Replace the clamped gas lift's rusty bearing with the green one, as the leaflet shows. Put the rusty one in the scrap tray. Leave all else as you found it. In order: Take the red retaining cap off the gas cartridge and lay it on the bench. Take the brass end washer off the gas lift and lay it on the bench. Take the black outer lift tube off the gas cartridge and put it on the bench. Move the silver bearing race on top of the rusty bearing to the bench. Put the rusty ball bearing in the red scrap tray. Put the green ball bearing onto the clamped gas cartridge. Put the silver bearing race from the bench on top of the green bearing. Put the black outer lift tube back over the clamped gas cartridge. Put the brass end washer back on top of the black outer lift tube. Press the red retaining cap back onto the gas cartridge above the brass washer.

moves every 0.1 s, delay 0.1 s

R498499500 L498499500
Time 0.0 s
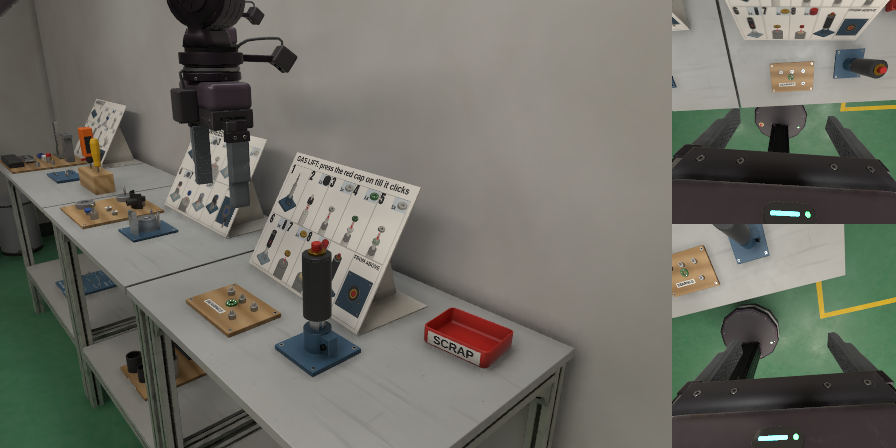C520 R466540394500600500555500416110e428460331 L445523487500600500555500416110e371452503

B500498500
B501494500
B502488500
B503481500
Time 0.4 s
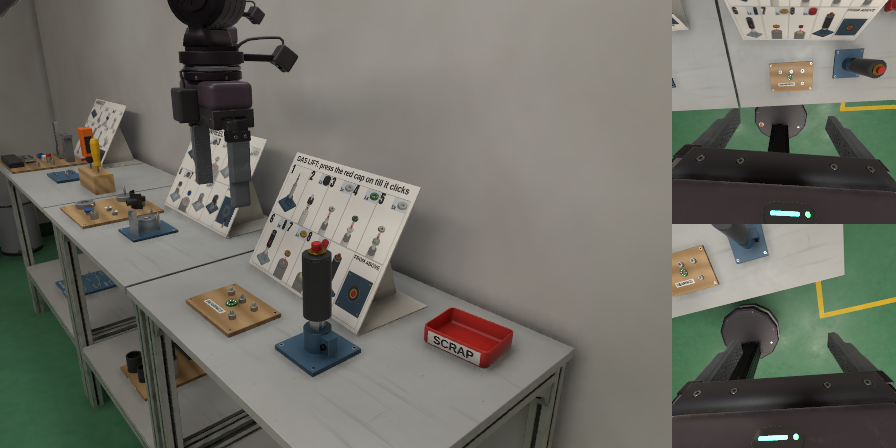C520 R466540393500600500555500416110e429460330 L446523486500600500555500416110e372452502

B504475500
B506469500
B506464499
B507460499
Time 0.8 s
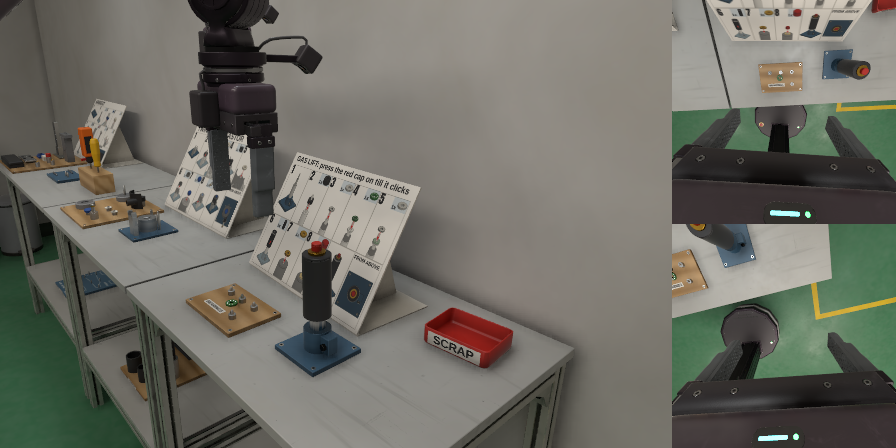C520 R475540384500600500555500416110e436460322 L454523476500600500555500416110e380452494

B508456500
B508452500
B508449500
B509446500
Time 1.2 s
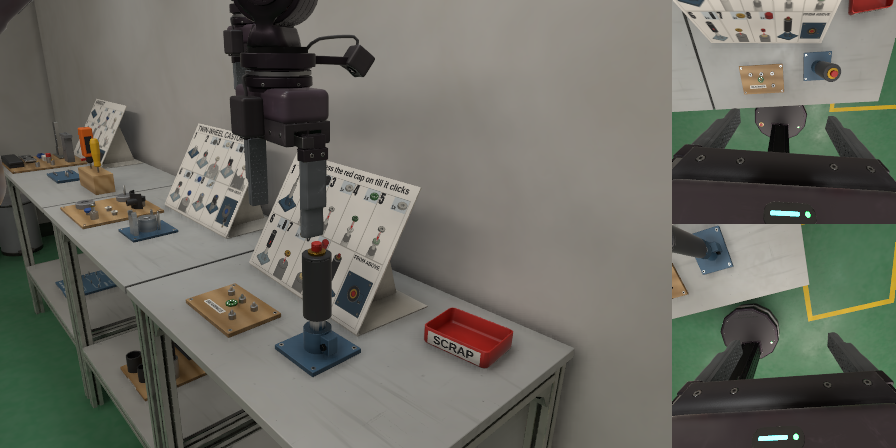C520 R489540369500600500555500416110e450460307 L468523461500600500555500416110e393452480

B509444500
B509443499
B510443499
L497500501 B510444500
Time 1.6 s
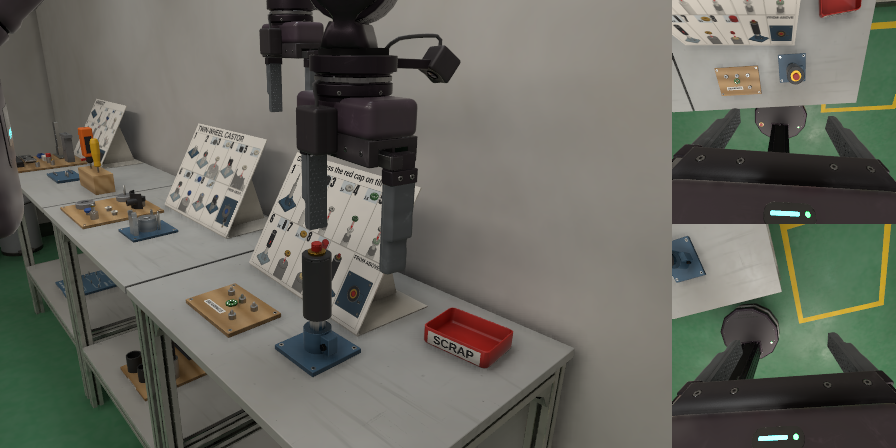C520 R506540350500600500554500416110e467460288 L486523442500600500554500416110e410452461

B509445500
B509446500
B509448500
B508451499
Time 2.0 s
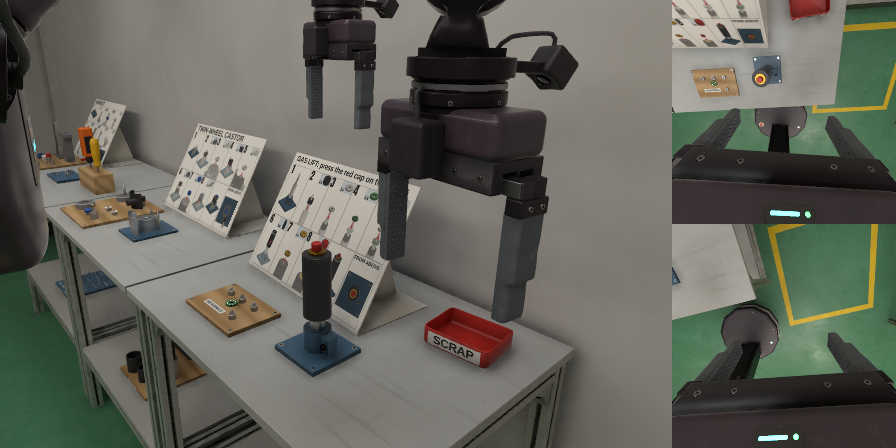C520 R523540331500600500555500416110e484460270 L503523424500600500555500416110e427452443

B507455499
B507459500
B507464500
B506468500
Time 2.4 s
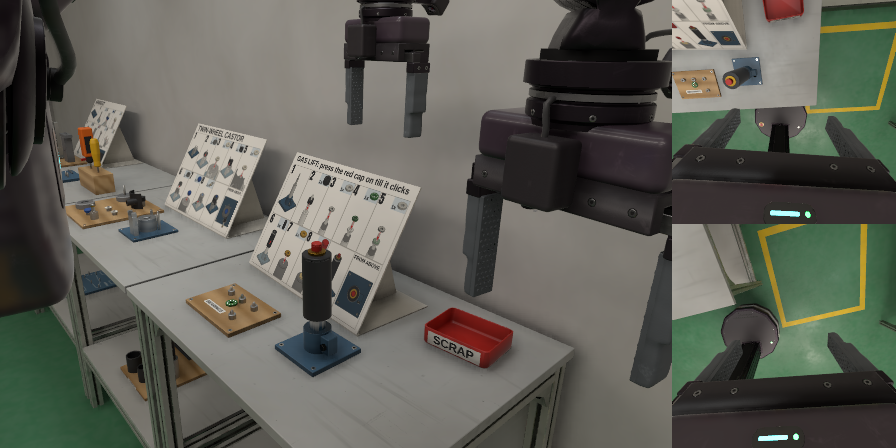C520 R537540316500600500554500416110e497460254 L516523408500600500554500416110e441452428

B504474500
B503480500
B502486500
B501492500
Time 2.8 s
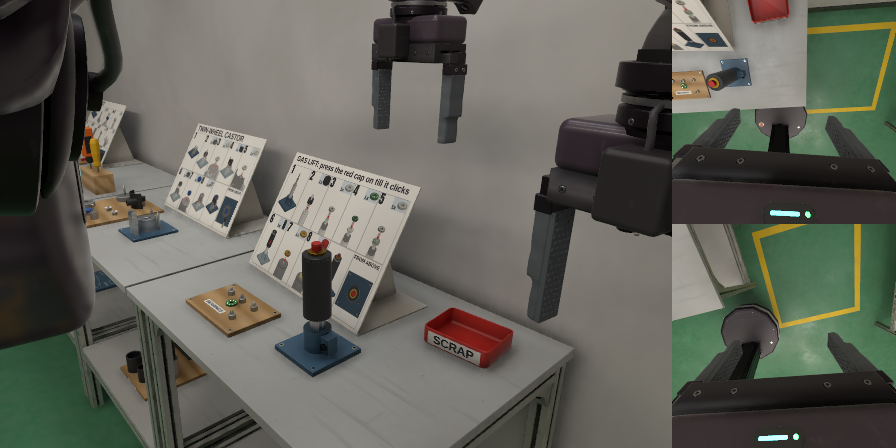C520 R544540308500600500554500416110e506460246 L524523401500600500554500416110e449452419

hold
hold
hold
hold
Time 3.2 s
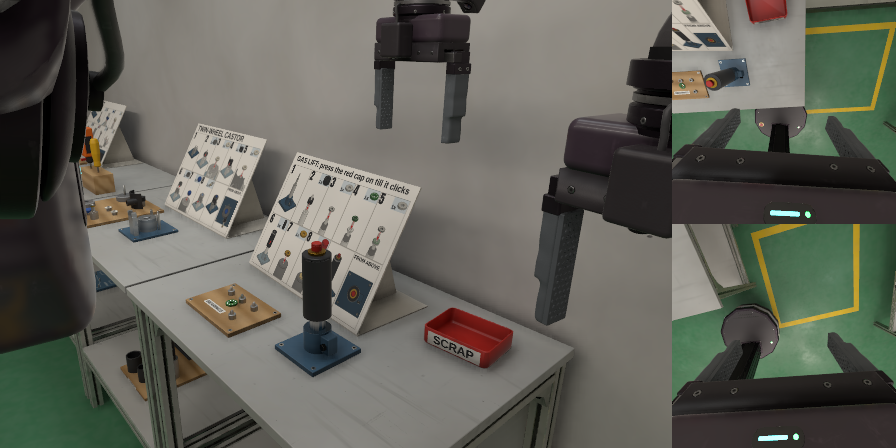C520 R544540308500600500554500416110e507460244 L524523400500600500554500416110e451452417

hold
hold
hold
hold
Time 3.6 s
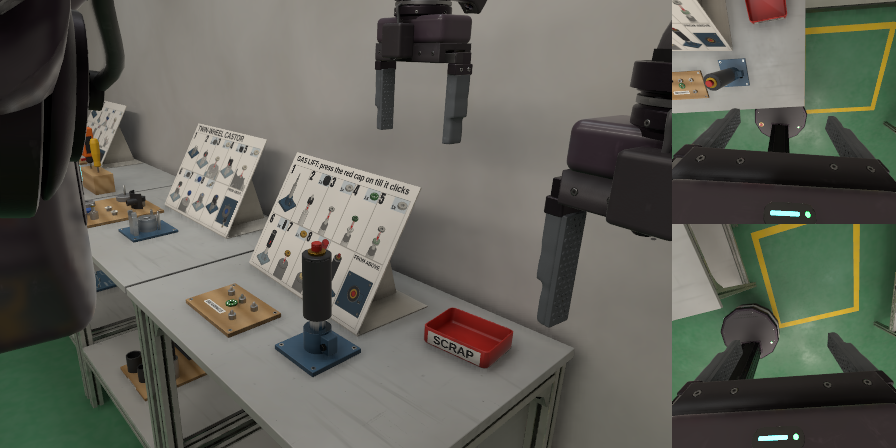C520 R545540307500600500554500416110e507460244 L524523400500600500554500416110e451452417

hold
L492506509500500500460e495498505
L485515517500501500460e487495512
L479521525500502500460e481498520
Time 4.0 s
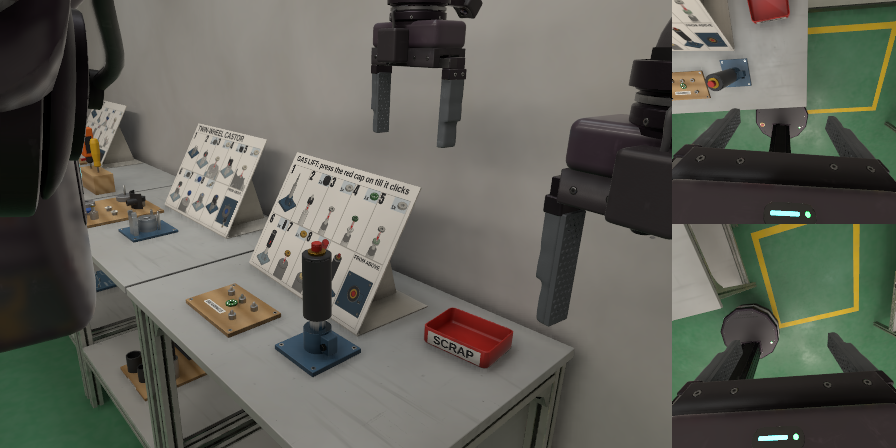C520 R545540307500600500554500416110e507460244 L521527403499600500554501416110e447451420

L474526531e480505528
L472529534500502499500e479509531
L472530535500503499460e479511529
L472530534500503500460e481516529
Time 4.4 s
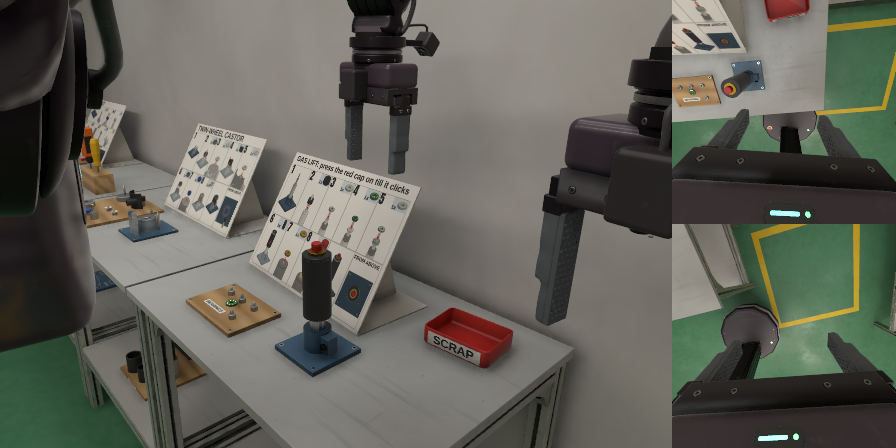C520 R545540308500600500554500416110e507460244 L510540418500600500551500414073e437454433

L473529533500502500465
L473529534500502500500
L473530534500502500500
L475532530500502500500
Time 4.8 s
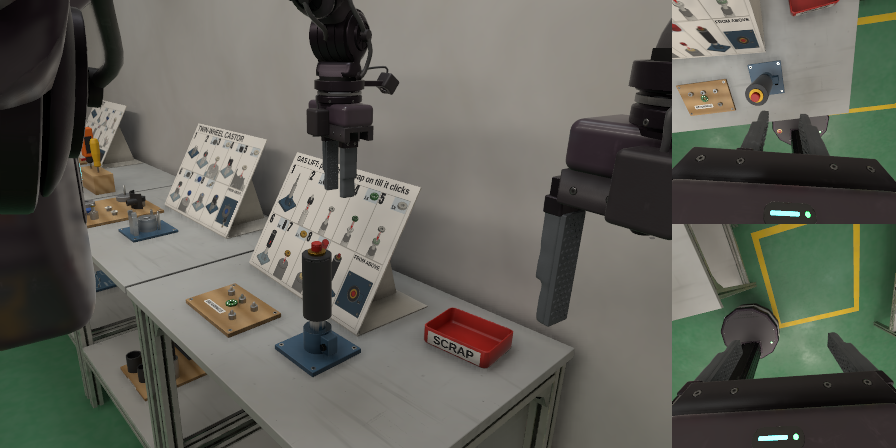C520 R545540308500600500554500416110e507460244 L500551431500600500548500412038e429460442

L478534526e487522517
L486530517e494522513
L493523508
L497512502
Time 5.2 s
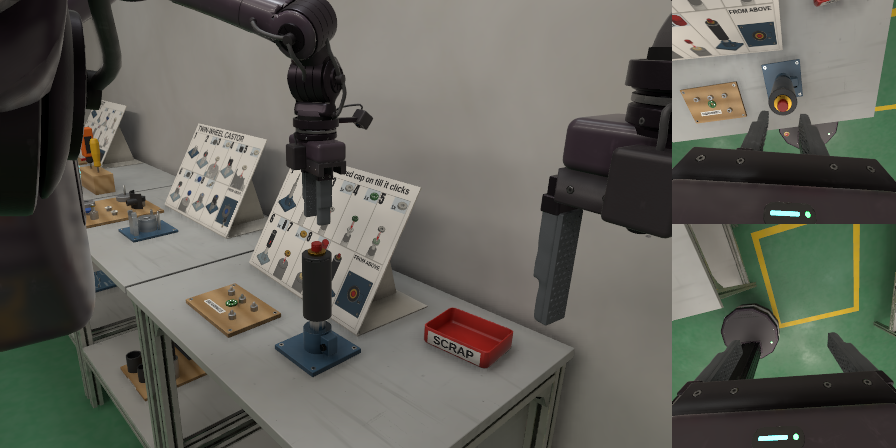C520 R544540308500600500554500416110e507460244 L492566441500600500547500412038e423469450

hold
hold
hold
hold
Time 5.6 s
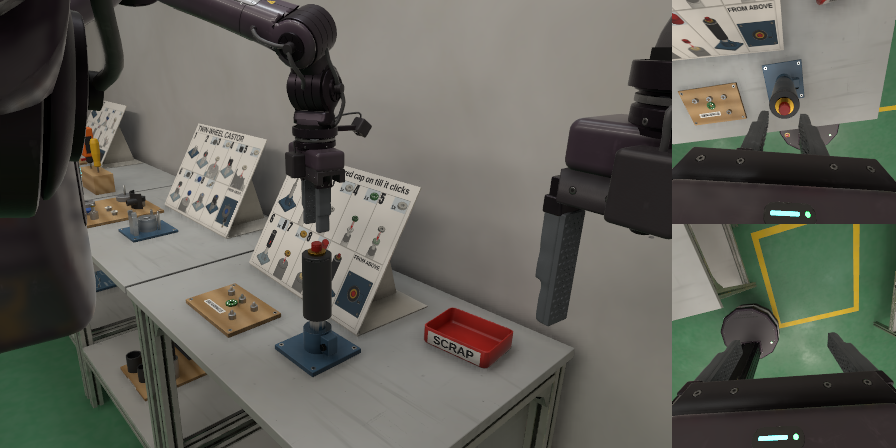C520 R545540308500600500554500416110e507460244 L492567441500600500547500412038e423470451

hold
hold
L498499500
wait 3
L499507500e504507502
L499515500500501500500e505516505
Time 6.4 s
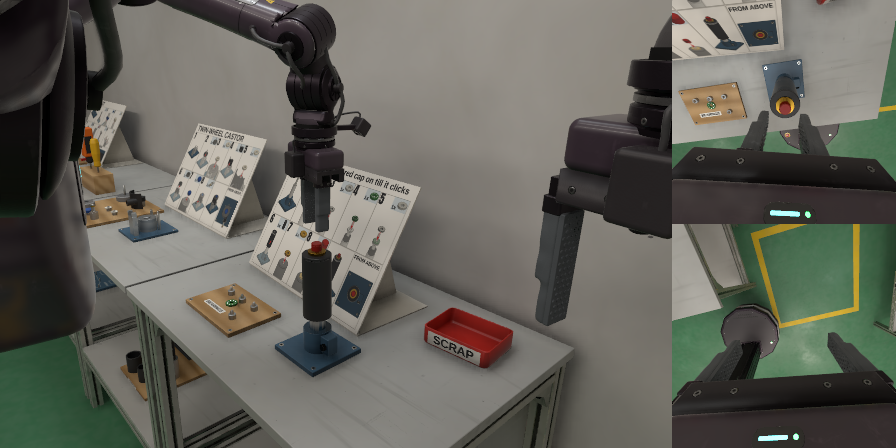C520 R545540308500600500554500416110e507460244 L492568441500600500547500412038e423471451

L499517500
L499516500
L500513499
L499509499e504509502
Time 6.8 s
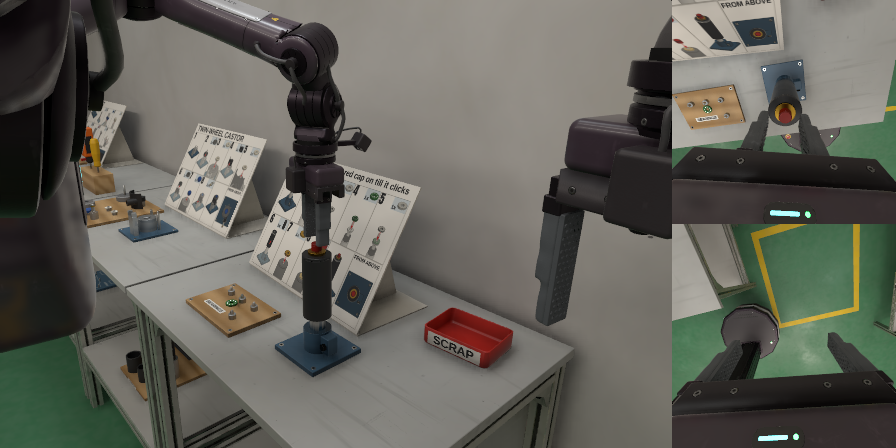C520 R545540308500600500554500416110e507460244 L492574441500600500546500411038e424476452

L499504500e502508502
L498501500e501503501
hold
L499499500500500500462
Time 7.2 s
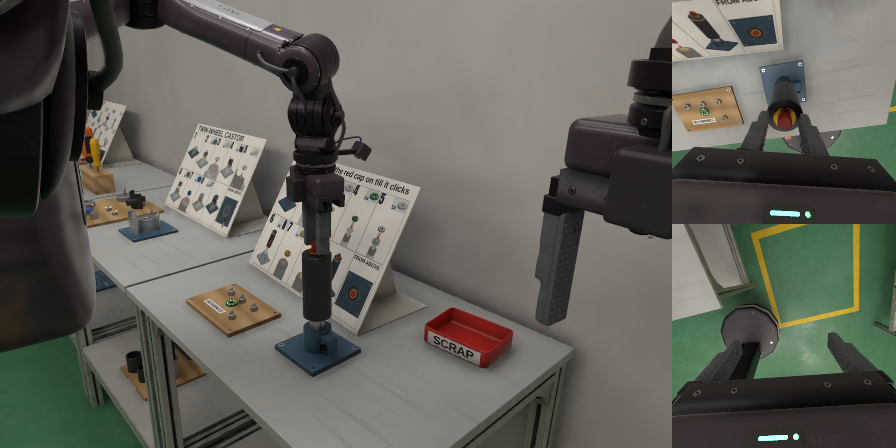C520 R545540308500600500554500416110e507460244 L492577441500600500546500411038e424478453

L499500500
hold
hold
hold
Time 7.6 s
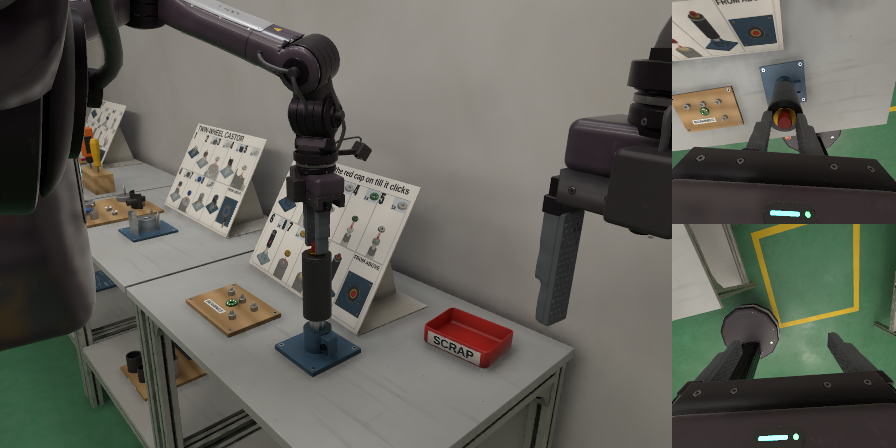C520 R545540308500600500554500416110e507460244 L492577441500600500546500411023e425478453

hold
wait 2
L498491500
L497482499
L493479489
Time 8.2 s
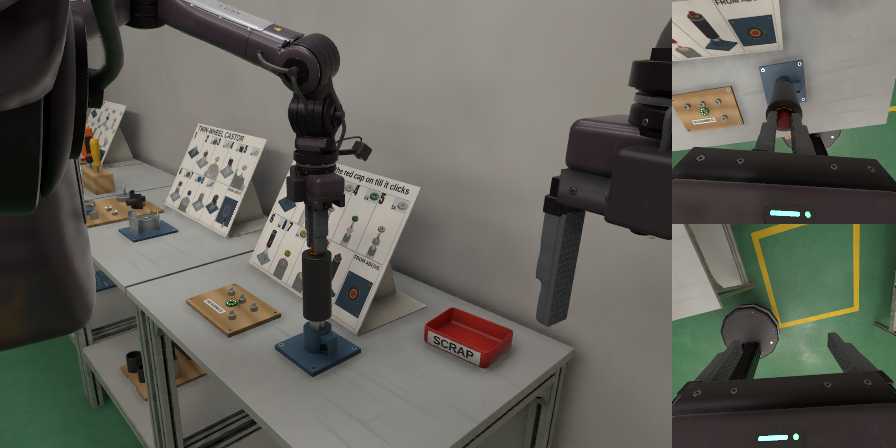C520 R545540308500600500554500416110e507460244 L492576441500600500546500411017e424478453

L489484477
L485495465
L482507457e504501499
L483523460e510507499
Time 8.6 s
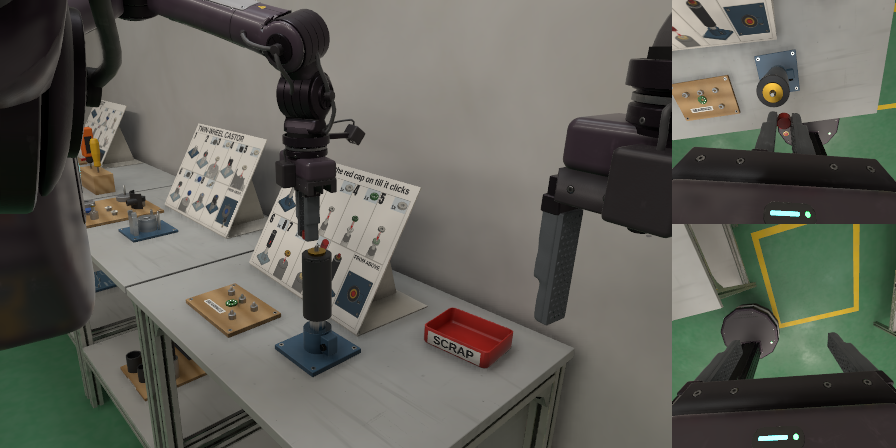C520 R544540308500600500554500416110e507460244 L487570429500600500546500411017e422476453

L486536468e515515500
L489545476
L492549483e516535503
L494551489e510548505
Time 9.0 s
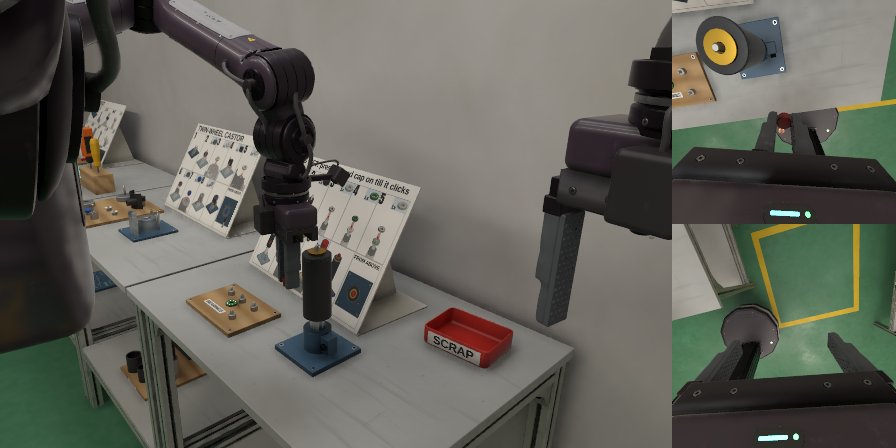C520 R545540307500600500554500416110e507460244 L482585416499600500546501411017e428481453

L495552493e507545503
Re501498502 L496552495e507542499
L498550497500500499500
L498544499
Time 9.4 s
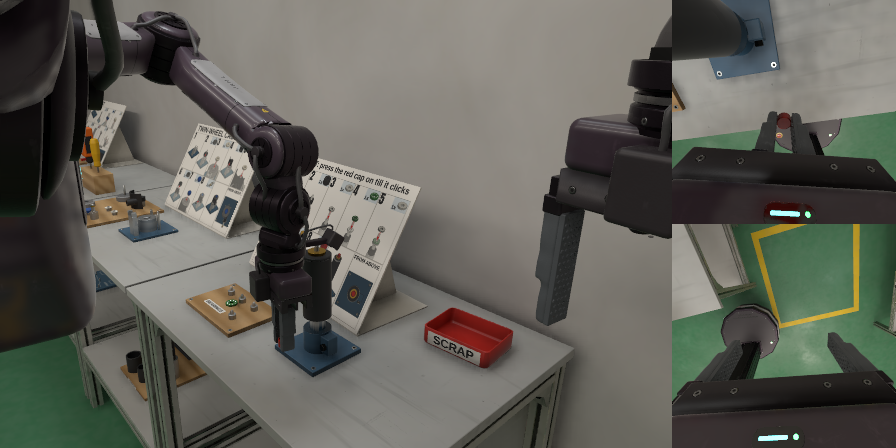C520 R545540308500600500554500416110e507460244 L481611412499600500546500411017e433505453

L499535499
L500523500
L499514500
hold
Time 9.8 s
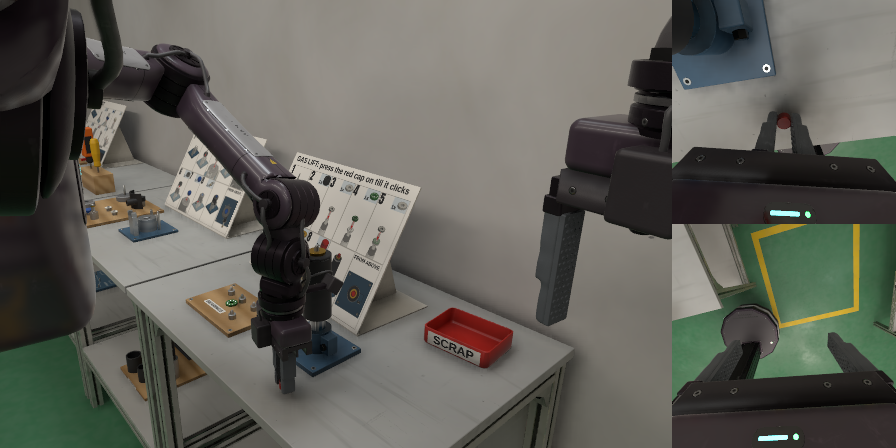C520 R545540308500600500554500416110e507460244 L481624412500600500546500411017e435511451

L498501500
hold
hold
L499500501500500500521
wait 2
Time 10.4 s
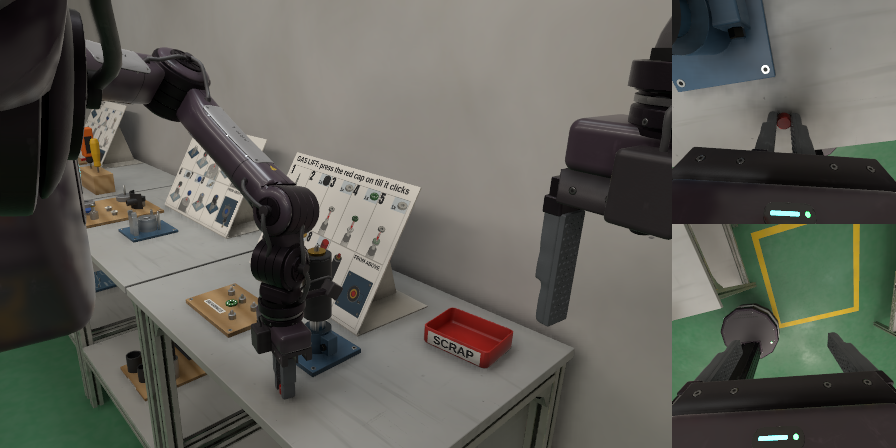C520 R545540308500600500554500416110e507460244 L481626412500600500546500411017e435512451

hold
hold
hold
L499497499
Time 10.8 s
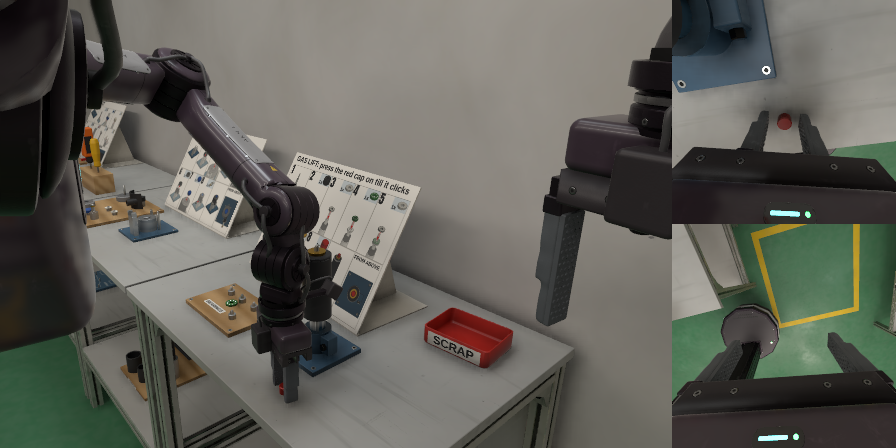C520 R545540308500600500554500416110e507460244 L481626412500600500546500411038e435512451

L499487499
L499476500e497485504
L499464501e494479506
L499454502e492475506
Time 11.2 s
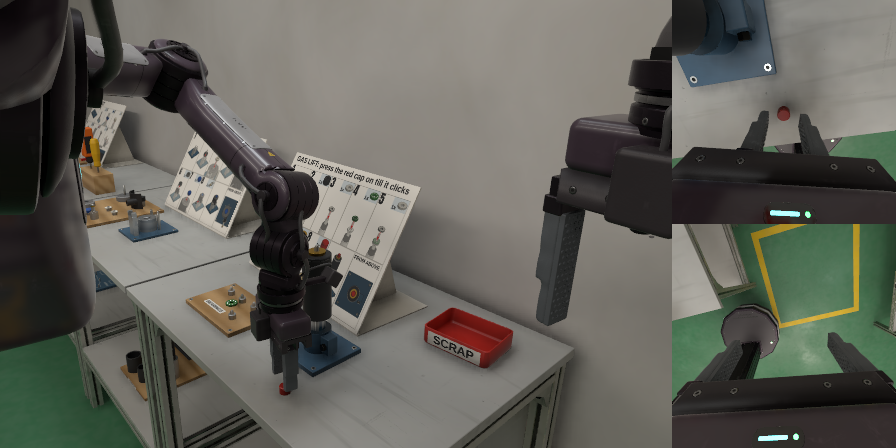C520 R545540308500600500554500416110e507460244 L481616412500600500546500411038e433506453

L500450503e491474506
L500449505e490474504
L501450507e490474503
L503451510
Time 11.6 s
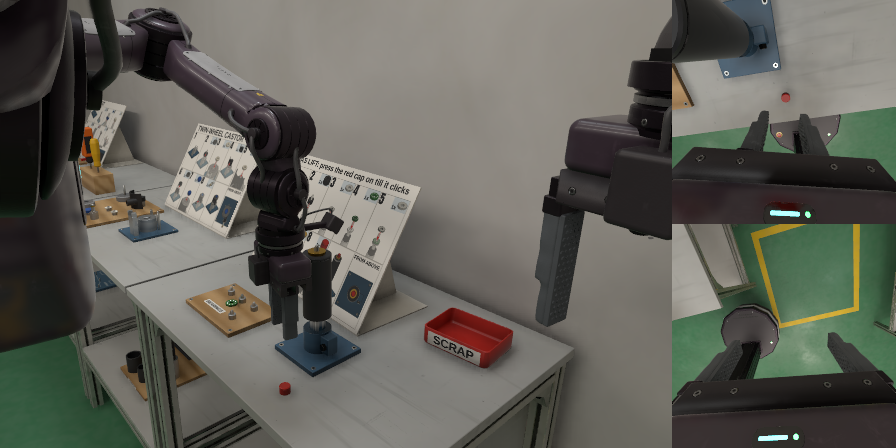C520 R545540308500600500554500416110e507460244 L481596414501600500546500411038e429497455

L505453515e490473500
L508456521e490468498
L511463530e491468496
L514473537e495477496
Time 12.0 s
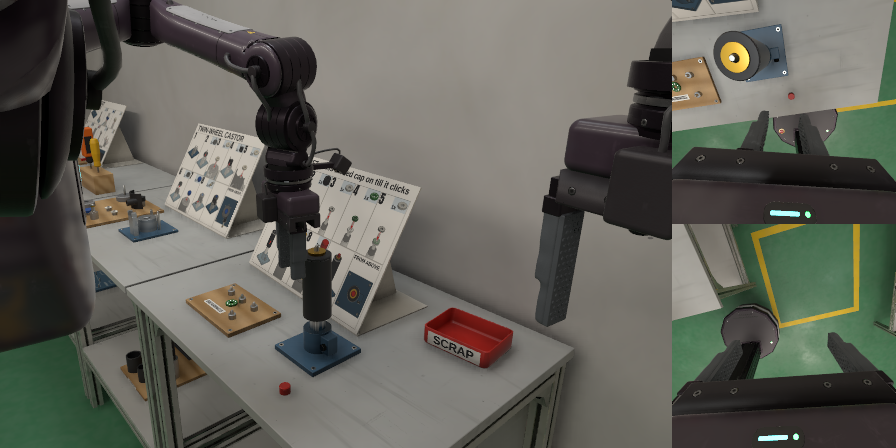C520 R545540308500600500554500416110e507460244 L484576422501600500546500411038e423485455

L516488540e501491497
L515501539e506500498
L510512527
L504518514
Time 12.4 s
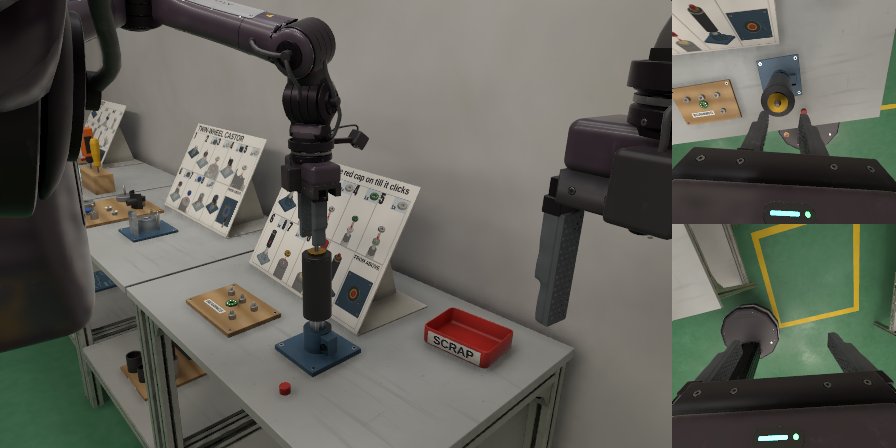C520 R545540308500600500554500416110e507460244 L491572439500600500546500411038e422479454

L501517505
L499513500
L498507499
hold
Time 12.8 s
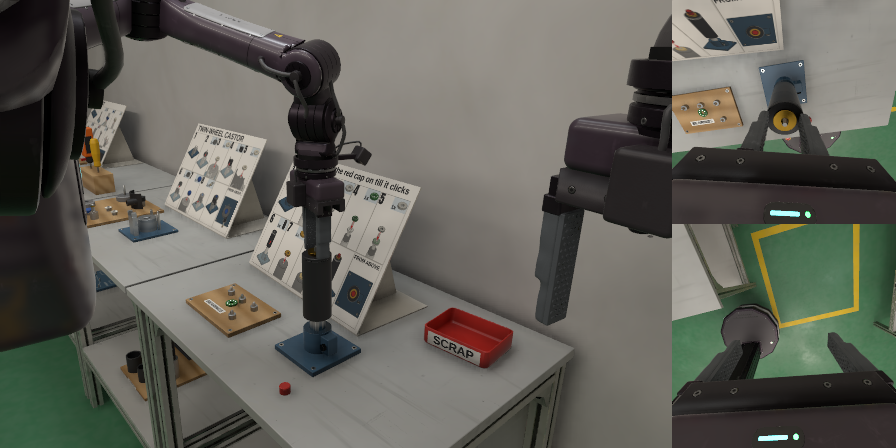C520 R545540308500600500554500416110e507460244 L492579441500600500546500411038e424482454

hold
hold
L499503499500500500462
hold
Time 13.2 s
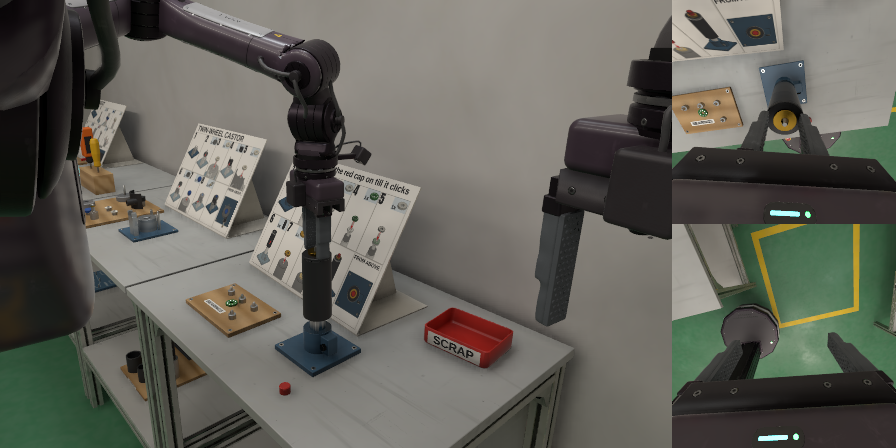C520 R545540308500600500554500416110e507460244 L492579441500600500546500411038e424482454

hold
hold
hold
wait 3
L498491500
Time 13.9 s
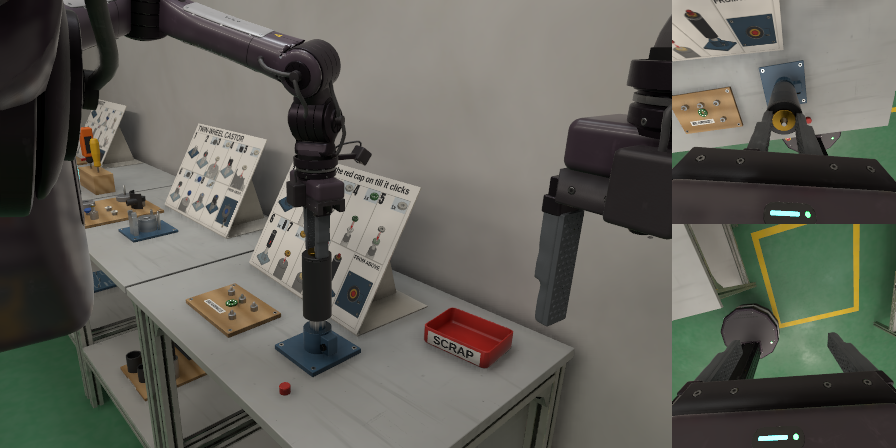C520 R545540308500600500554500416110e507460244 L492579441500600500546500411028e425483454

L497480499
L491476494
L483480486e488490501
L472491477e484495503
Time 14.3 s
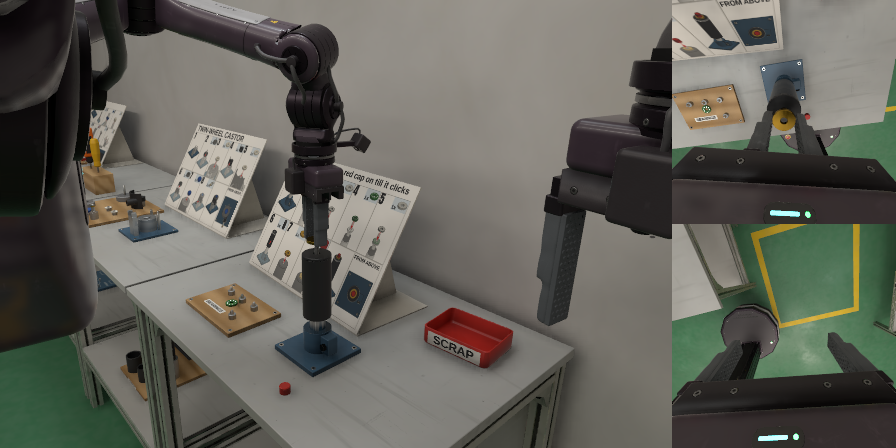C520 R545540308500600500554500416110e507460244 L491573440500600500546500411028e422480455

L466504471e483503505
L469522474e490511505
L475538479e499516504
L482547485e505520504
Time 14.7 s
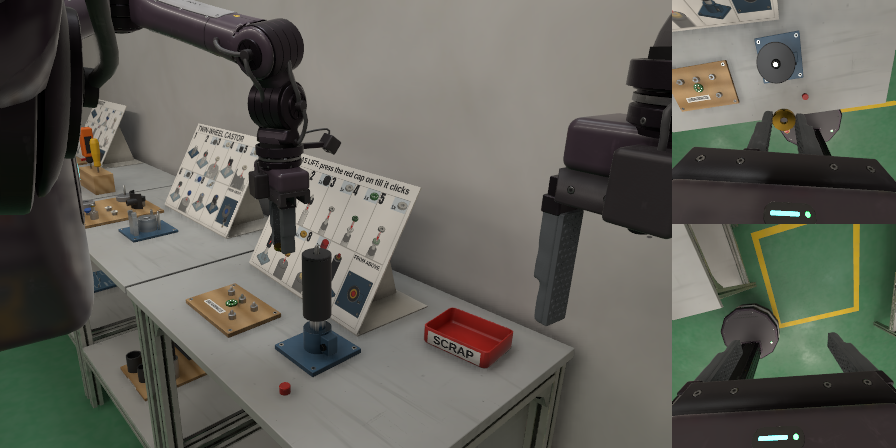C520 R544540307500600500554500416110e507460244 L478574429500600501546500411028e415481456

L488549490
L492551493e509532503
L494552495e508541502
L495551497e506538500
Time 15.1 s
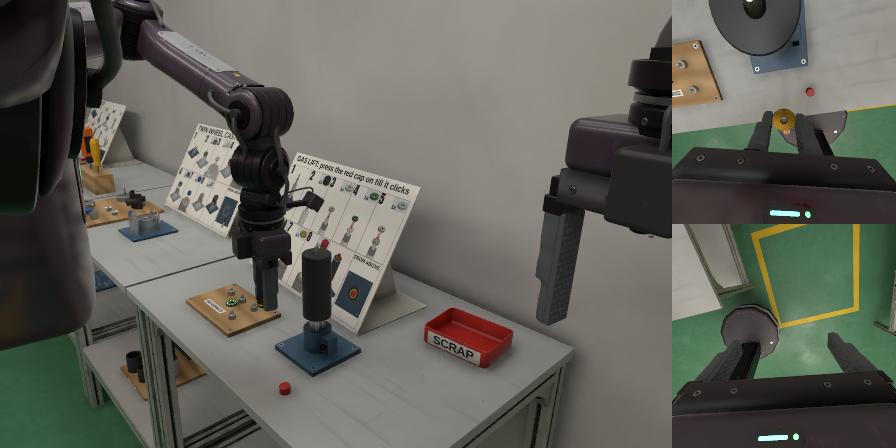C520 R545540308500600500554500416110e507460244 L473597423500600500546500411028e418492458

L496550498
L498543499
L500534500
L500523500
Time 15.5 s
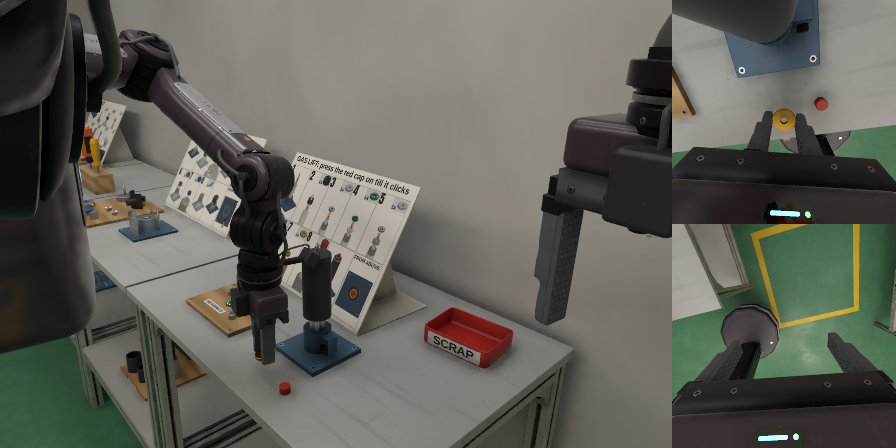C520 R545540308500600500554500416110e507460244 L471619422500600500546500411028e422507457

L499514500
L498506500
hold
hold
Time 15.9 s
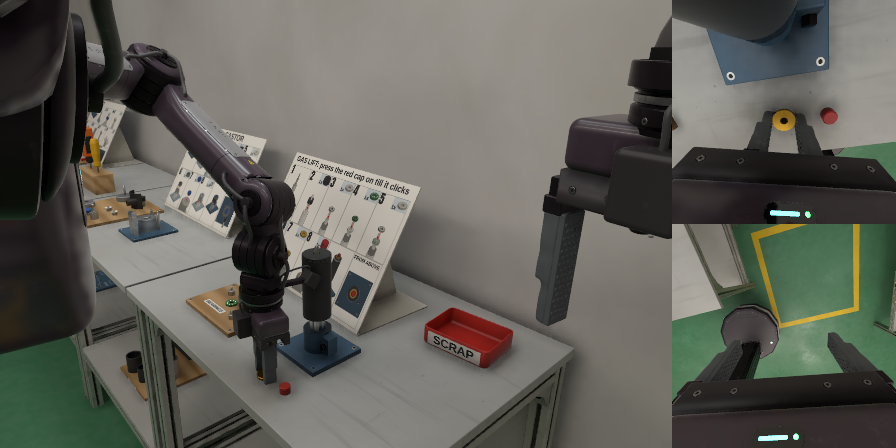C520 R545540308500600500554500416110e507460244 L471626422500600500546500411028e423511456

hold
L499500500500500500515
L499500500500500500510
hold
hold
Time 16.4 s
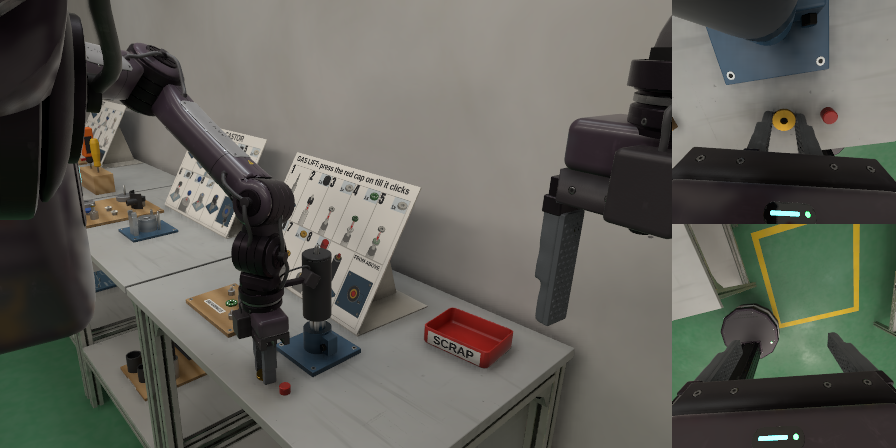C520 R545540308500600500554500416110e507460244 L471626423500600500546500411030e423511456

hold
hold
L499494500500500500528
L499482500
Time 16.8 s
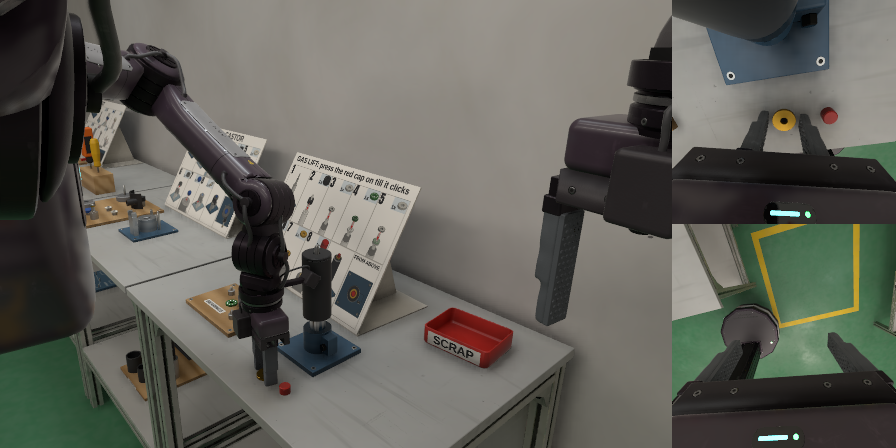C520 R545540308500600500554500416110e507460244 L471626423500600500546500411038e423511456

L500468500e494482504
L499457500e491475505
L500451501e490475504
Re501498502 L502449502e489477503
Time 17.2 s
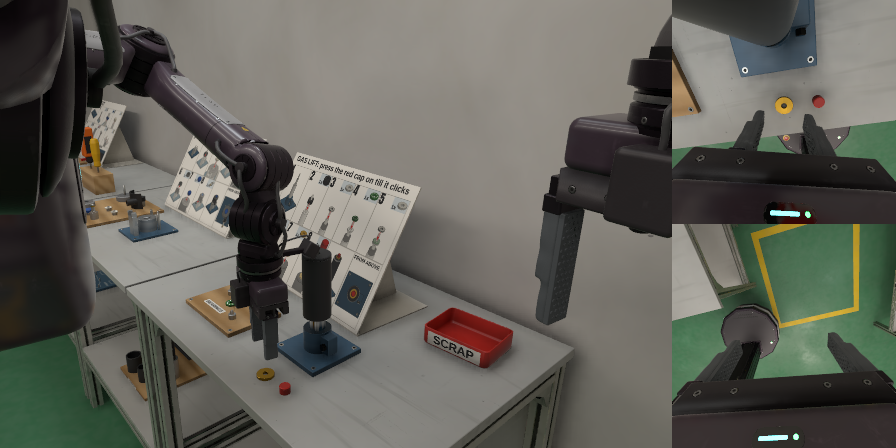C520 R545540308500600500554500416110e507460244 L472610423500600500546500411056e420503458

L503449504e489479502
L505449505e493478500
L508450508e496477499
L512451511e500468496
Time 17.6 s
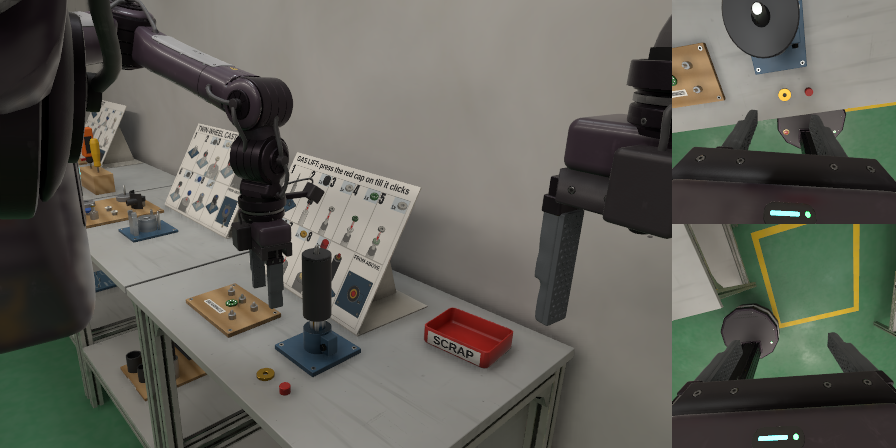C520 R545540308500600500554500416110e507460244 L474588425500600500546500411066e414493459

L519459517e507464492
L527469524e514473491
L531483527e518487493
L530498527e522497494
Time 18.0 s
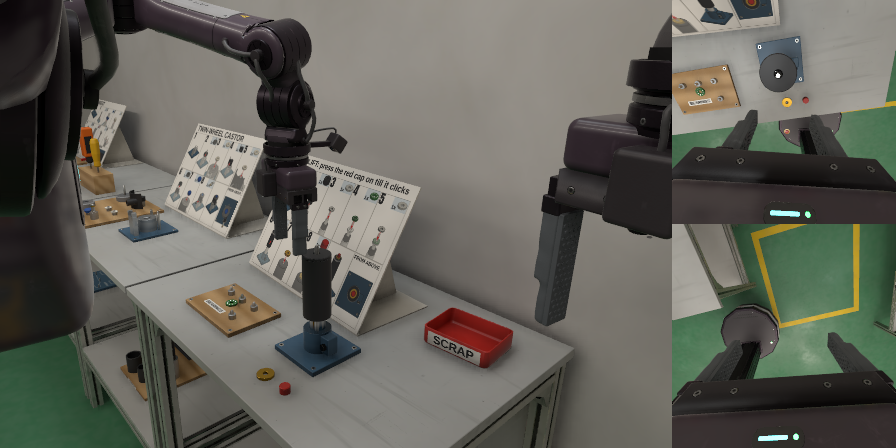C520 R545540308500600500554500416110e507459244 L484571434500600500546500411066e416480456

L522514520
L510526510
L502532503
L499533500
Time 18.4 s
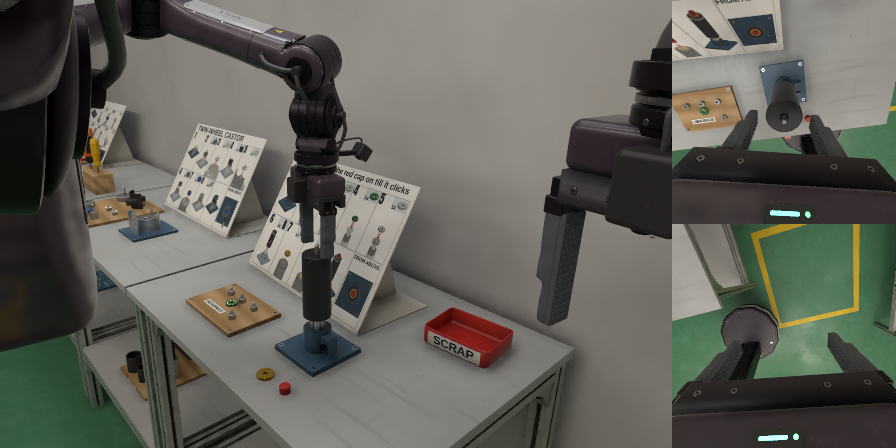C520 R545540308500600500554500416110e507459244 L492581441499600500546500411066e425484455

L498528499
L498519500
L499511500
hold
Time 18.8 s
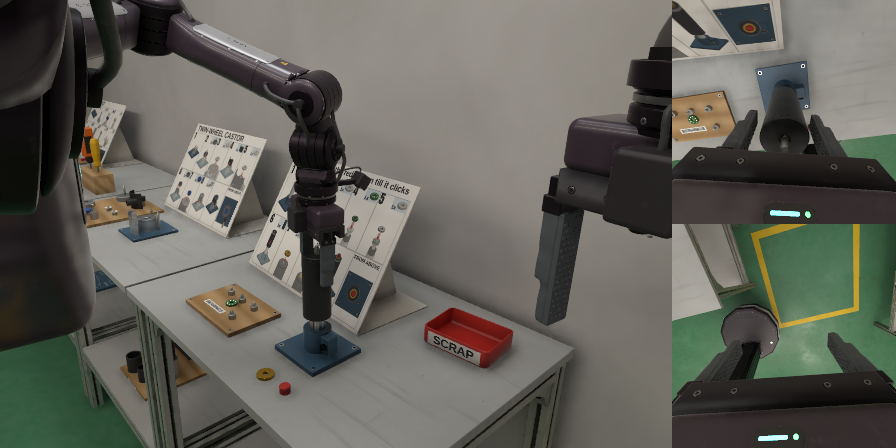C520 R545540308500600500554500416110e507459244 L492590441500600500546500411066e427488455

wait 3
L498499500500500500460
L498499500500500500460
L499500499500500500460
hold
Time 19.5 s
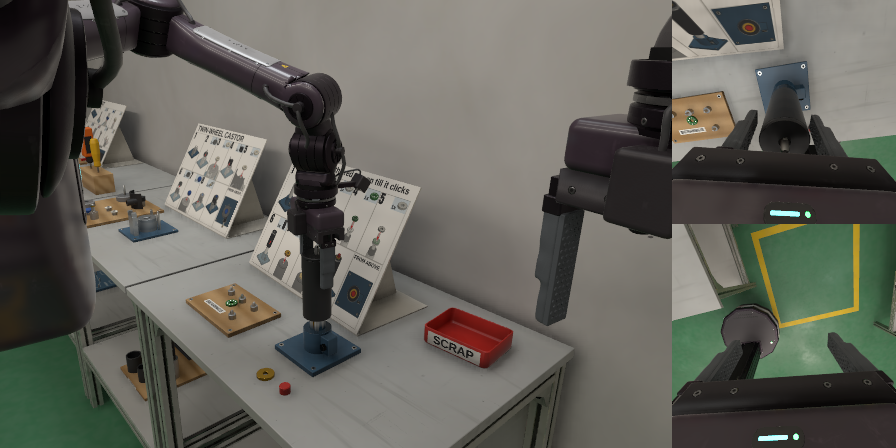C520 R545540308500600500554500416110e507459244 L492591441500600500546500411066e427488455

L499499500
L499499500500500499460
L499499500500500499460
L499499500500500500490
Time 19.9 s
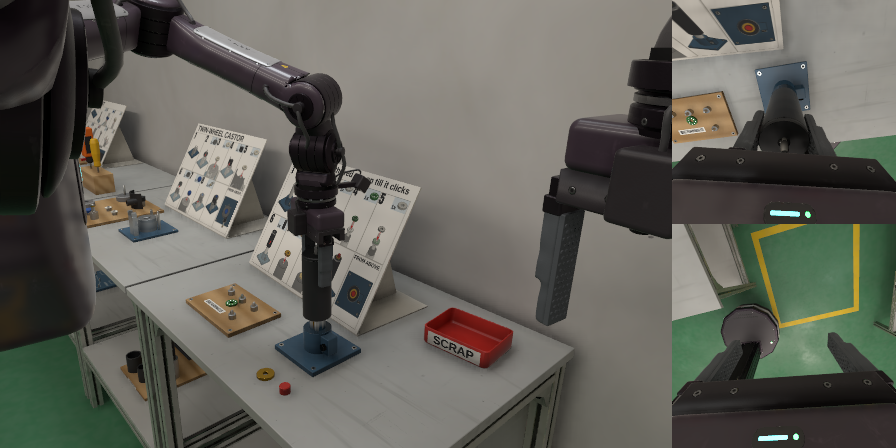C520 R545540308500600500554500416110e507459244 L492591441500600500546500411049e427489455

L498499500500500500490
L499499500500500500490
hold
hold
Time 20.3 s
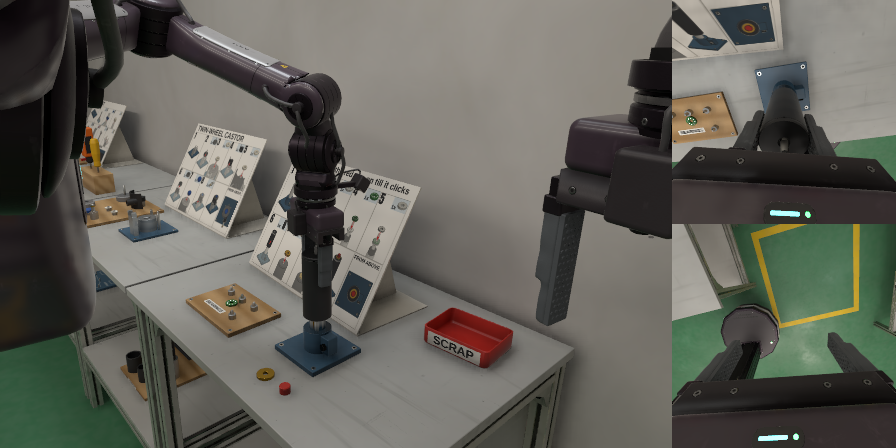C520 R545540308500600500554500416110e507459244 L492591441500600500546500411049e427489455

hold
hold
L498491500
L498482500
L499472500
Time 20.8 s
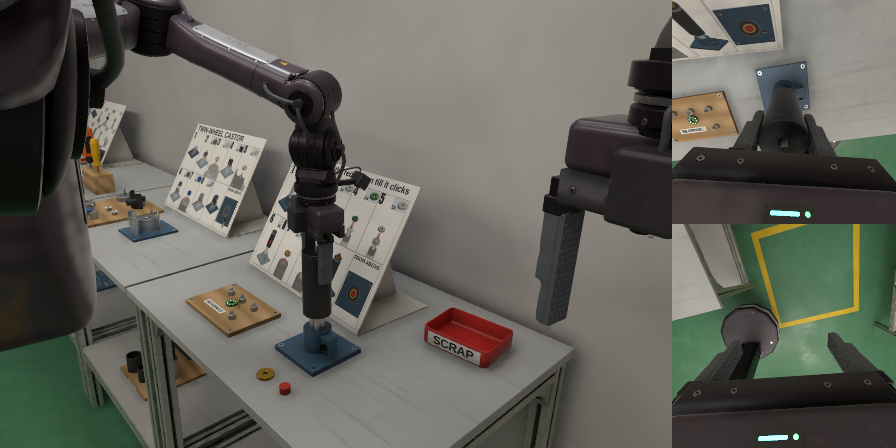C520 R545540308500600500554500416110e507459244 L492588441500600500546500411049e426488455

R498499499 L498463500
L498455500
L499451500e494474495
L499452500e496467491
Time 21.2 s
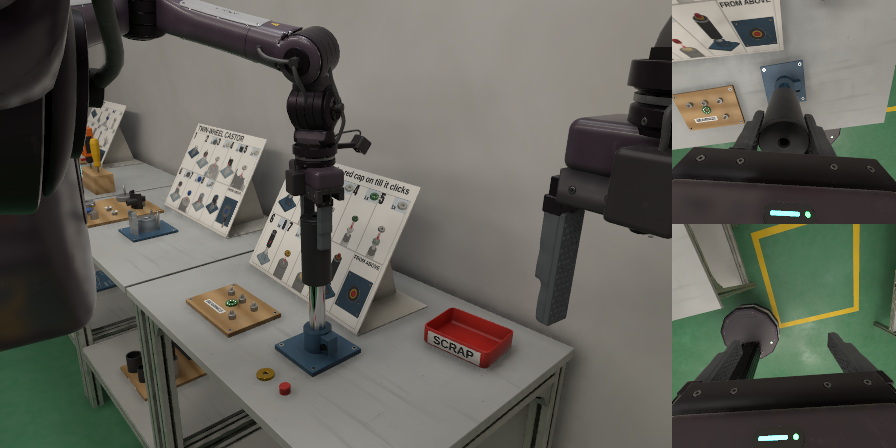C520 R545540308500600500554500416110e507460244 L492572441500600500546500411049e423482455

L499456498e498466488
L501466490e502476489
L504477480e508485491
L506489466e515485488
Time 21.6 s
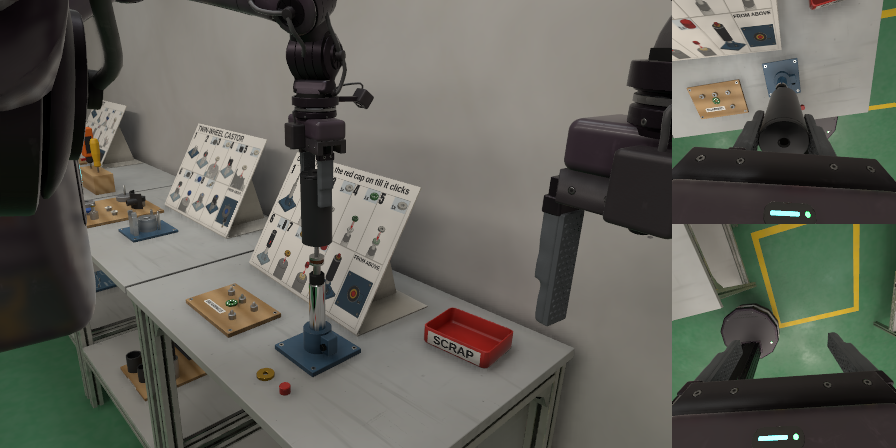C520 R545540308500600500554500416110e507460244 L493555438500600500546500411049e421469451

L509496456e521487486
L509506453e525496487
L509515455e527504490
L506527463
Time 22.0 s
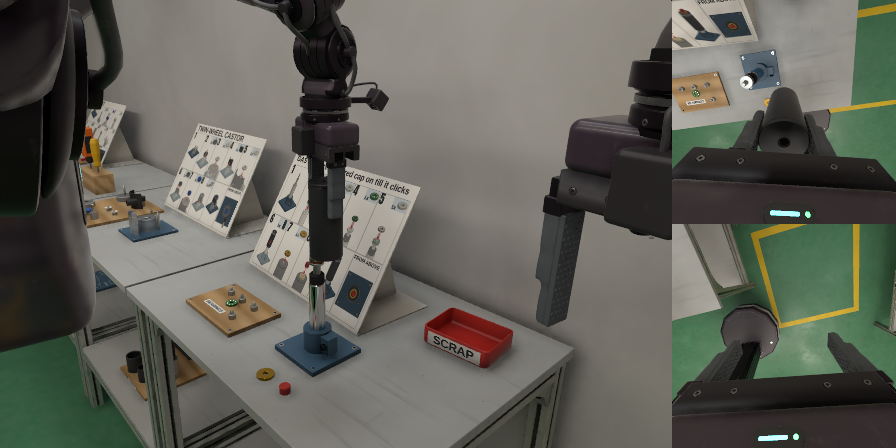C520 R545540307500600500554500416110e507460244 L497556419500600501546501411049e429465446

L505536472
L503543481
L502546487
L501548491
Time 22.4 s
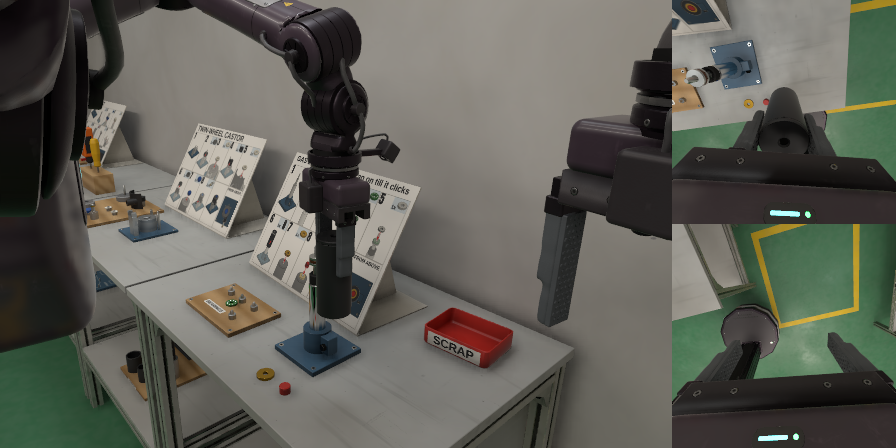C520 R545540308500600500554500416110e507459244 L500573408500600500546500411049e441472443

L499548493e516534500
L499547496e513540501
L499546498e511536499
L499539500e507533499
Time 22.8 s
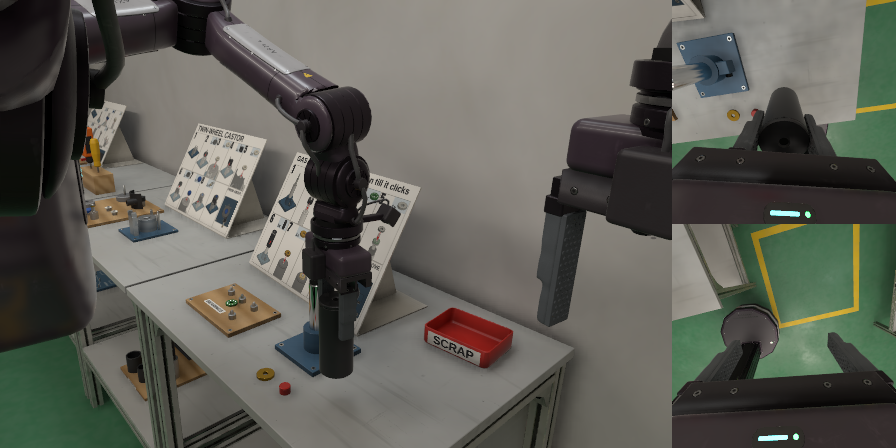C520 R545540307500600500554500416110e507459244 L501595405500600500546500411049e448487443

L498530500e502534501
L498519501
L498512500
L499504500
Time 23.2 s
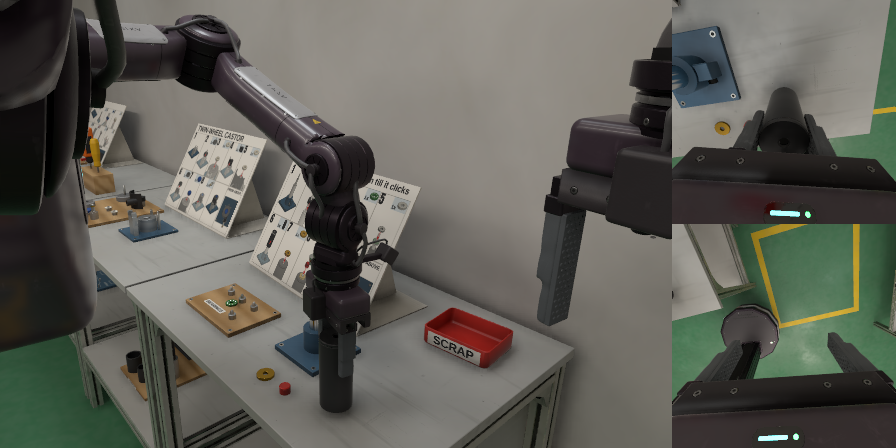C520 R545540308500600500554500416110e507459244 L501608405500600500546500411049e450500443

hold
hold
hold
L498499500499500500517
hold
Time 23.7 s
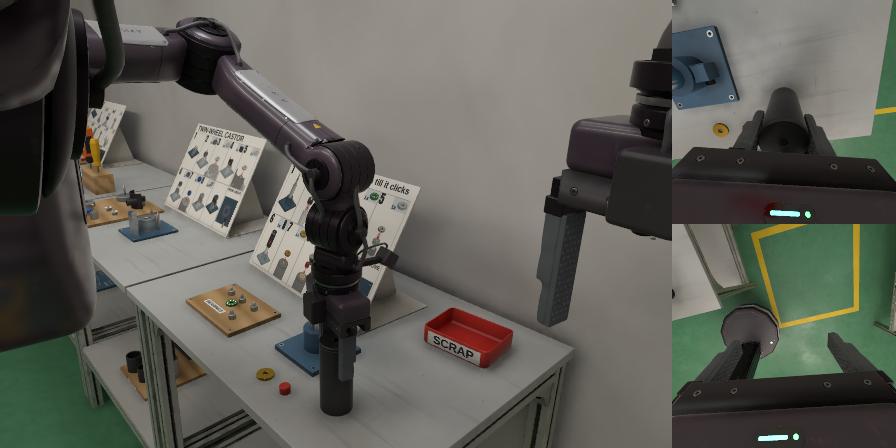C520 R545540308500600500554500416110e507459244 L501609405500600500546500411049e450501443

L498499500
hold
hold
hold
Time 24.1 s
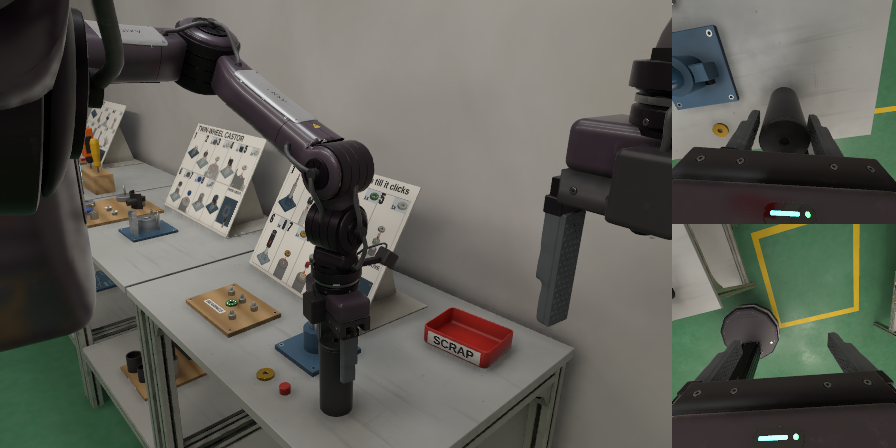C520 R545540308500600500554500416110e507459244 L501609405500600499546500411066e450501443

L499498501
L499487501
L498474500500500500472
L498460500
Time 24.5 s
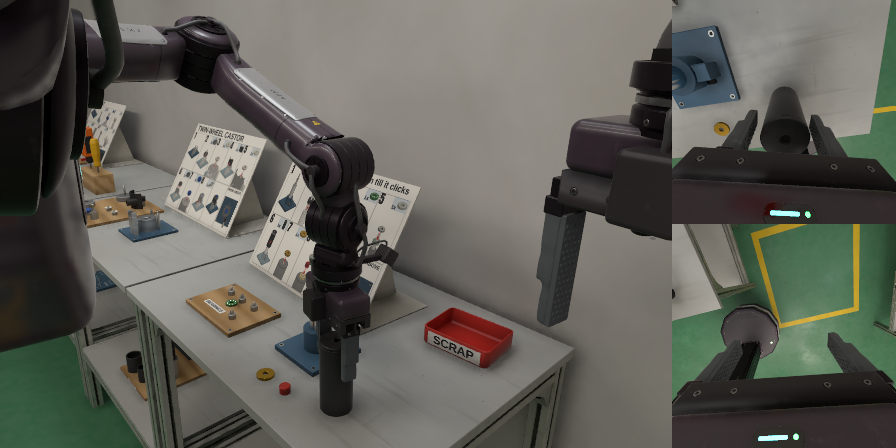C520 R545540308500600500554500416110e507459244 L501607405500600499546500411066e449500444

L498451502e492473504
L497449509e488470505
L494451517e482474508
L492458528500500500500e476477510
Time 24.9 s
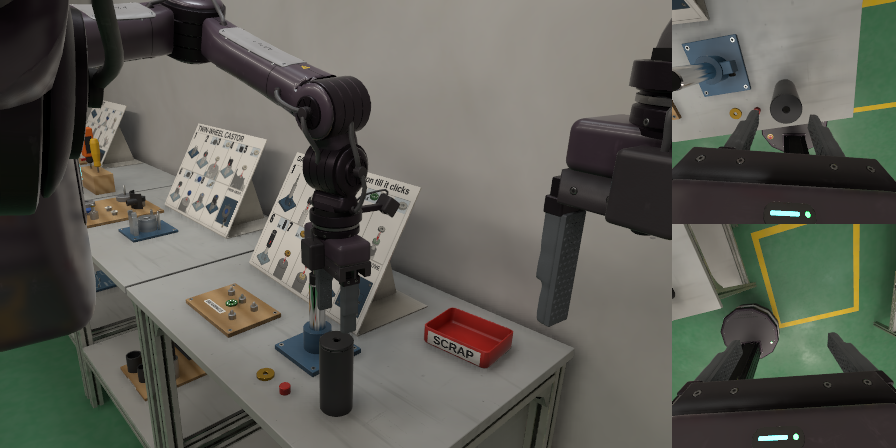C520 R545540307500600500554500416110e507459244 L500587406500600500546500411055e444489446

L490467539e474474508
L488478547e473480508
L487487549e473492510
L487497548e477500509
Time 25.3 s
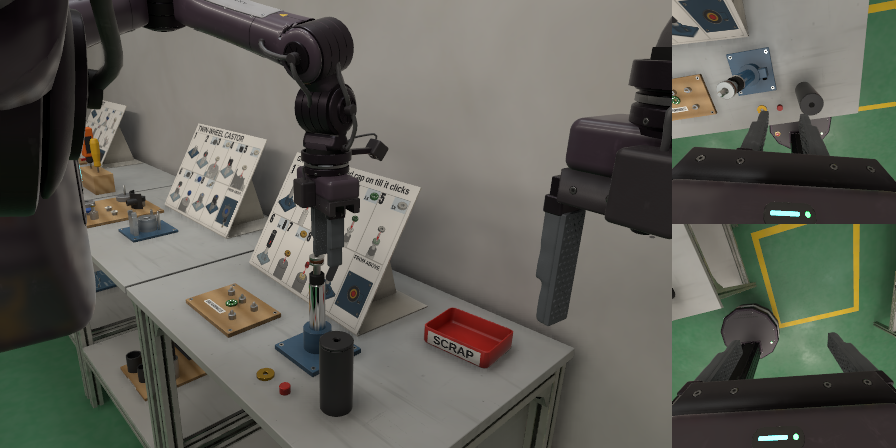C520 R545540308500600500554500416110e507459244 L496572422501600500546499411038e432479451

L489505543e483503507
L493514528
L497521512
L499520503
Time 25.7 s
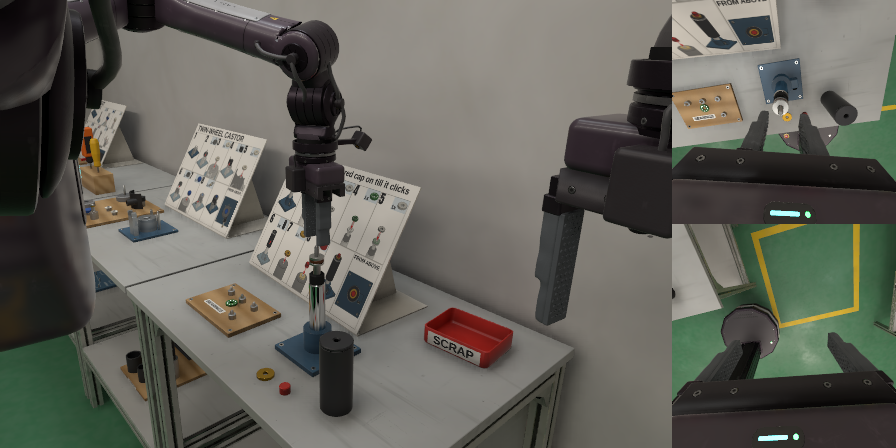C520 R545540308500600500554500416110e507460244 L492575440500600499546499411038e424481454

L499515500
L499508499
hold
L498499499
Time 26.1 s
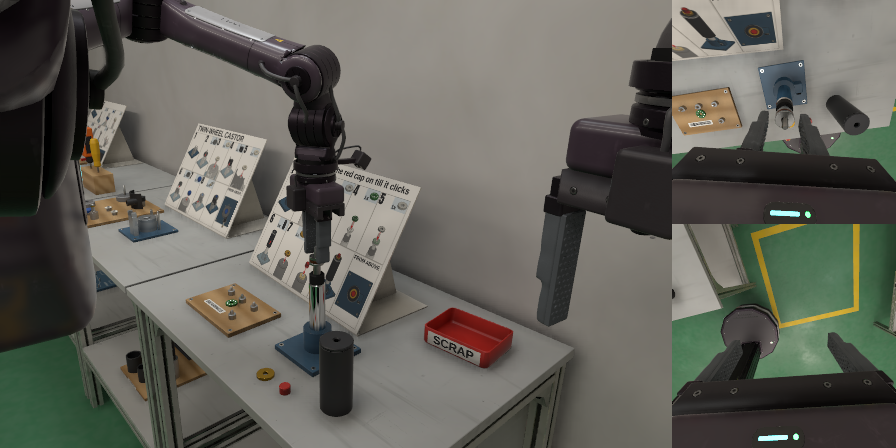C520 R545540308500600500554500416110e507460244 L492581441500600500546500411038e424483455

hold
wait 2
L499499500500500500462
hold
hold
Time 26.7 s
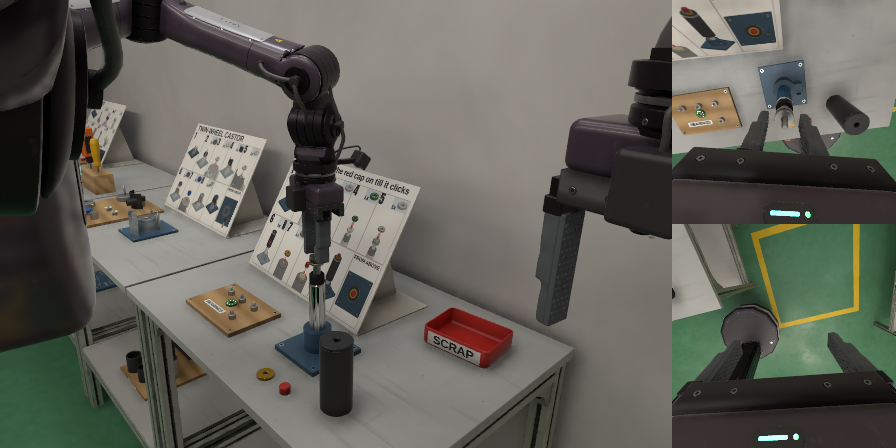C520 R545540308500600500554500416110e507460244 L492581441500600500546500411038e424483455

hold
hold
hold
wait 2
L498493500
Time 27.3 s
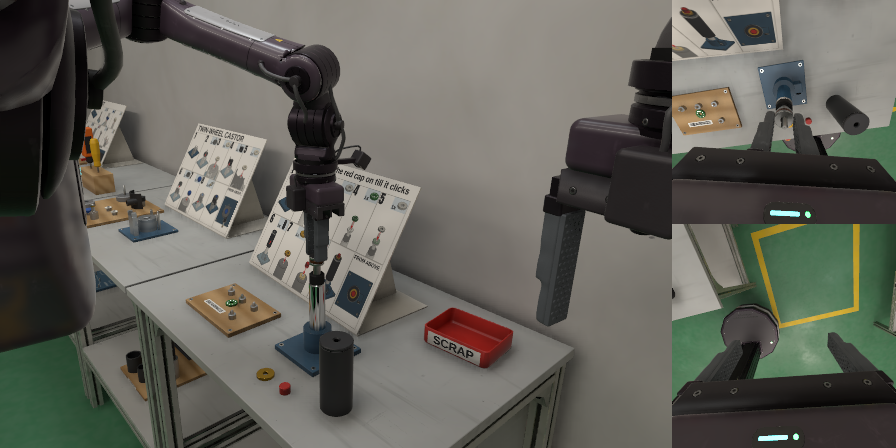C520 R545540308500600500554500416110e507460244 L492581441500600500546500411023e424483455

L498485500
L498481500
L497481500
L488481497
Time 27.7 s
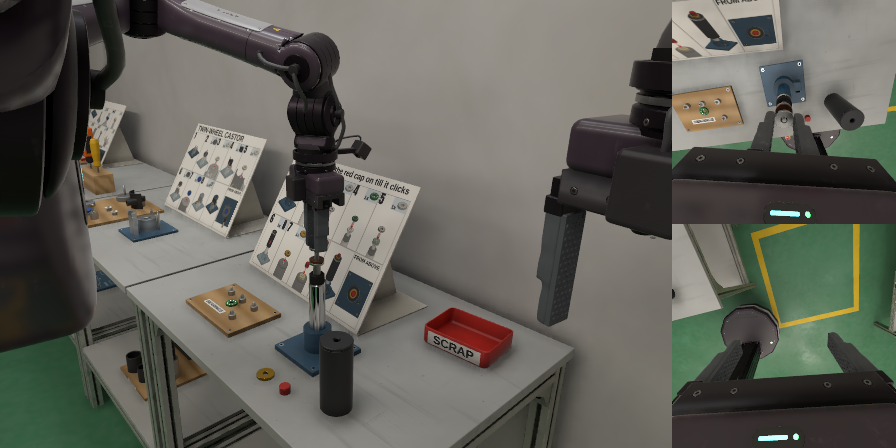C520 R545540308500600500554500416110e507460244 L492575441500600500546500411023e422480455

L476484494e480492503
L463494491e472497505
L454506488e466506507
L456522489
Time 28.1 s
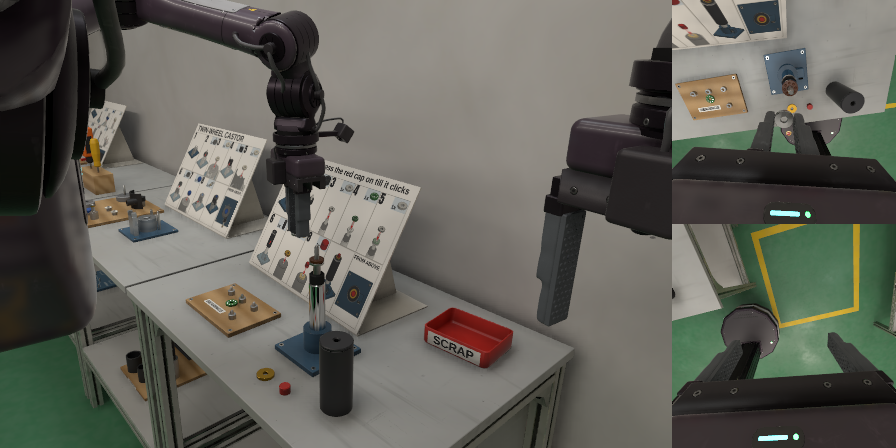C520 R545540308500600500554500416110e507459244 L482570438500600500546500411023e413479456

L465536491
L475545494
L483549496
L488551496e505529503
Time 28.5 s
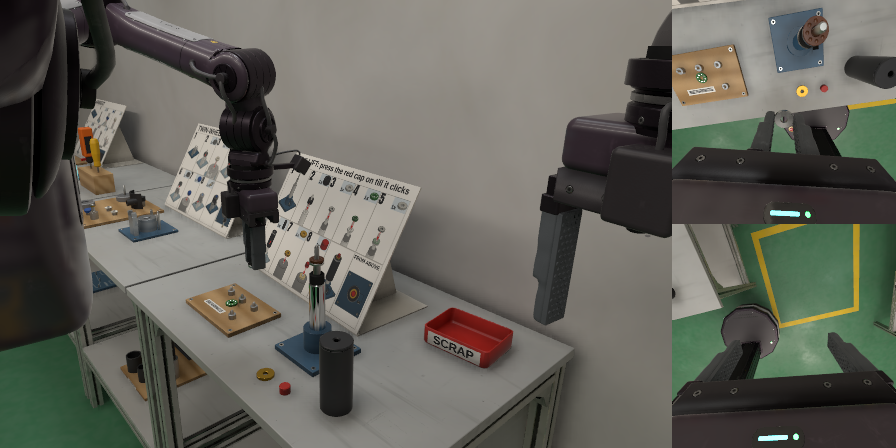C520 R544540308500600500554500416110e507459244 L467584434500600500546500411023e403487459

L491552497e504533503
L493552498
L496550499
L498544499
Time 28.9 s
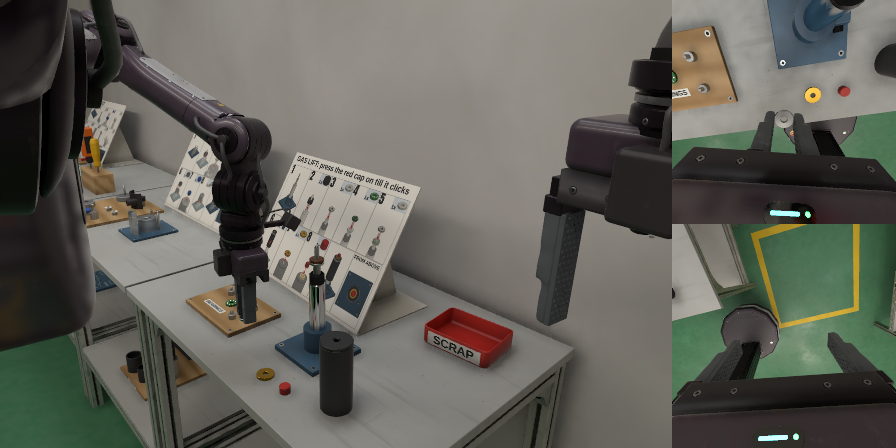C520 R545540308500600500554500416110e507459244 L463608433500600499546500411023e406499460

L499535500e507523498
L499523500
L499513500
L499506499
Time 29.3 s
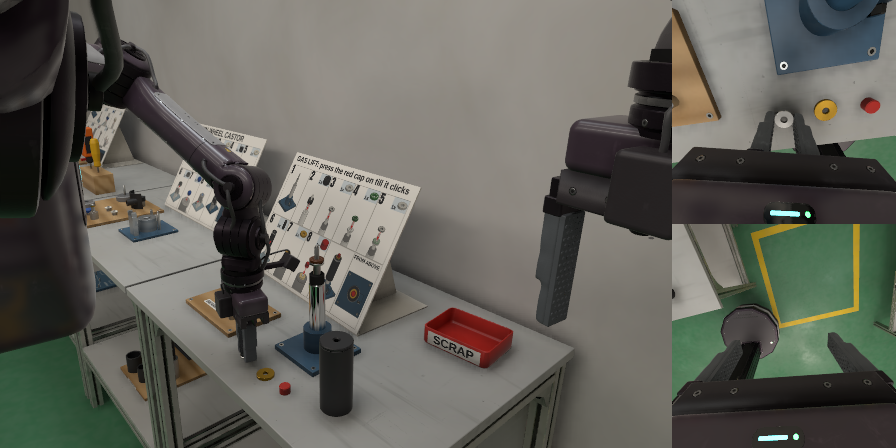C520 R545540308500600500554500416110e507460244 L462624433500600500546500411023e409509459

hold
hold
hold
hold
hold
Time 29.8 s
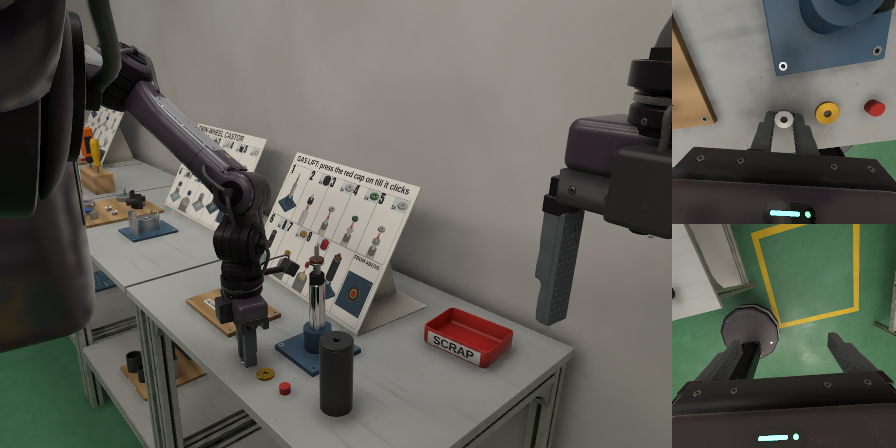C520 R545540308500600500554500416110e507460244 L462626433500600500546500411023e410509459

L500500499
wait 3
L499500500500499500515
hold
hold
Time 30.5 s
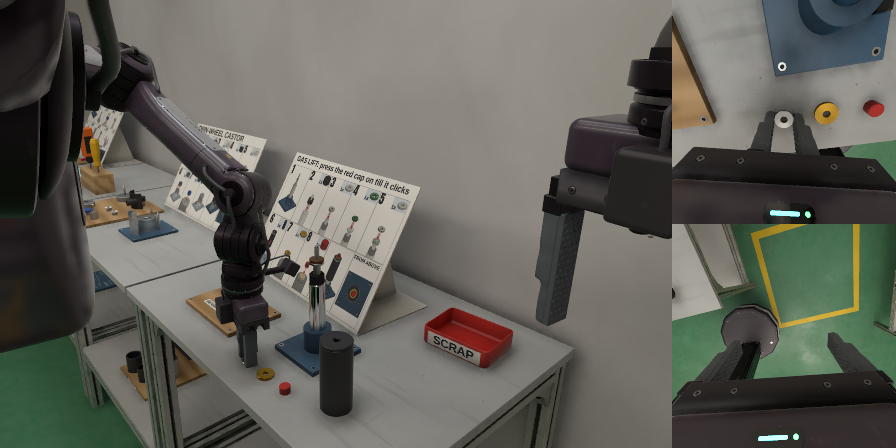C520 R545540308500600500554500416110e507460244 L462626432500600500547500412023e410510459

hold
hold
hold
L499493500
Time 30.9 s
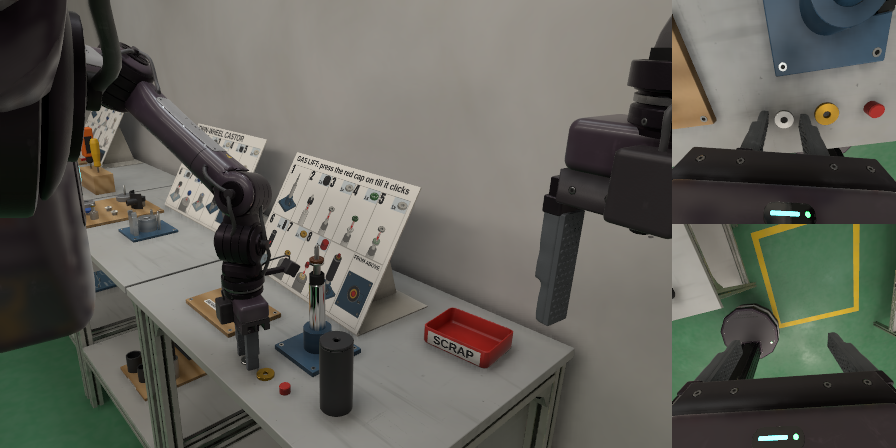C520 R545540308500600500554500416110e507460244 L462626432500600500547500412038e410510459

L499481500
L500467500
L500455500
L501449500e488479502
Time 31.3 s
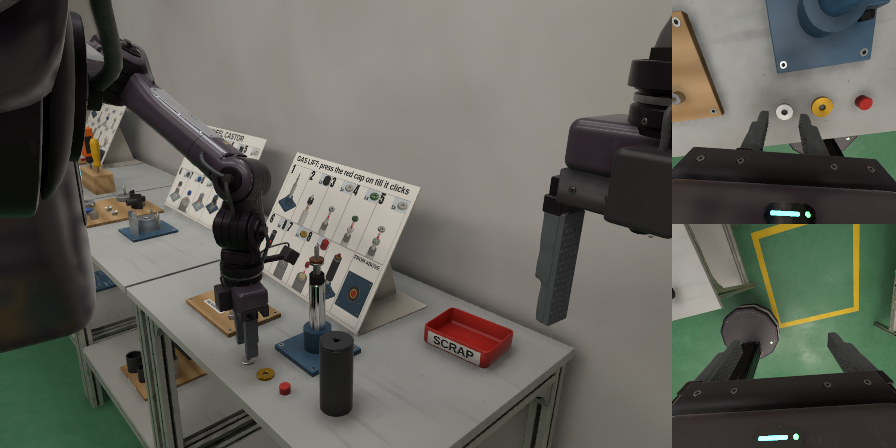C520 R545540308500600500554500416110e507460244 L463618433500600500547500412038e407506459

L503447500e493479500
L506447501e495479500
L509448503
L515450504e508477498
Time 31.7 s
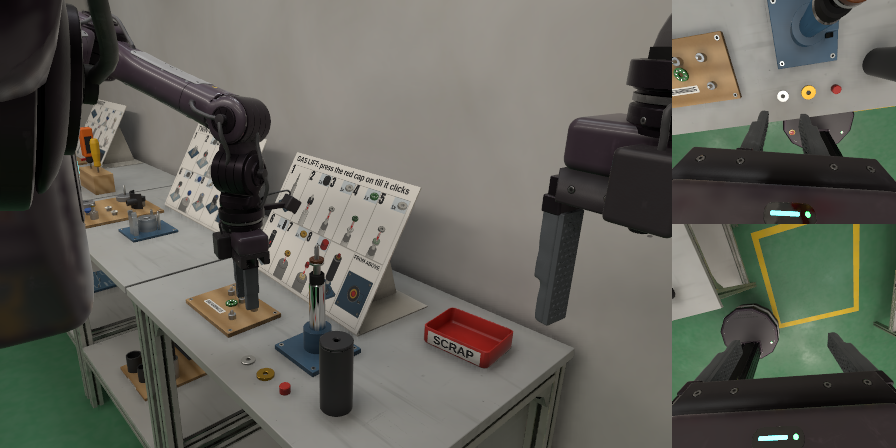C520 R545540308500600500554500416110e507459244 L464595433501600500547500412038e402497460

L522453505e517468496
L531461507e528463492
L539472510e535468490
L543487511e539482490
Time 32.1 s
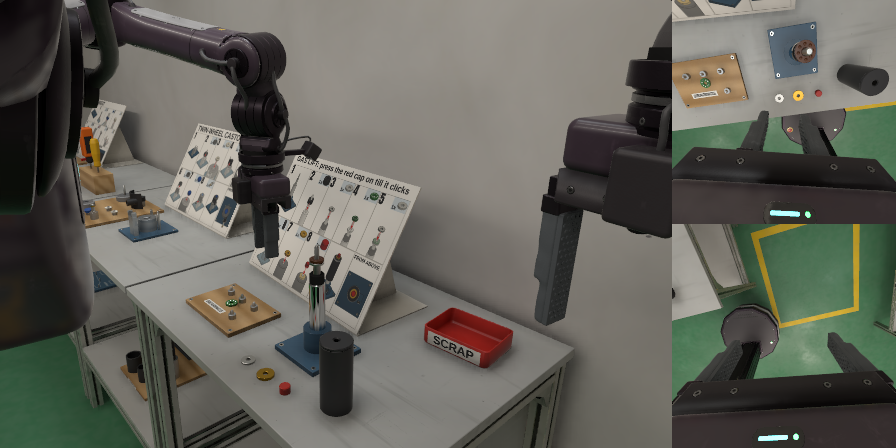C520 R545540308500600500554500416110e507459244 L476573436500600500547500412038e411481457

L540500511e538495491
L528512508
L513522503
L502523501
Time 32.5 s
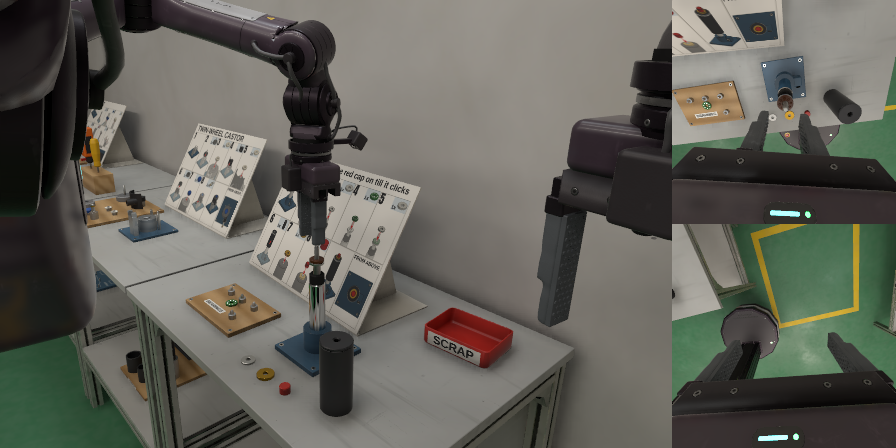C520 R545540308500600500554500416110e507459244 L491574440499600499547500412038e423480454

L498518500
L498511500
hold
hold
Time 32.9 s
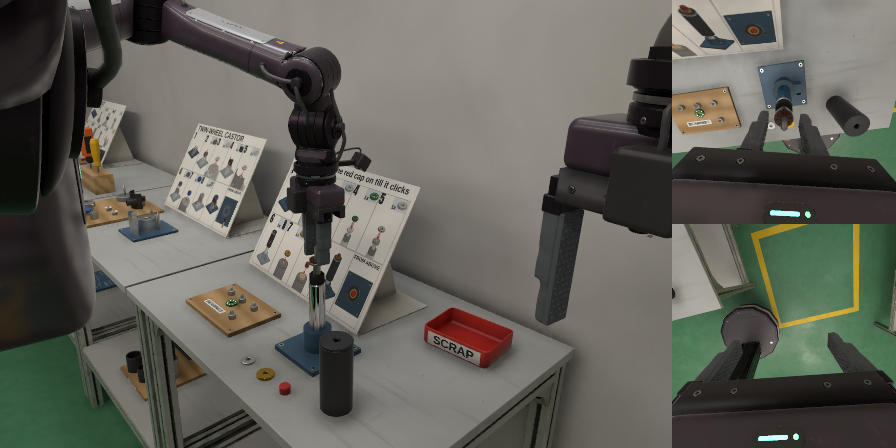C520 R545540308500600500554500416110e507460244 L492582441500600500547500412038e425484455

hold
L498500500
L498500500500500500462
hold
hold
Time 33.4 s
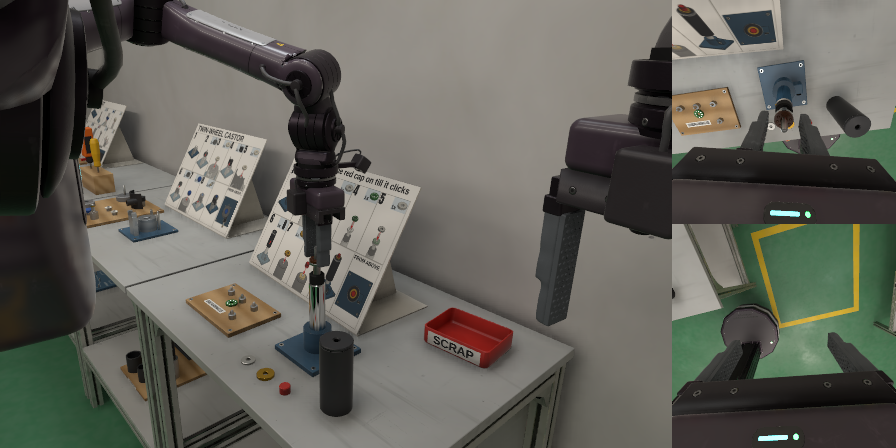C520 R545540308500600500554500416110e507459244 L492582441500600500547500412038e425484455

hold
hold
hold
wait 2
L499490500
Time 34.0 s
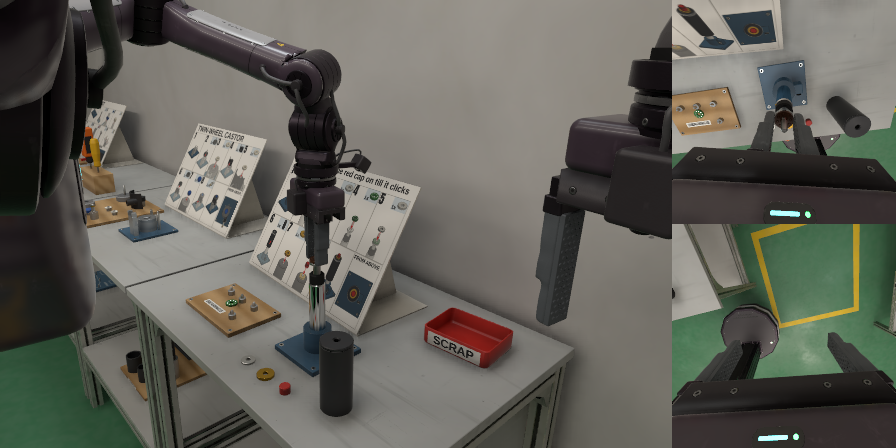C520 R545540308500600500554500416110e507459244 L492582441500600500547500412023e425484455

L499482500
L498478500
L500478499e500488497
L509480495
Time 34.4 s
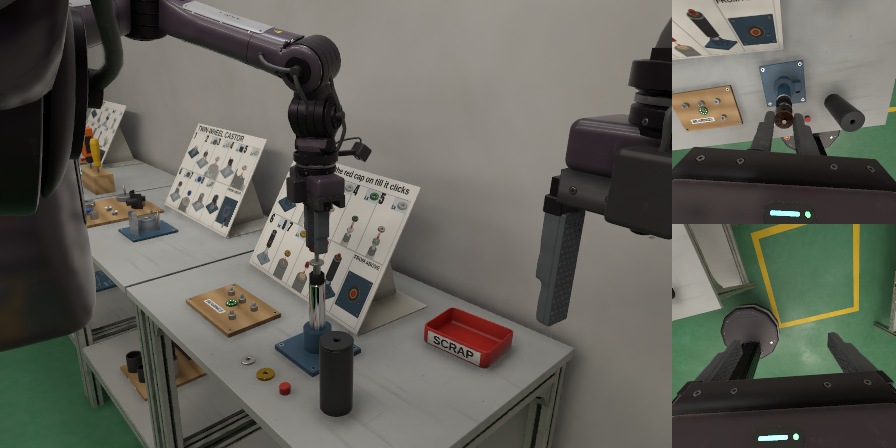C520 R545540308500600500554500416110e507459244 L492576441500600500547500412023e423482455

L520485489501501500500
L534494484502501497500
L544502481503501494500
L548508483504501491500
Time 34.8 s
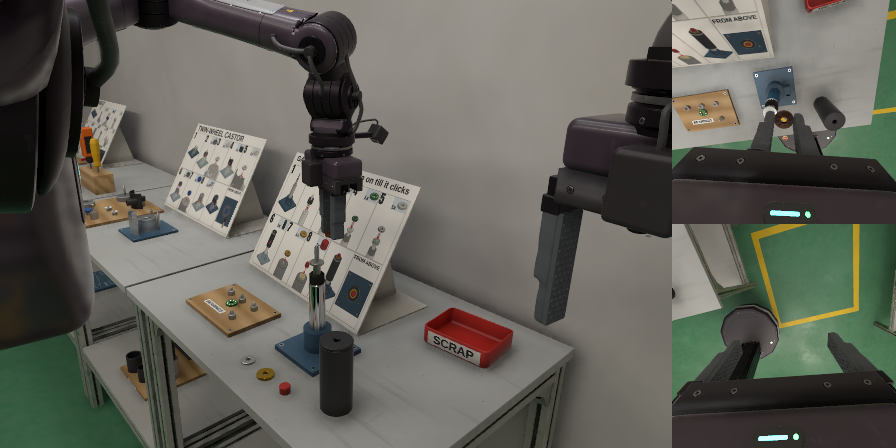C520 R545540308500600500554500416110e507459244 L501570437502600501546500411023e431478451

L549513488505501489500e529508485
L548519494505502487500e526511486
L546525500506502486500
L543529506507502485500
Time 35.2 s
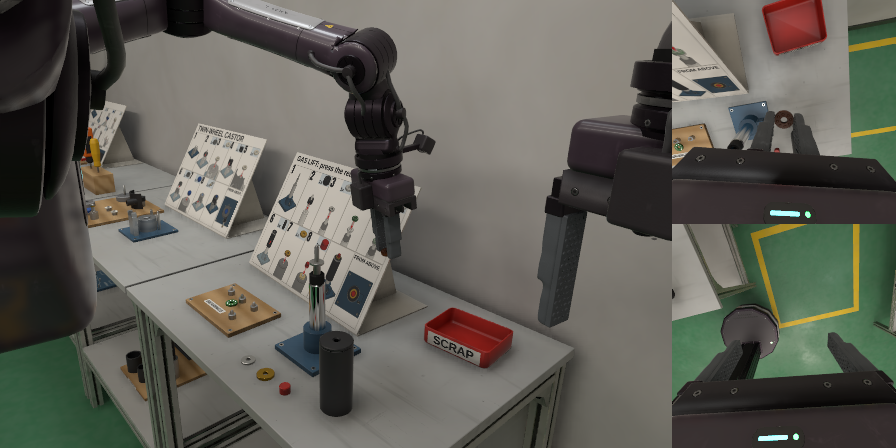C520 R545540307500600500554500416110e507460244 L524576431516598508544500410023e445482444

L540532510507502485500
L537534513506502486500
L534535516505502487500e515528490
L531535517505502489500e512533490
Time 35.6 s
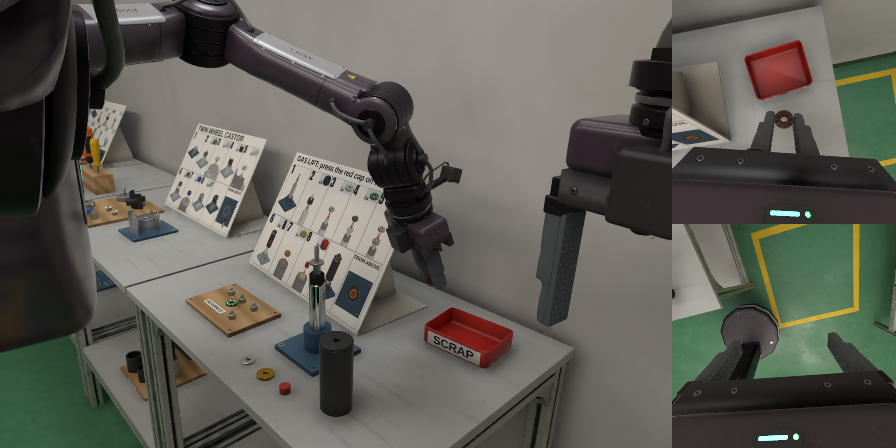C520 R545540308500600500554500416110e507459244 L543590435536592516542500409023e452493441

L527534517504502491500e510538489
L519528515503501494500
L512519511
L505510506
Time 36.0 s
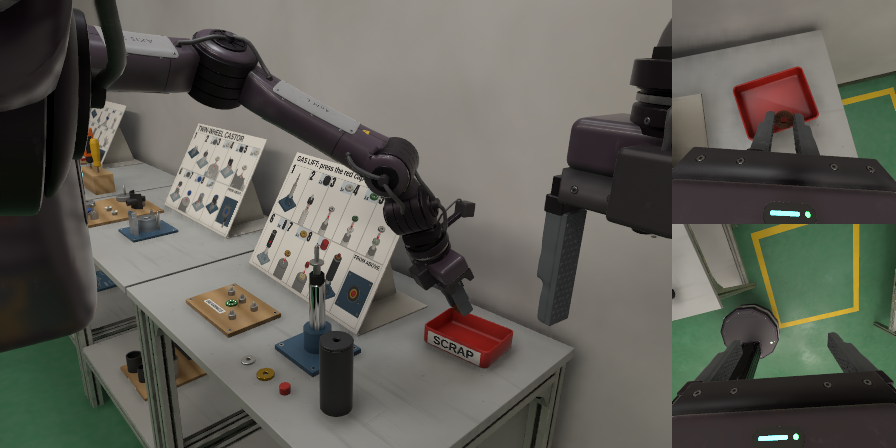C520 R545540308500600500554500416110e507459244 L555605441547586520539500408023e457507436

hold
hold
hold
hold
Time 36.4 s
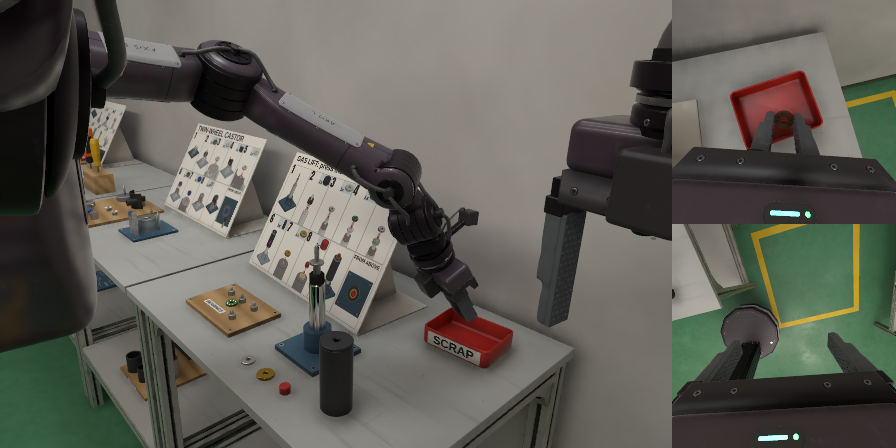C520 R545540307500600500554500416110e507460244 L557608443548585521539500408023e458509434

hold
L498499501
L498499501
hold
L498499501
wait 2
L500510501
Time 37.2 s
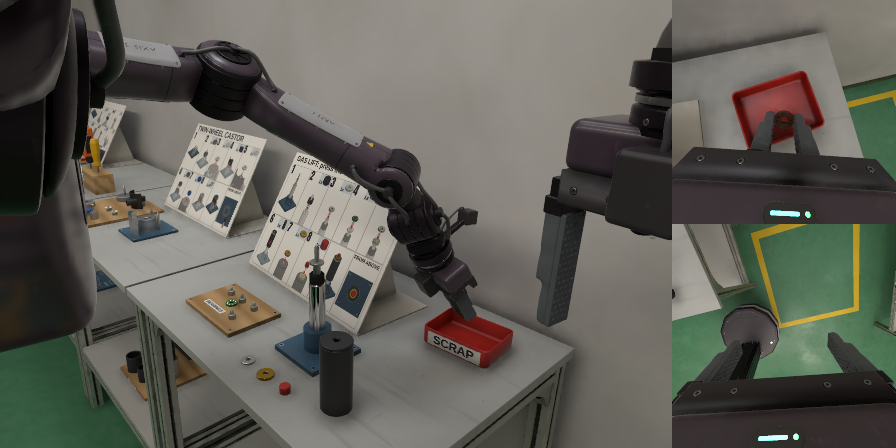C520 R545540308500600500554500416110e507459244 L557608443548585521539500408023e458509434

L502522501
L503527500
L504526502
L503520502
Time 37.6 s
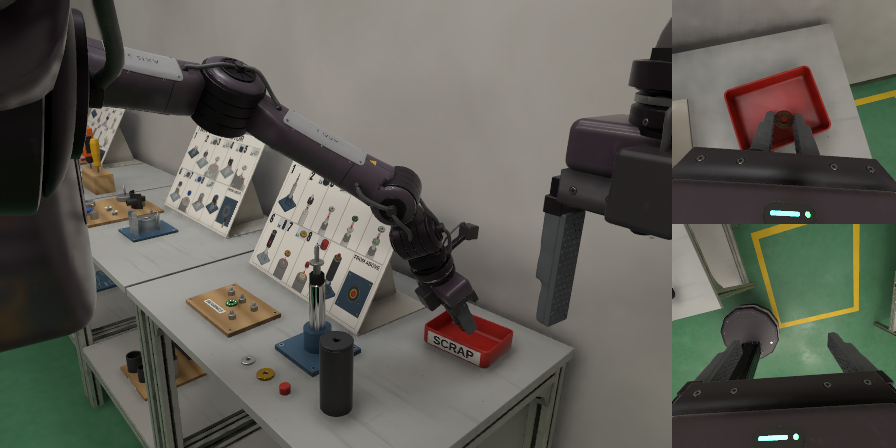C520 R545540308500600500554500416110e507459244 L558616444548585521539500408023e460516430

L501513501
L499505500
L498500500
hold
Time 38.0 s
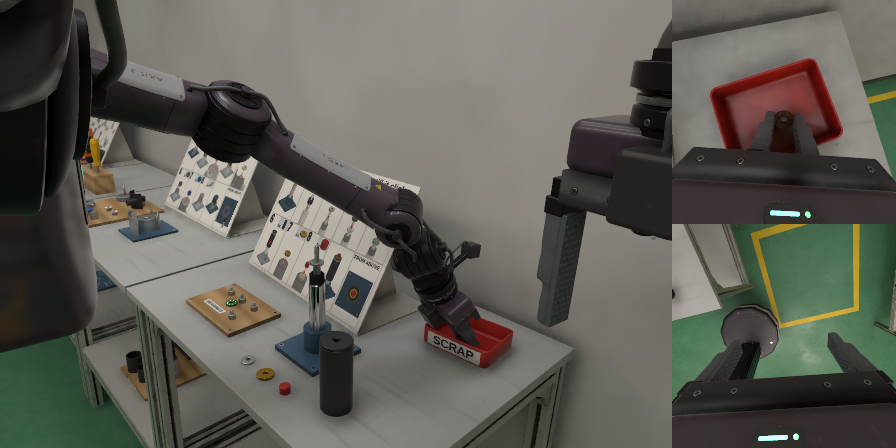C520 R545540307500600500554500416110e507459244 L560623444548585521539500408023e462523424

hold
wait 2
L498498499
hold
hold
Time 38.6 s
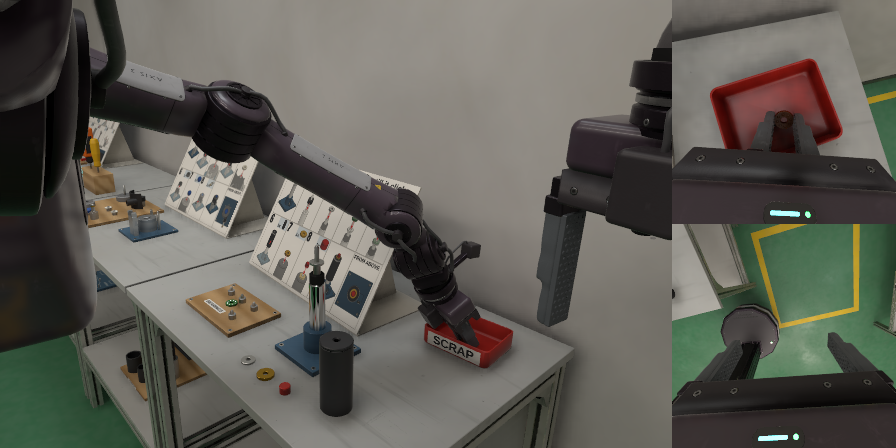C520 R545540308500600500554500416110e507459244 L560623444548585521539500408023e462522424

L497499500
hold
L498499500499500500515
L498498500499500500507
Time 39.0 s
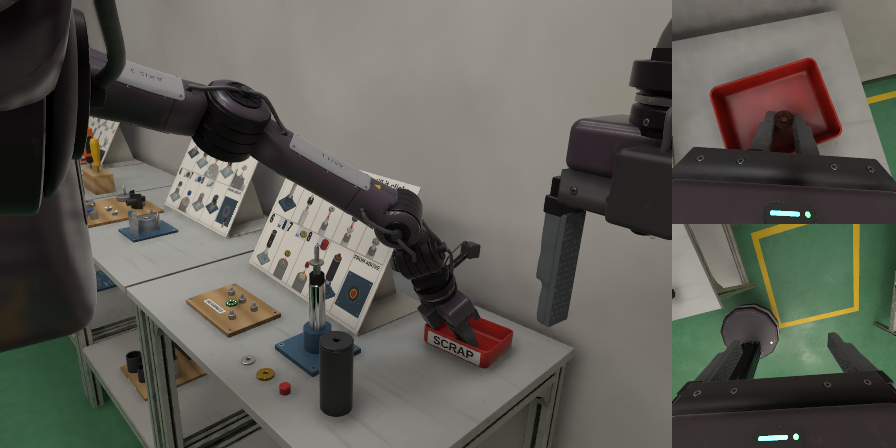C520 R545540308500600500554500416110e507459244 L559623444548585521539500408023e462522424

hold
hold
L498497500
L496489499
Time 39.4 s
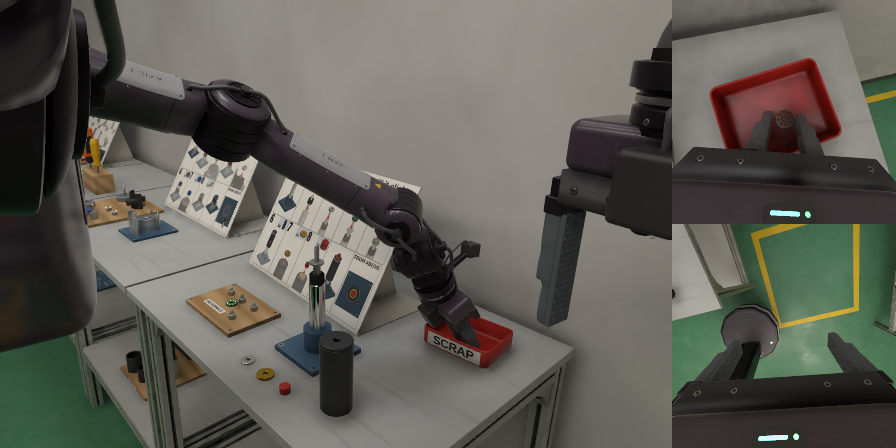C520 R545540308500600500554500416110e507459244 L559623444548585520539500408030e462522424

L493477498500500499507e496480516
L489465497e494470522
L485457496
L480453494499499502500
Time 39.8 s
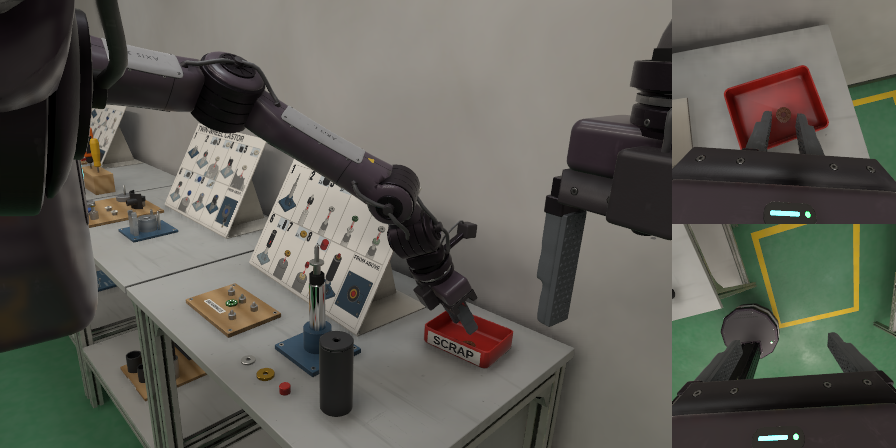C520 R545540308500600500554500416110e507459244 L557611443549585520539500408030e459513432

L475454492499498503500
Re502498504 L470456490498498504500e482468518
L466458490497498505500e480471516
L463460490497498505500e480474514
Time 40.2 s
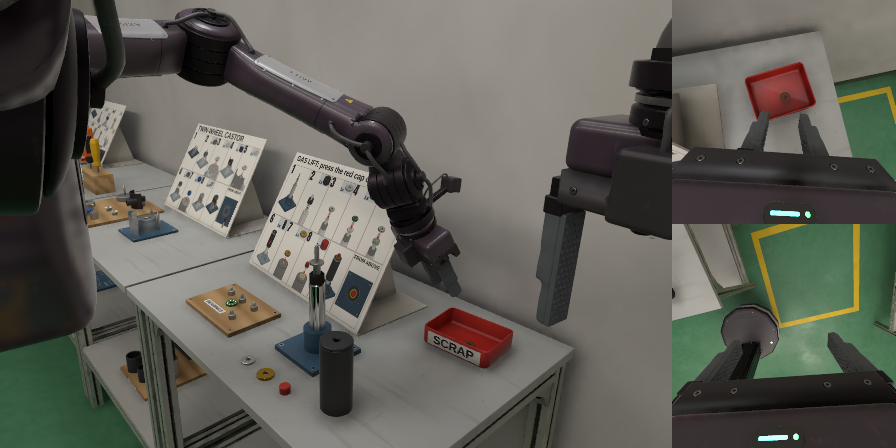C520 R545540308500600500554500416110e507459244 L545591439545587520542499409037e450498442

L460463491497498505500e478476513
L456468496497497506500e475481513
L452473501496497507500e471483513
L450480507496497507500
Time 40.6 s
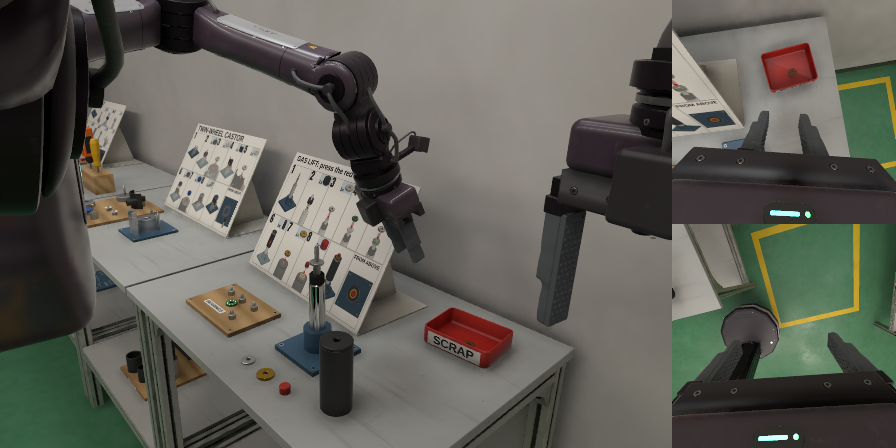C520 R545540307500600500554500416110e507459244 L527576436537591517545499411037e439487449

L448486513496497507500
L447493519496496507500
L448498522496496507500
L448501523496497508500e463501508
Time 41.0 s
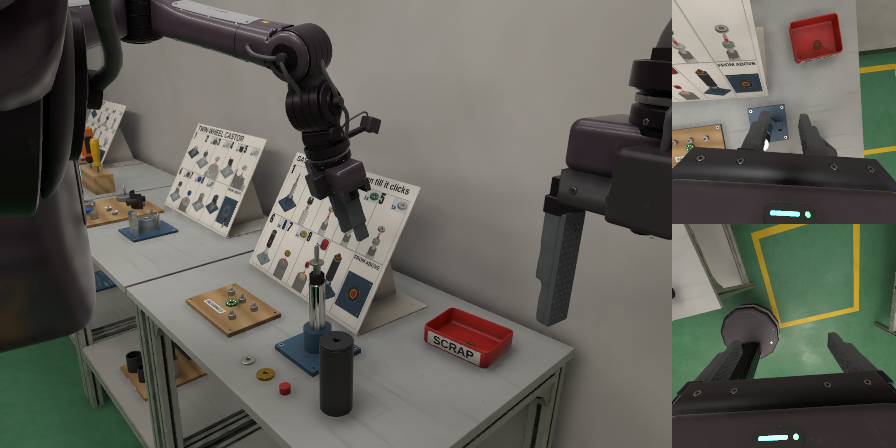C520 R545540308500600500554500416110e507459244 L505570442528595514550498413037e421484456

L449502523496497507500e462503506
L450505524496497507500e463506504
L451509525496497507500e466508502
L453513526497496507500e469510501
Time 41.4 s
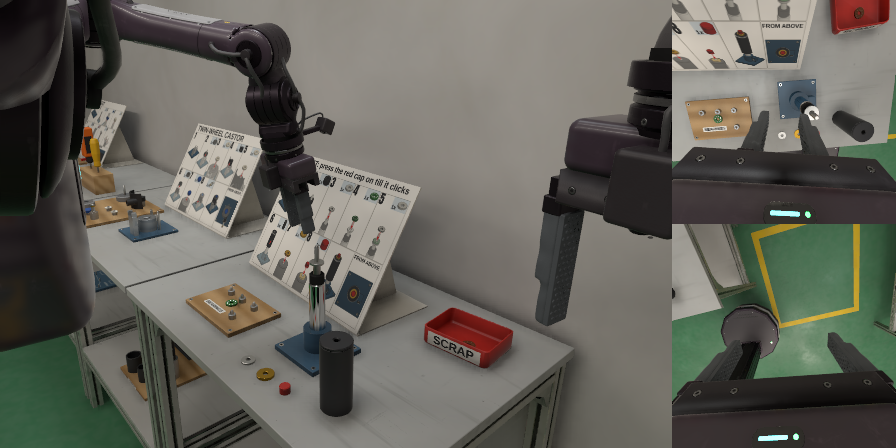C520 R545540308500600500554500416110e507459244 L483572452517598508554498416037e403485459

L455517527497497506500e473511499
L458521528497497506500
L461523528497497506500
L463528527497497505500
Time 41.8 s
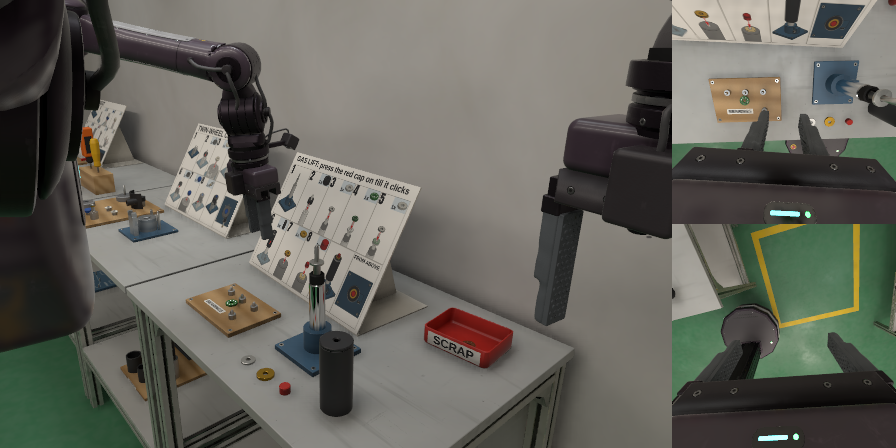C520 R545540308500600500554500416110e507460244 L464580464508600504558499419037e389491458

L465532526498498504500
L469536523499498504500
L475540519499498503500
L483544513
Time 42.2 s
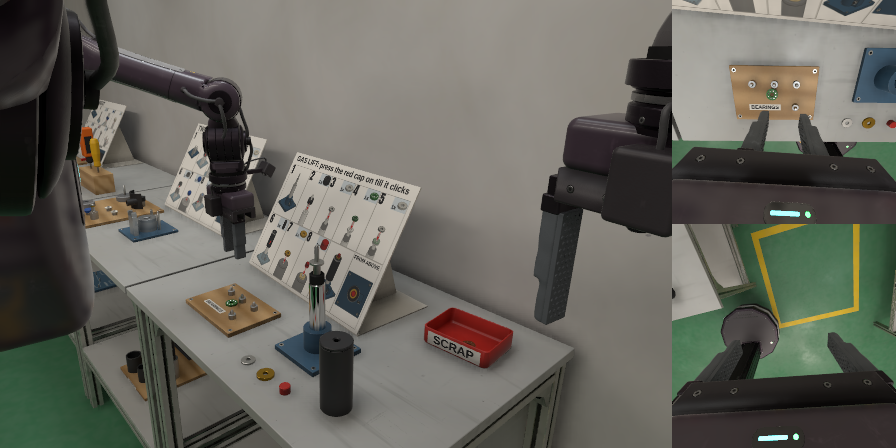C520 R544540308500600500554500416110e507459244 L449596475501600500561500421037e383496457

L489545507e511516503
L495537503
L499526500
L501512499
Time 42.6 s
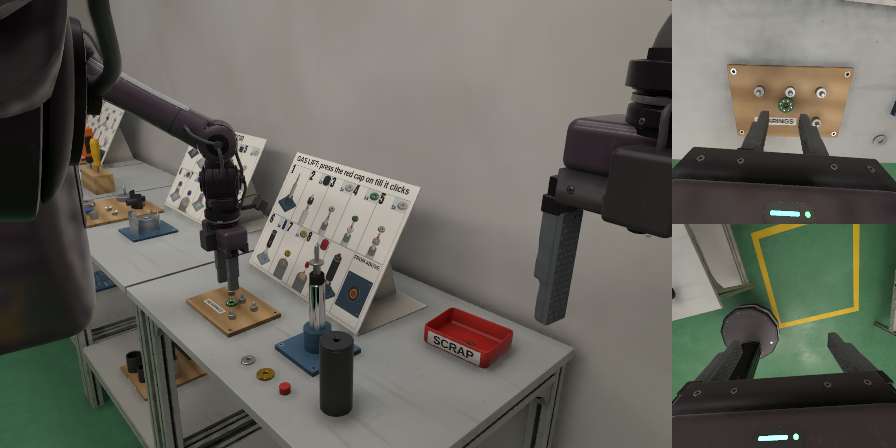C520 R545540308500600500554500416110e507460244 L445614479500600500561500421037e387502458

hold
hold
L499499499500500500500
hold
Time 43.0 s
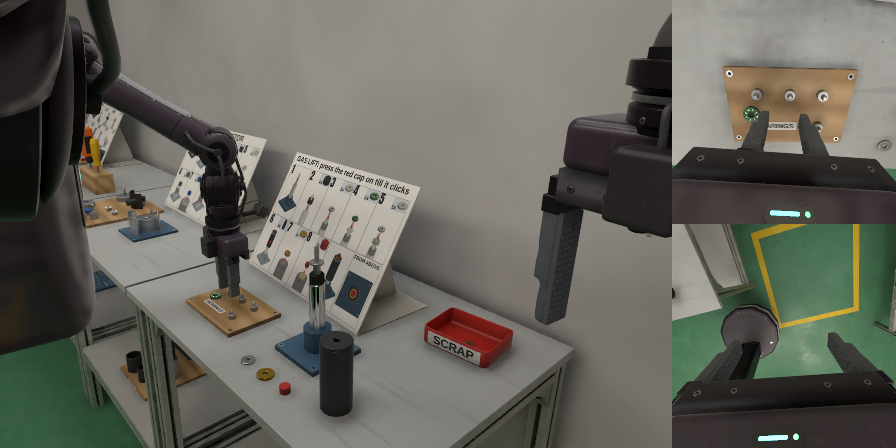C520 R545540308500600500554500416110e507460244 L445616478500600500561500421037e388502458

L499499500
L491499507
L482499514
L478499517
L480499516
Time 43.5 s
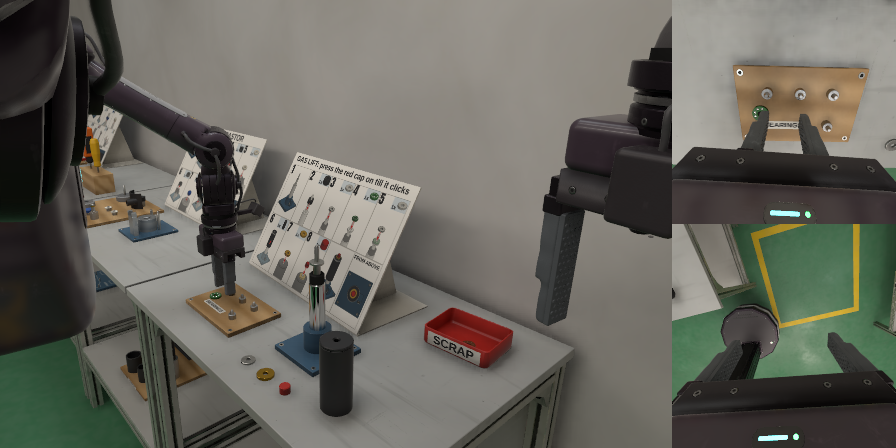C520 R545540308500600500554500416110e507460244 L441616482500600500561500421037e386503458

L487499510
hold
hold
hold
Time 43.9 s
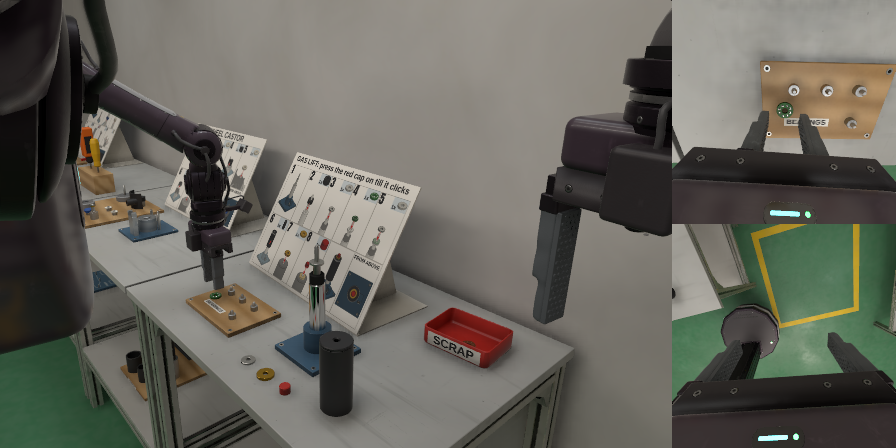C520 R544540308500600500554500416110e507460244 L436616487500600500561499421037e383503457

hold
hold
L500499499
L501499499
hold
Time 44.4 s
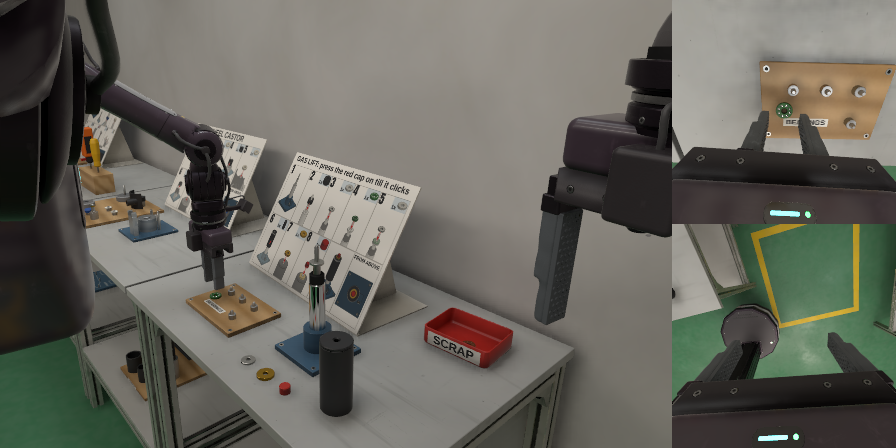C520 R544540308500600500554500416110e507460244 L436616486500600500561500421037e383503457

hold
hold
L499508499
L499517499
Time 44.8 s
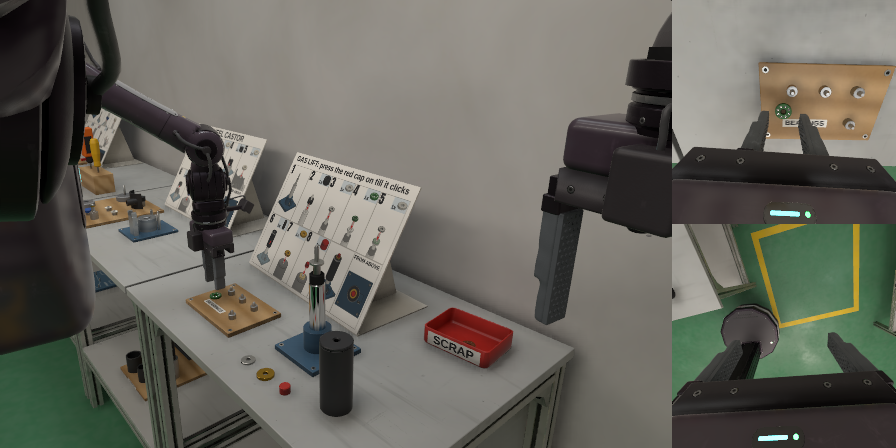C520 R545540308500600500554500416110e507460244 L436617486500600500561500421037e383503457

L499517499
L500512499
hold
L499500498
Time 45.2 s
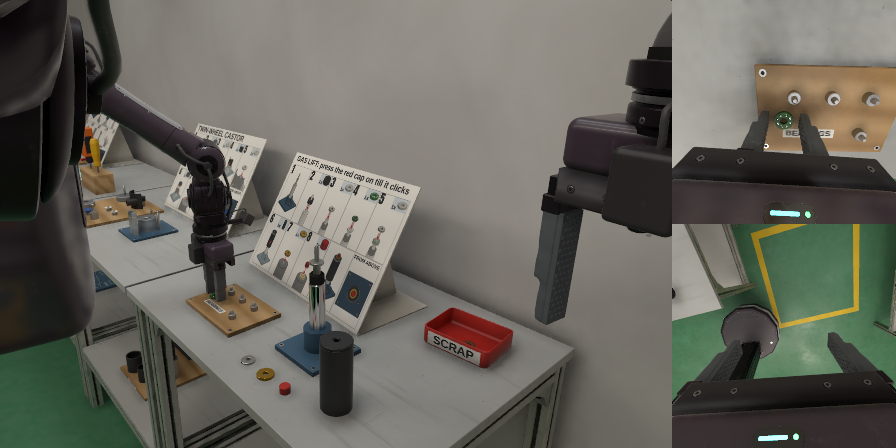C520 R545540308500600500554500416110e507460244 L436624486500600500561500421037e387505458

L499499498500500500462
hold
hold
hold
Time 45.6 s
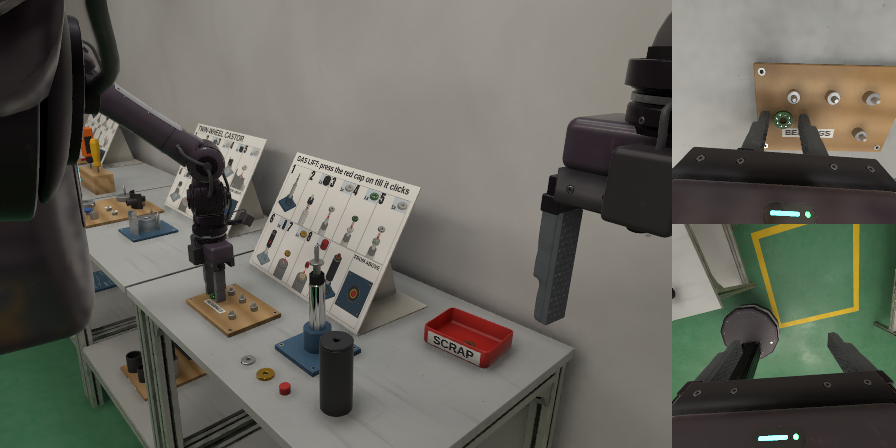C520 R544540308500600500554500416110e507460244 L436624486500600500561500421029e387505458

hold
hold
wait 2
L500487499
L500474499
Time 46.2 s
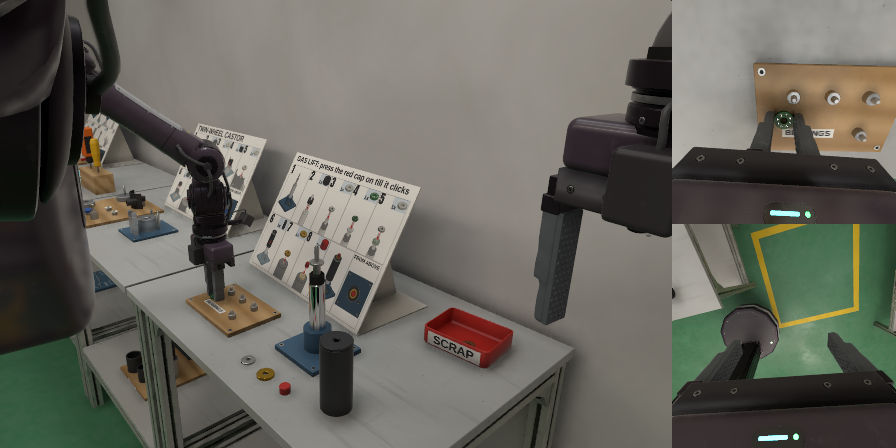C520 R545540308500600500554500416110e507460244 L436623486500600500561500421024e387505458

L501461498500501500500
L502452496
L507448493500502501500
L512449489500503501500
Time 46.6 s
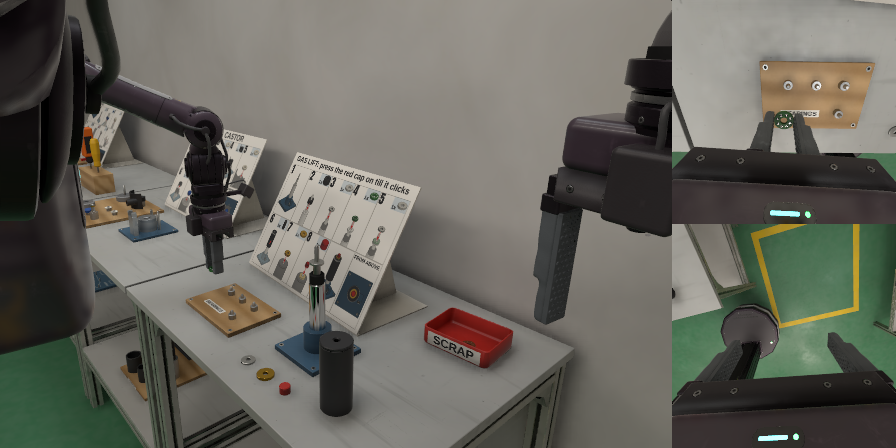C520 R544540308500600500554500416110e507460244 L437605485500600500560500420024e379501456

L519452484500503500500
L524456479500503500500
L528462475500504501500
L532467471499505501500e524487507
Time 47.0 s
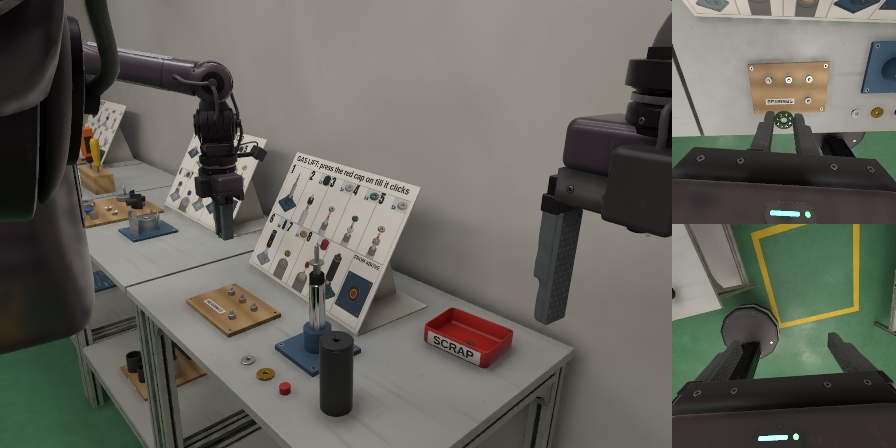C520 R545540308500600500554500416110e507460244 L446585478500600500556500417024e378499456

L536474468499504500500e532478506
L538479467500504500500e534475505
L538483467500504500500e537478503
L539488465500503500500e541477500
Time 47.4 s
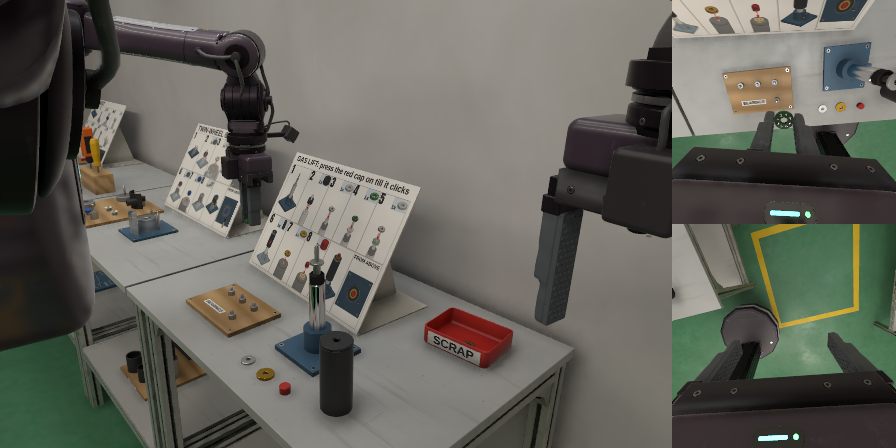C520 R545540308500600500554500416110e507459244 L463574464500600500550500414024e390490458

L540492465500503499500e543478497
L539494465500503499500e546484494
L538498466
L536501468
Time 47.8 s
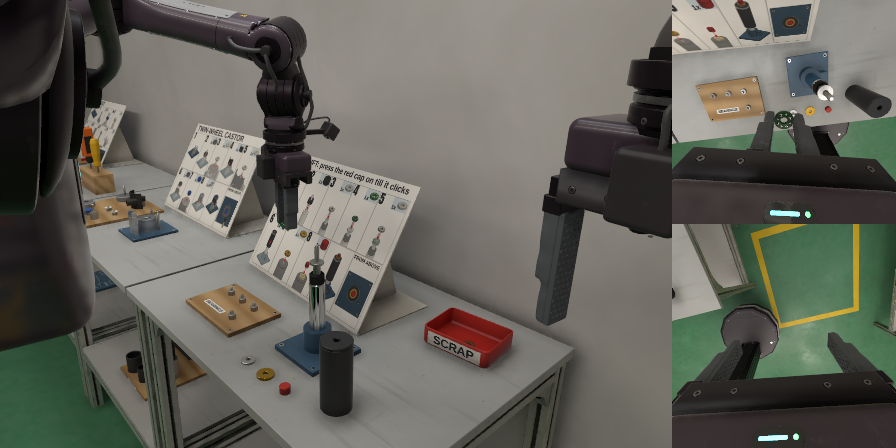C520 R545540308500600500554500416110e507459244 L481571449500600501547501412024e408481457

L527506477499500500500
L516510485
L506507493
L500501499
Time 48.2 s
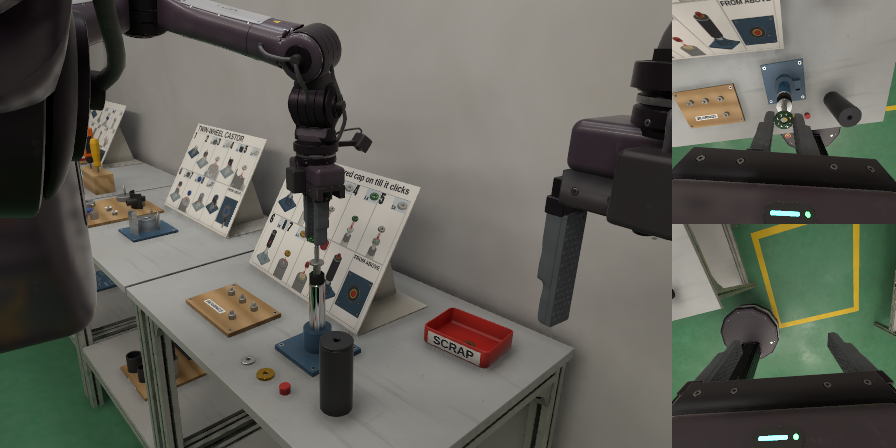C520 R545540308500600500554500416110e507459244 L492574440499600500547500411024e423482455

hold
hold
hold
hold
L499500501
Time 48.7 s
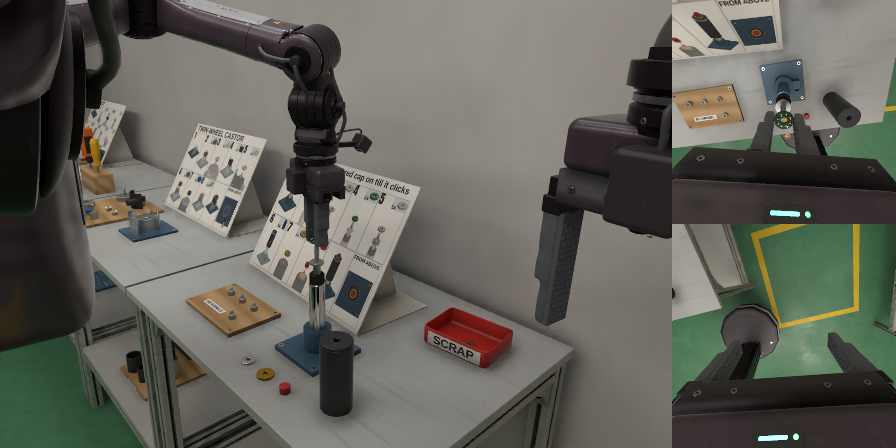C520 R545540308500600500554500416110e507459244 L492574440500600500547500412024e423482455

hold
L498500500
hold
hold
hold
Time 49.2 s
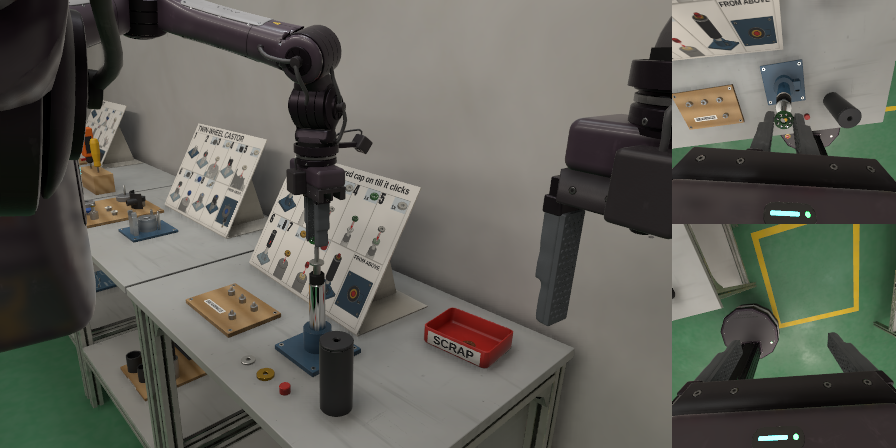C520 R545540308500600500554500416110e507459244 L492574441500600500547500412024e423482455

L499501500
L499503500
L498504500
L498505500
L499505500
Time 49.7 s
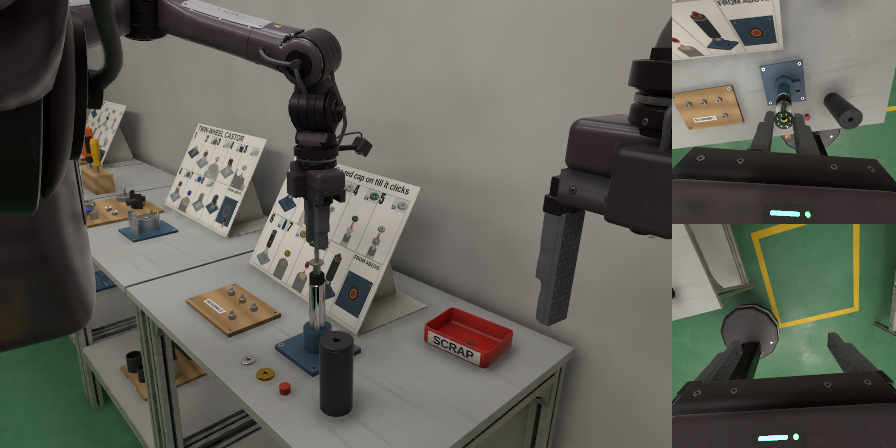C520 R545540308500600500554500416110e507459244 L492575441499600500547500412024e424483455

L499505500
L499505500
L498505500
L498504500
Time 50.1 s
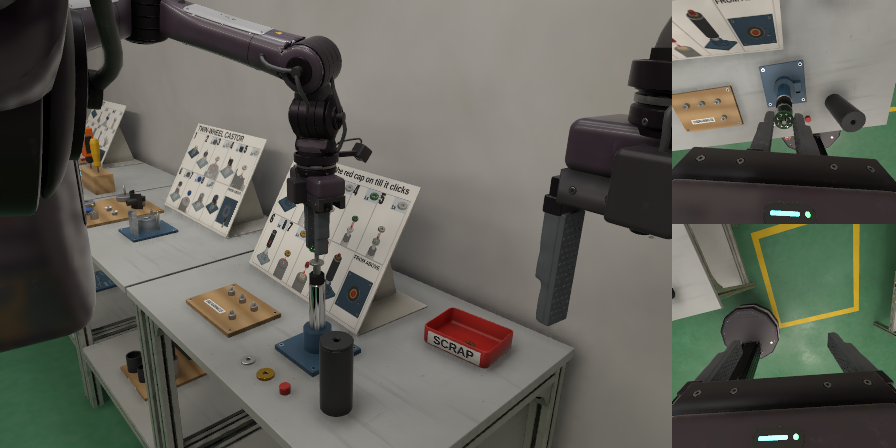C520 R545540308500600500554500416110e507459244 L492578441499600500547500412024e424484455

L499504500
L499505500e503499499
L499505500
L499505500
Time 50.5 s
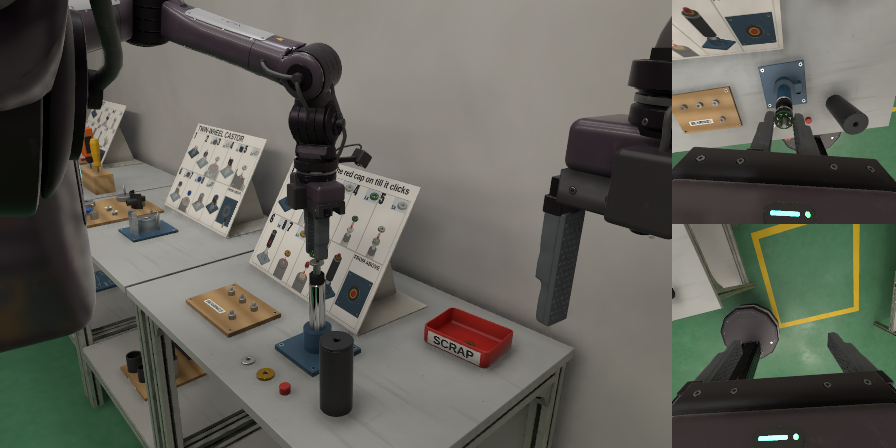C520 R545540308500600500554500416110e507459244 L492580441500600500547500412024e425484455

L499505500
L499503500
hold
hold
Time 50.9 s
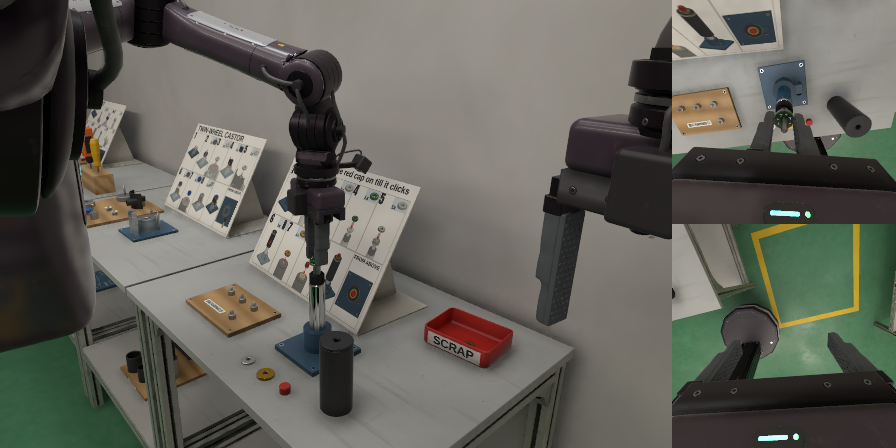C520 R545540308500600500554500416110e507459244 L492583441500600500547500412024e425485455

L498500500500500499515
L498500500500500499514
hold
hold
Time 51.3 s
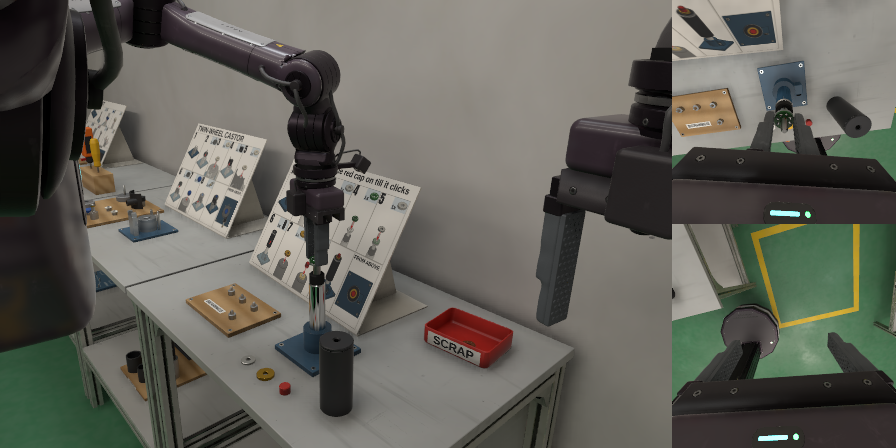C520 R545540308500600500554500416110e507459244 L492583441501600500547500412024e424485455

hold
hold
L499497499
L499488499
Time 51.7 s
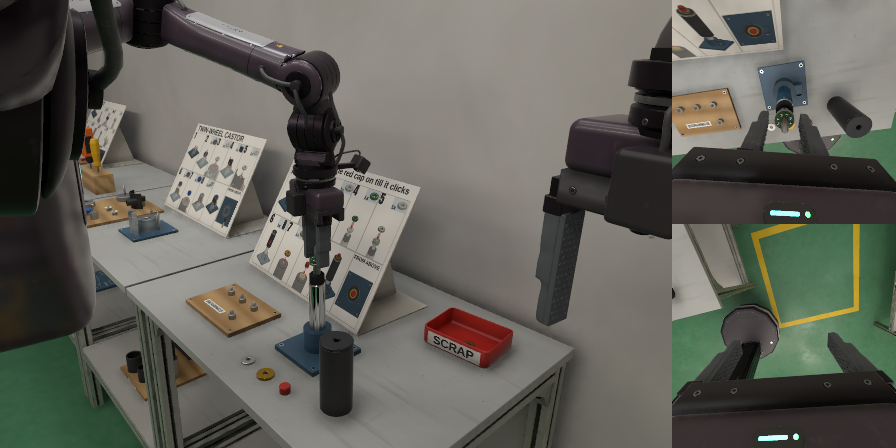C520 R545540308500600500554500416110e507459244 L492583441500600500547500412038e424485455

L498478499
L493474499
L485476497
L470485492
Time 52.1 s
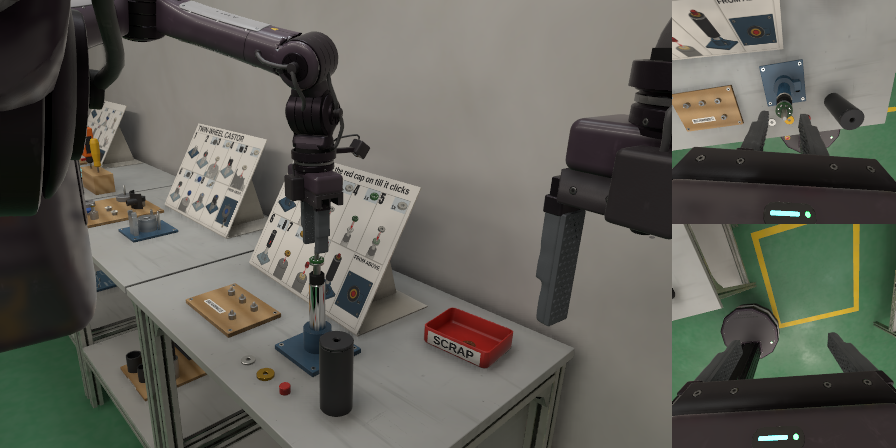C520 R545540308500600500554500416110e507459244 L491575440501600500547500412038e422482455

L456498489e468500506
L454515489
L459529490
L468541492500500501500
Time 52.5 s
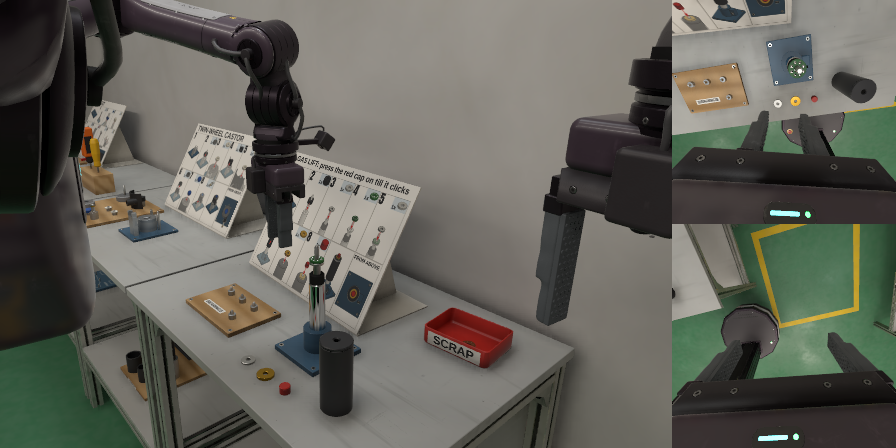C520 R545540308500600500554500416110e507459244 L475574436501600500547500412038e408483458

L479547494
L486551496
L490552497e506528502
L493551498e505532502
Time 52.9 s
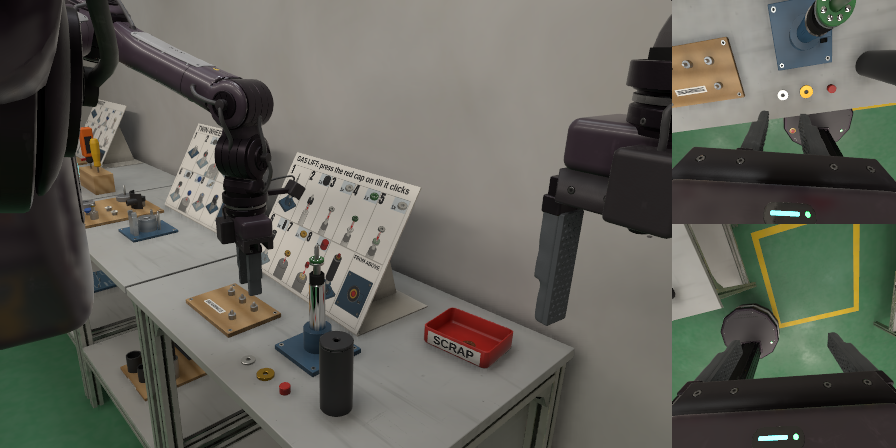C520 R545540308500600500554500416110e507459244 L465595433500600500547500412038e404492460

L495548499
L497539499
L499527499
L499513500
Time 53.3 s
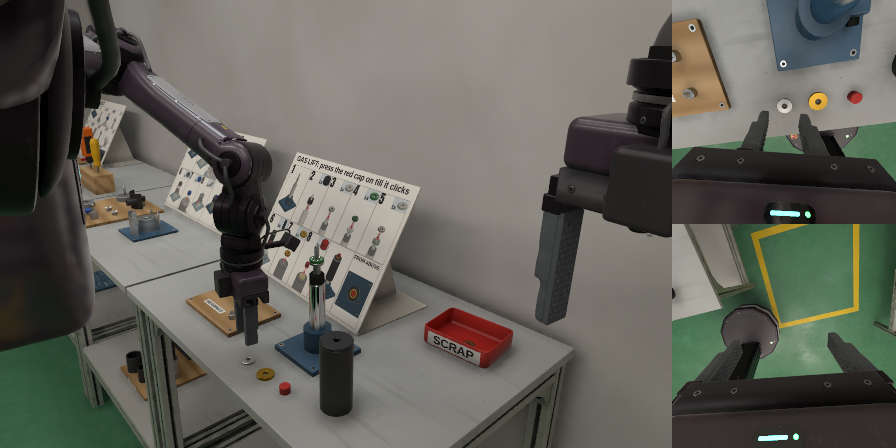C520 R545540308500600500554500416110e507459244 L463616433500600500547500412038e408504460

L499503500
hold
hold
L499508499
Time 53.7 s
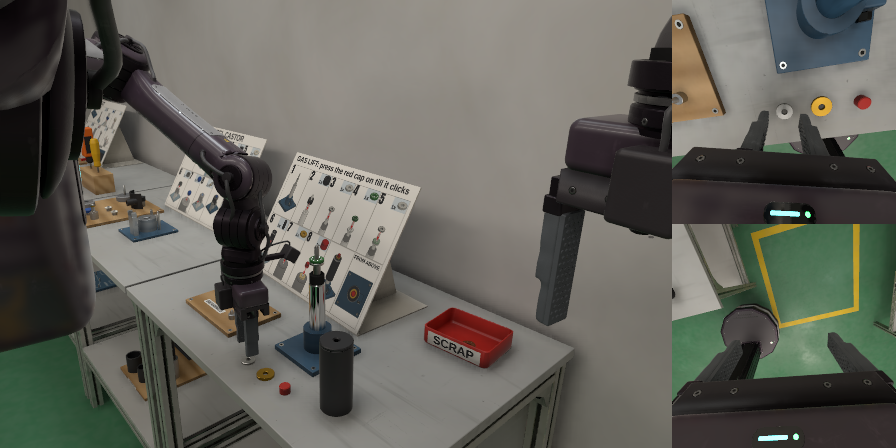C520 R545540308500600500554500416110e507459244 L463619433500600500547500411038e409506459

L500516499
L500515500
L500511500
L498506499
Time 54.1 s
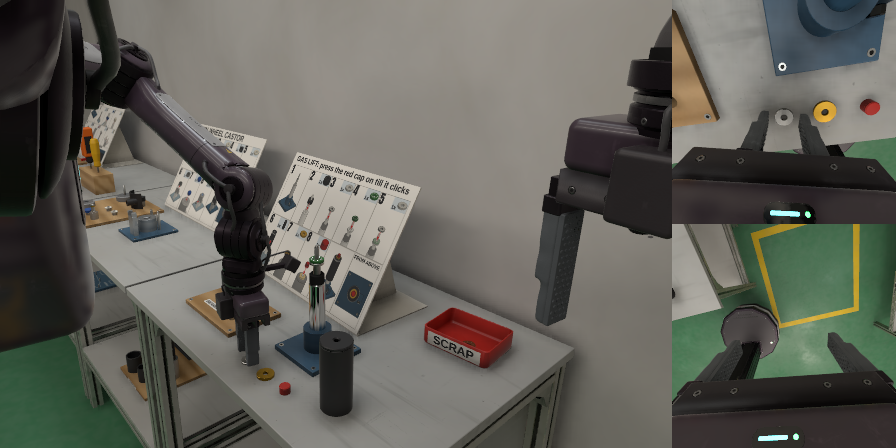C520 R545540308500600500554500416110e507459244 L463624433500600500547500411038e411508459

hold
hold
L499500500500500500462
hold
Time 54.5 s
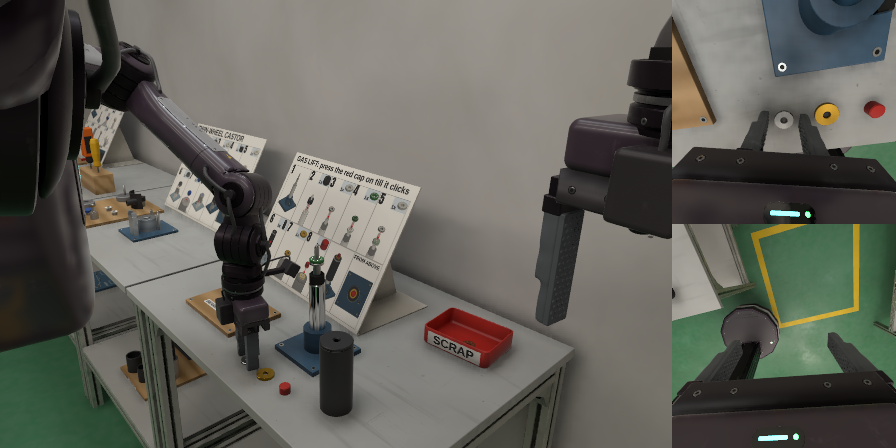C520 R545540308500600500554500416110e507459244 L462626432500600500547500412038e411509459

hold
hold
hold
hold
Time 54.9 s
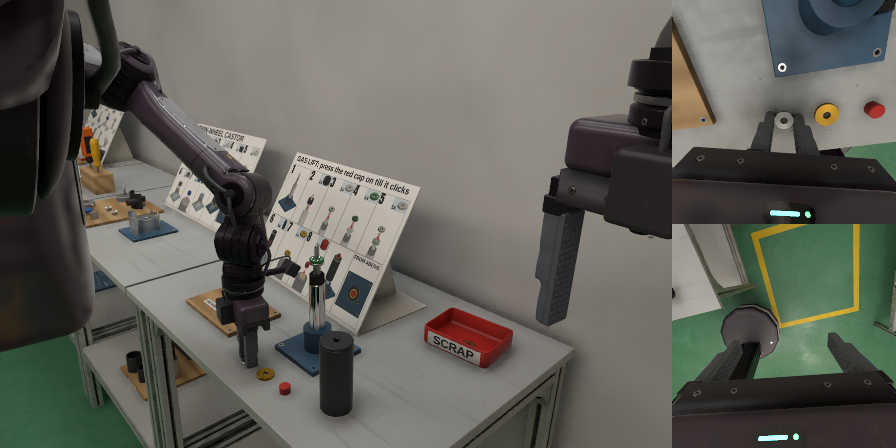C520 R545540308500600500554500416110e507459244 L463626433500600500547500412023e411509459

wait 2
L499489500
L499477500
L500464500e492483502
L500456499e489480503
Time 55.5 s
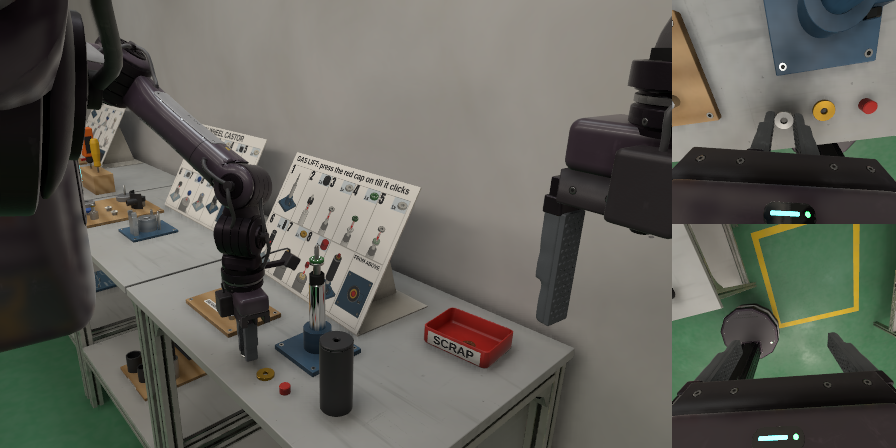C520 R545540308500600500554500416110e507459244 L463619433500600500547500412023e408505460

L501451500e489480502
L502450501e491480500
L506450501e495480500
L509451502
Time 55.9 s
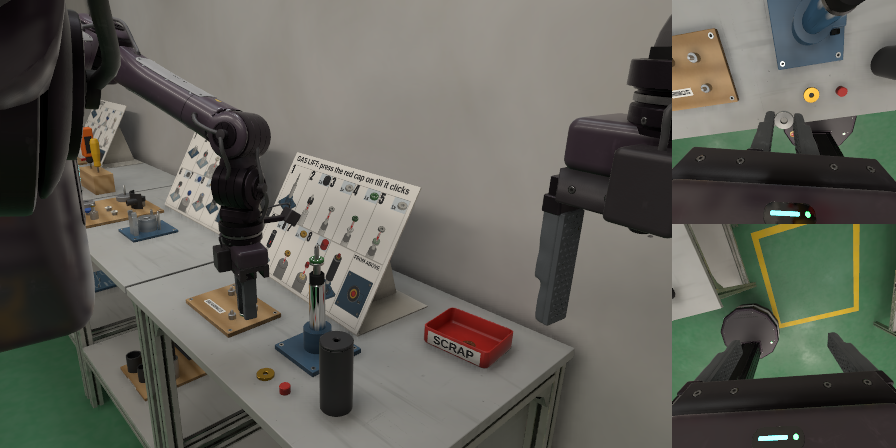C520 R545540308500600500554500416110e507459244 L464598433500600500547500412023e402496460

L513452503
L518454504e511473497
L527461506e522465494
L535470509e530472492
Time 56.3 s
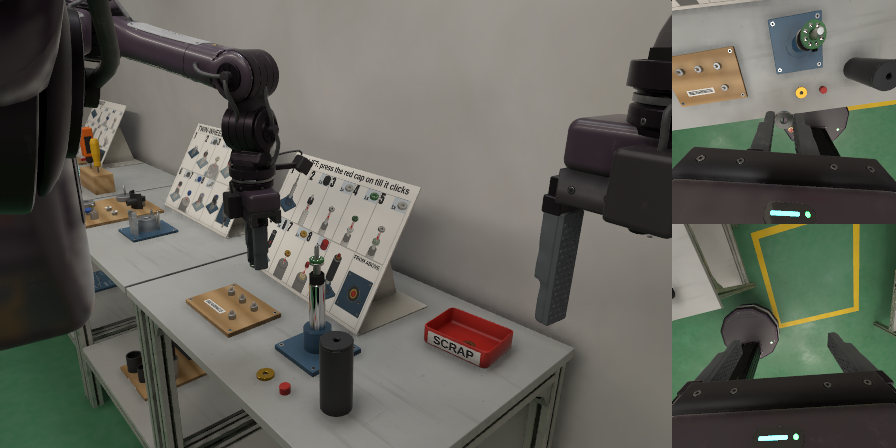C520 R545540308500600500554500416110e507459244 L470579434500600500547500412023e404489459

L540483511e535485492
L541495511e537494492
L531505507e529501494
L518510504e519504496
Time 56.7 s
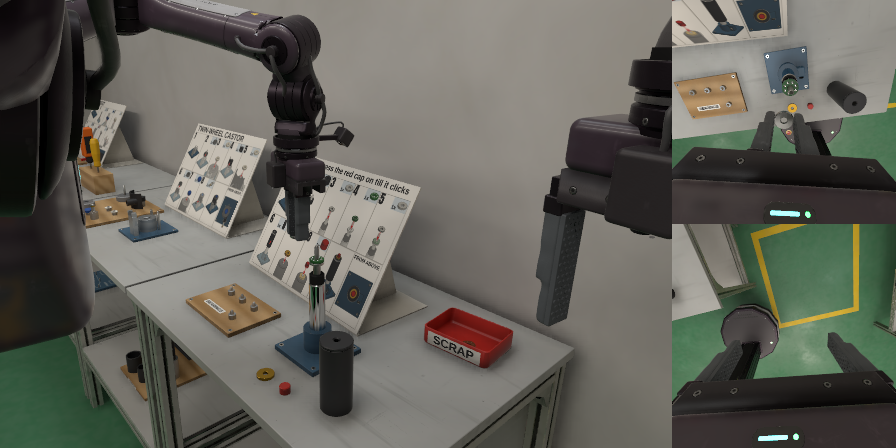C520 R545540308500600500554500416110e507459244 L487571439499600500547500412023e418481456

L506507502e509503498
hold
hold
hold
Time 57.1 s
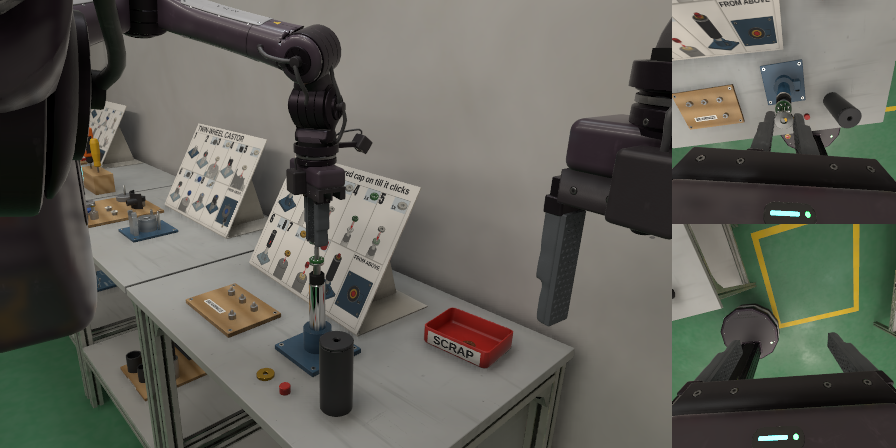C520 R545540308500600500554500416110e507460244 L492574440500600500547500412023e423481455

hold
L500502500
L500504500
L499505500
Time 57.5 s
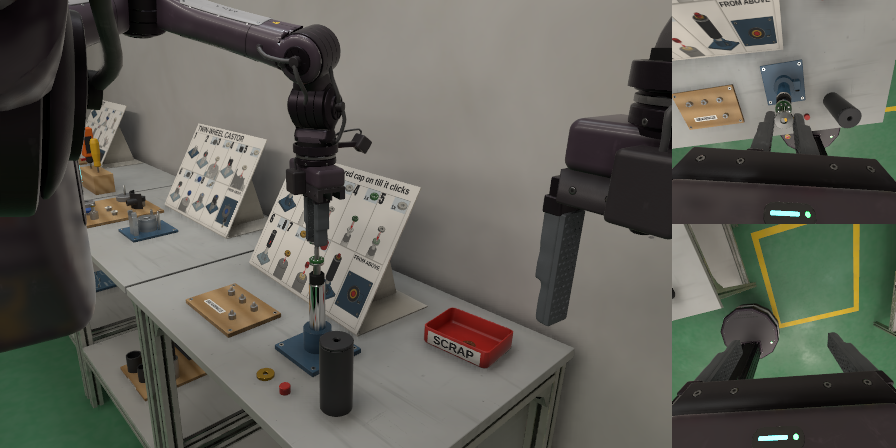C520 R545540308500600500554500416110e507459244 L492574440500600500547500412023e423482455

L498505500500500499500
L498505500
L498505500
L499505500
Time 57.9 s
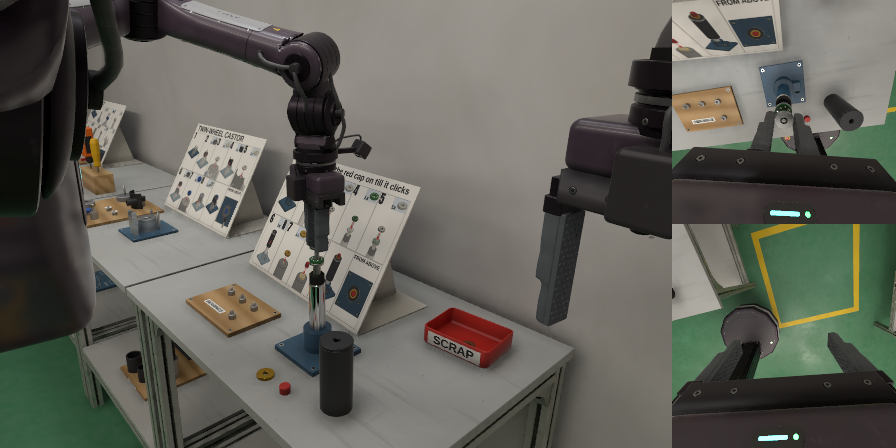C520 R545540308500600500554500416110e507459244 L492577441501600500547500412023e423483455

L499505500
L499505500
L499505500
L498505500
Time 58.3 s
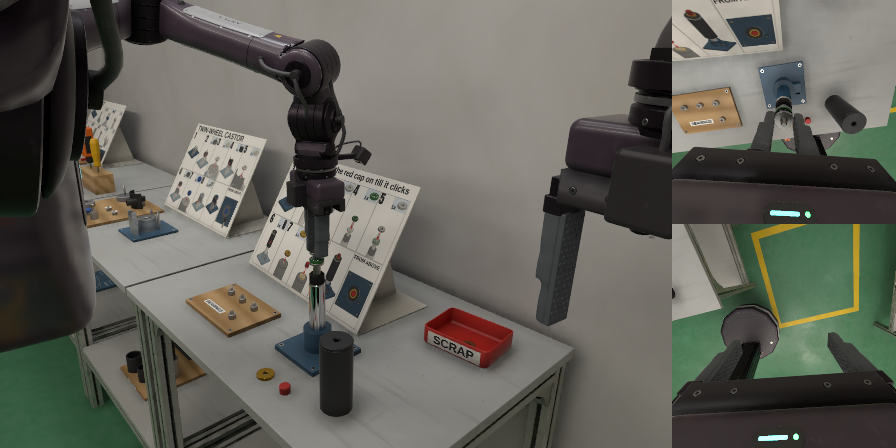C520 R545540308500600500554500416110e507459244 L492580441500600500547500412023e424484455

L498504500
L499502500
hold
hold
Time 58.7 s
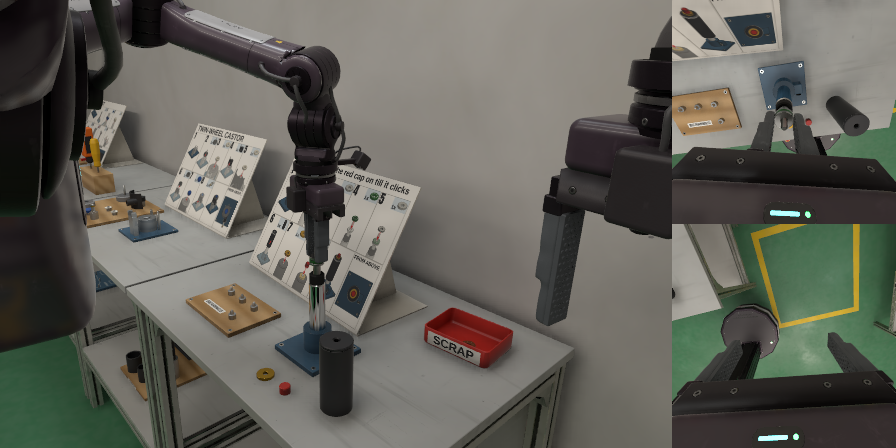C520 R545540308500600500554500416110e507459244 L492581441501600500547500412023e424485455

hold
L499500500500500500515
hold
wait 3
L498499499
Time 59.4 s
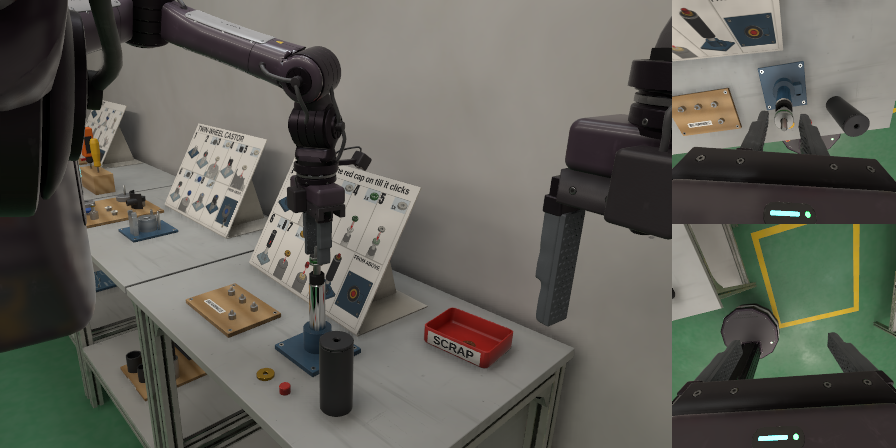C520 R545540308500600500554500416110e507459244 L492581441500600500547500412038e424485455

L498495499500500500527
L499485500
L499478497
L500477491
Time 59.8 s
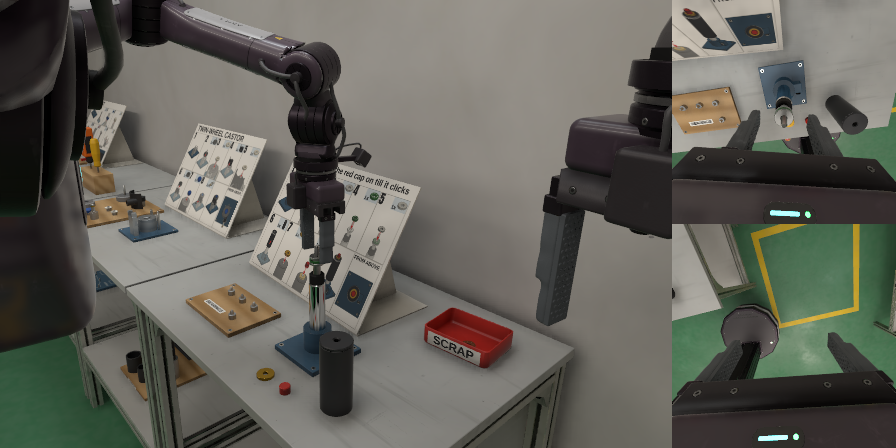C520 R545540308500600500554500416110e507459244 L492578441500600500547500412065e424484455

L503482481e508489495
L507490467e518492492
L509498456e525498490
L509504452e529503488
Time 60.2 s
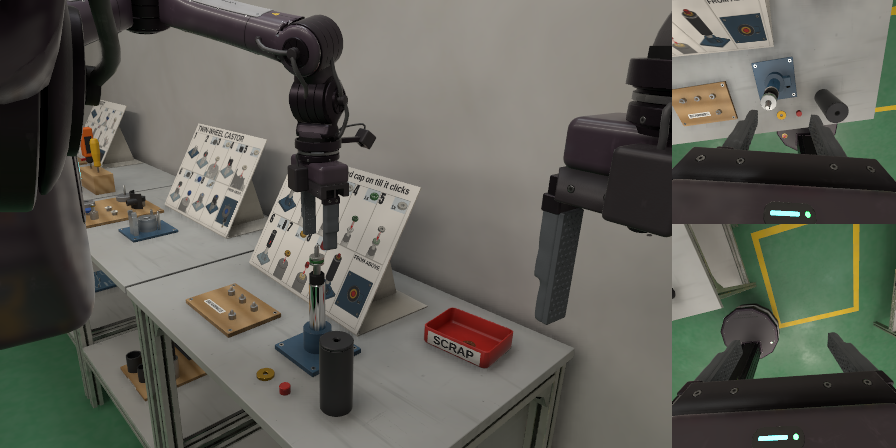C520 R545540308500600500554500416110e507459244 L494571432500600500547500412065e427480453

L509512454e530505487
L508521458
L506529465
L504536476
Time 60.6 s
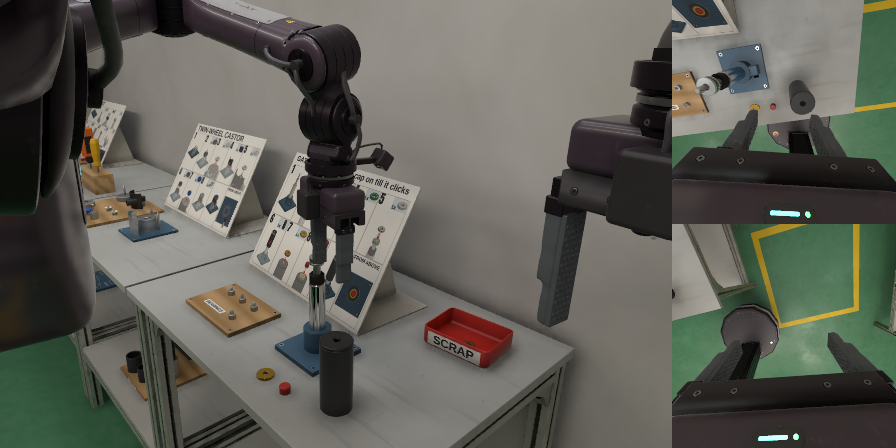C520 R545540307500600500554500416110e507459244 L499576412500600500547500412065e439482448

L502537487
L500530495
L499518499e506509497
L499507500e503503498
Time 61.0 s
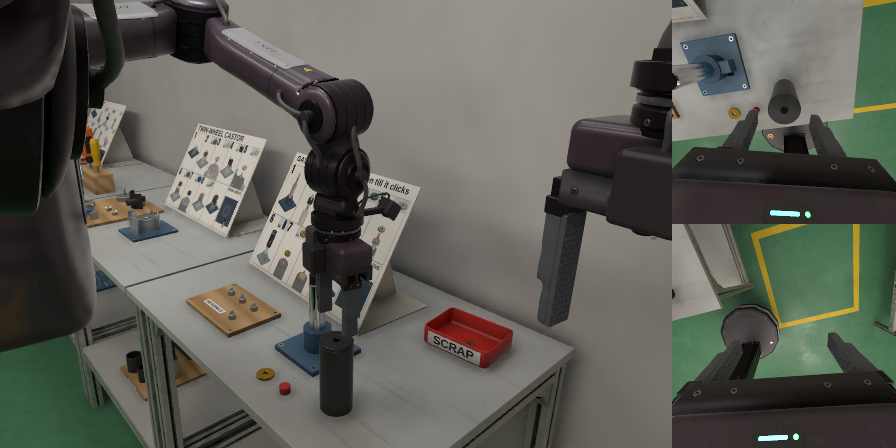C520 R545540308500600500554500416110e507459244 L501592405500600500547500412065e447491445

L498501500e501500499
hold
hold
hold
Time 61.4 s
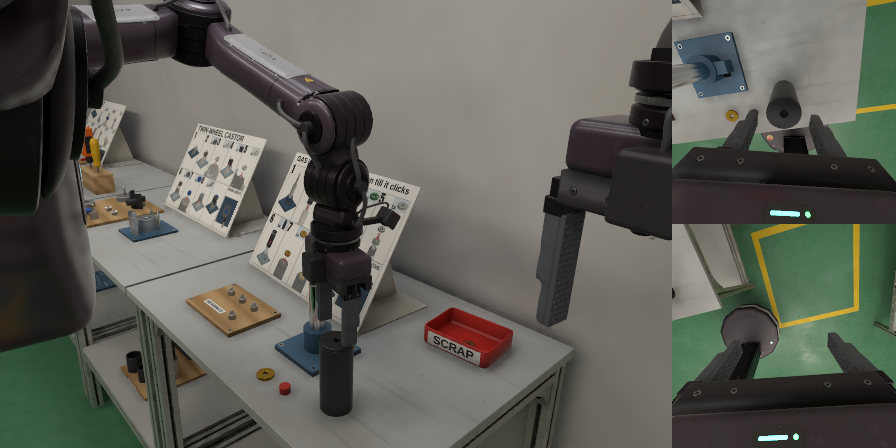C520 R545540307500600500554500416110e507459244 L501594404500600500547500412065e448492444

L499510500
L499521500
L499528500
L499529501
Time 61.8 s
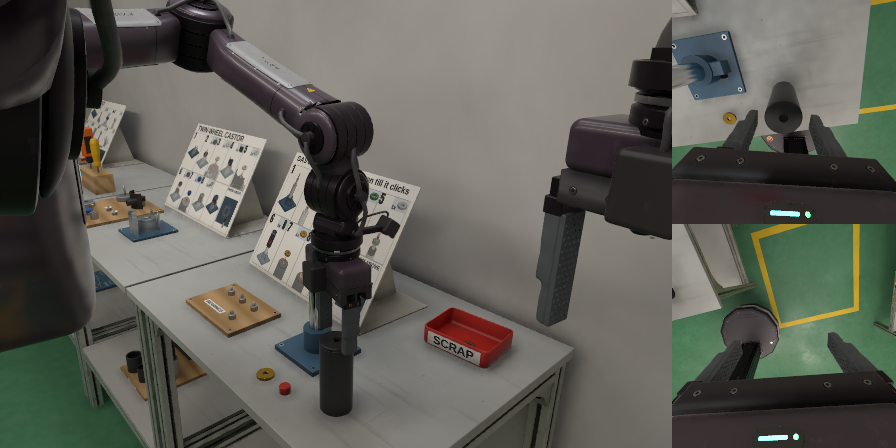C520 R545540308500600500554500416110e507459244 L501599404500600500547500411065e449494444

L498523501e503519498
L498513500e500518500
L499505500e498510501
Le501503499
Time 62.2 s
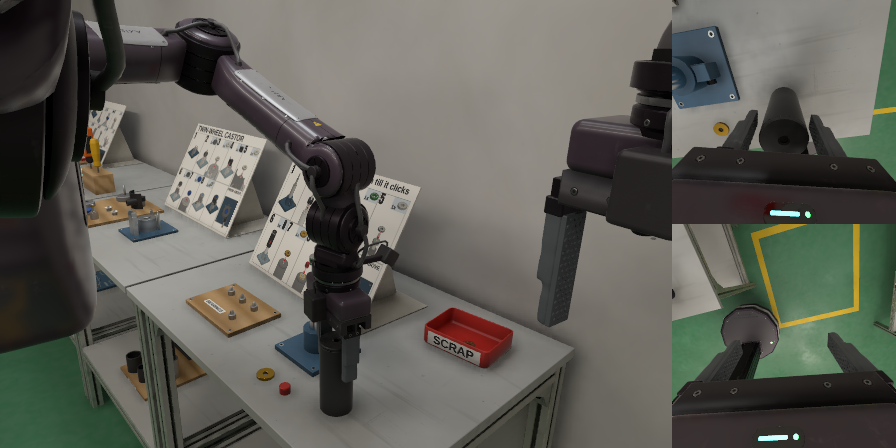C520 R545540308500600500554500416110e507460244 L501609405500600500547500411065e449502443

L499499500
L498500500500500500460
L499500500500500500460
L499500500500500500460
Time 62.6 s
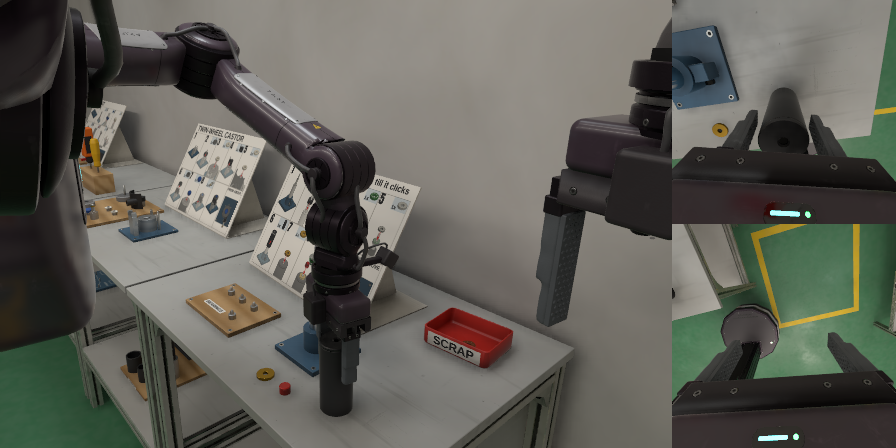C520 R545540307500600500554500416110e507459244 L501609404500600500547500412065e449503443

L498499500
L498499500500500500460
L499499500500500500460
L499499500500500499490
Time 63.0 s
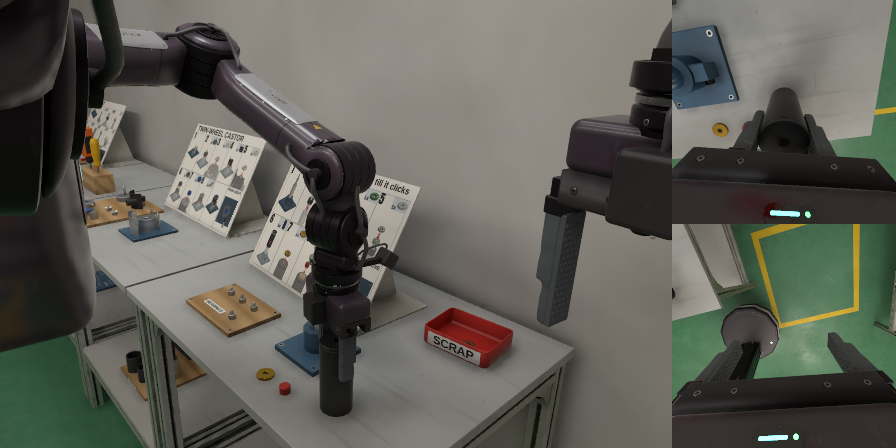C520 R545540308500600500554500416110e507459244 L501609404500600500547500411049e449503443

L499499500500500499490
L499499501500500500490
hold
hold
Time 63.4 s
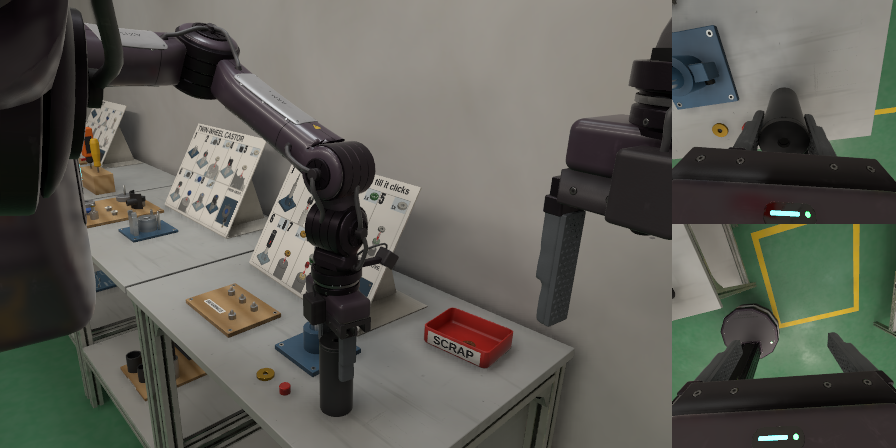C520 R545540308500600500554500416110e507459244 L501609404500600500547500411049e449503443

hold
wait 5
L498487500
L498473500
L499460501
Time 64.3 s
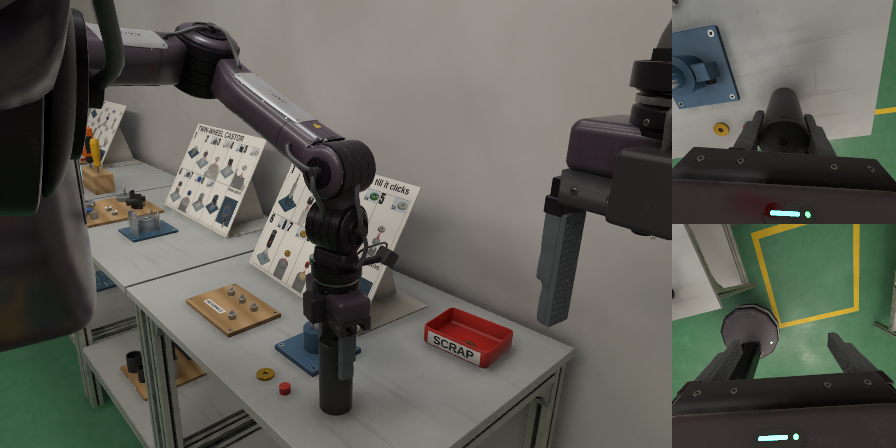C520 R545540308500600500554500416110e507459244 L501607405500600500546500411049e449502444

L498450502e492473505
L497445503e491470504
L497445505e490466502
L497446508e488460499
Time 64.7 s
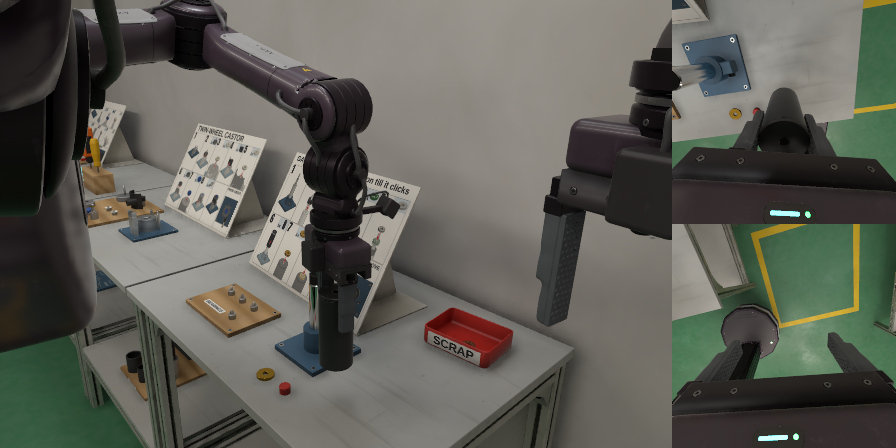C520 R545540308500600500554500416110e507459244 L500587405500600500547500411049e445491446

L496447513e484456497
L494450519e479457497
L493454526e476464498
L491464536e474478503
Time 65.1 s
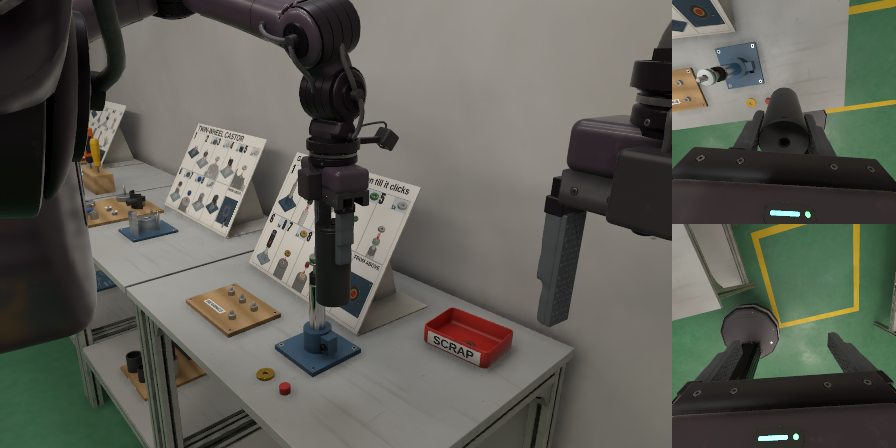C520 R545540307500600500554500416110e507459244 L499564411500600500546500411049e437473446

L489476544e473485505
L488489549e476488504
L488497547e481496505
L490503537e488502505
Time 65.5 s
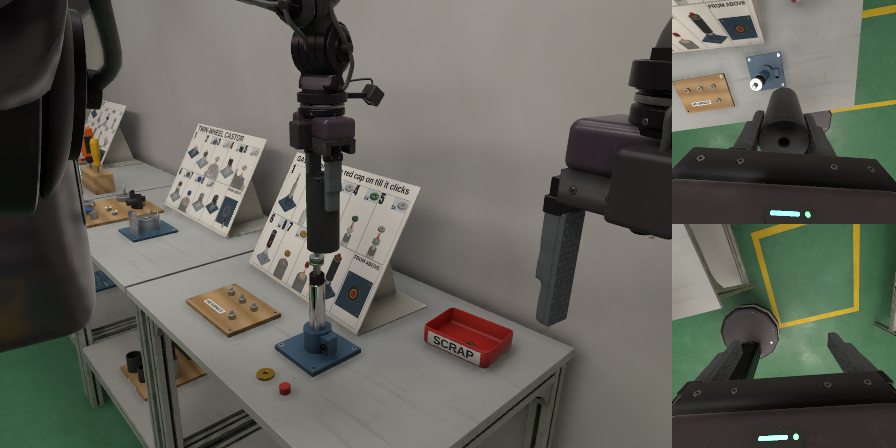C520 R545540308500600500554500416110e507459244 L495554429500600500546500411049e425465447

L493506524
L497503511
L498500502
hold
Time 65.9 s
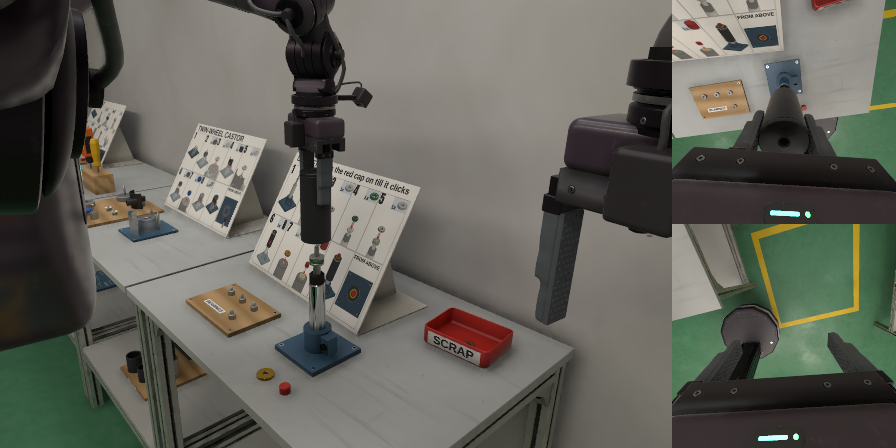C520 R545540308500600500554500416110e507459244 L492556441500600500547500411049e420466449

hold
hold
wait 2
L499499499
hold
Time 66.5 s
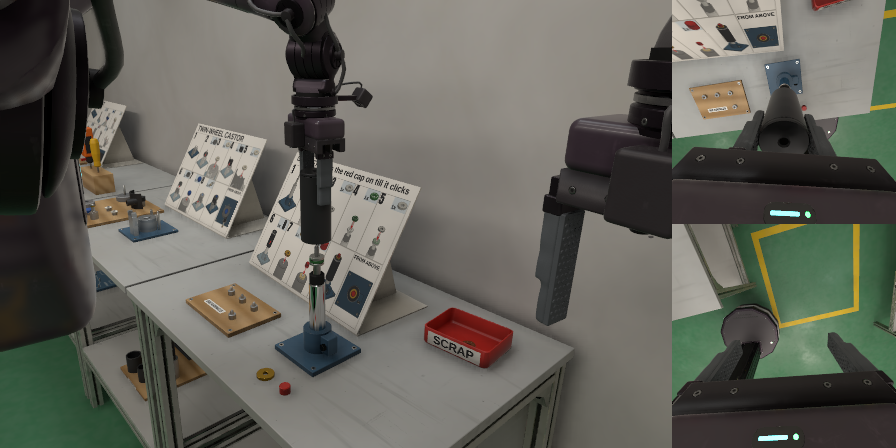C520 R545540308500600500554500416110e507459244 L492556441500600500547500412049e420466449

hold
hold
L498508499
L499517499
L499522500
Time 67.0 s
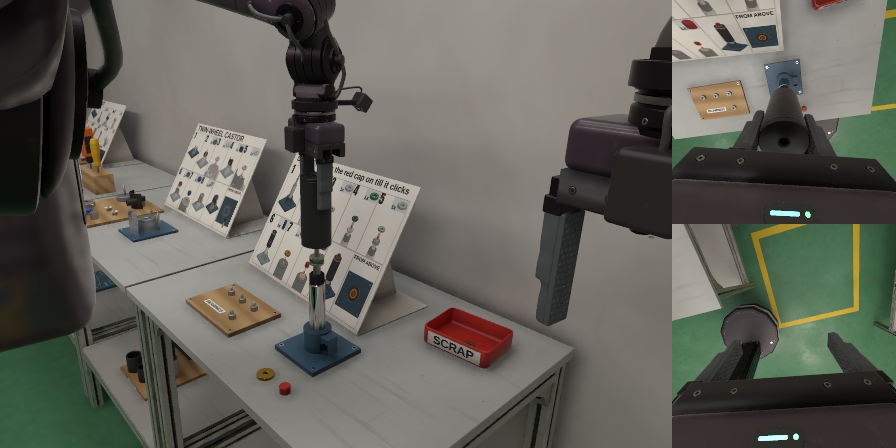C520 R545540308500600500554500416110e507459244 L492559440500600500547500411049e421467450

L499522500
L498522500
L498522500
L499522499e507518505
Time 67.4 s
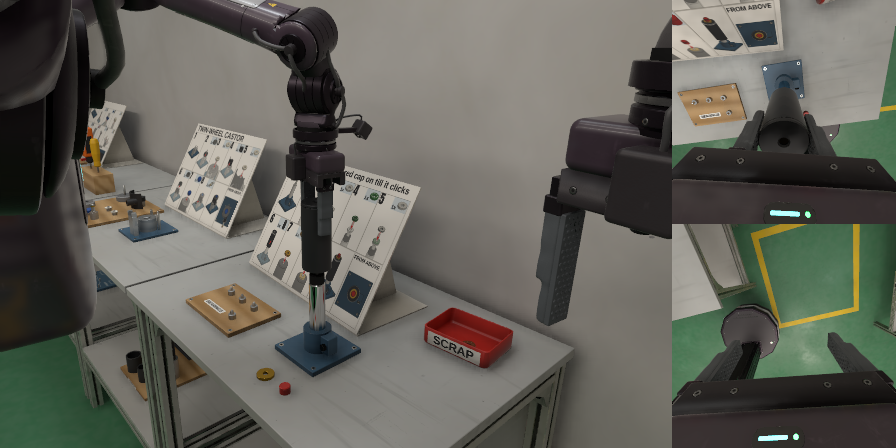C520 R545540308500600500554500416110e507459244 L492570441500600500546500411049e423472451

L499522499
L498522500
L498521500e505521504
L499518499e505519503
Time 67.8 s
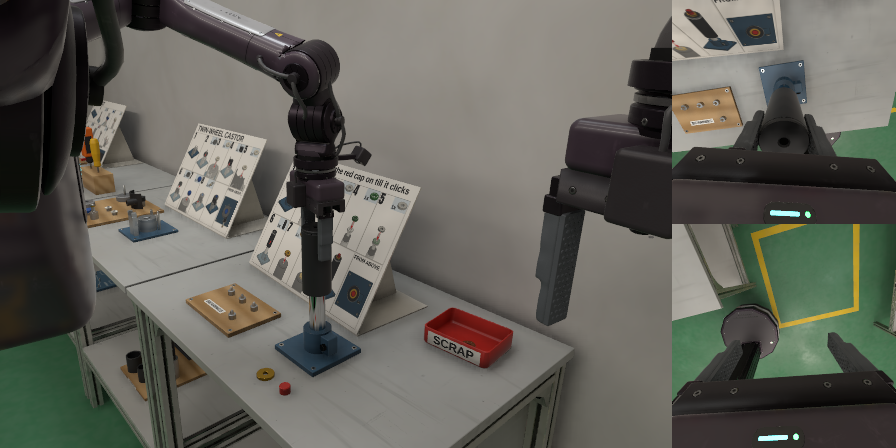C520 R545540308500600500554500416110e507459244 L492580441500600500547500411049e425479453

L499514500e506510500
L499510500e506506499
L498510499e504506500
L499509499e506506499
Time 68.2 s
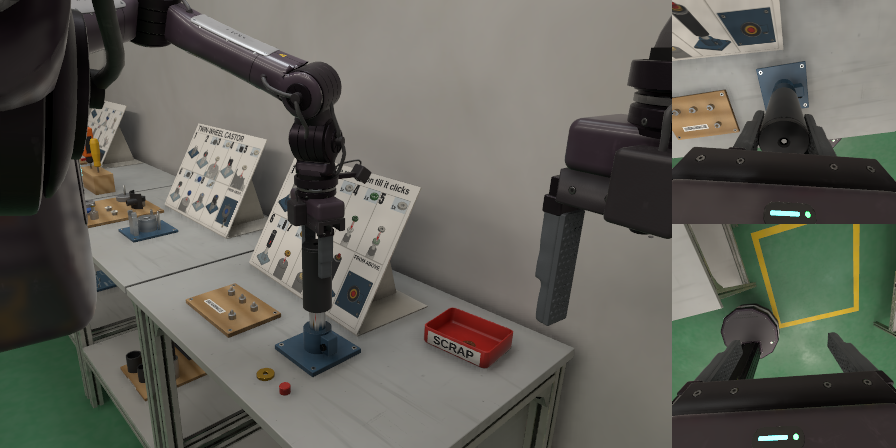C520 R545540308500600500554500416110e507459244 L492588441500600500547500411049e427485454

L499508500e505505499
L499504500e504503499
Le503501499
hold
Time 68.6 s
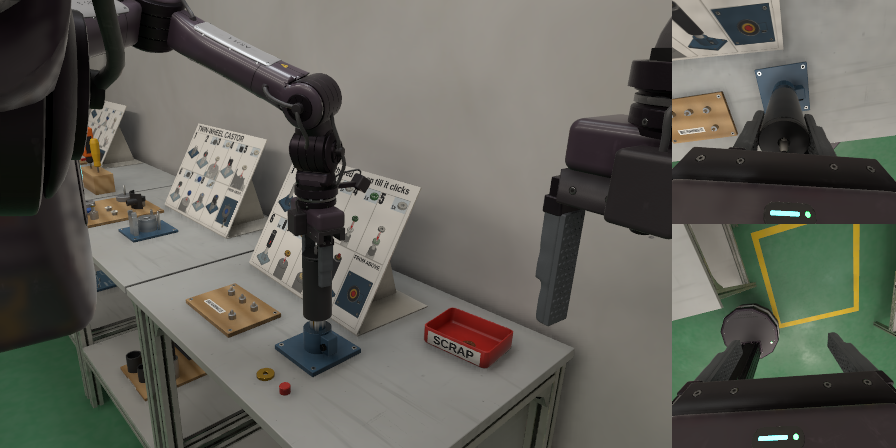C520 R545540308500600500554500416110e507460244 L492591441500600500547500412049e428487454

hold
L498499500500500500517
hold
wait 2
L499500499
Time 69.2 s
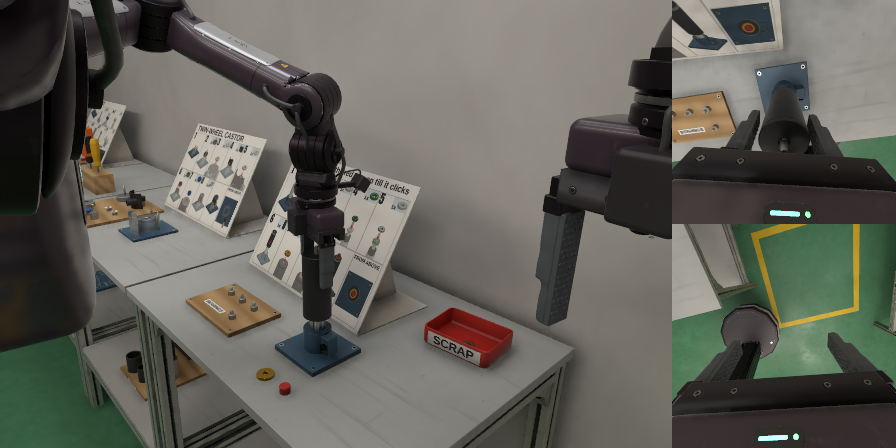C520 R545540308500600500554500416110e507459244 L492591441500600500547500412066e427486454

hold
L499498500
L499489500
L498478500500500500472
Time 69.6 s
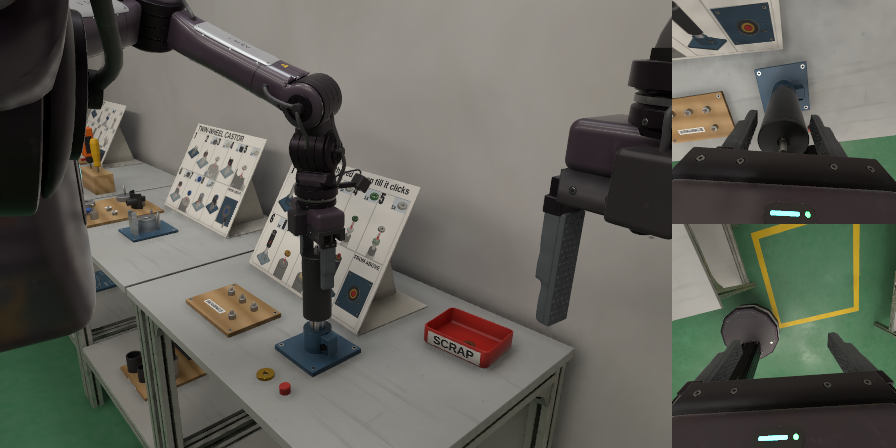C520 R545540308500600500554500416110e507459244 L492590441500600500547500412066e428486454

L498467500
L498462499e493482498
L493467495e490483499
L486476489e488490501
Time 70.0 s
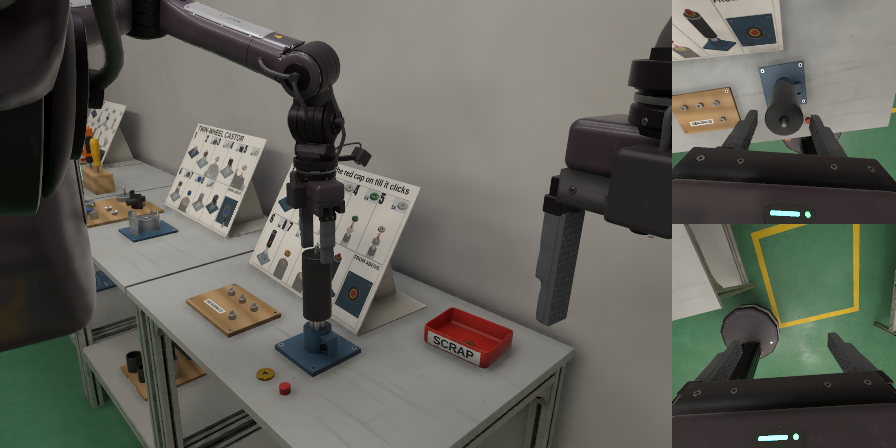C520 R545540308500600500554500416110e507459244 L492577440500600500546500411066e424481454

L475488480e484496503
L467501473e482501505
L467518473e487509506
L472532477e495516506
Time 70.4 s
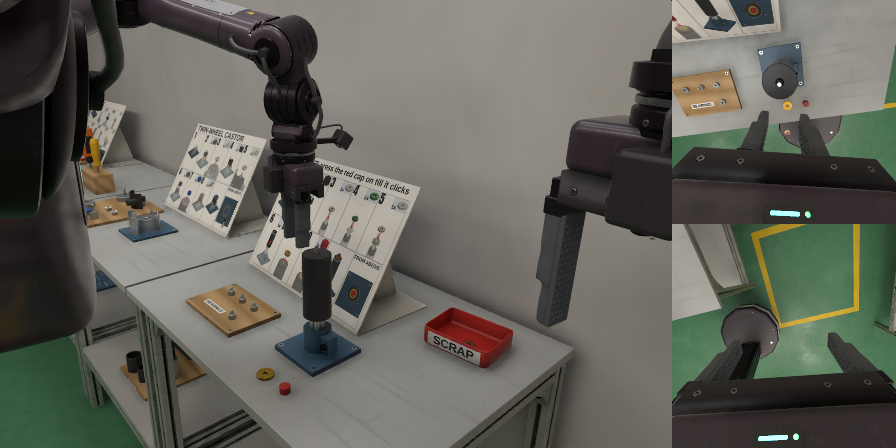C520 R545540308500600500554500416110e507459244 L482572432500600500547500411038e416478455

L479542483499500500500e503519504
L487548489e507526504
L491550493e508534504
L493550495e506539503
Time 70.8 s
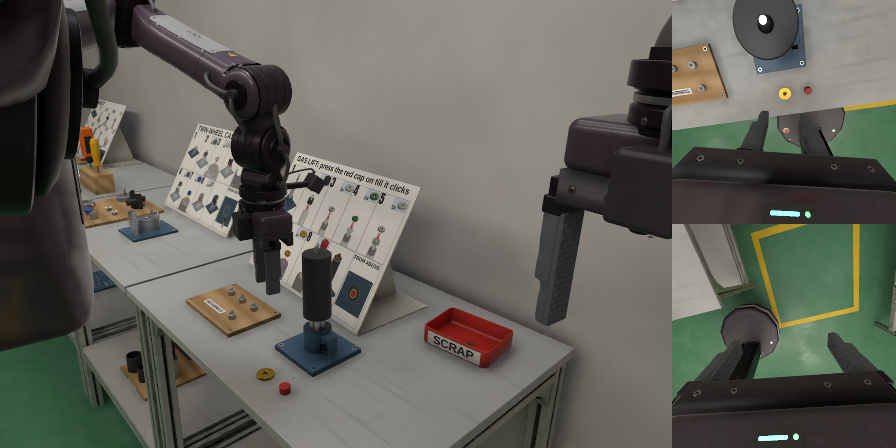C520 R545540308500600500554500416110e507459244 L473590424500600500547500411038e416487457

L495549496
L497546497
L498536499
L498525500
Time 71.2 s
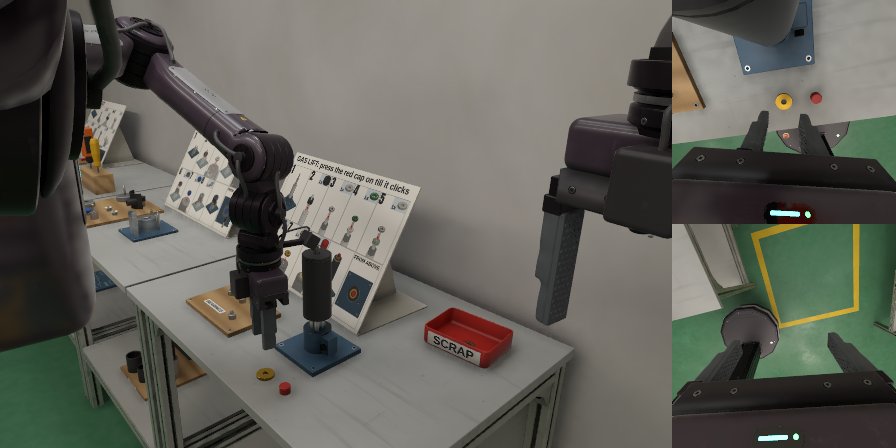C520 R545540308500600500554500416110e507459244 L471614422500600500546500411038e421504457

L499512500
hold
L499500500
hold
L499501500
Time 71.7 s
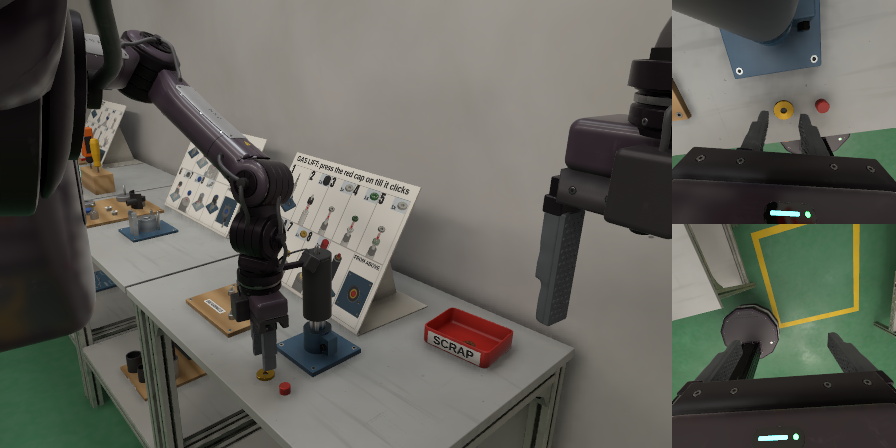C520 R545540308500600500554500416110e507459244 L471619422500600500546500411038e422506457

L499508500
L499516500e501515498
L500516500e501515498
L499512500e502510498
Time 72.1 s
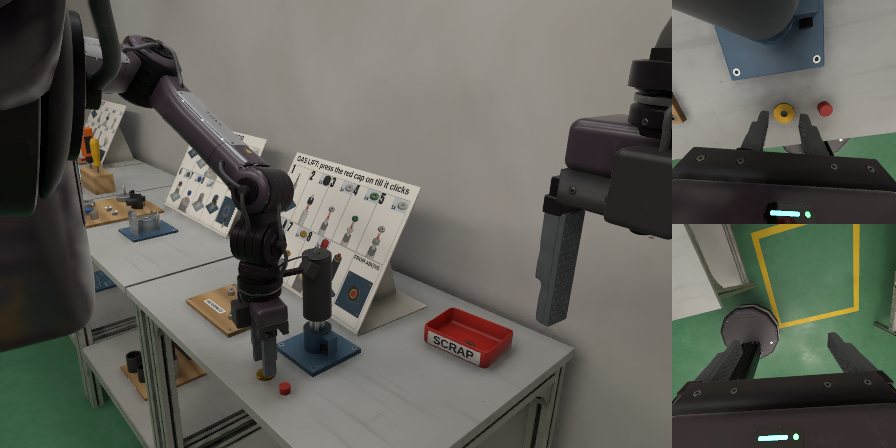C520 R545540308500600500554500416110e507459244 L471623422500600500546500411038e422509457

hold
hold
L499499500
L499500500500500500462
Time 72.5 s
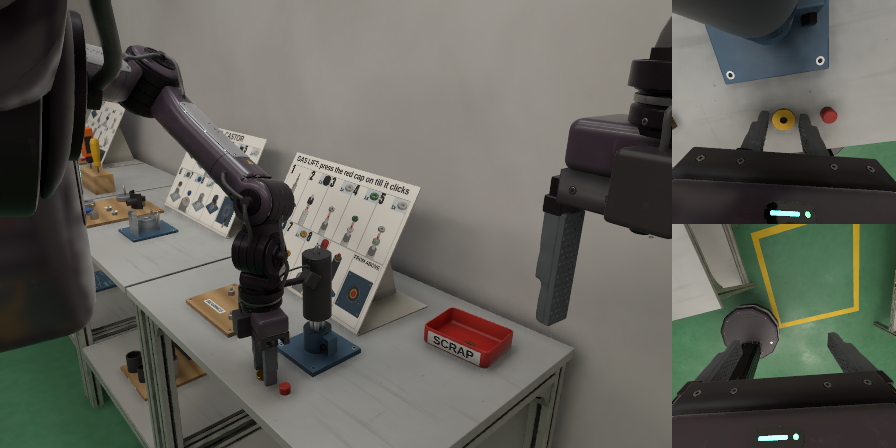C520 R545540308500600500554500416110e507459244 L471626422500600500546500411038e422511456

hold
hold
hold
hold
hold
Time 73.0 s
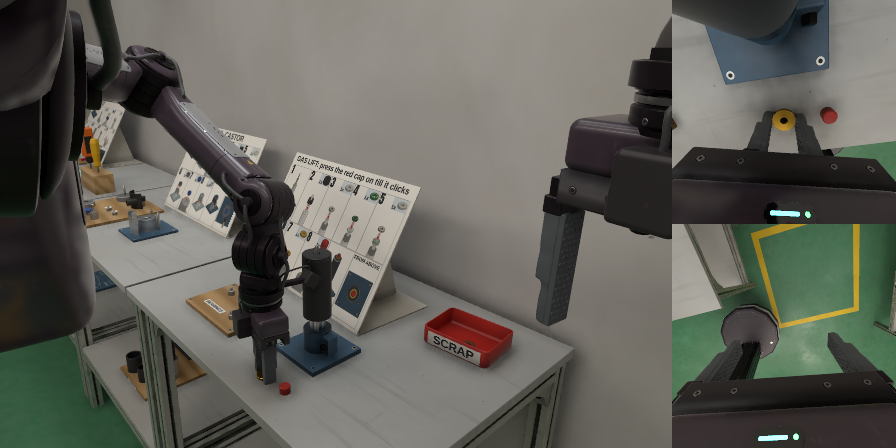C520 R545540308500600500554500416110e507459244 L471626422500600500546500411028e422511456

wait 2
L499489500
L499477500
L499466500
L499457500e493479503
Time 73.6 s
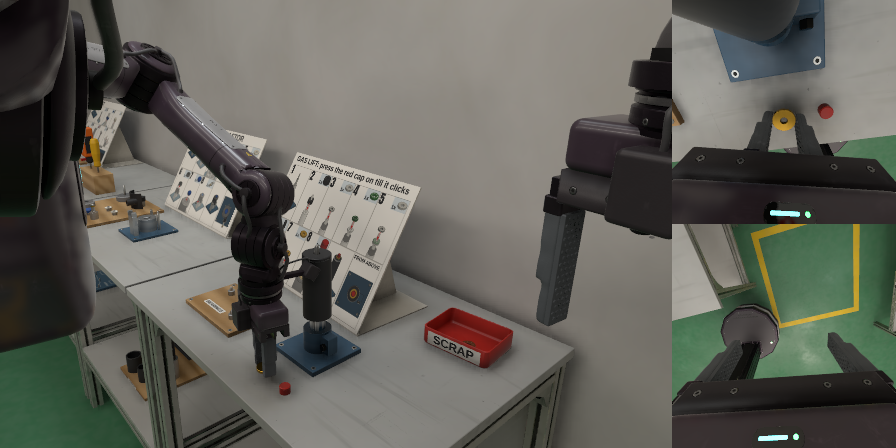C520 R545540308500600500554500416110e507459244 L471621422500600500546500411028e421509457

L500452501e492477503
L502451502e492478503
L503452504e493478501
L505452505e495479500
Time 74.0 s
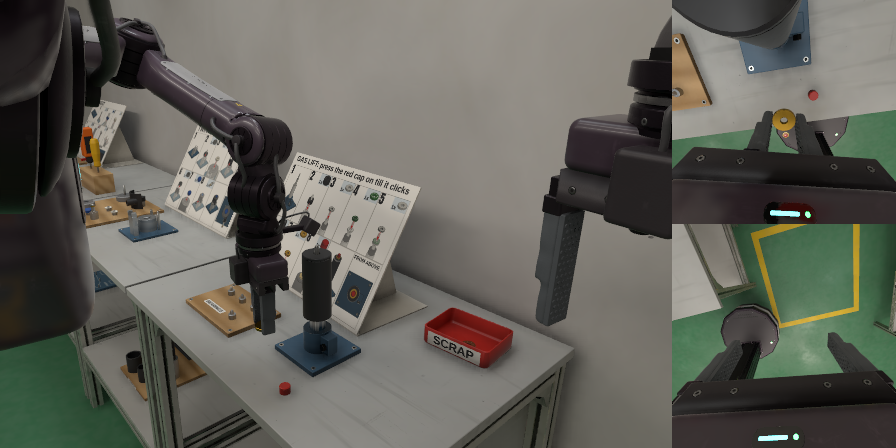C520 R545540308500600500554500416110e507459244 L472601423500600500546500411028e416500459

L507452507e498475498
L511454510e502465495
L518460515e507465493
L524467521e512469491
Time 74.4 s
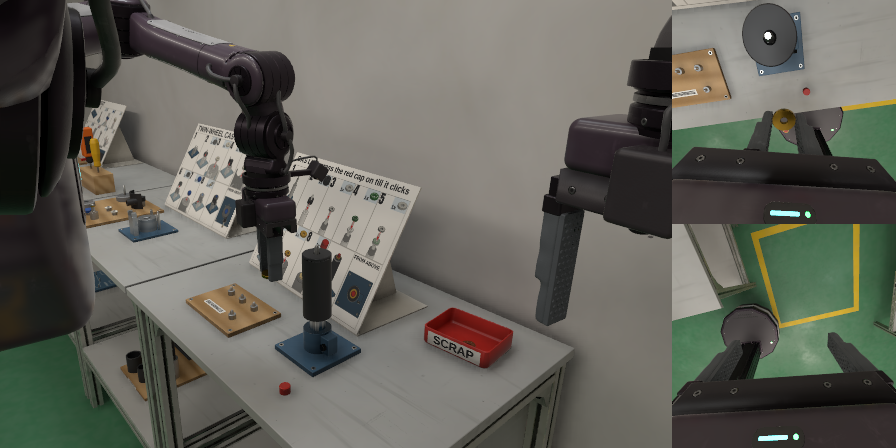C520 R545540308500600500554500416110e507459244 L476580426500600500546499411028e413487458

L529481526e518480491
L531495527e521493493
L523505521e519501495
L513510512
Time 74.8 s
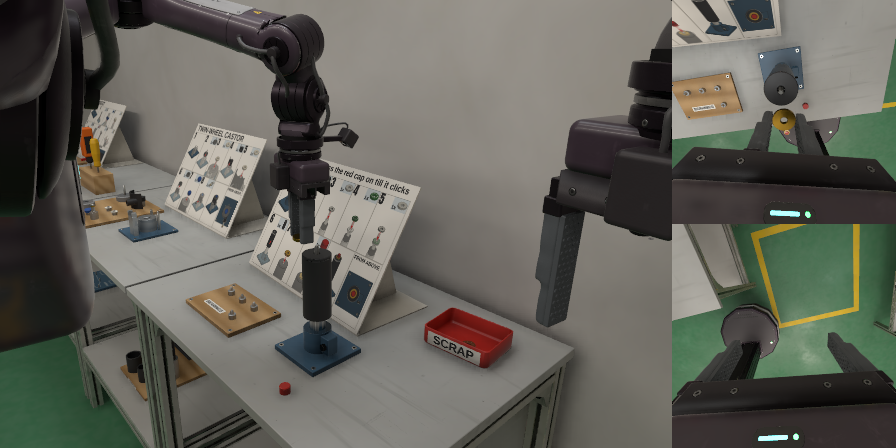C520 R545540308500600500554500416110e507459244 L488571437500600499547499411028e420478454

L504507505
hold
hold
hold
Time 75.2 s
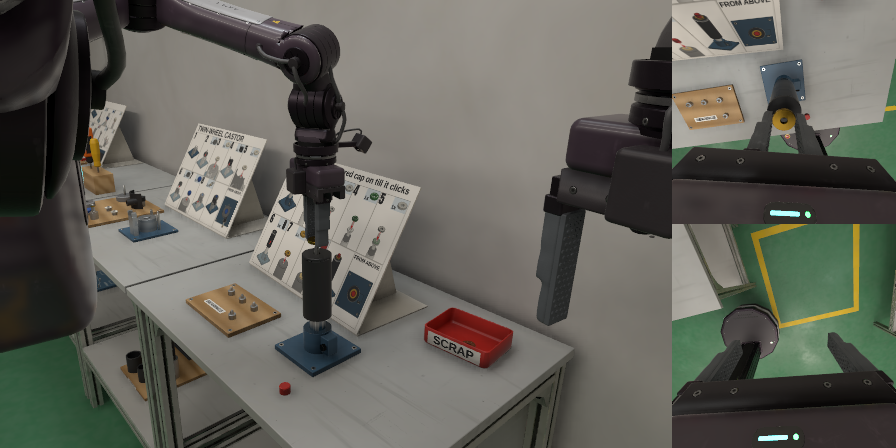C520 R545540308500600500554500416110e507460244 L492574441500600500546500411028e423479454

hold
L500502500
L499504500
L499504500
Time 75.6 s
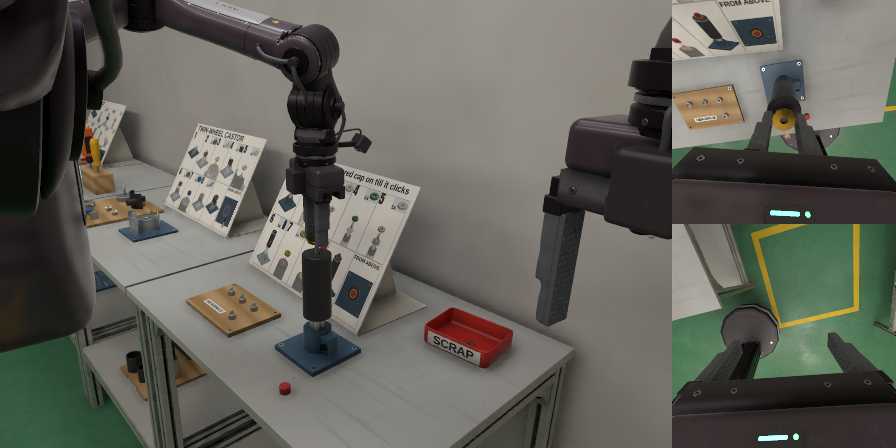C520 R545540308500600500554500416110e507459244 L492574441500600500546500411028e423480454

L499504499
L498504499
L498504500
L499504500
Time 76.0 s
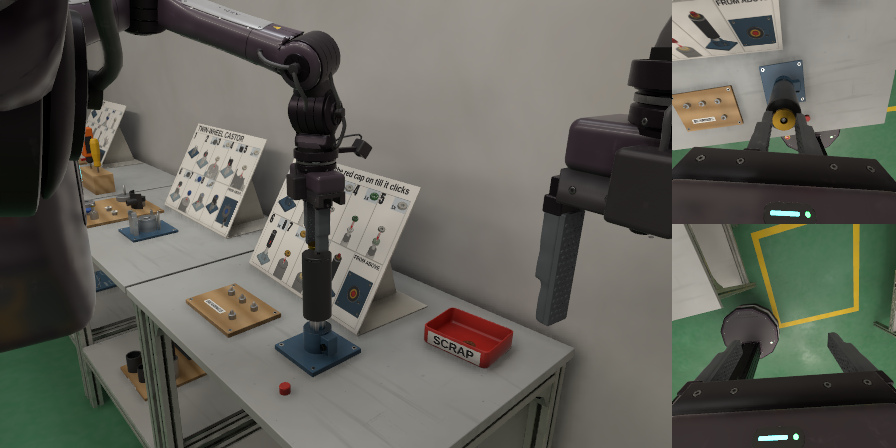C520 R545540308500600500554500416110e507459244 L492576440500600500546500411028e424481454

L499504500
L499504500
L499503500
hold
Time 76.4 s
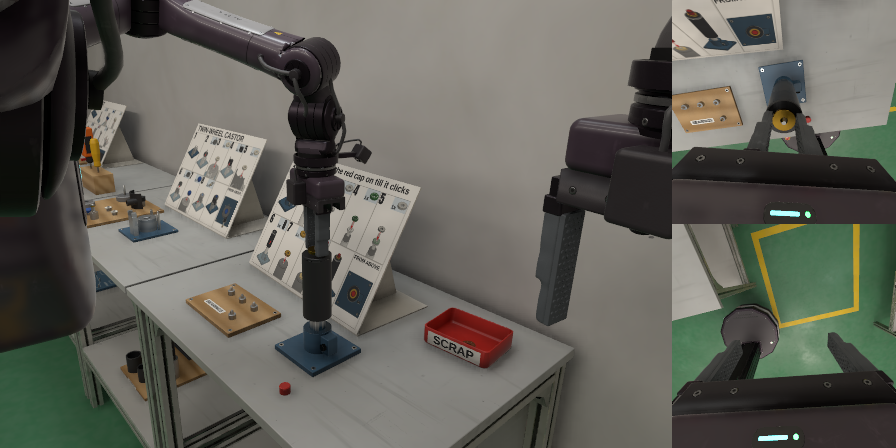C520 R545540308500600500554500416110e507459244 L492578441500600500547500411028e424482454

hold
hold
L499500500501500500514
L499500500501500500510
hold
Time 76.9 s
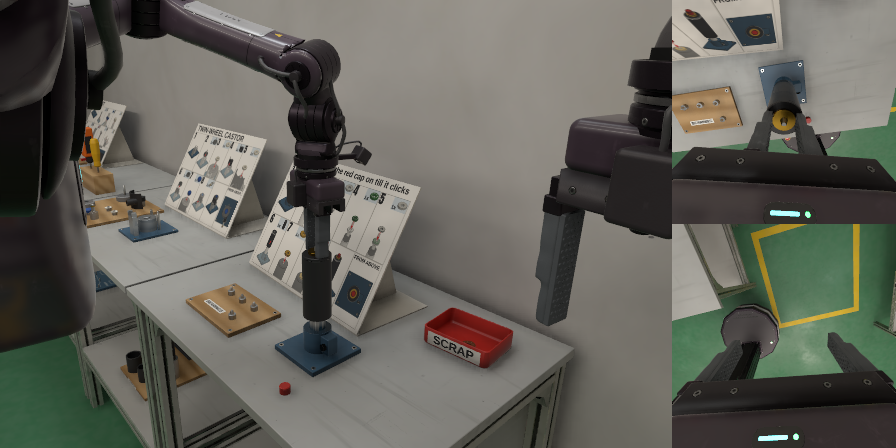C520 R545540308500600500554500416110e507459244 L492579441500600500546500411028e425482454

hold
L498494499
L498485499
L496480494
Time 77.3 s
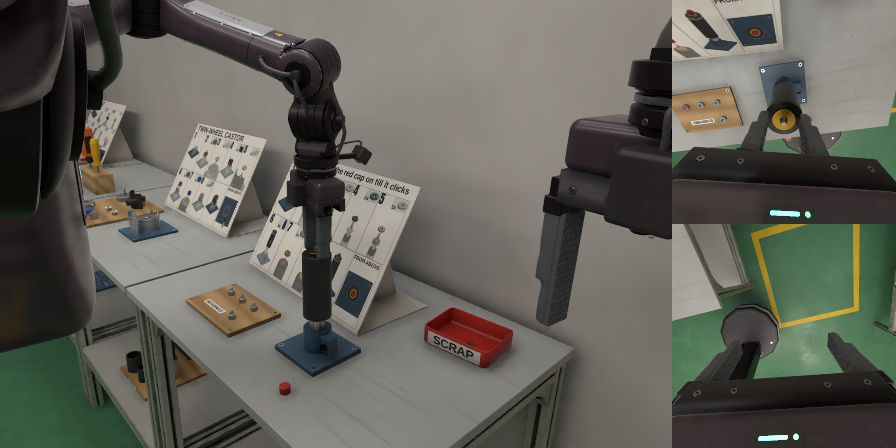C520 R545540308500600500554500416110e507459244 L492577440500600500546501411038e424481454

L492482483
L487490471e498494499
L483499462e501497499
L482512460e505504500
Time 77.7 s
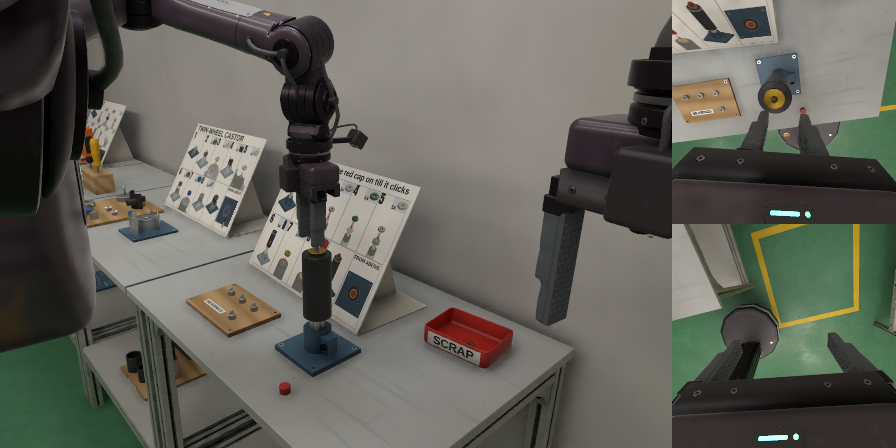C520 R545540308500600500554500416110e507459244 L488571431500600501547501411038e422478454

L484525464e511511500
L487536471499500500500e514515500
L490543479
L493547486e516531500
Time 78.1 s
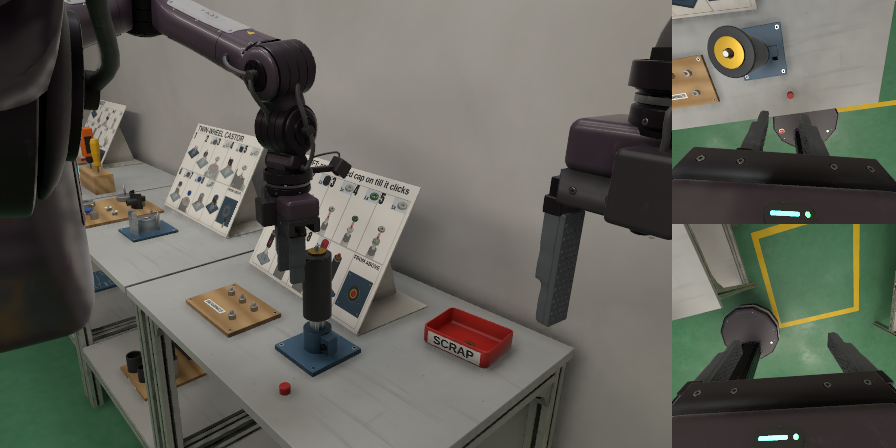C520 R545540307500600500554500416110e507459244 L483581417500600501547500412038e426482454

L495547490e512538501
L496547494
Re501499502 L497546497e507536498
L497540498e504531498
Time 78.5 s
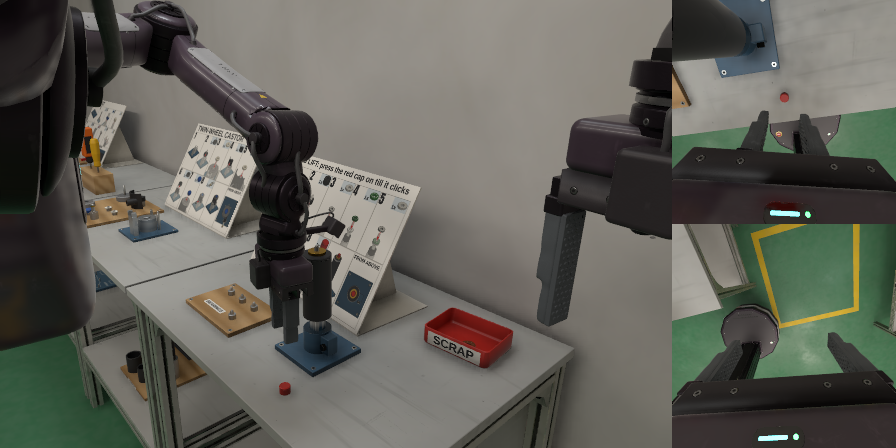C520 R545540308500600500554500416110e507459244 L481603413500600500547500412038e432497454

L498529499
L499517500
L499507500
hold
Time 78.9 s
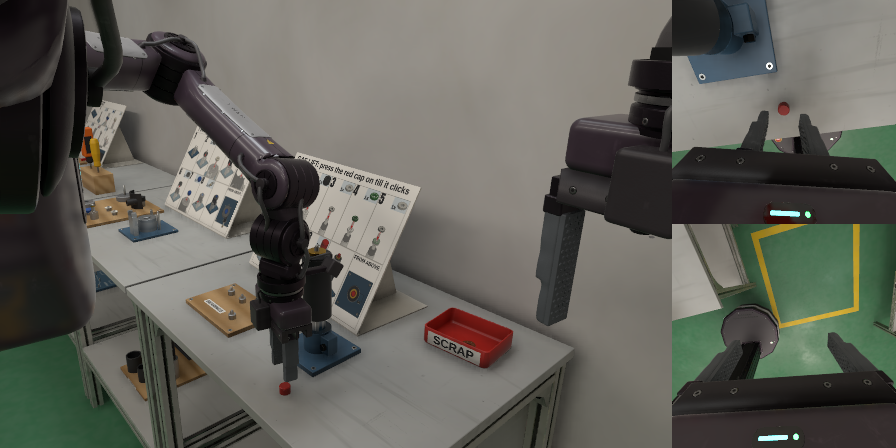C520 R545540308500600500554500416110e507459244 L481617412500600500547500411038e434507453

hold
L499509500
L499519501
L499520501
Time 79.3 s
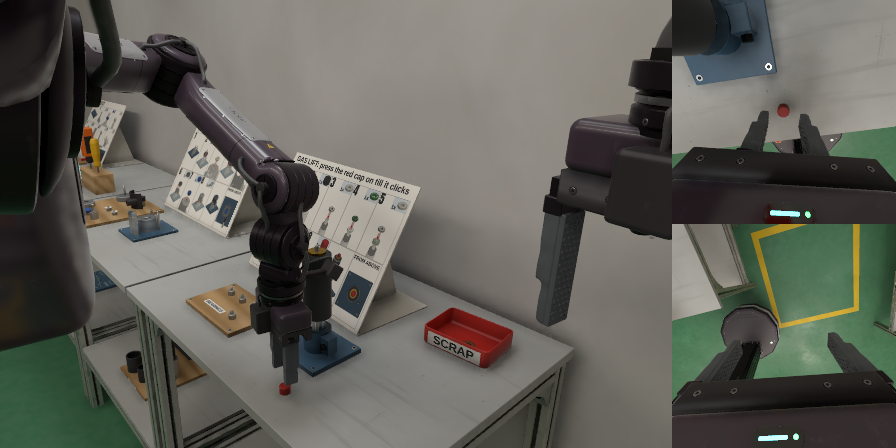C520 R545540308500600500554500416110e507459244 L481619412500600500546500411038e434508452

L499514500
L498507500
hold
hold
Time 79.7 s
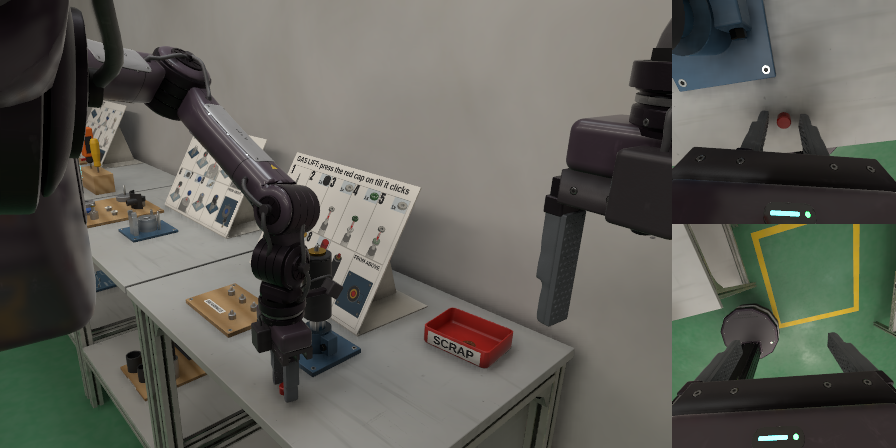C520 R545540308500600500554500416110e507459244 L481625412500600500546500411038e435512451

L499499500500500500462
hold
hold
hold
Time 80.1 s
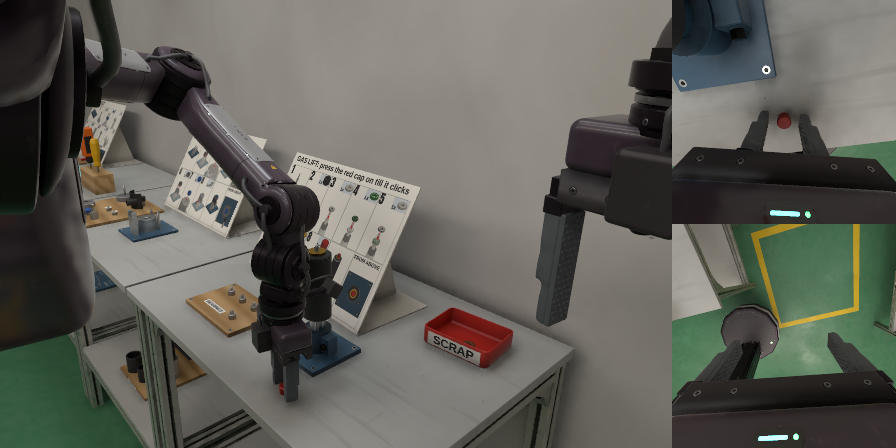C520 R545540308500600500554500416110e507459244 L481625412500600500547500411034e435512451

hold
hold
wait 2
L499489500
L499477500e497486504
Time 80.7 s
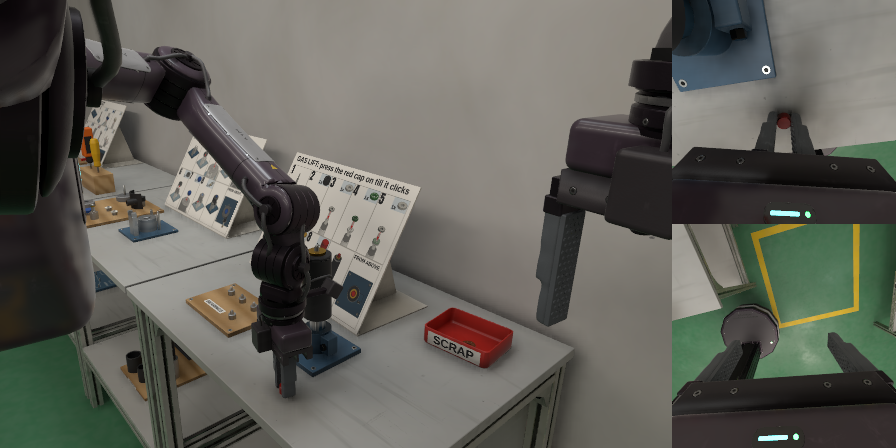C520 R545540308500600500554500416110e507459244 L481625412500600500546500411017e435512451

L499465501e496478505
L499456501
L500451502
L500450503
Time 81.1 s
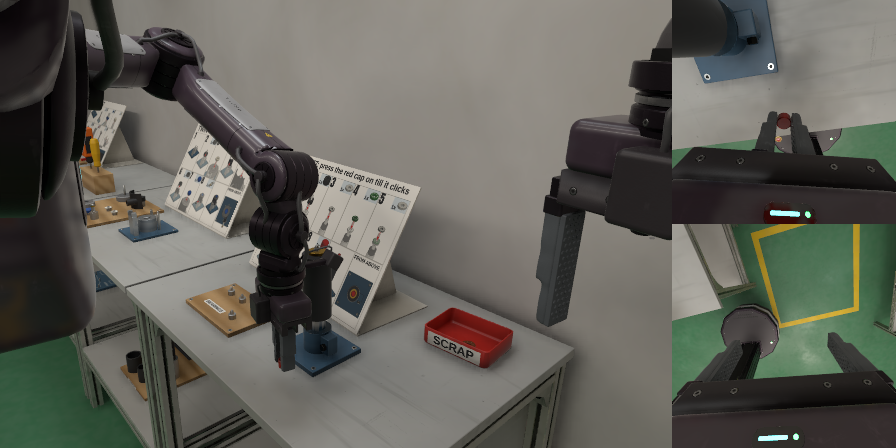C520 R545540308500600500554500416110e507459244 L481611412500600500547500411017e432503454

L501450506e489474504
L502451510e488473503
L505452514e489470501
L506455518e491468498
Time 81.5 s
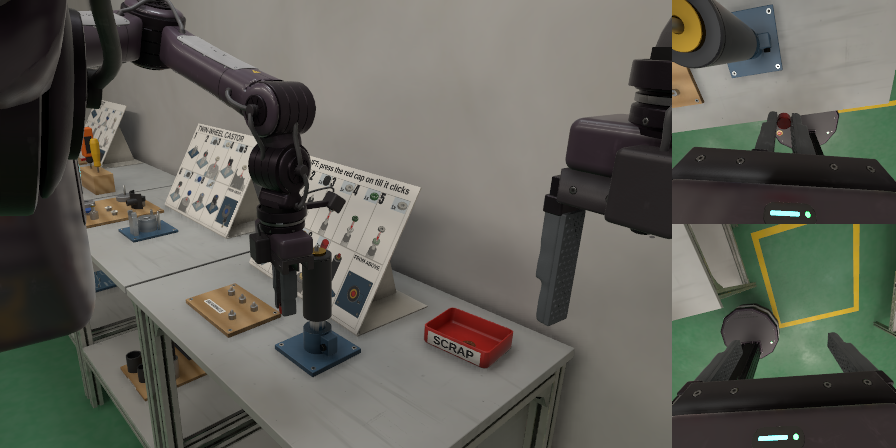C520 R545540308500600500554500416110e507459244 L482589415501600500546500411017e426492455

L510461526e492469496
L513470534e493475496
L516483540e498487497
L516496540e503497498
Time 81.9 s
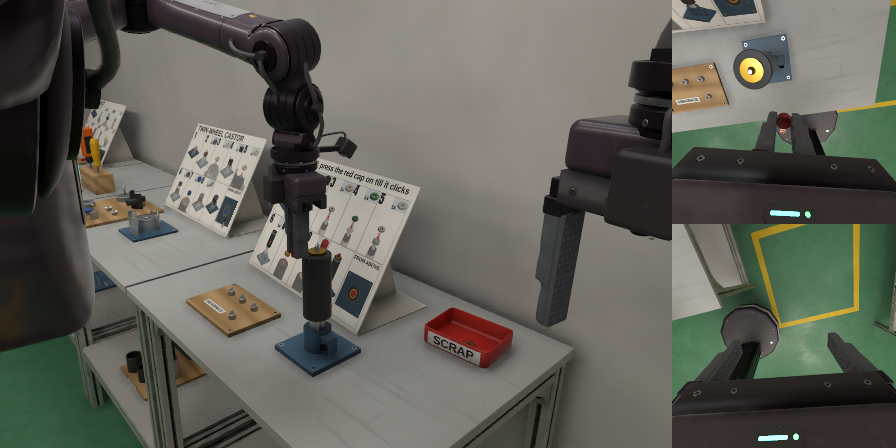C520 R545540307500600500554500416110e507459244 L486571427500600500547500411017e422479454

L511506531
L506509519
L502507507
L499502501
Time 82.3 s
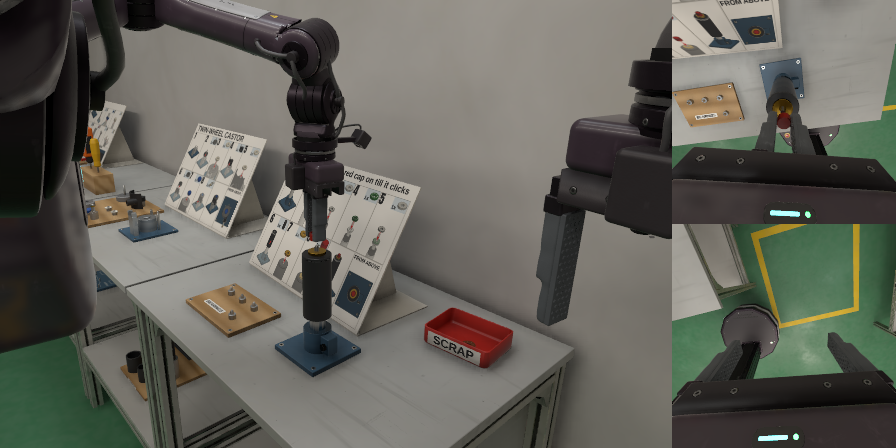C520 R545540308500600500554500416110e507459244 L492573441500600500547500412017e423479454

hold
hold
L500502500
L500505500
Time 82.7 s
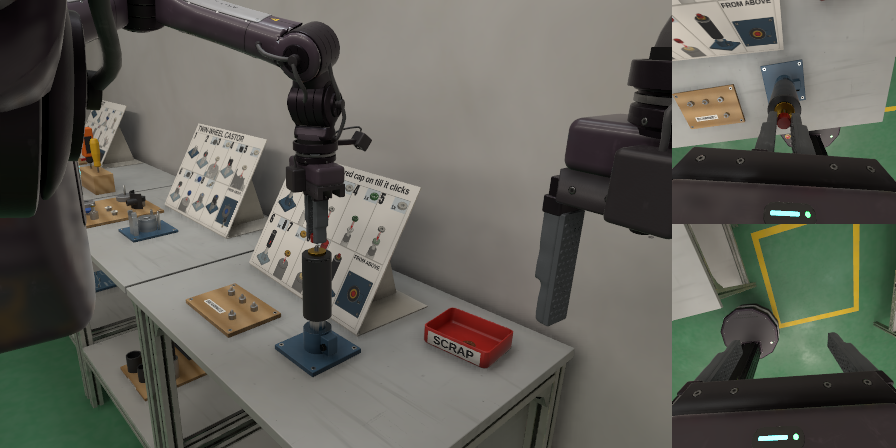C520 R545540308500600500554500416110e507459244 L492573441500600500547500411017e423479454

L499506500
L499505500500500499500
L499505499
L498505499
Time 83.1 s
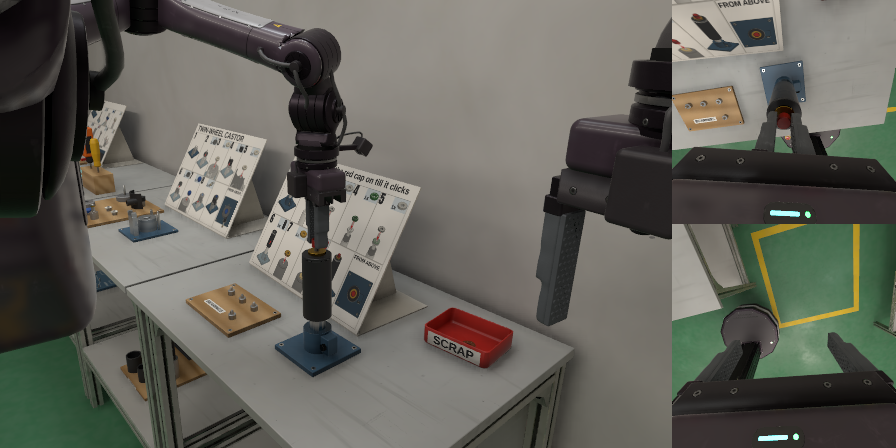C520 R545540308500600500554500416110e507459244 L492576441500600500547500411017e424481454

L499505500
L499506500
hold
hold
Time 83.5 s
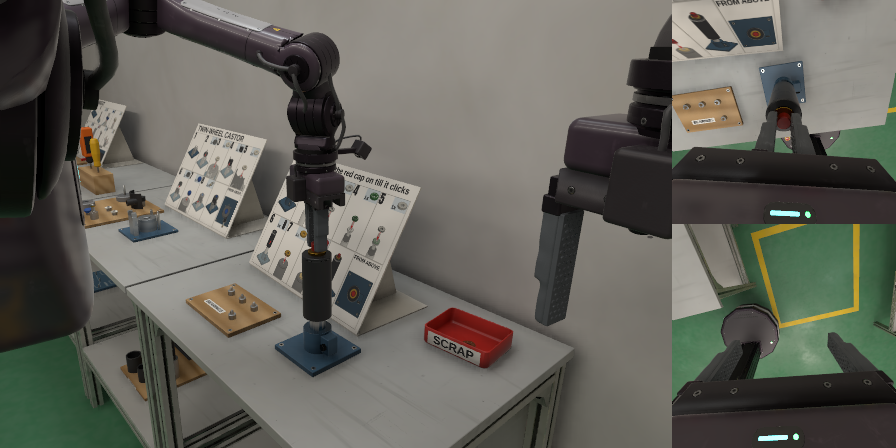C520 R544540307500600500554500416110e507459244 L492577441501600500547500412017e424481454

L499503500
L499501500
L499499500
L499498500
hold
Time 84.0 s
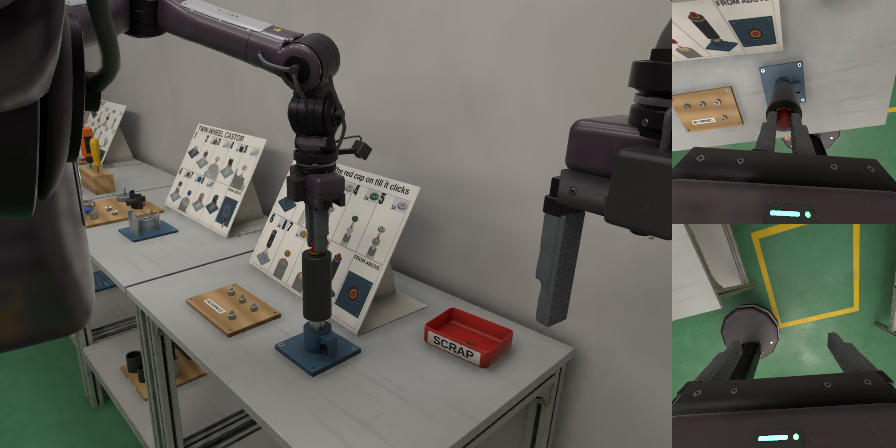C520 R545540308500600500554500416110e507459244 L492577441500600500546500411017e424481454

hold
hold
L499498500500500500540
L499498500500500500540
L499498500500500500540
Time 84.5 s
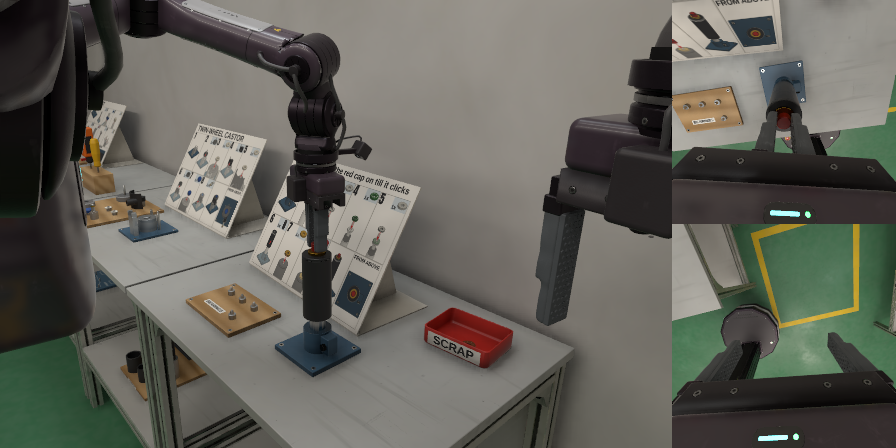C520 R545540308500600500554500416110e507459244 L492577441500600500546500411017e424481454

L498498500500500500536
hold
hold
L499500499
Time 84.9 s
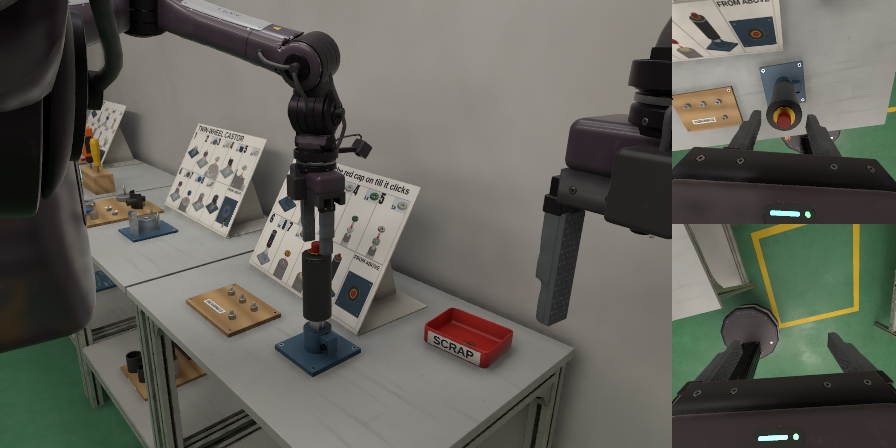C520 R545540308500600500554500416110e507459244 L492576441500600500546500411057e424481454

hold
L499494500
L498484500
L496473498e495487498
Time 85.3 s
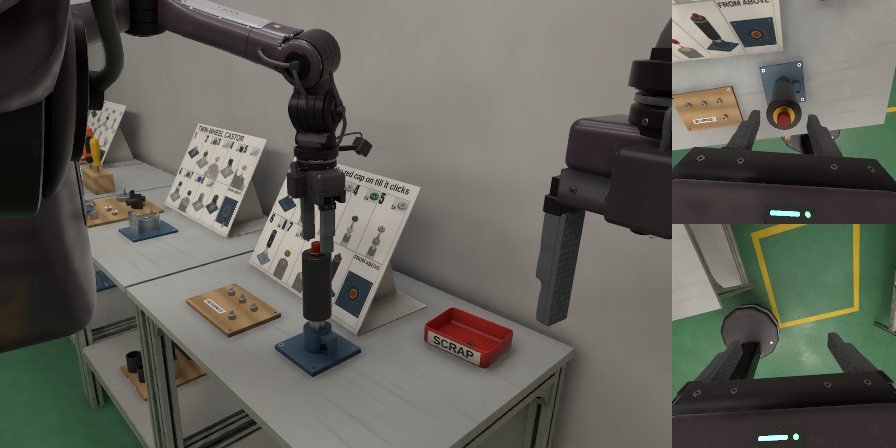C520 R545540308500600500554500416110e507459244 L492573441500600500546500411059e423480454

L492464496e491481497
L485461493e485477496
L477464489e480474494
L476472488e480477494
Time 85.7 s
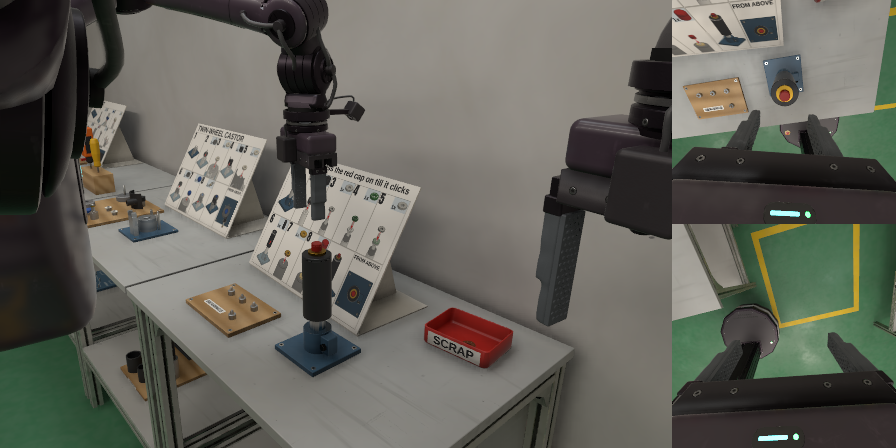C520 R545540308500600500554500416110e507459244 L488559438501600500546500411059e418473453

L481480491e485487497
L488488495e493495499
L495495498
hold
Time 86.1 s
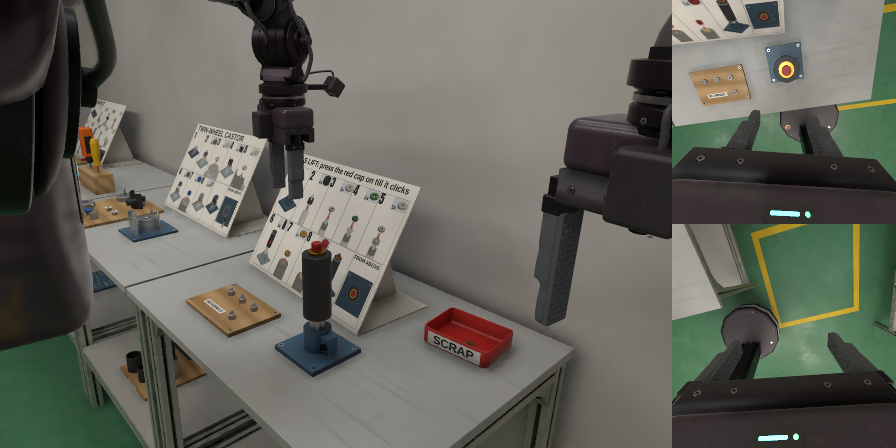C520 R544540308500600500554500416110e507459244 L481551435501600500547500412059e410466452

hold
hold
hold
hold
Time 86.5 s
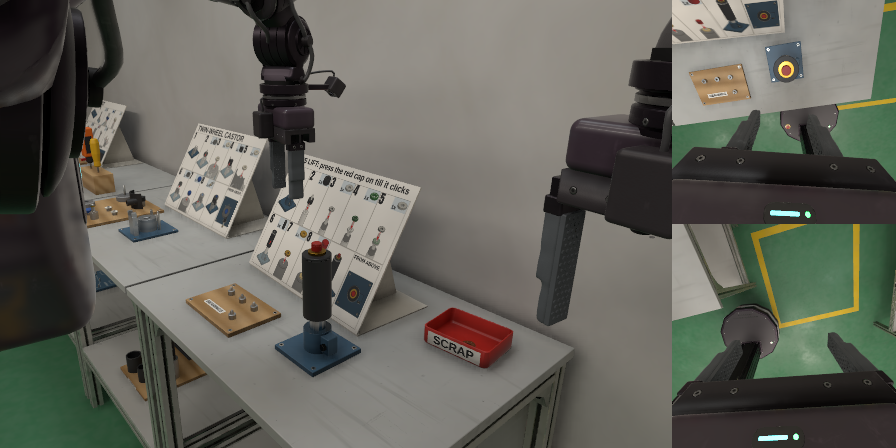C520 R545540308500600500554500416110e507459244 L481551435500600500547500411059e410466452

hold
hold
L499500500
hold
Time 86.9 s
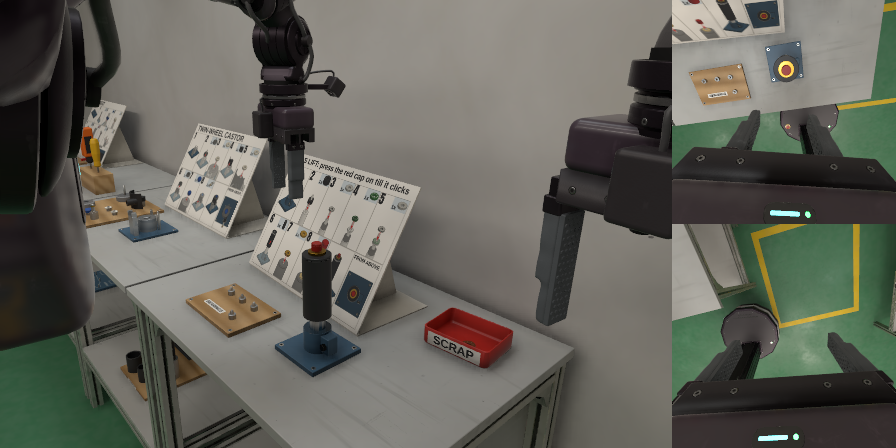C520 R545540308500600500554500416110e507459244 L481551435500600500547500411059e410466452

hold
hold
hold
hold
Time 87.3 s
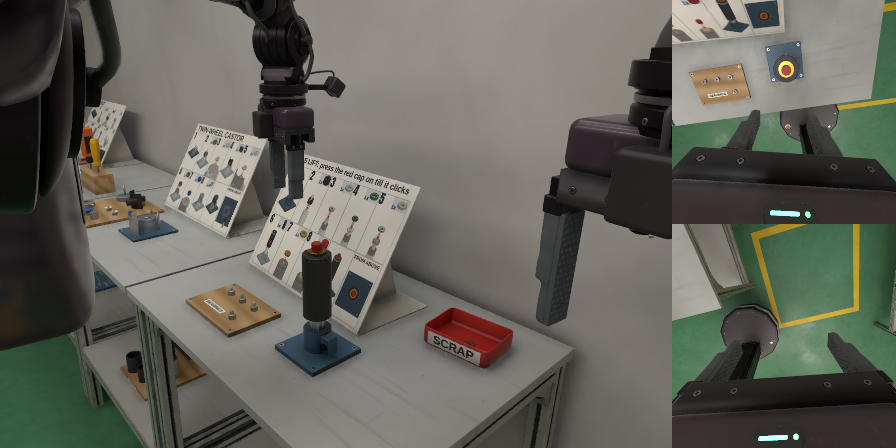C520 R545540308500600500554500416110e507459244 L481551435500600500546500411059e410466452

done
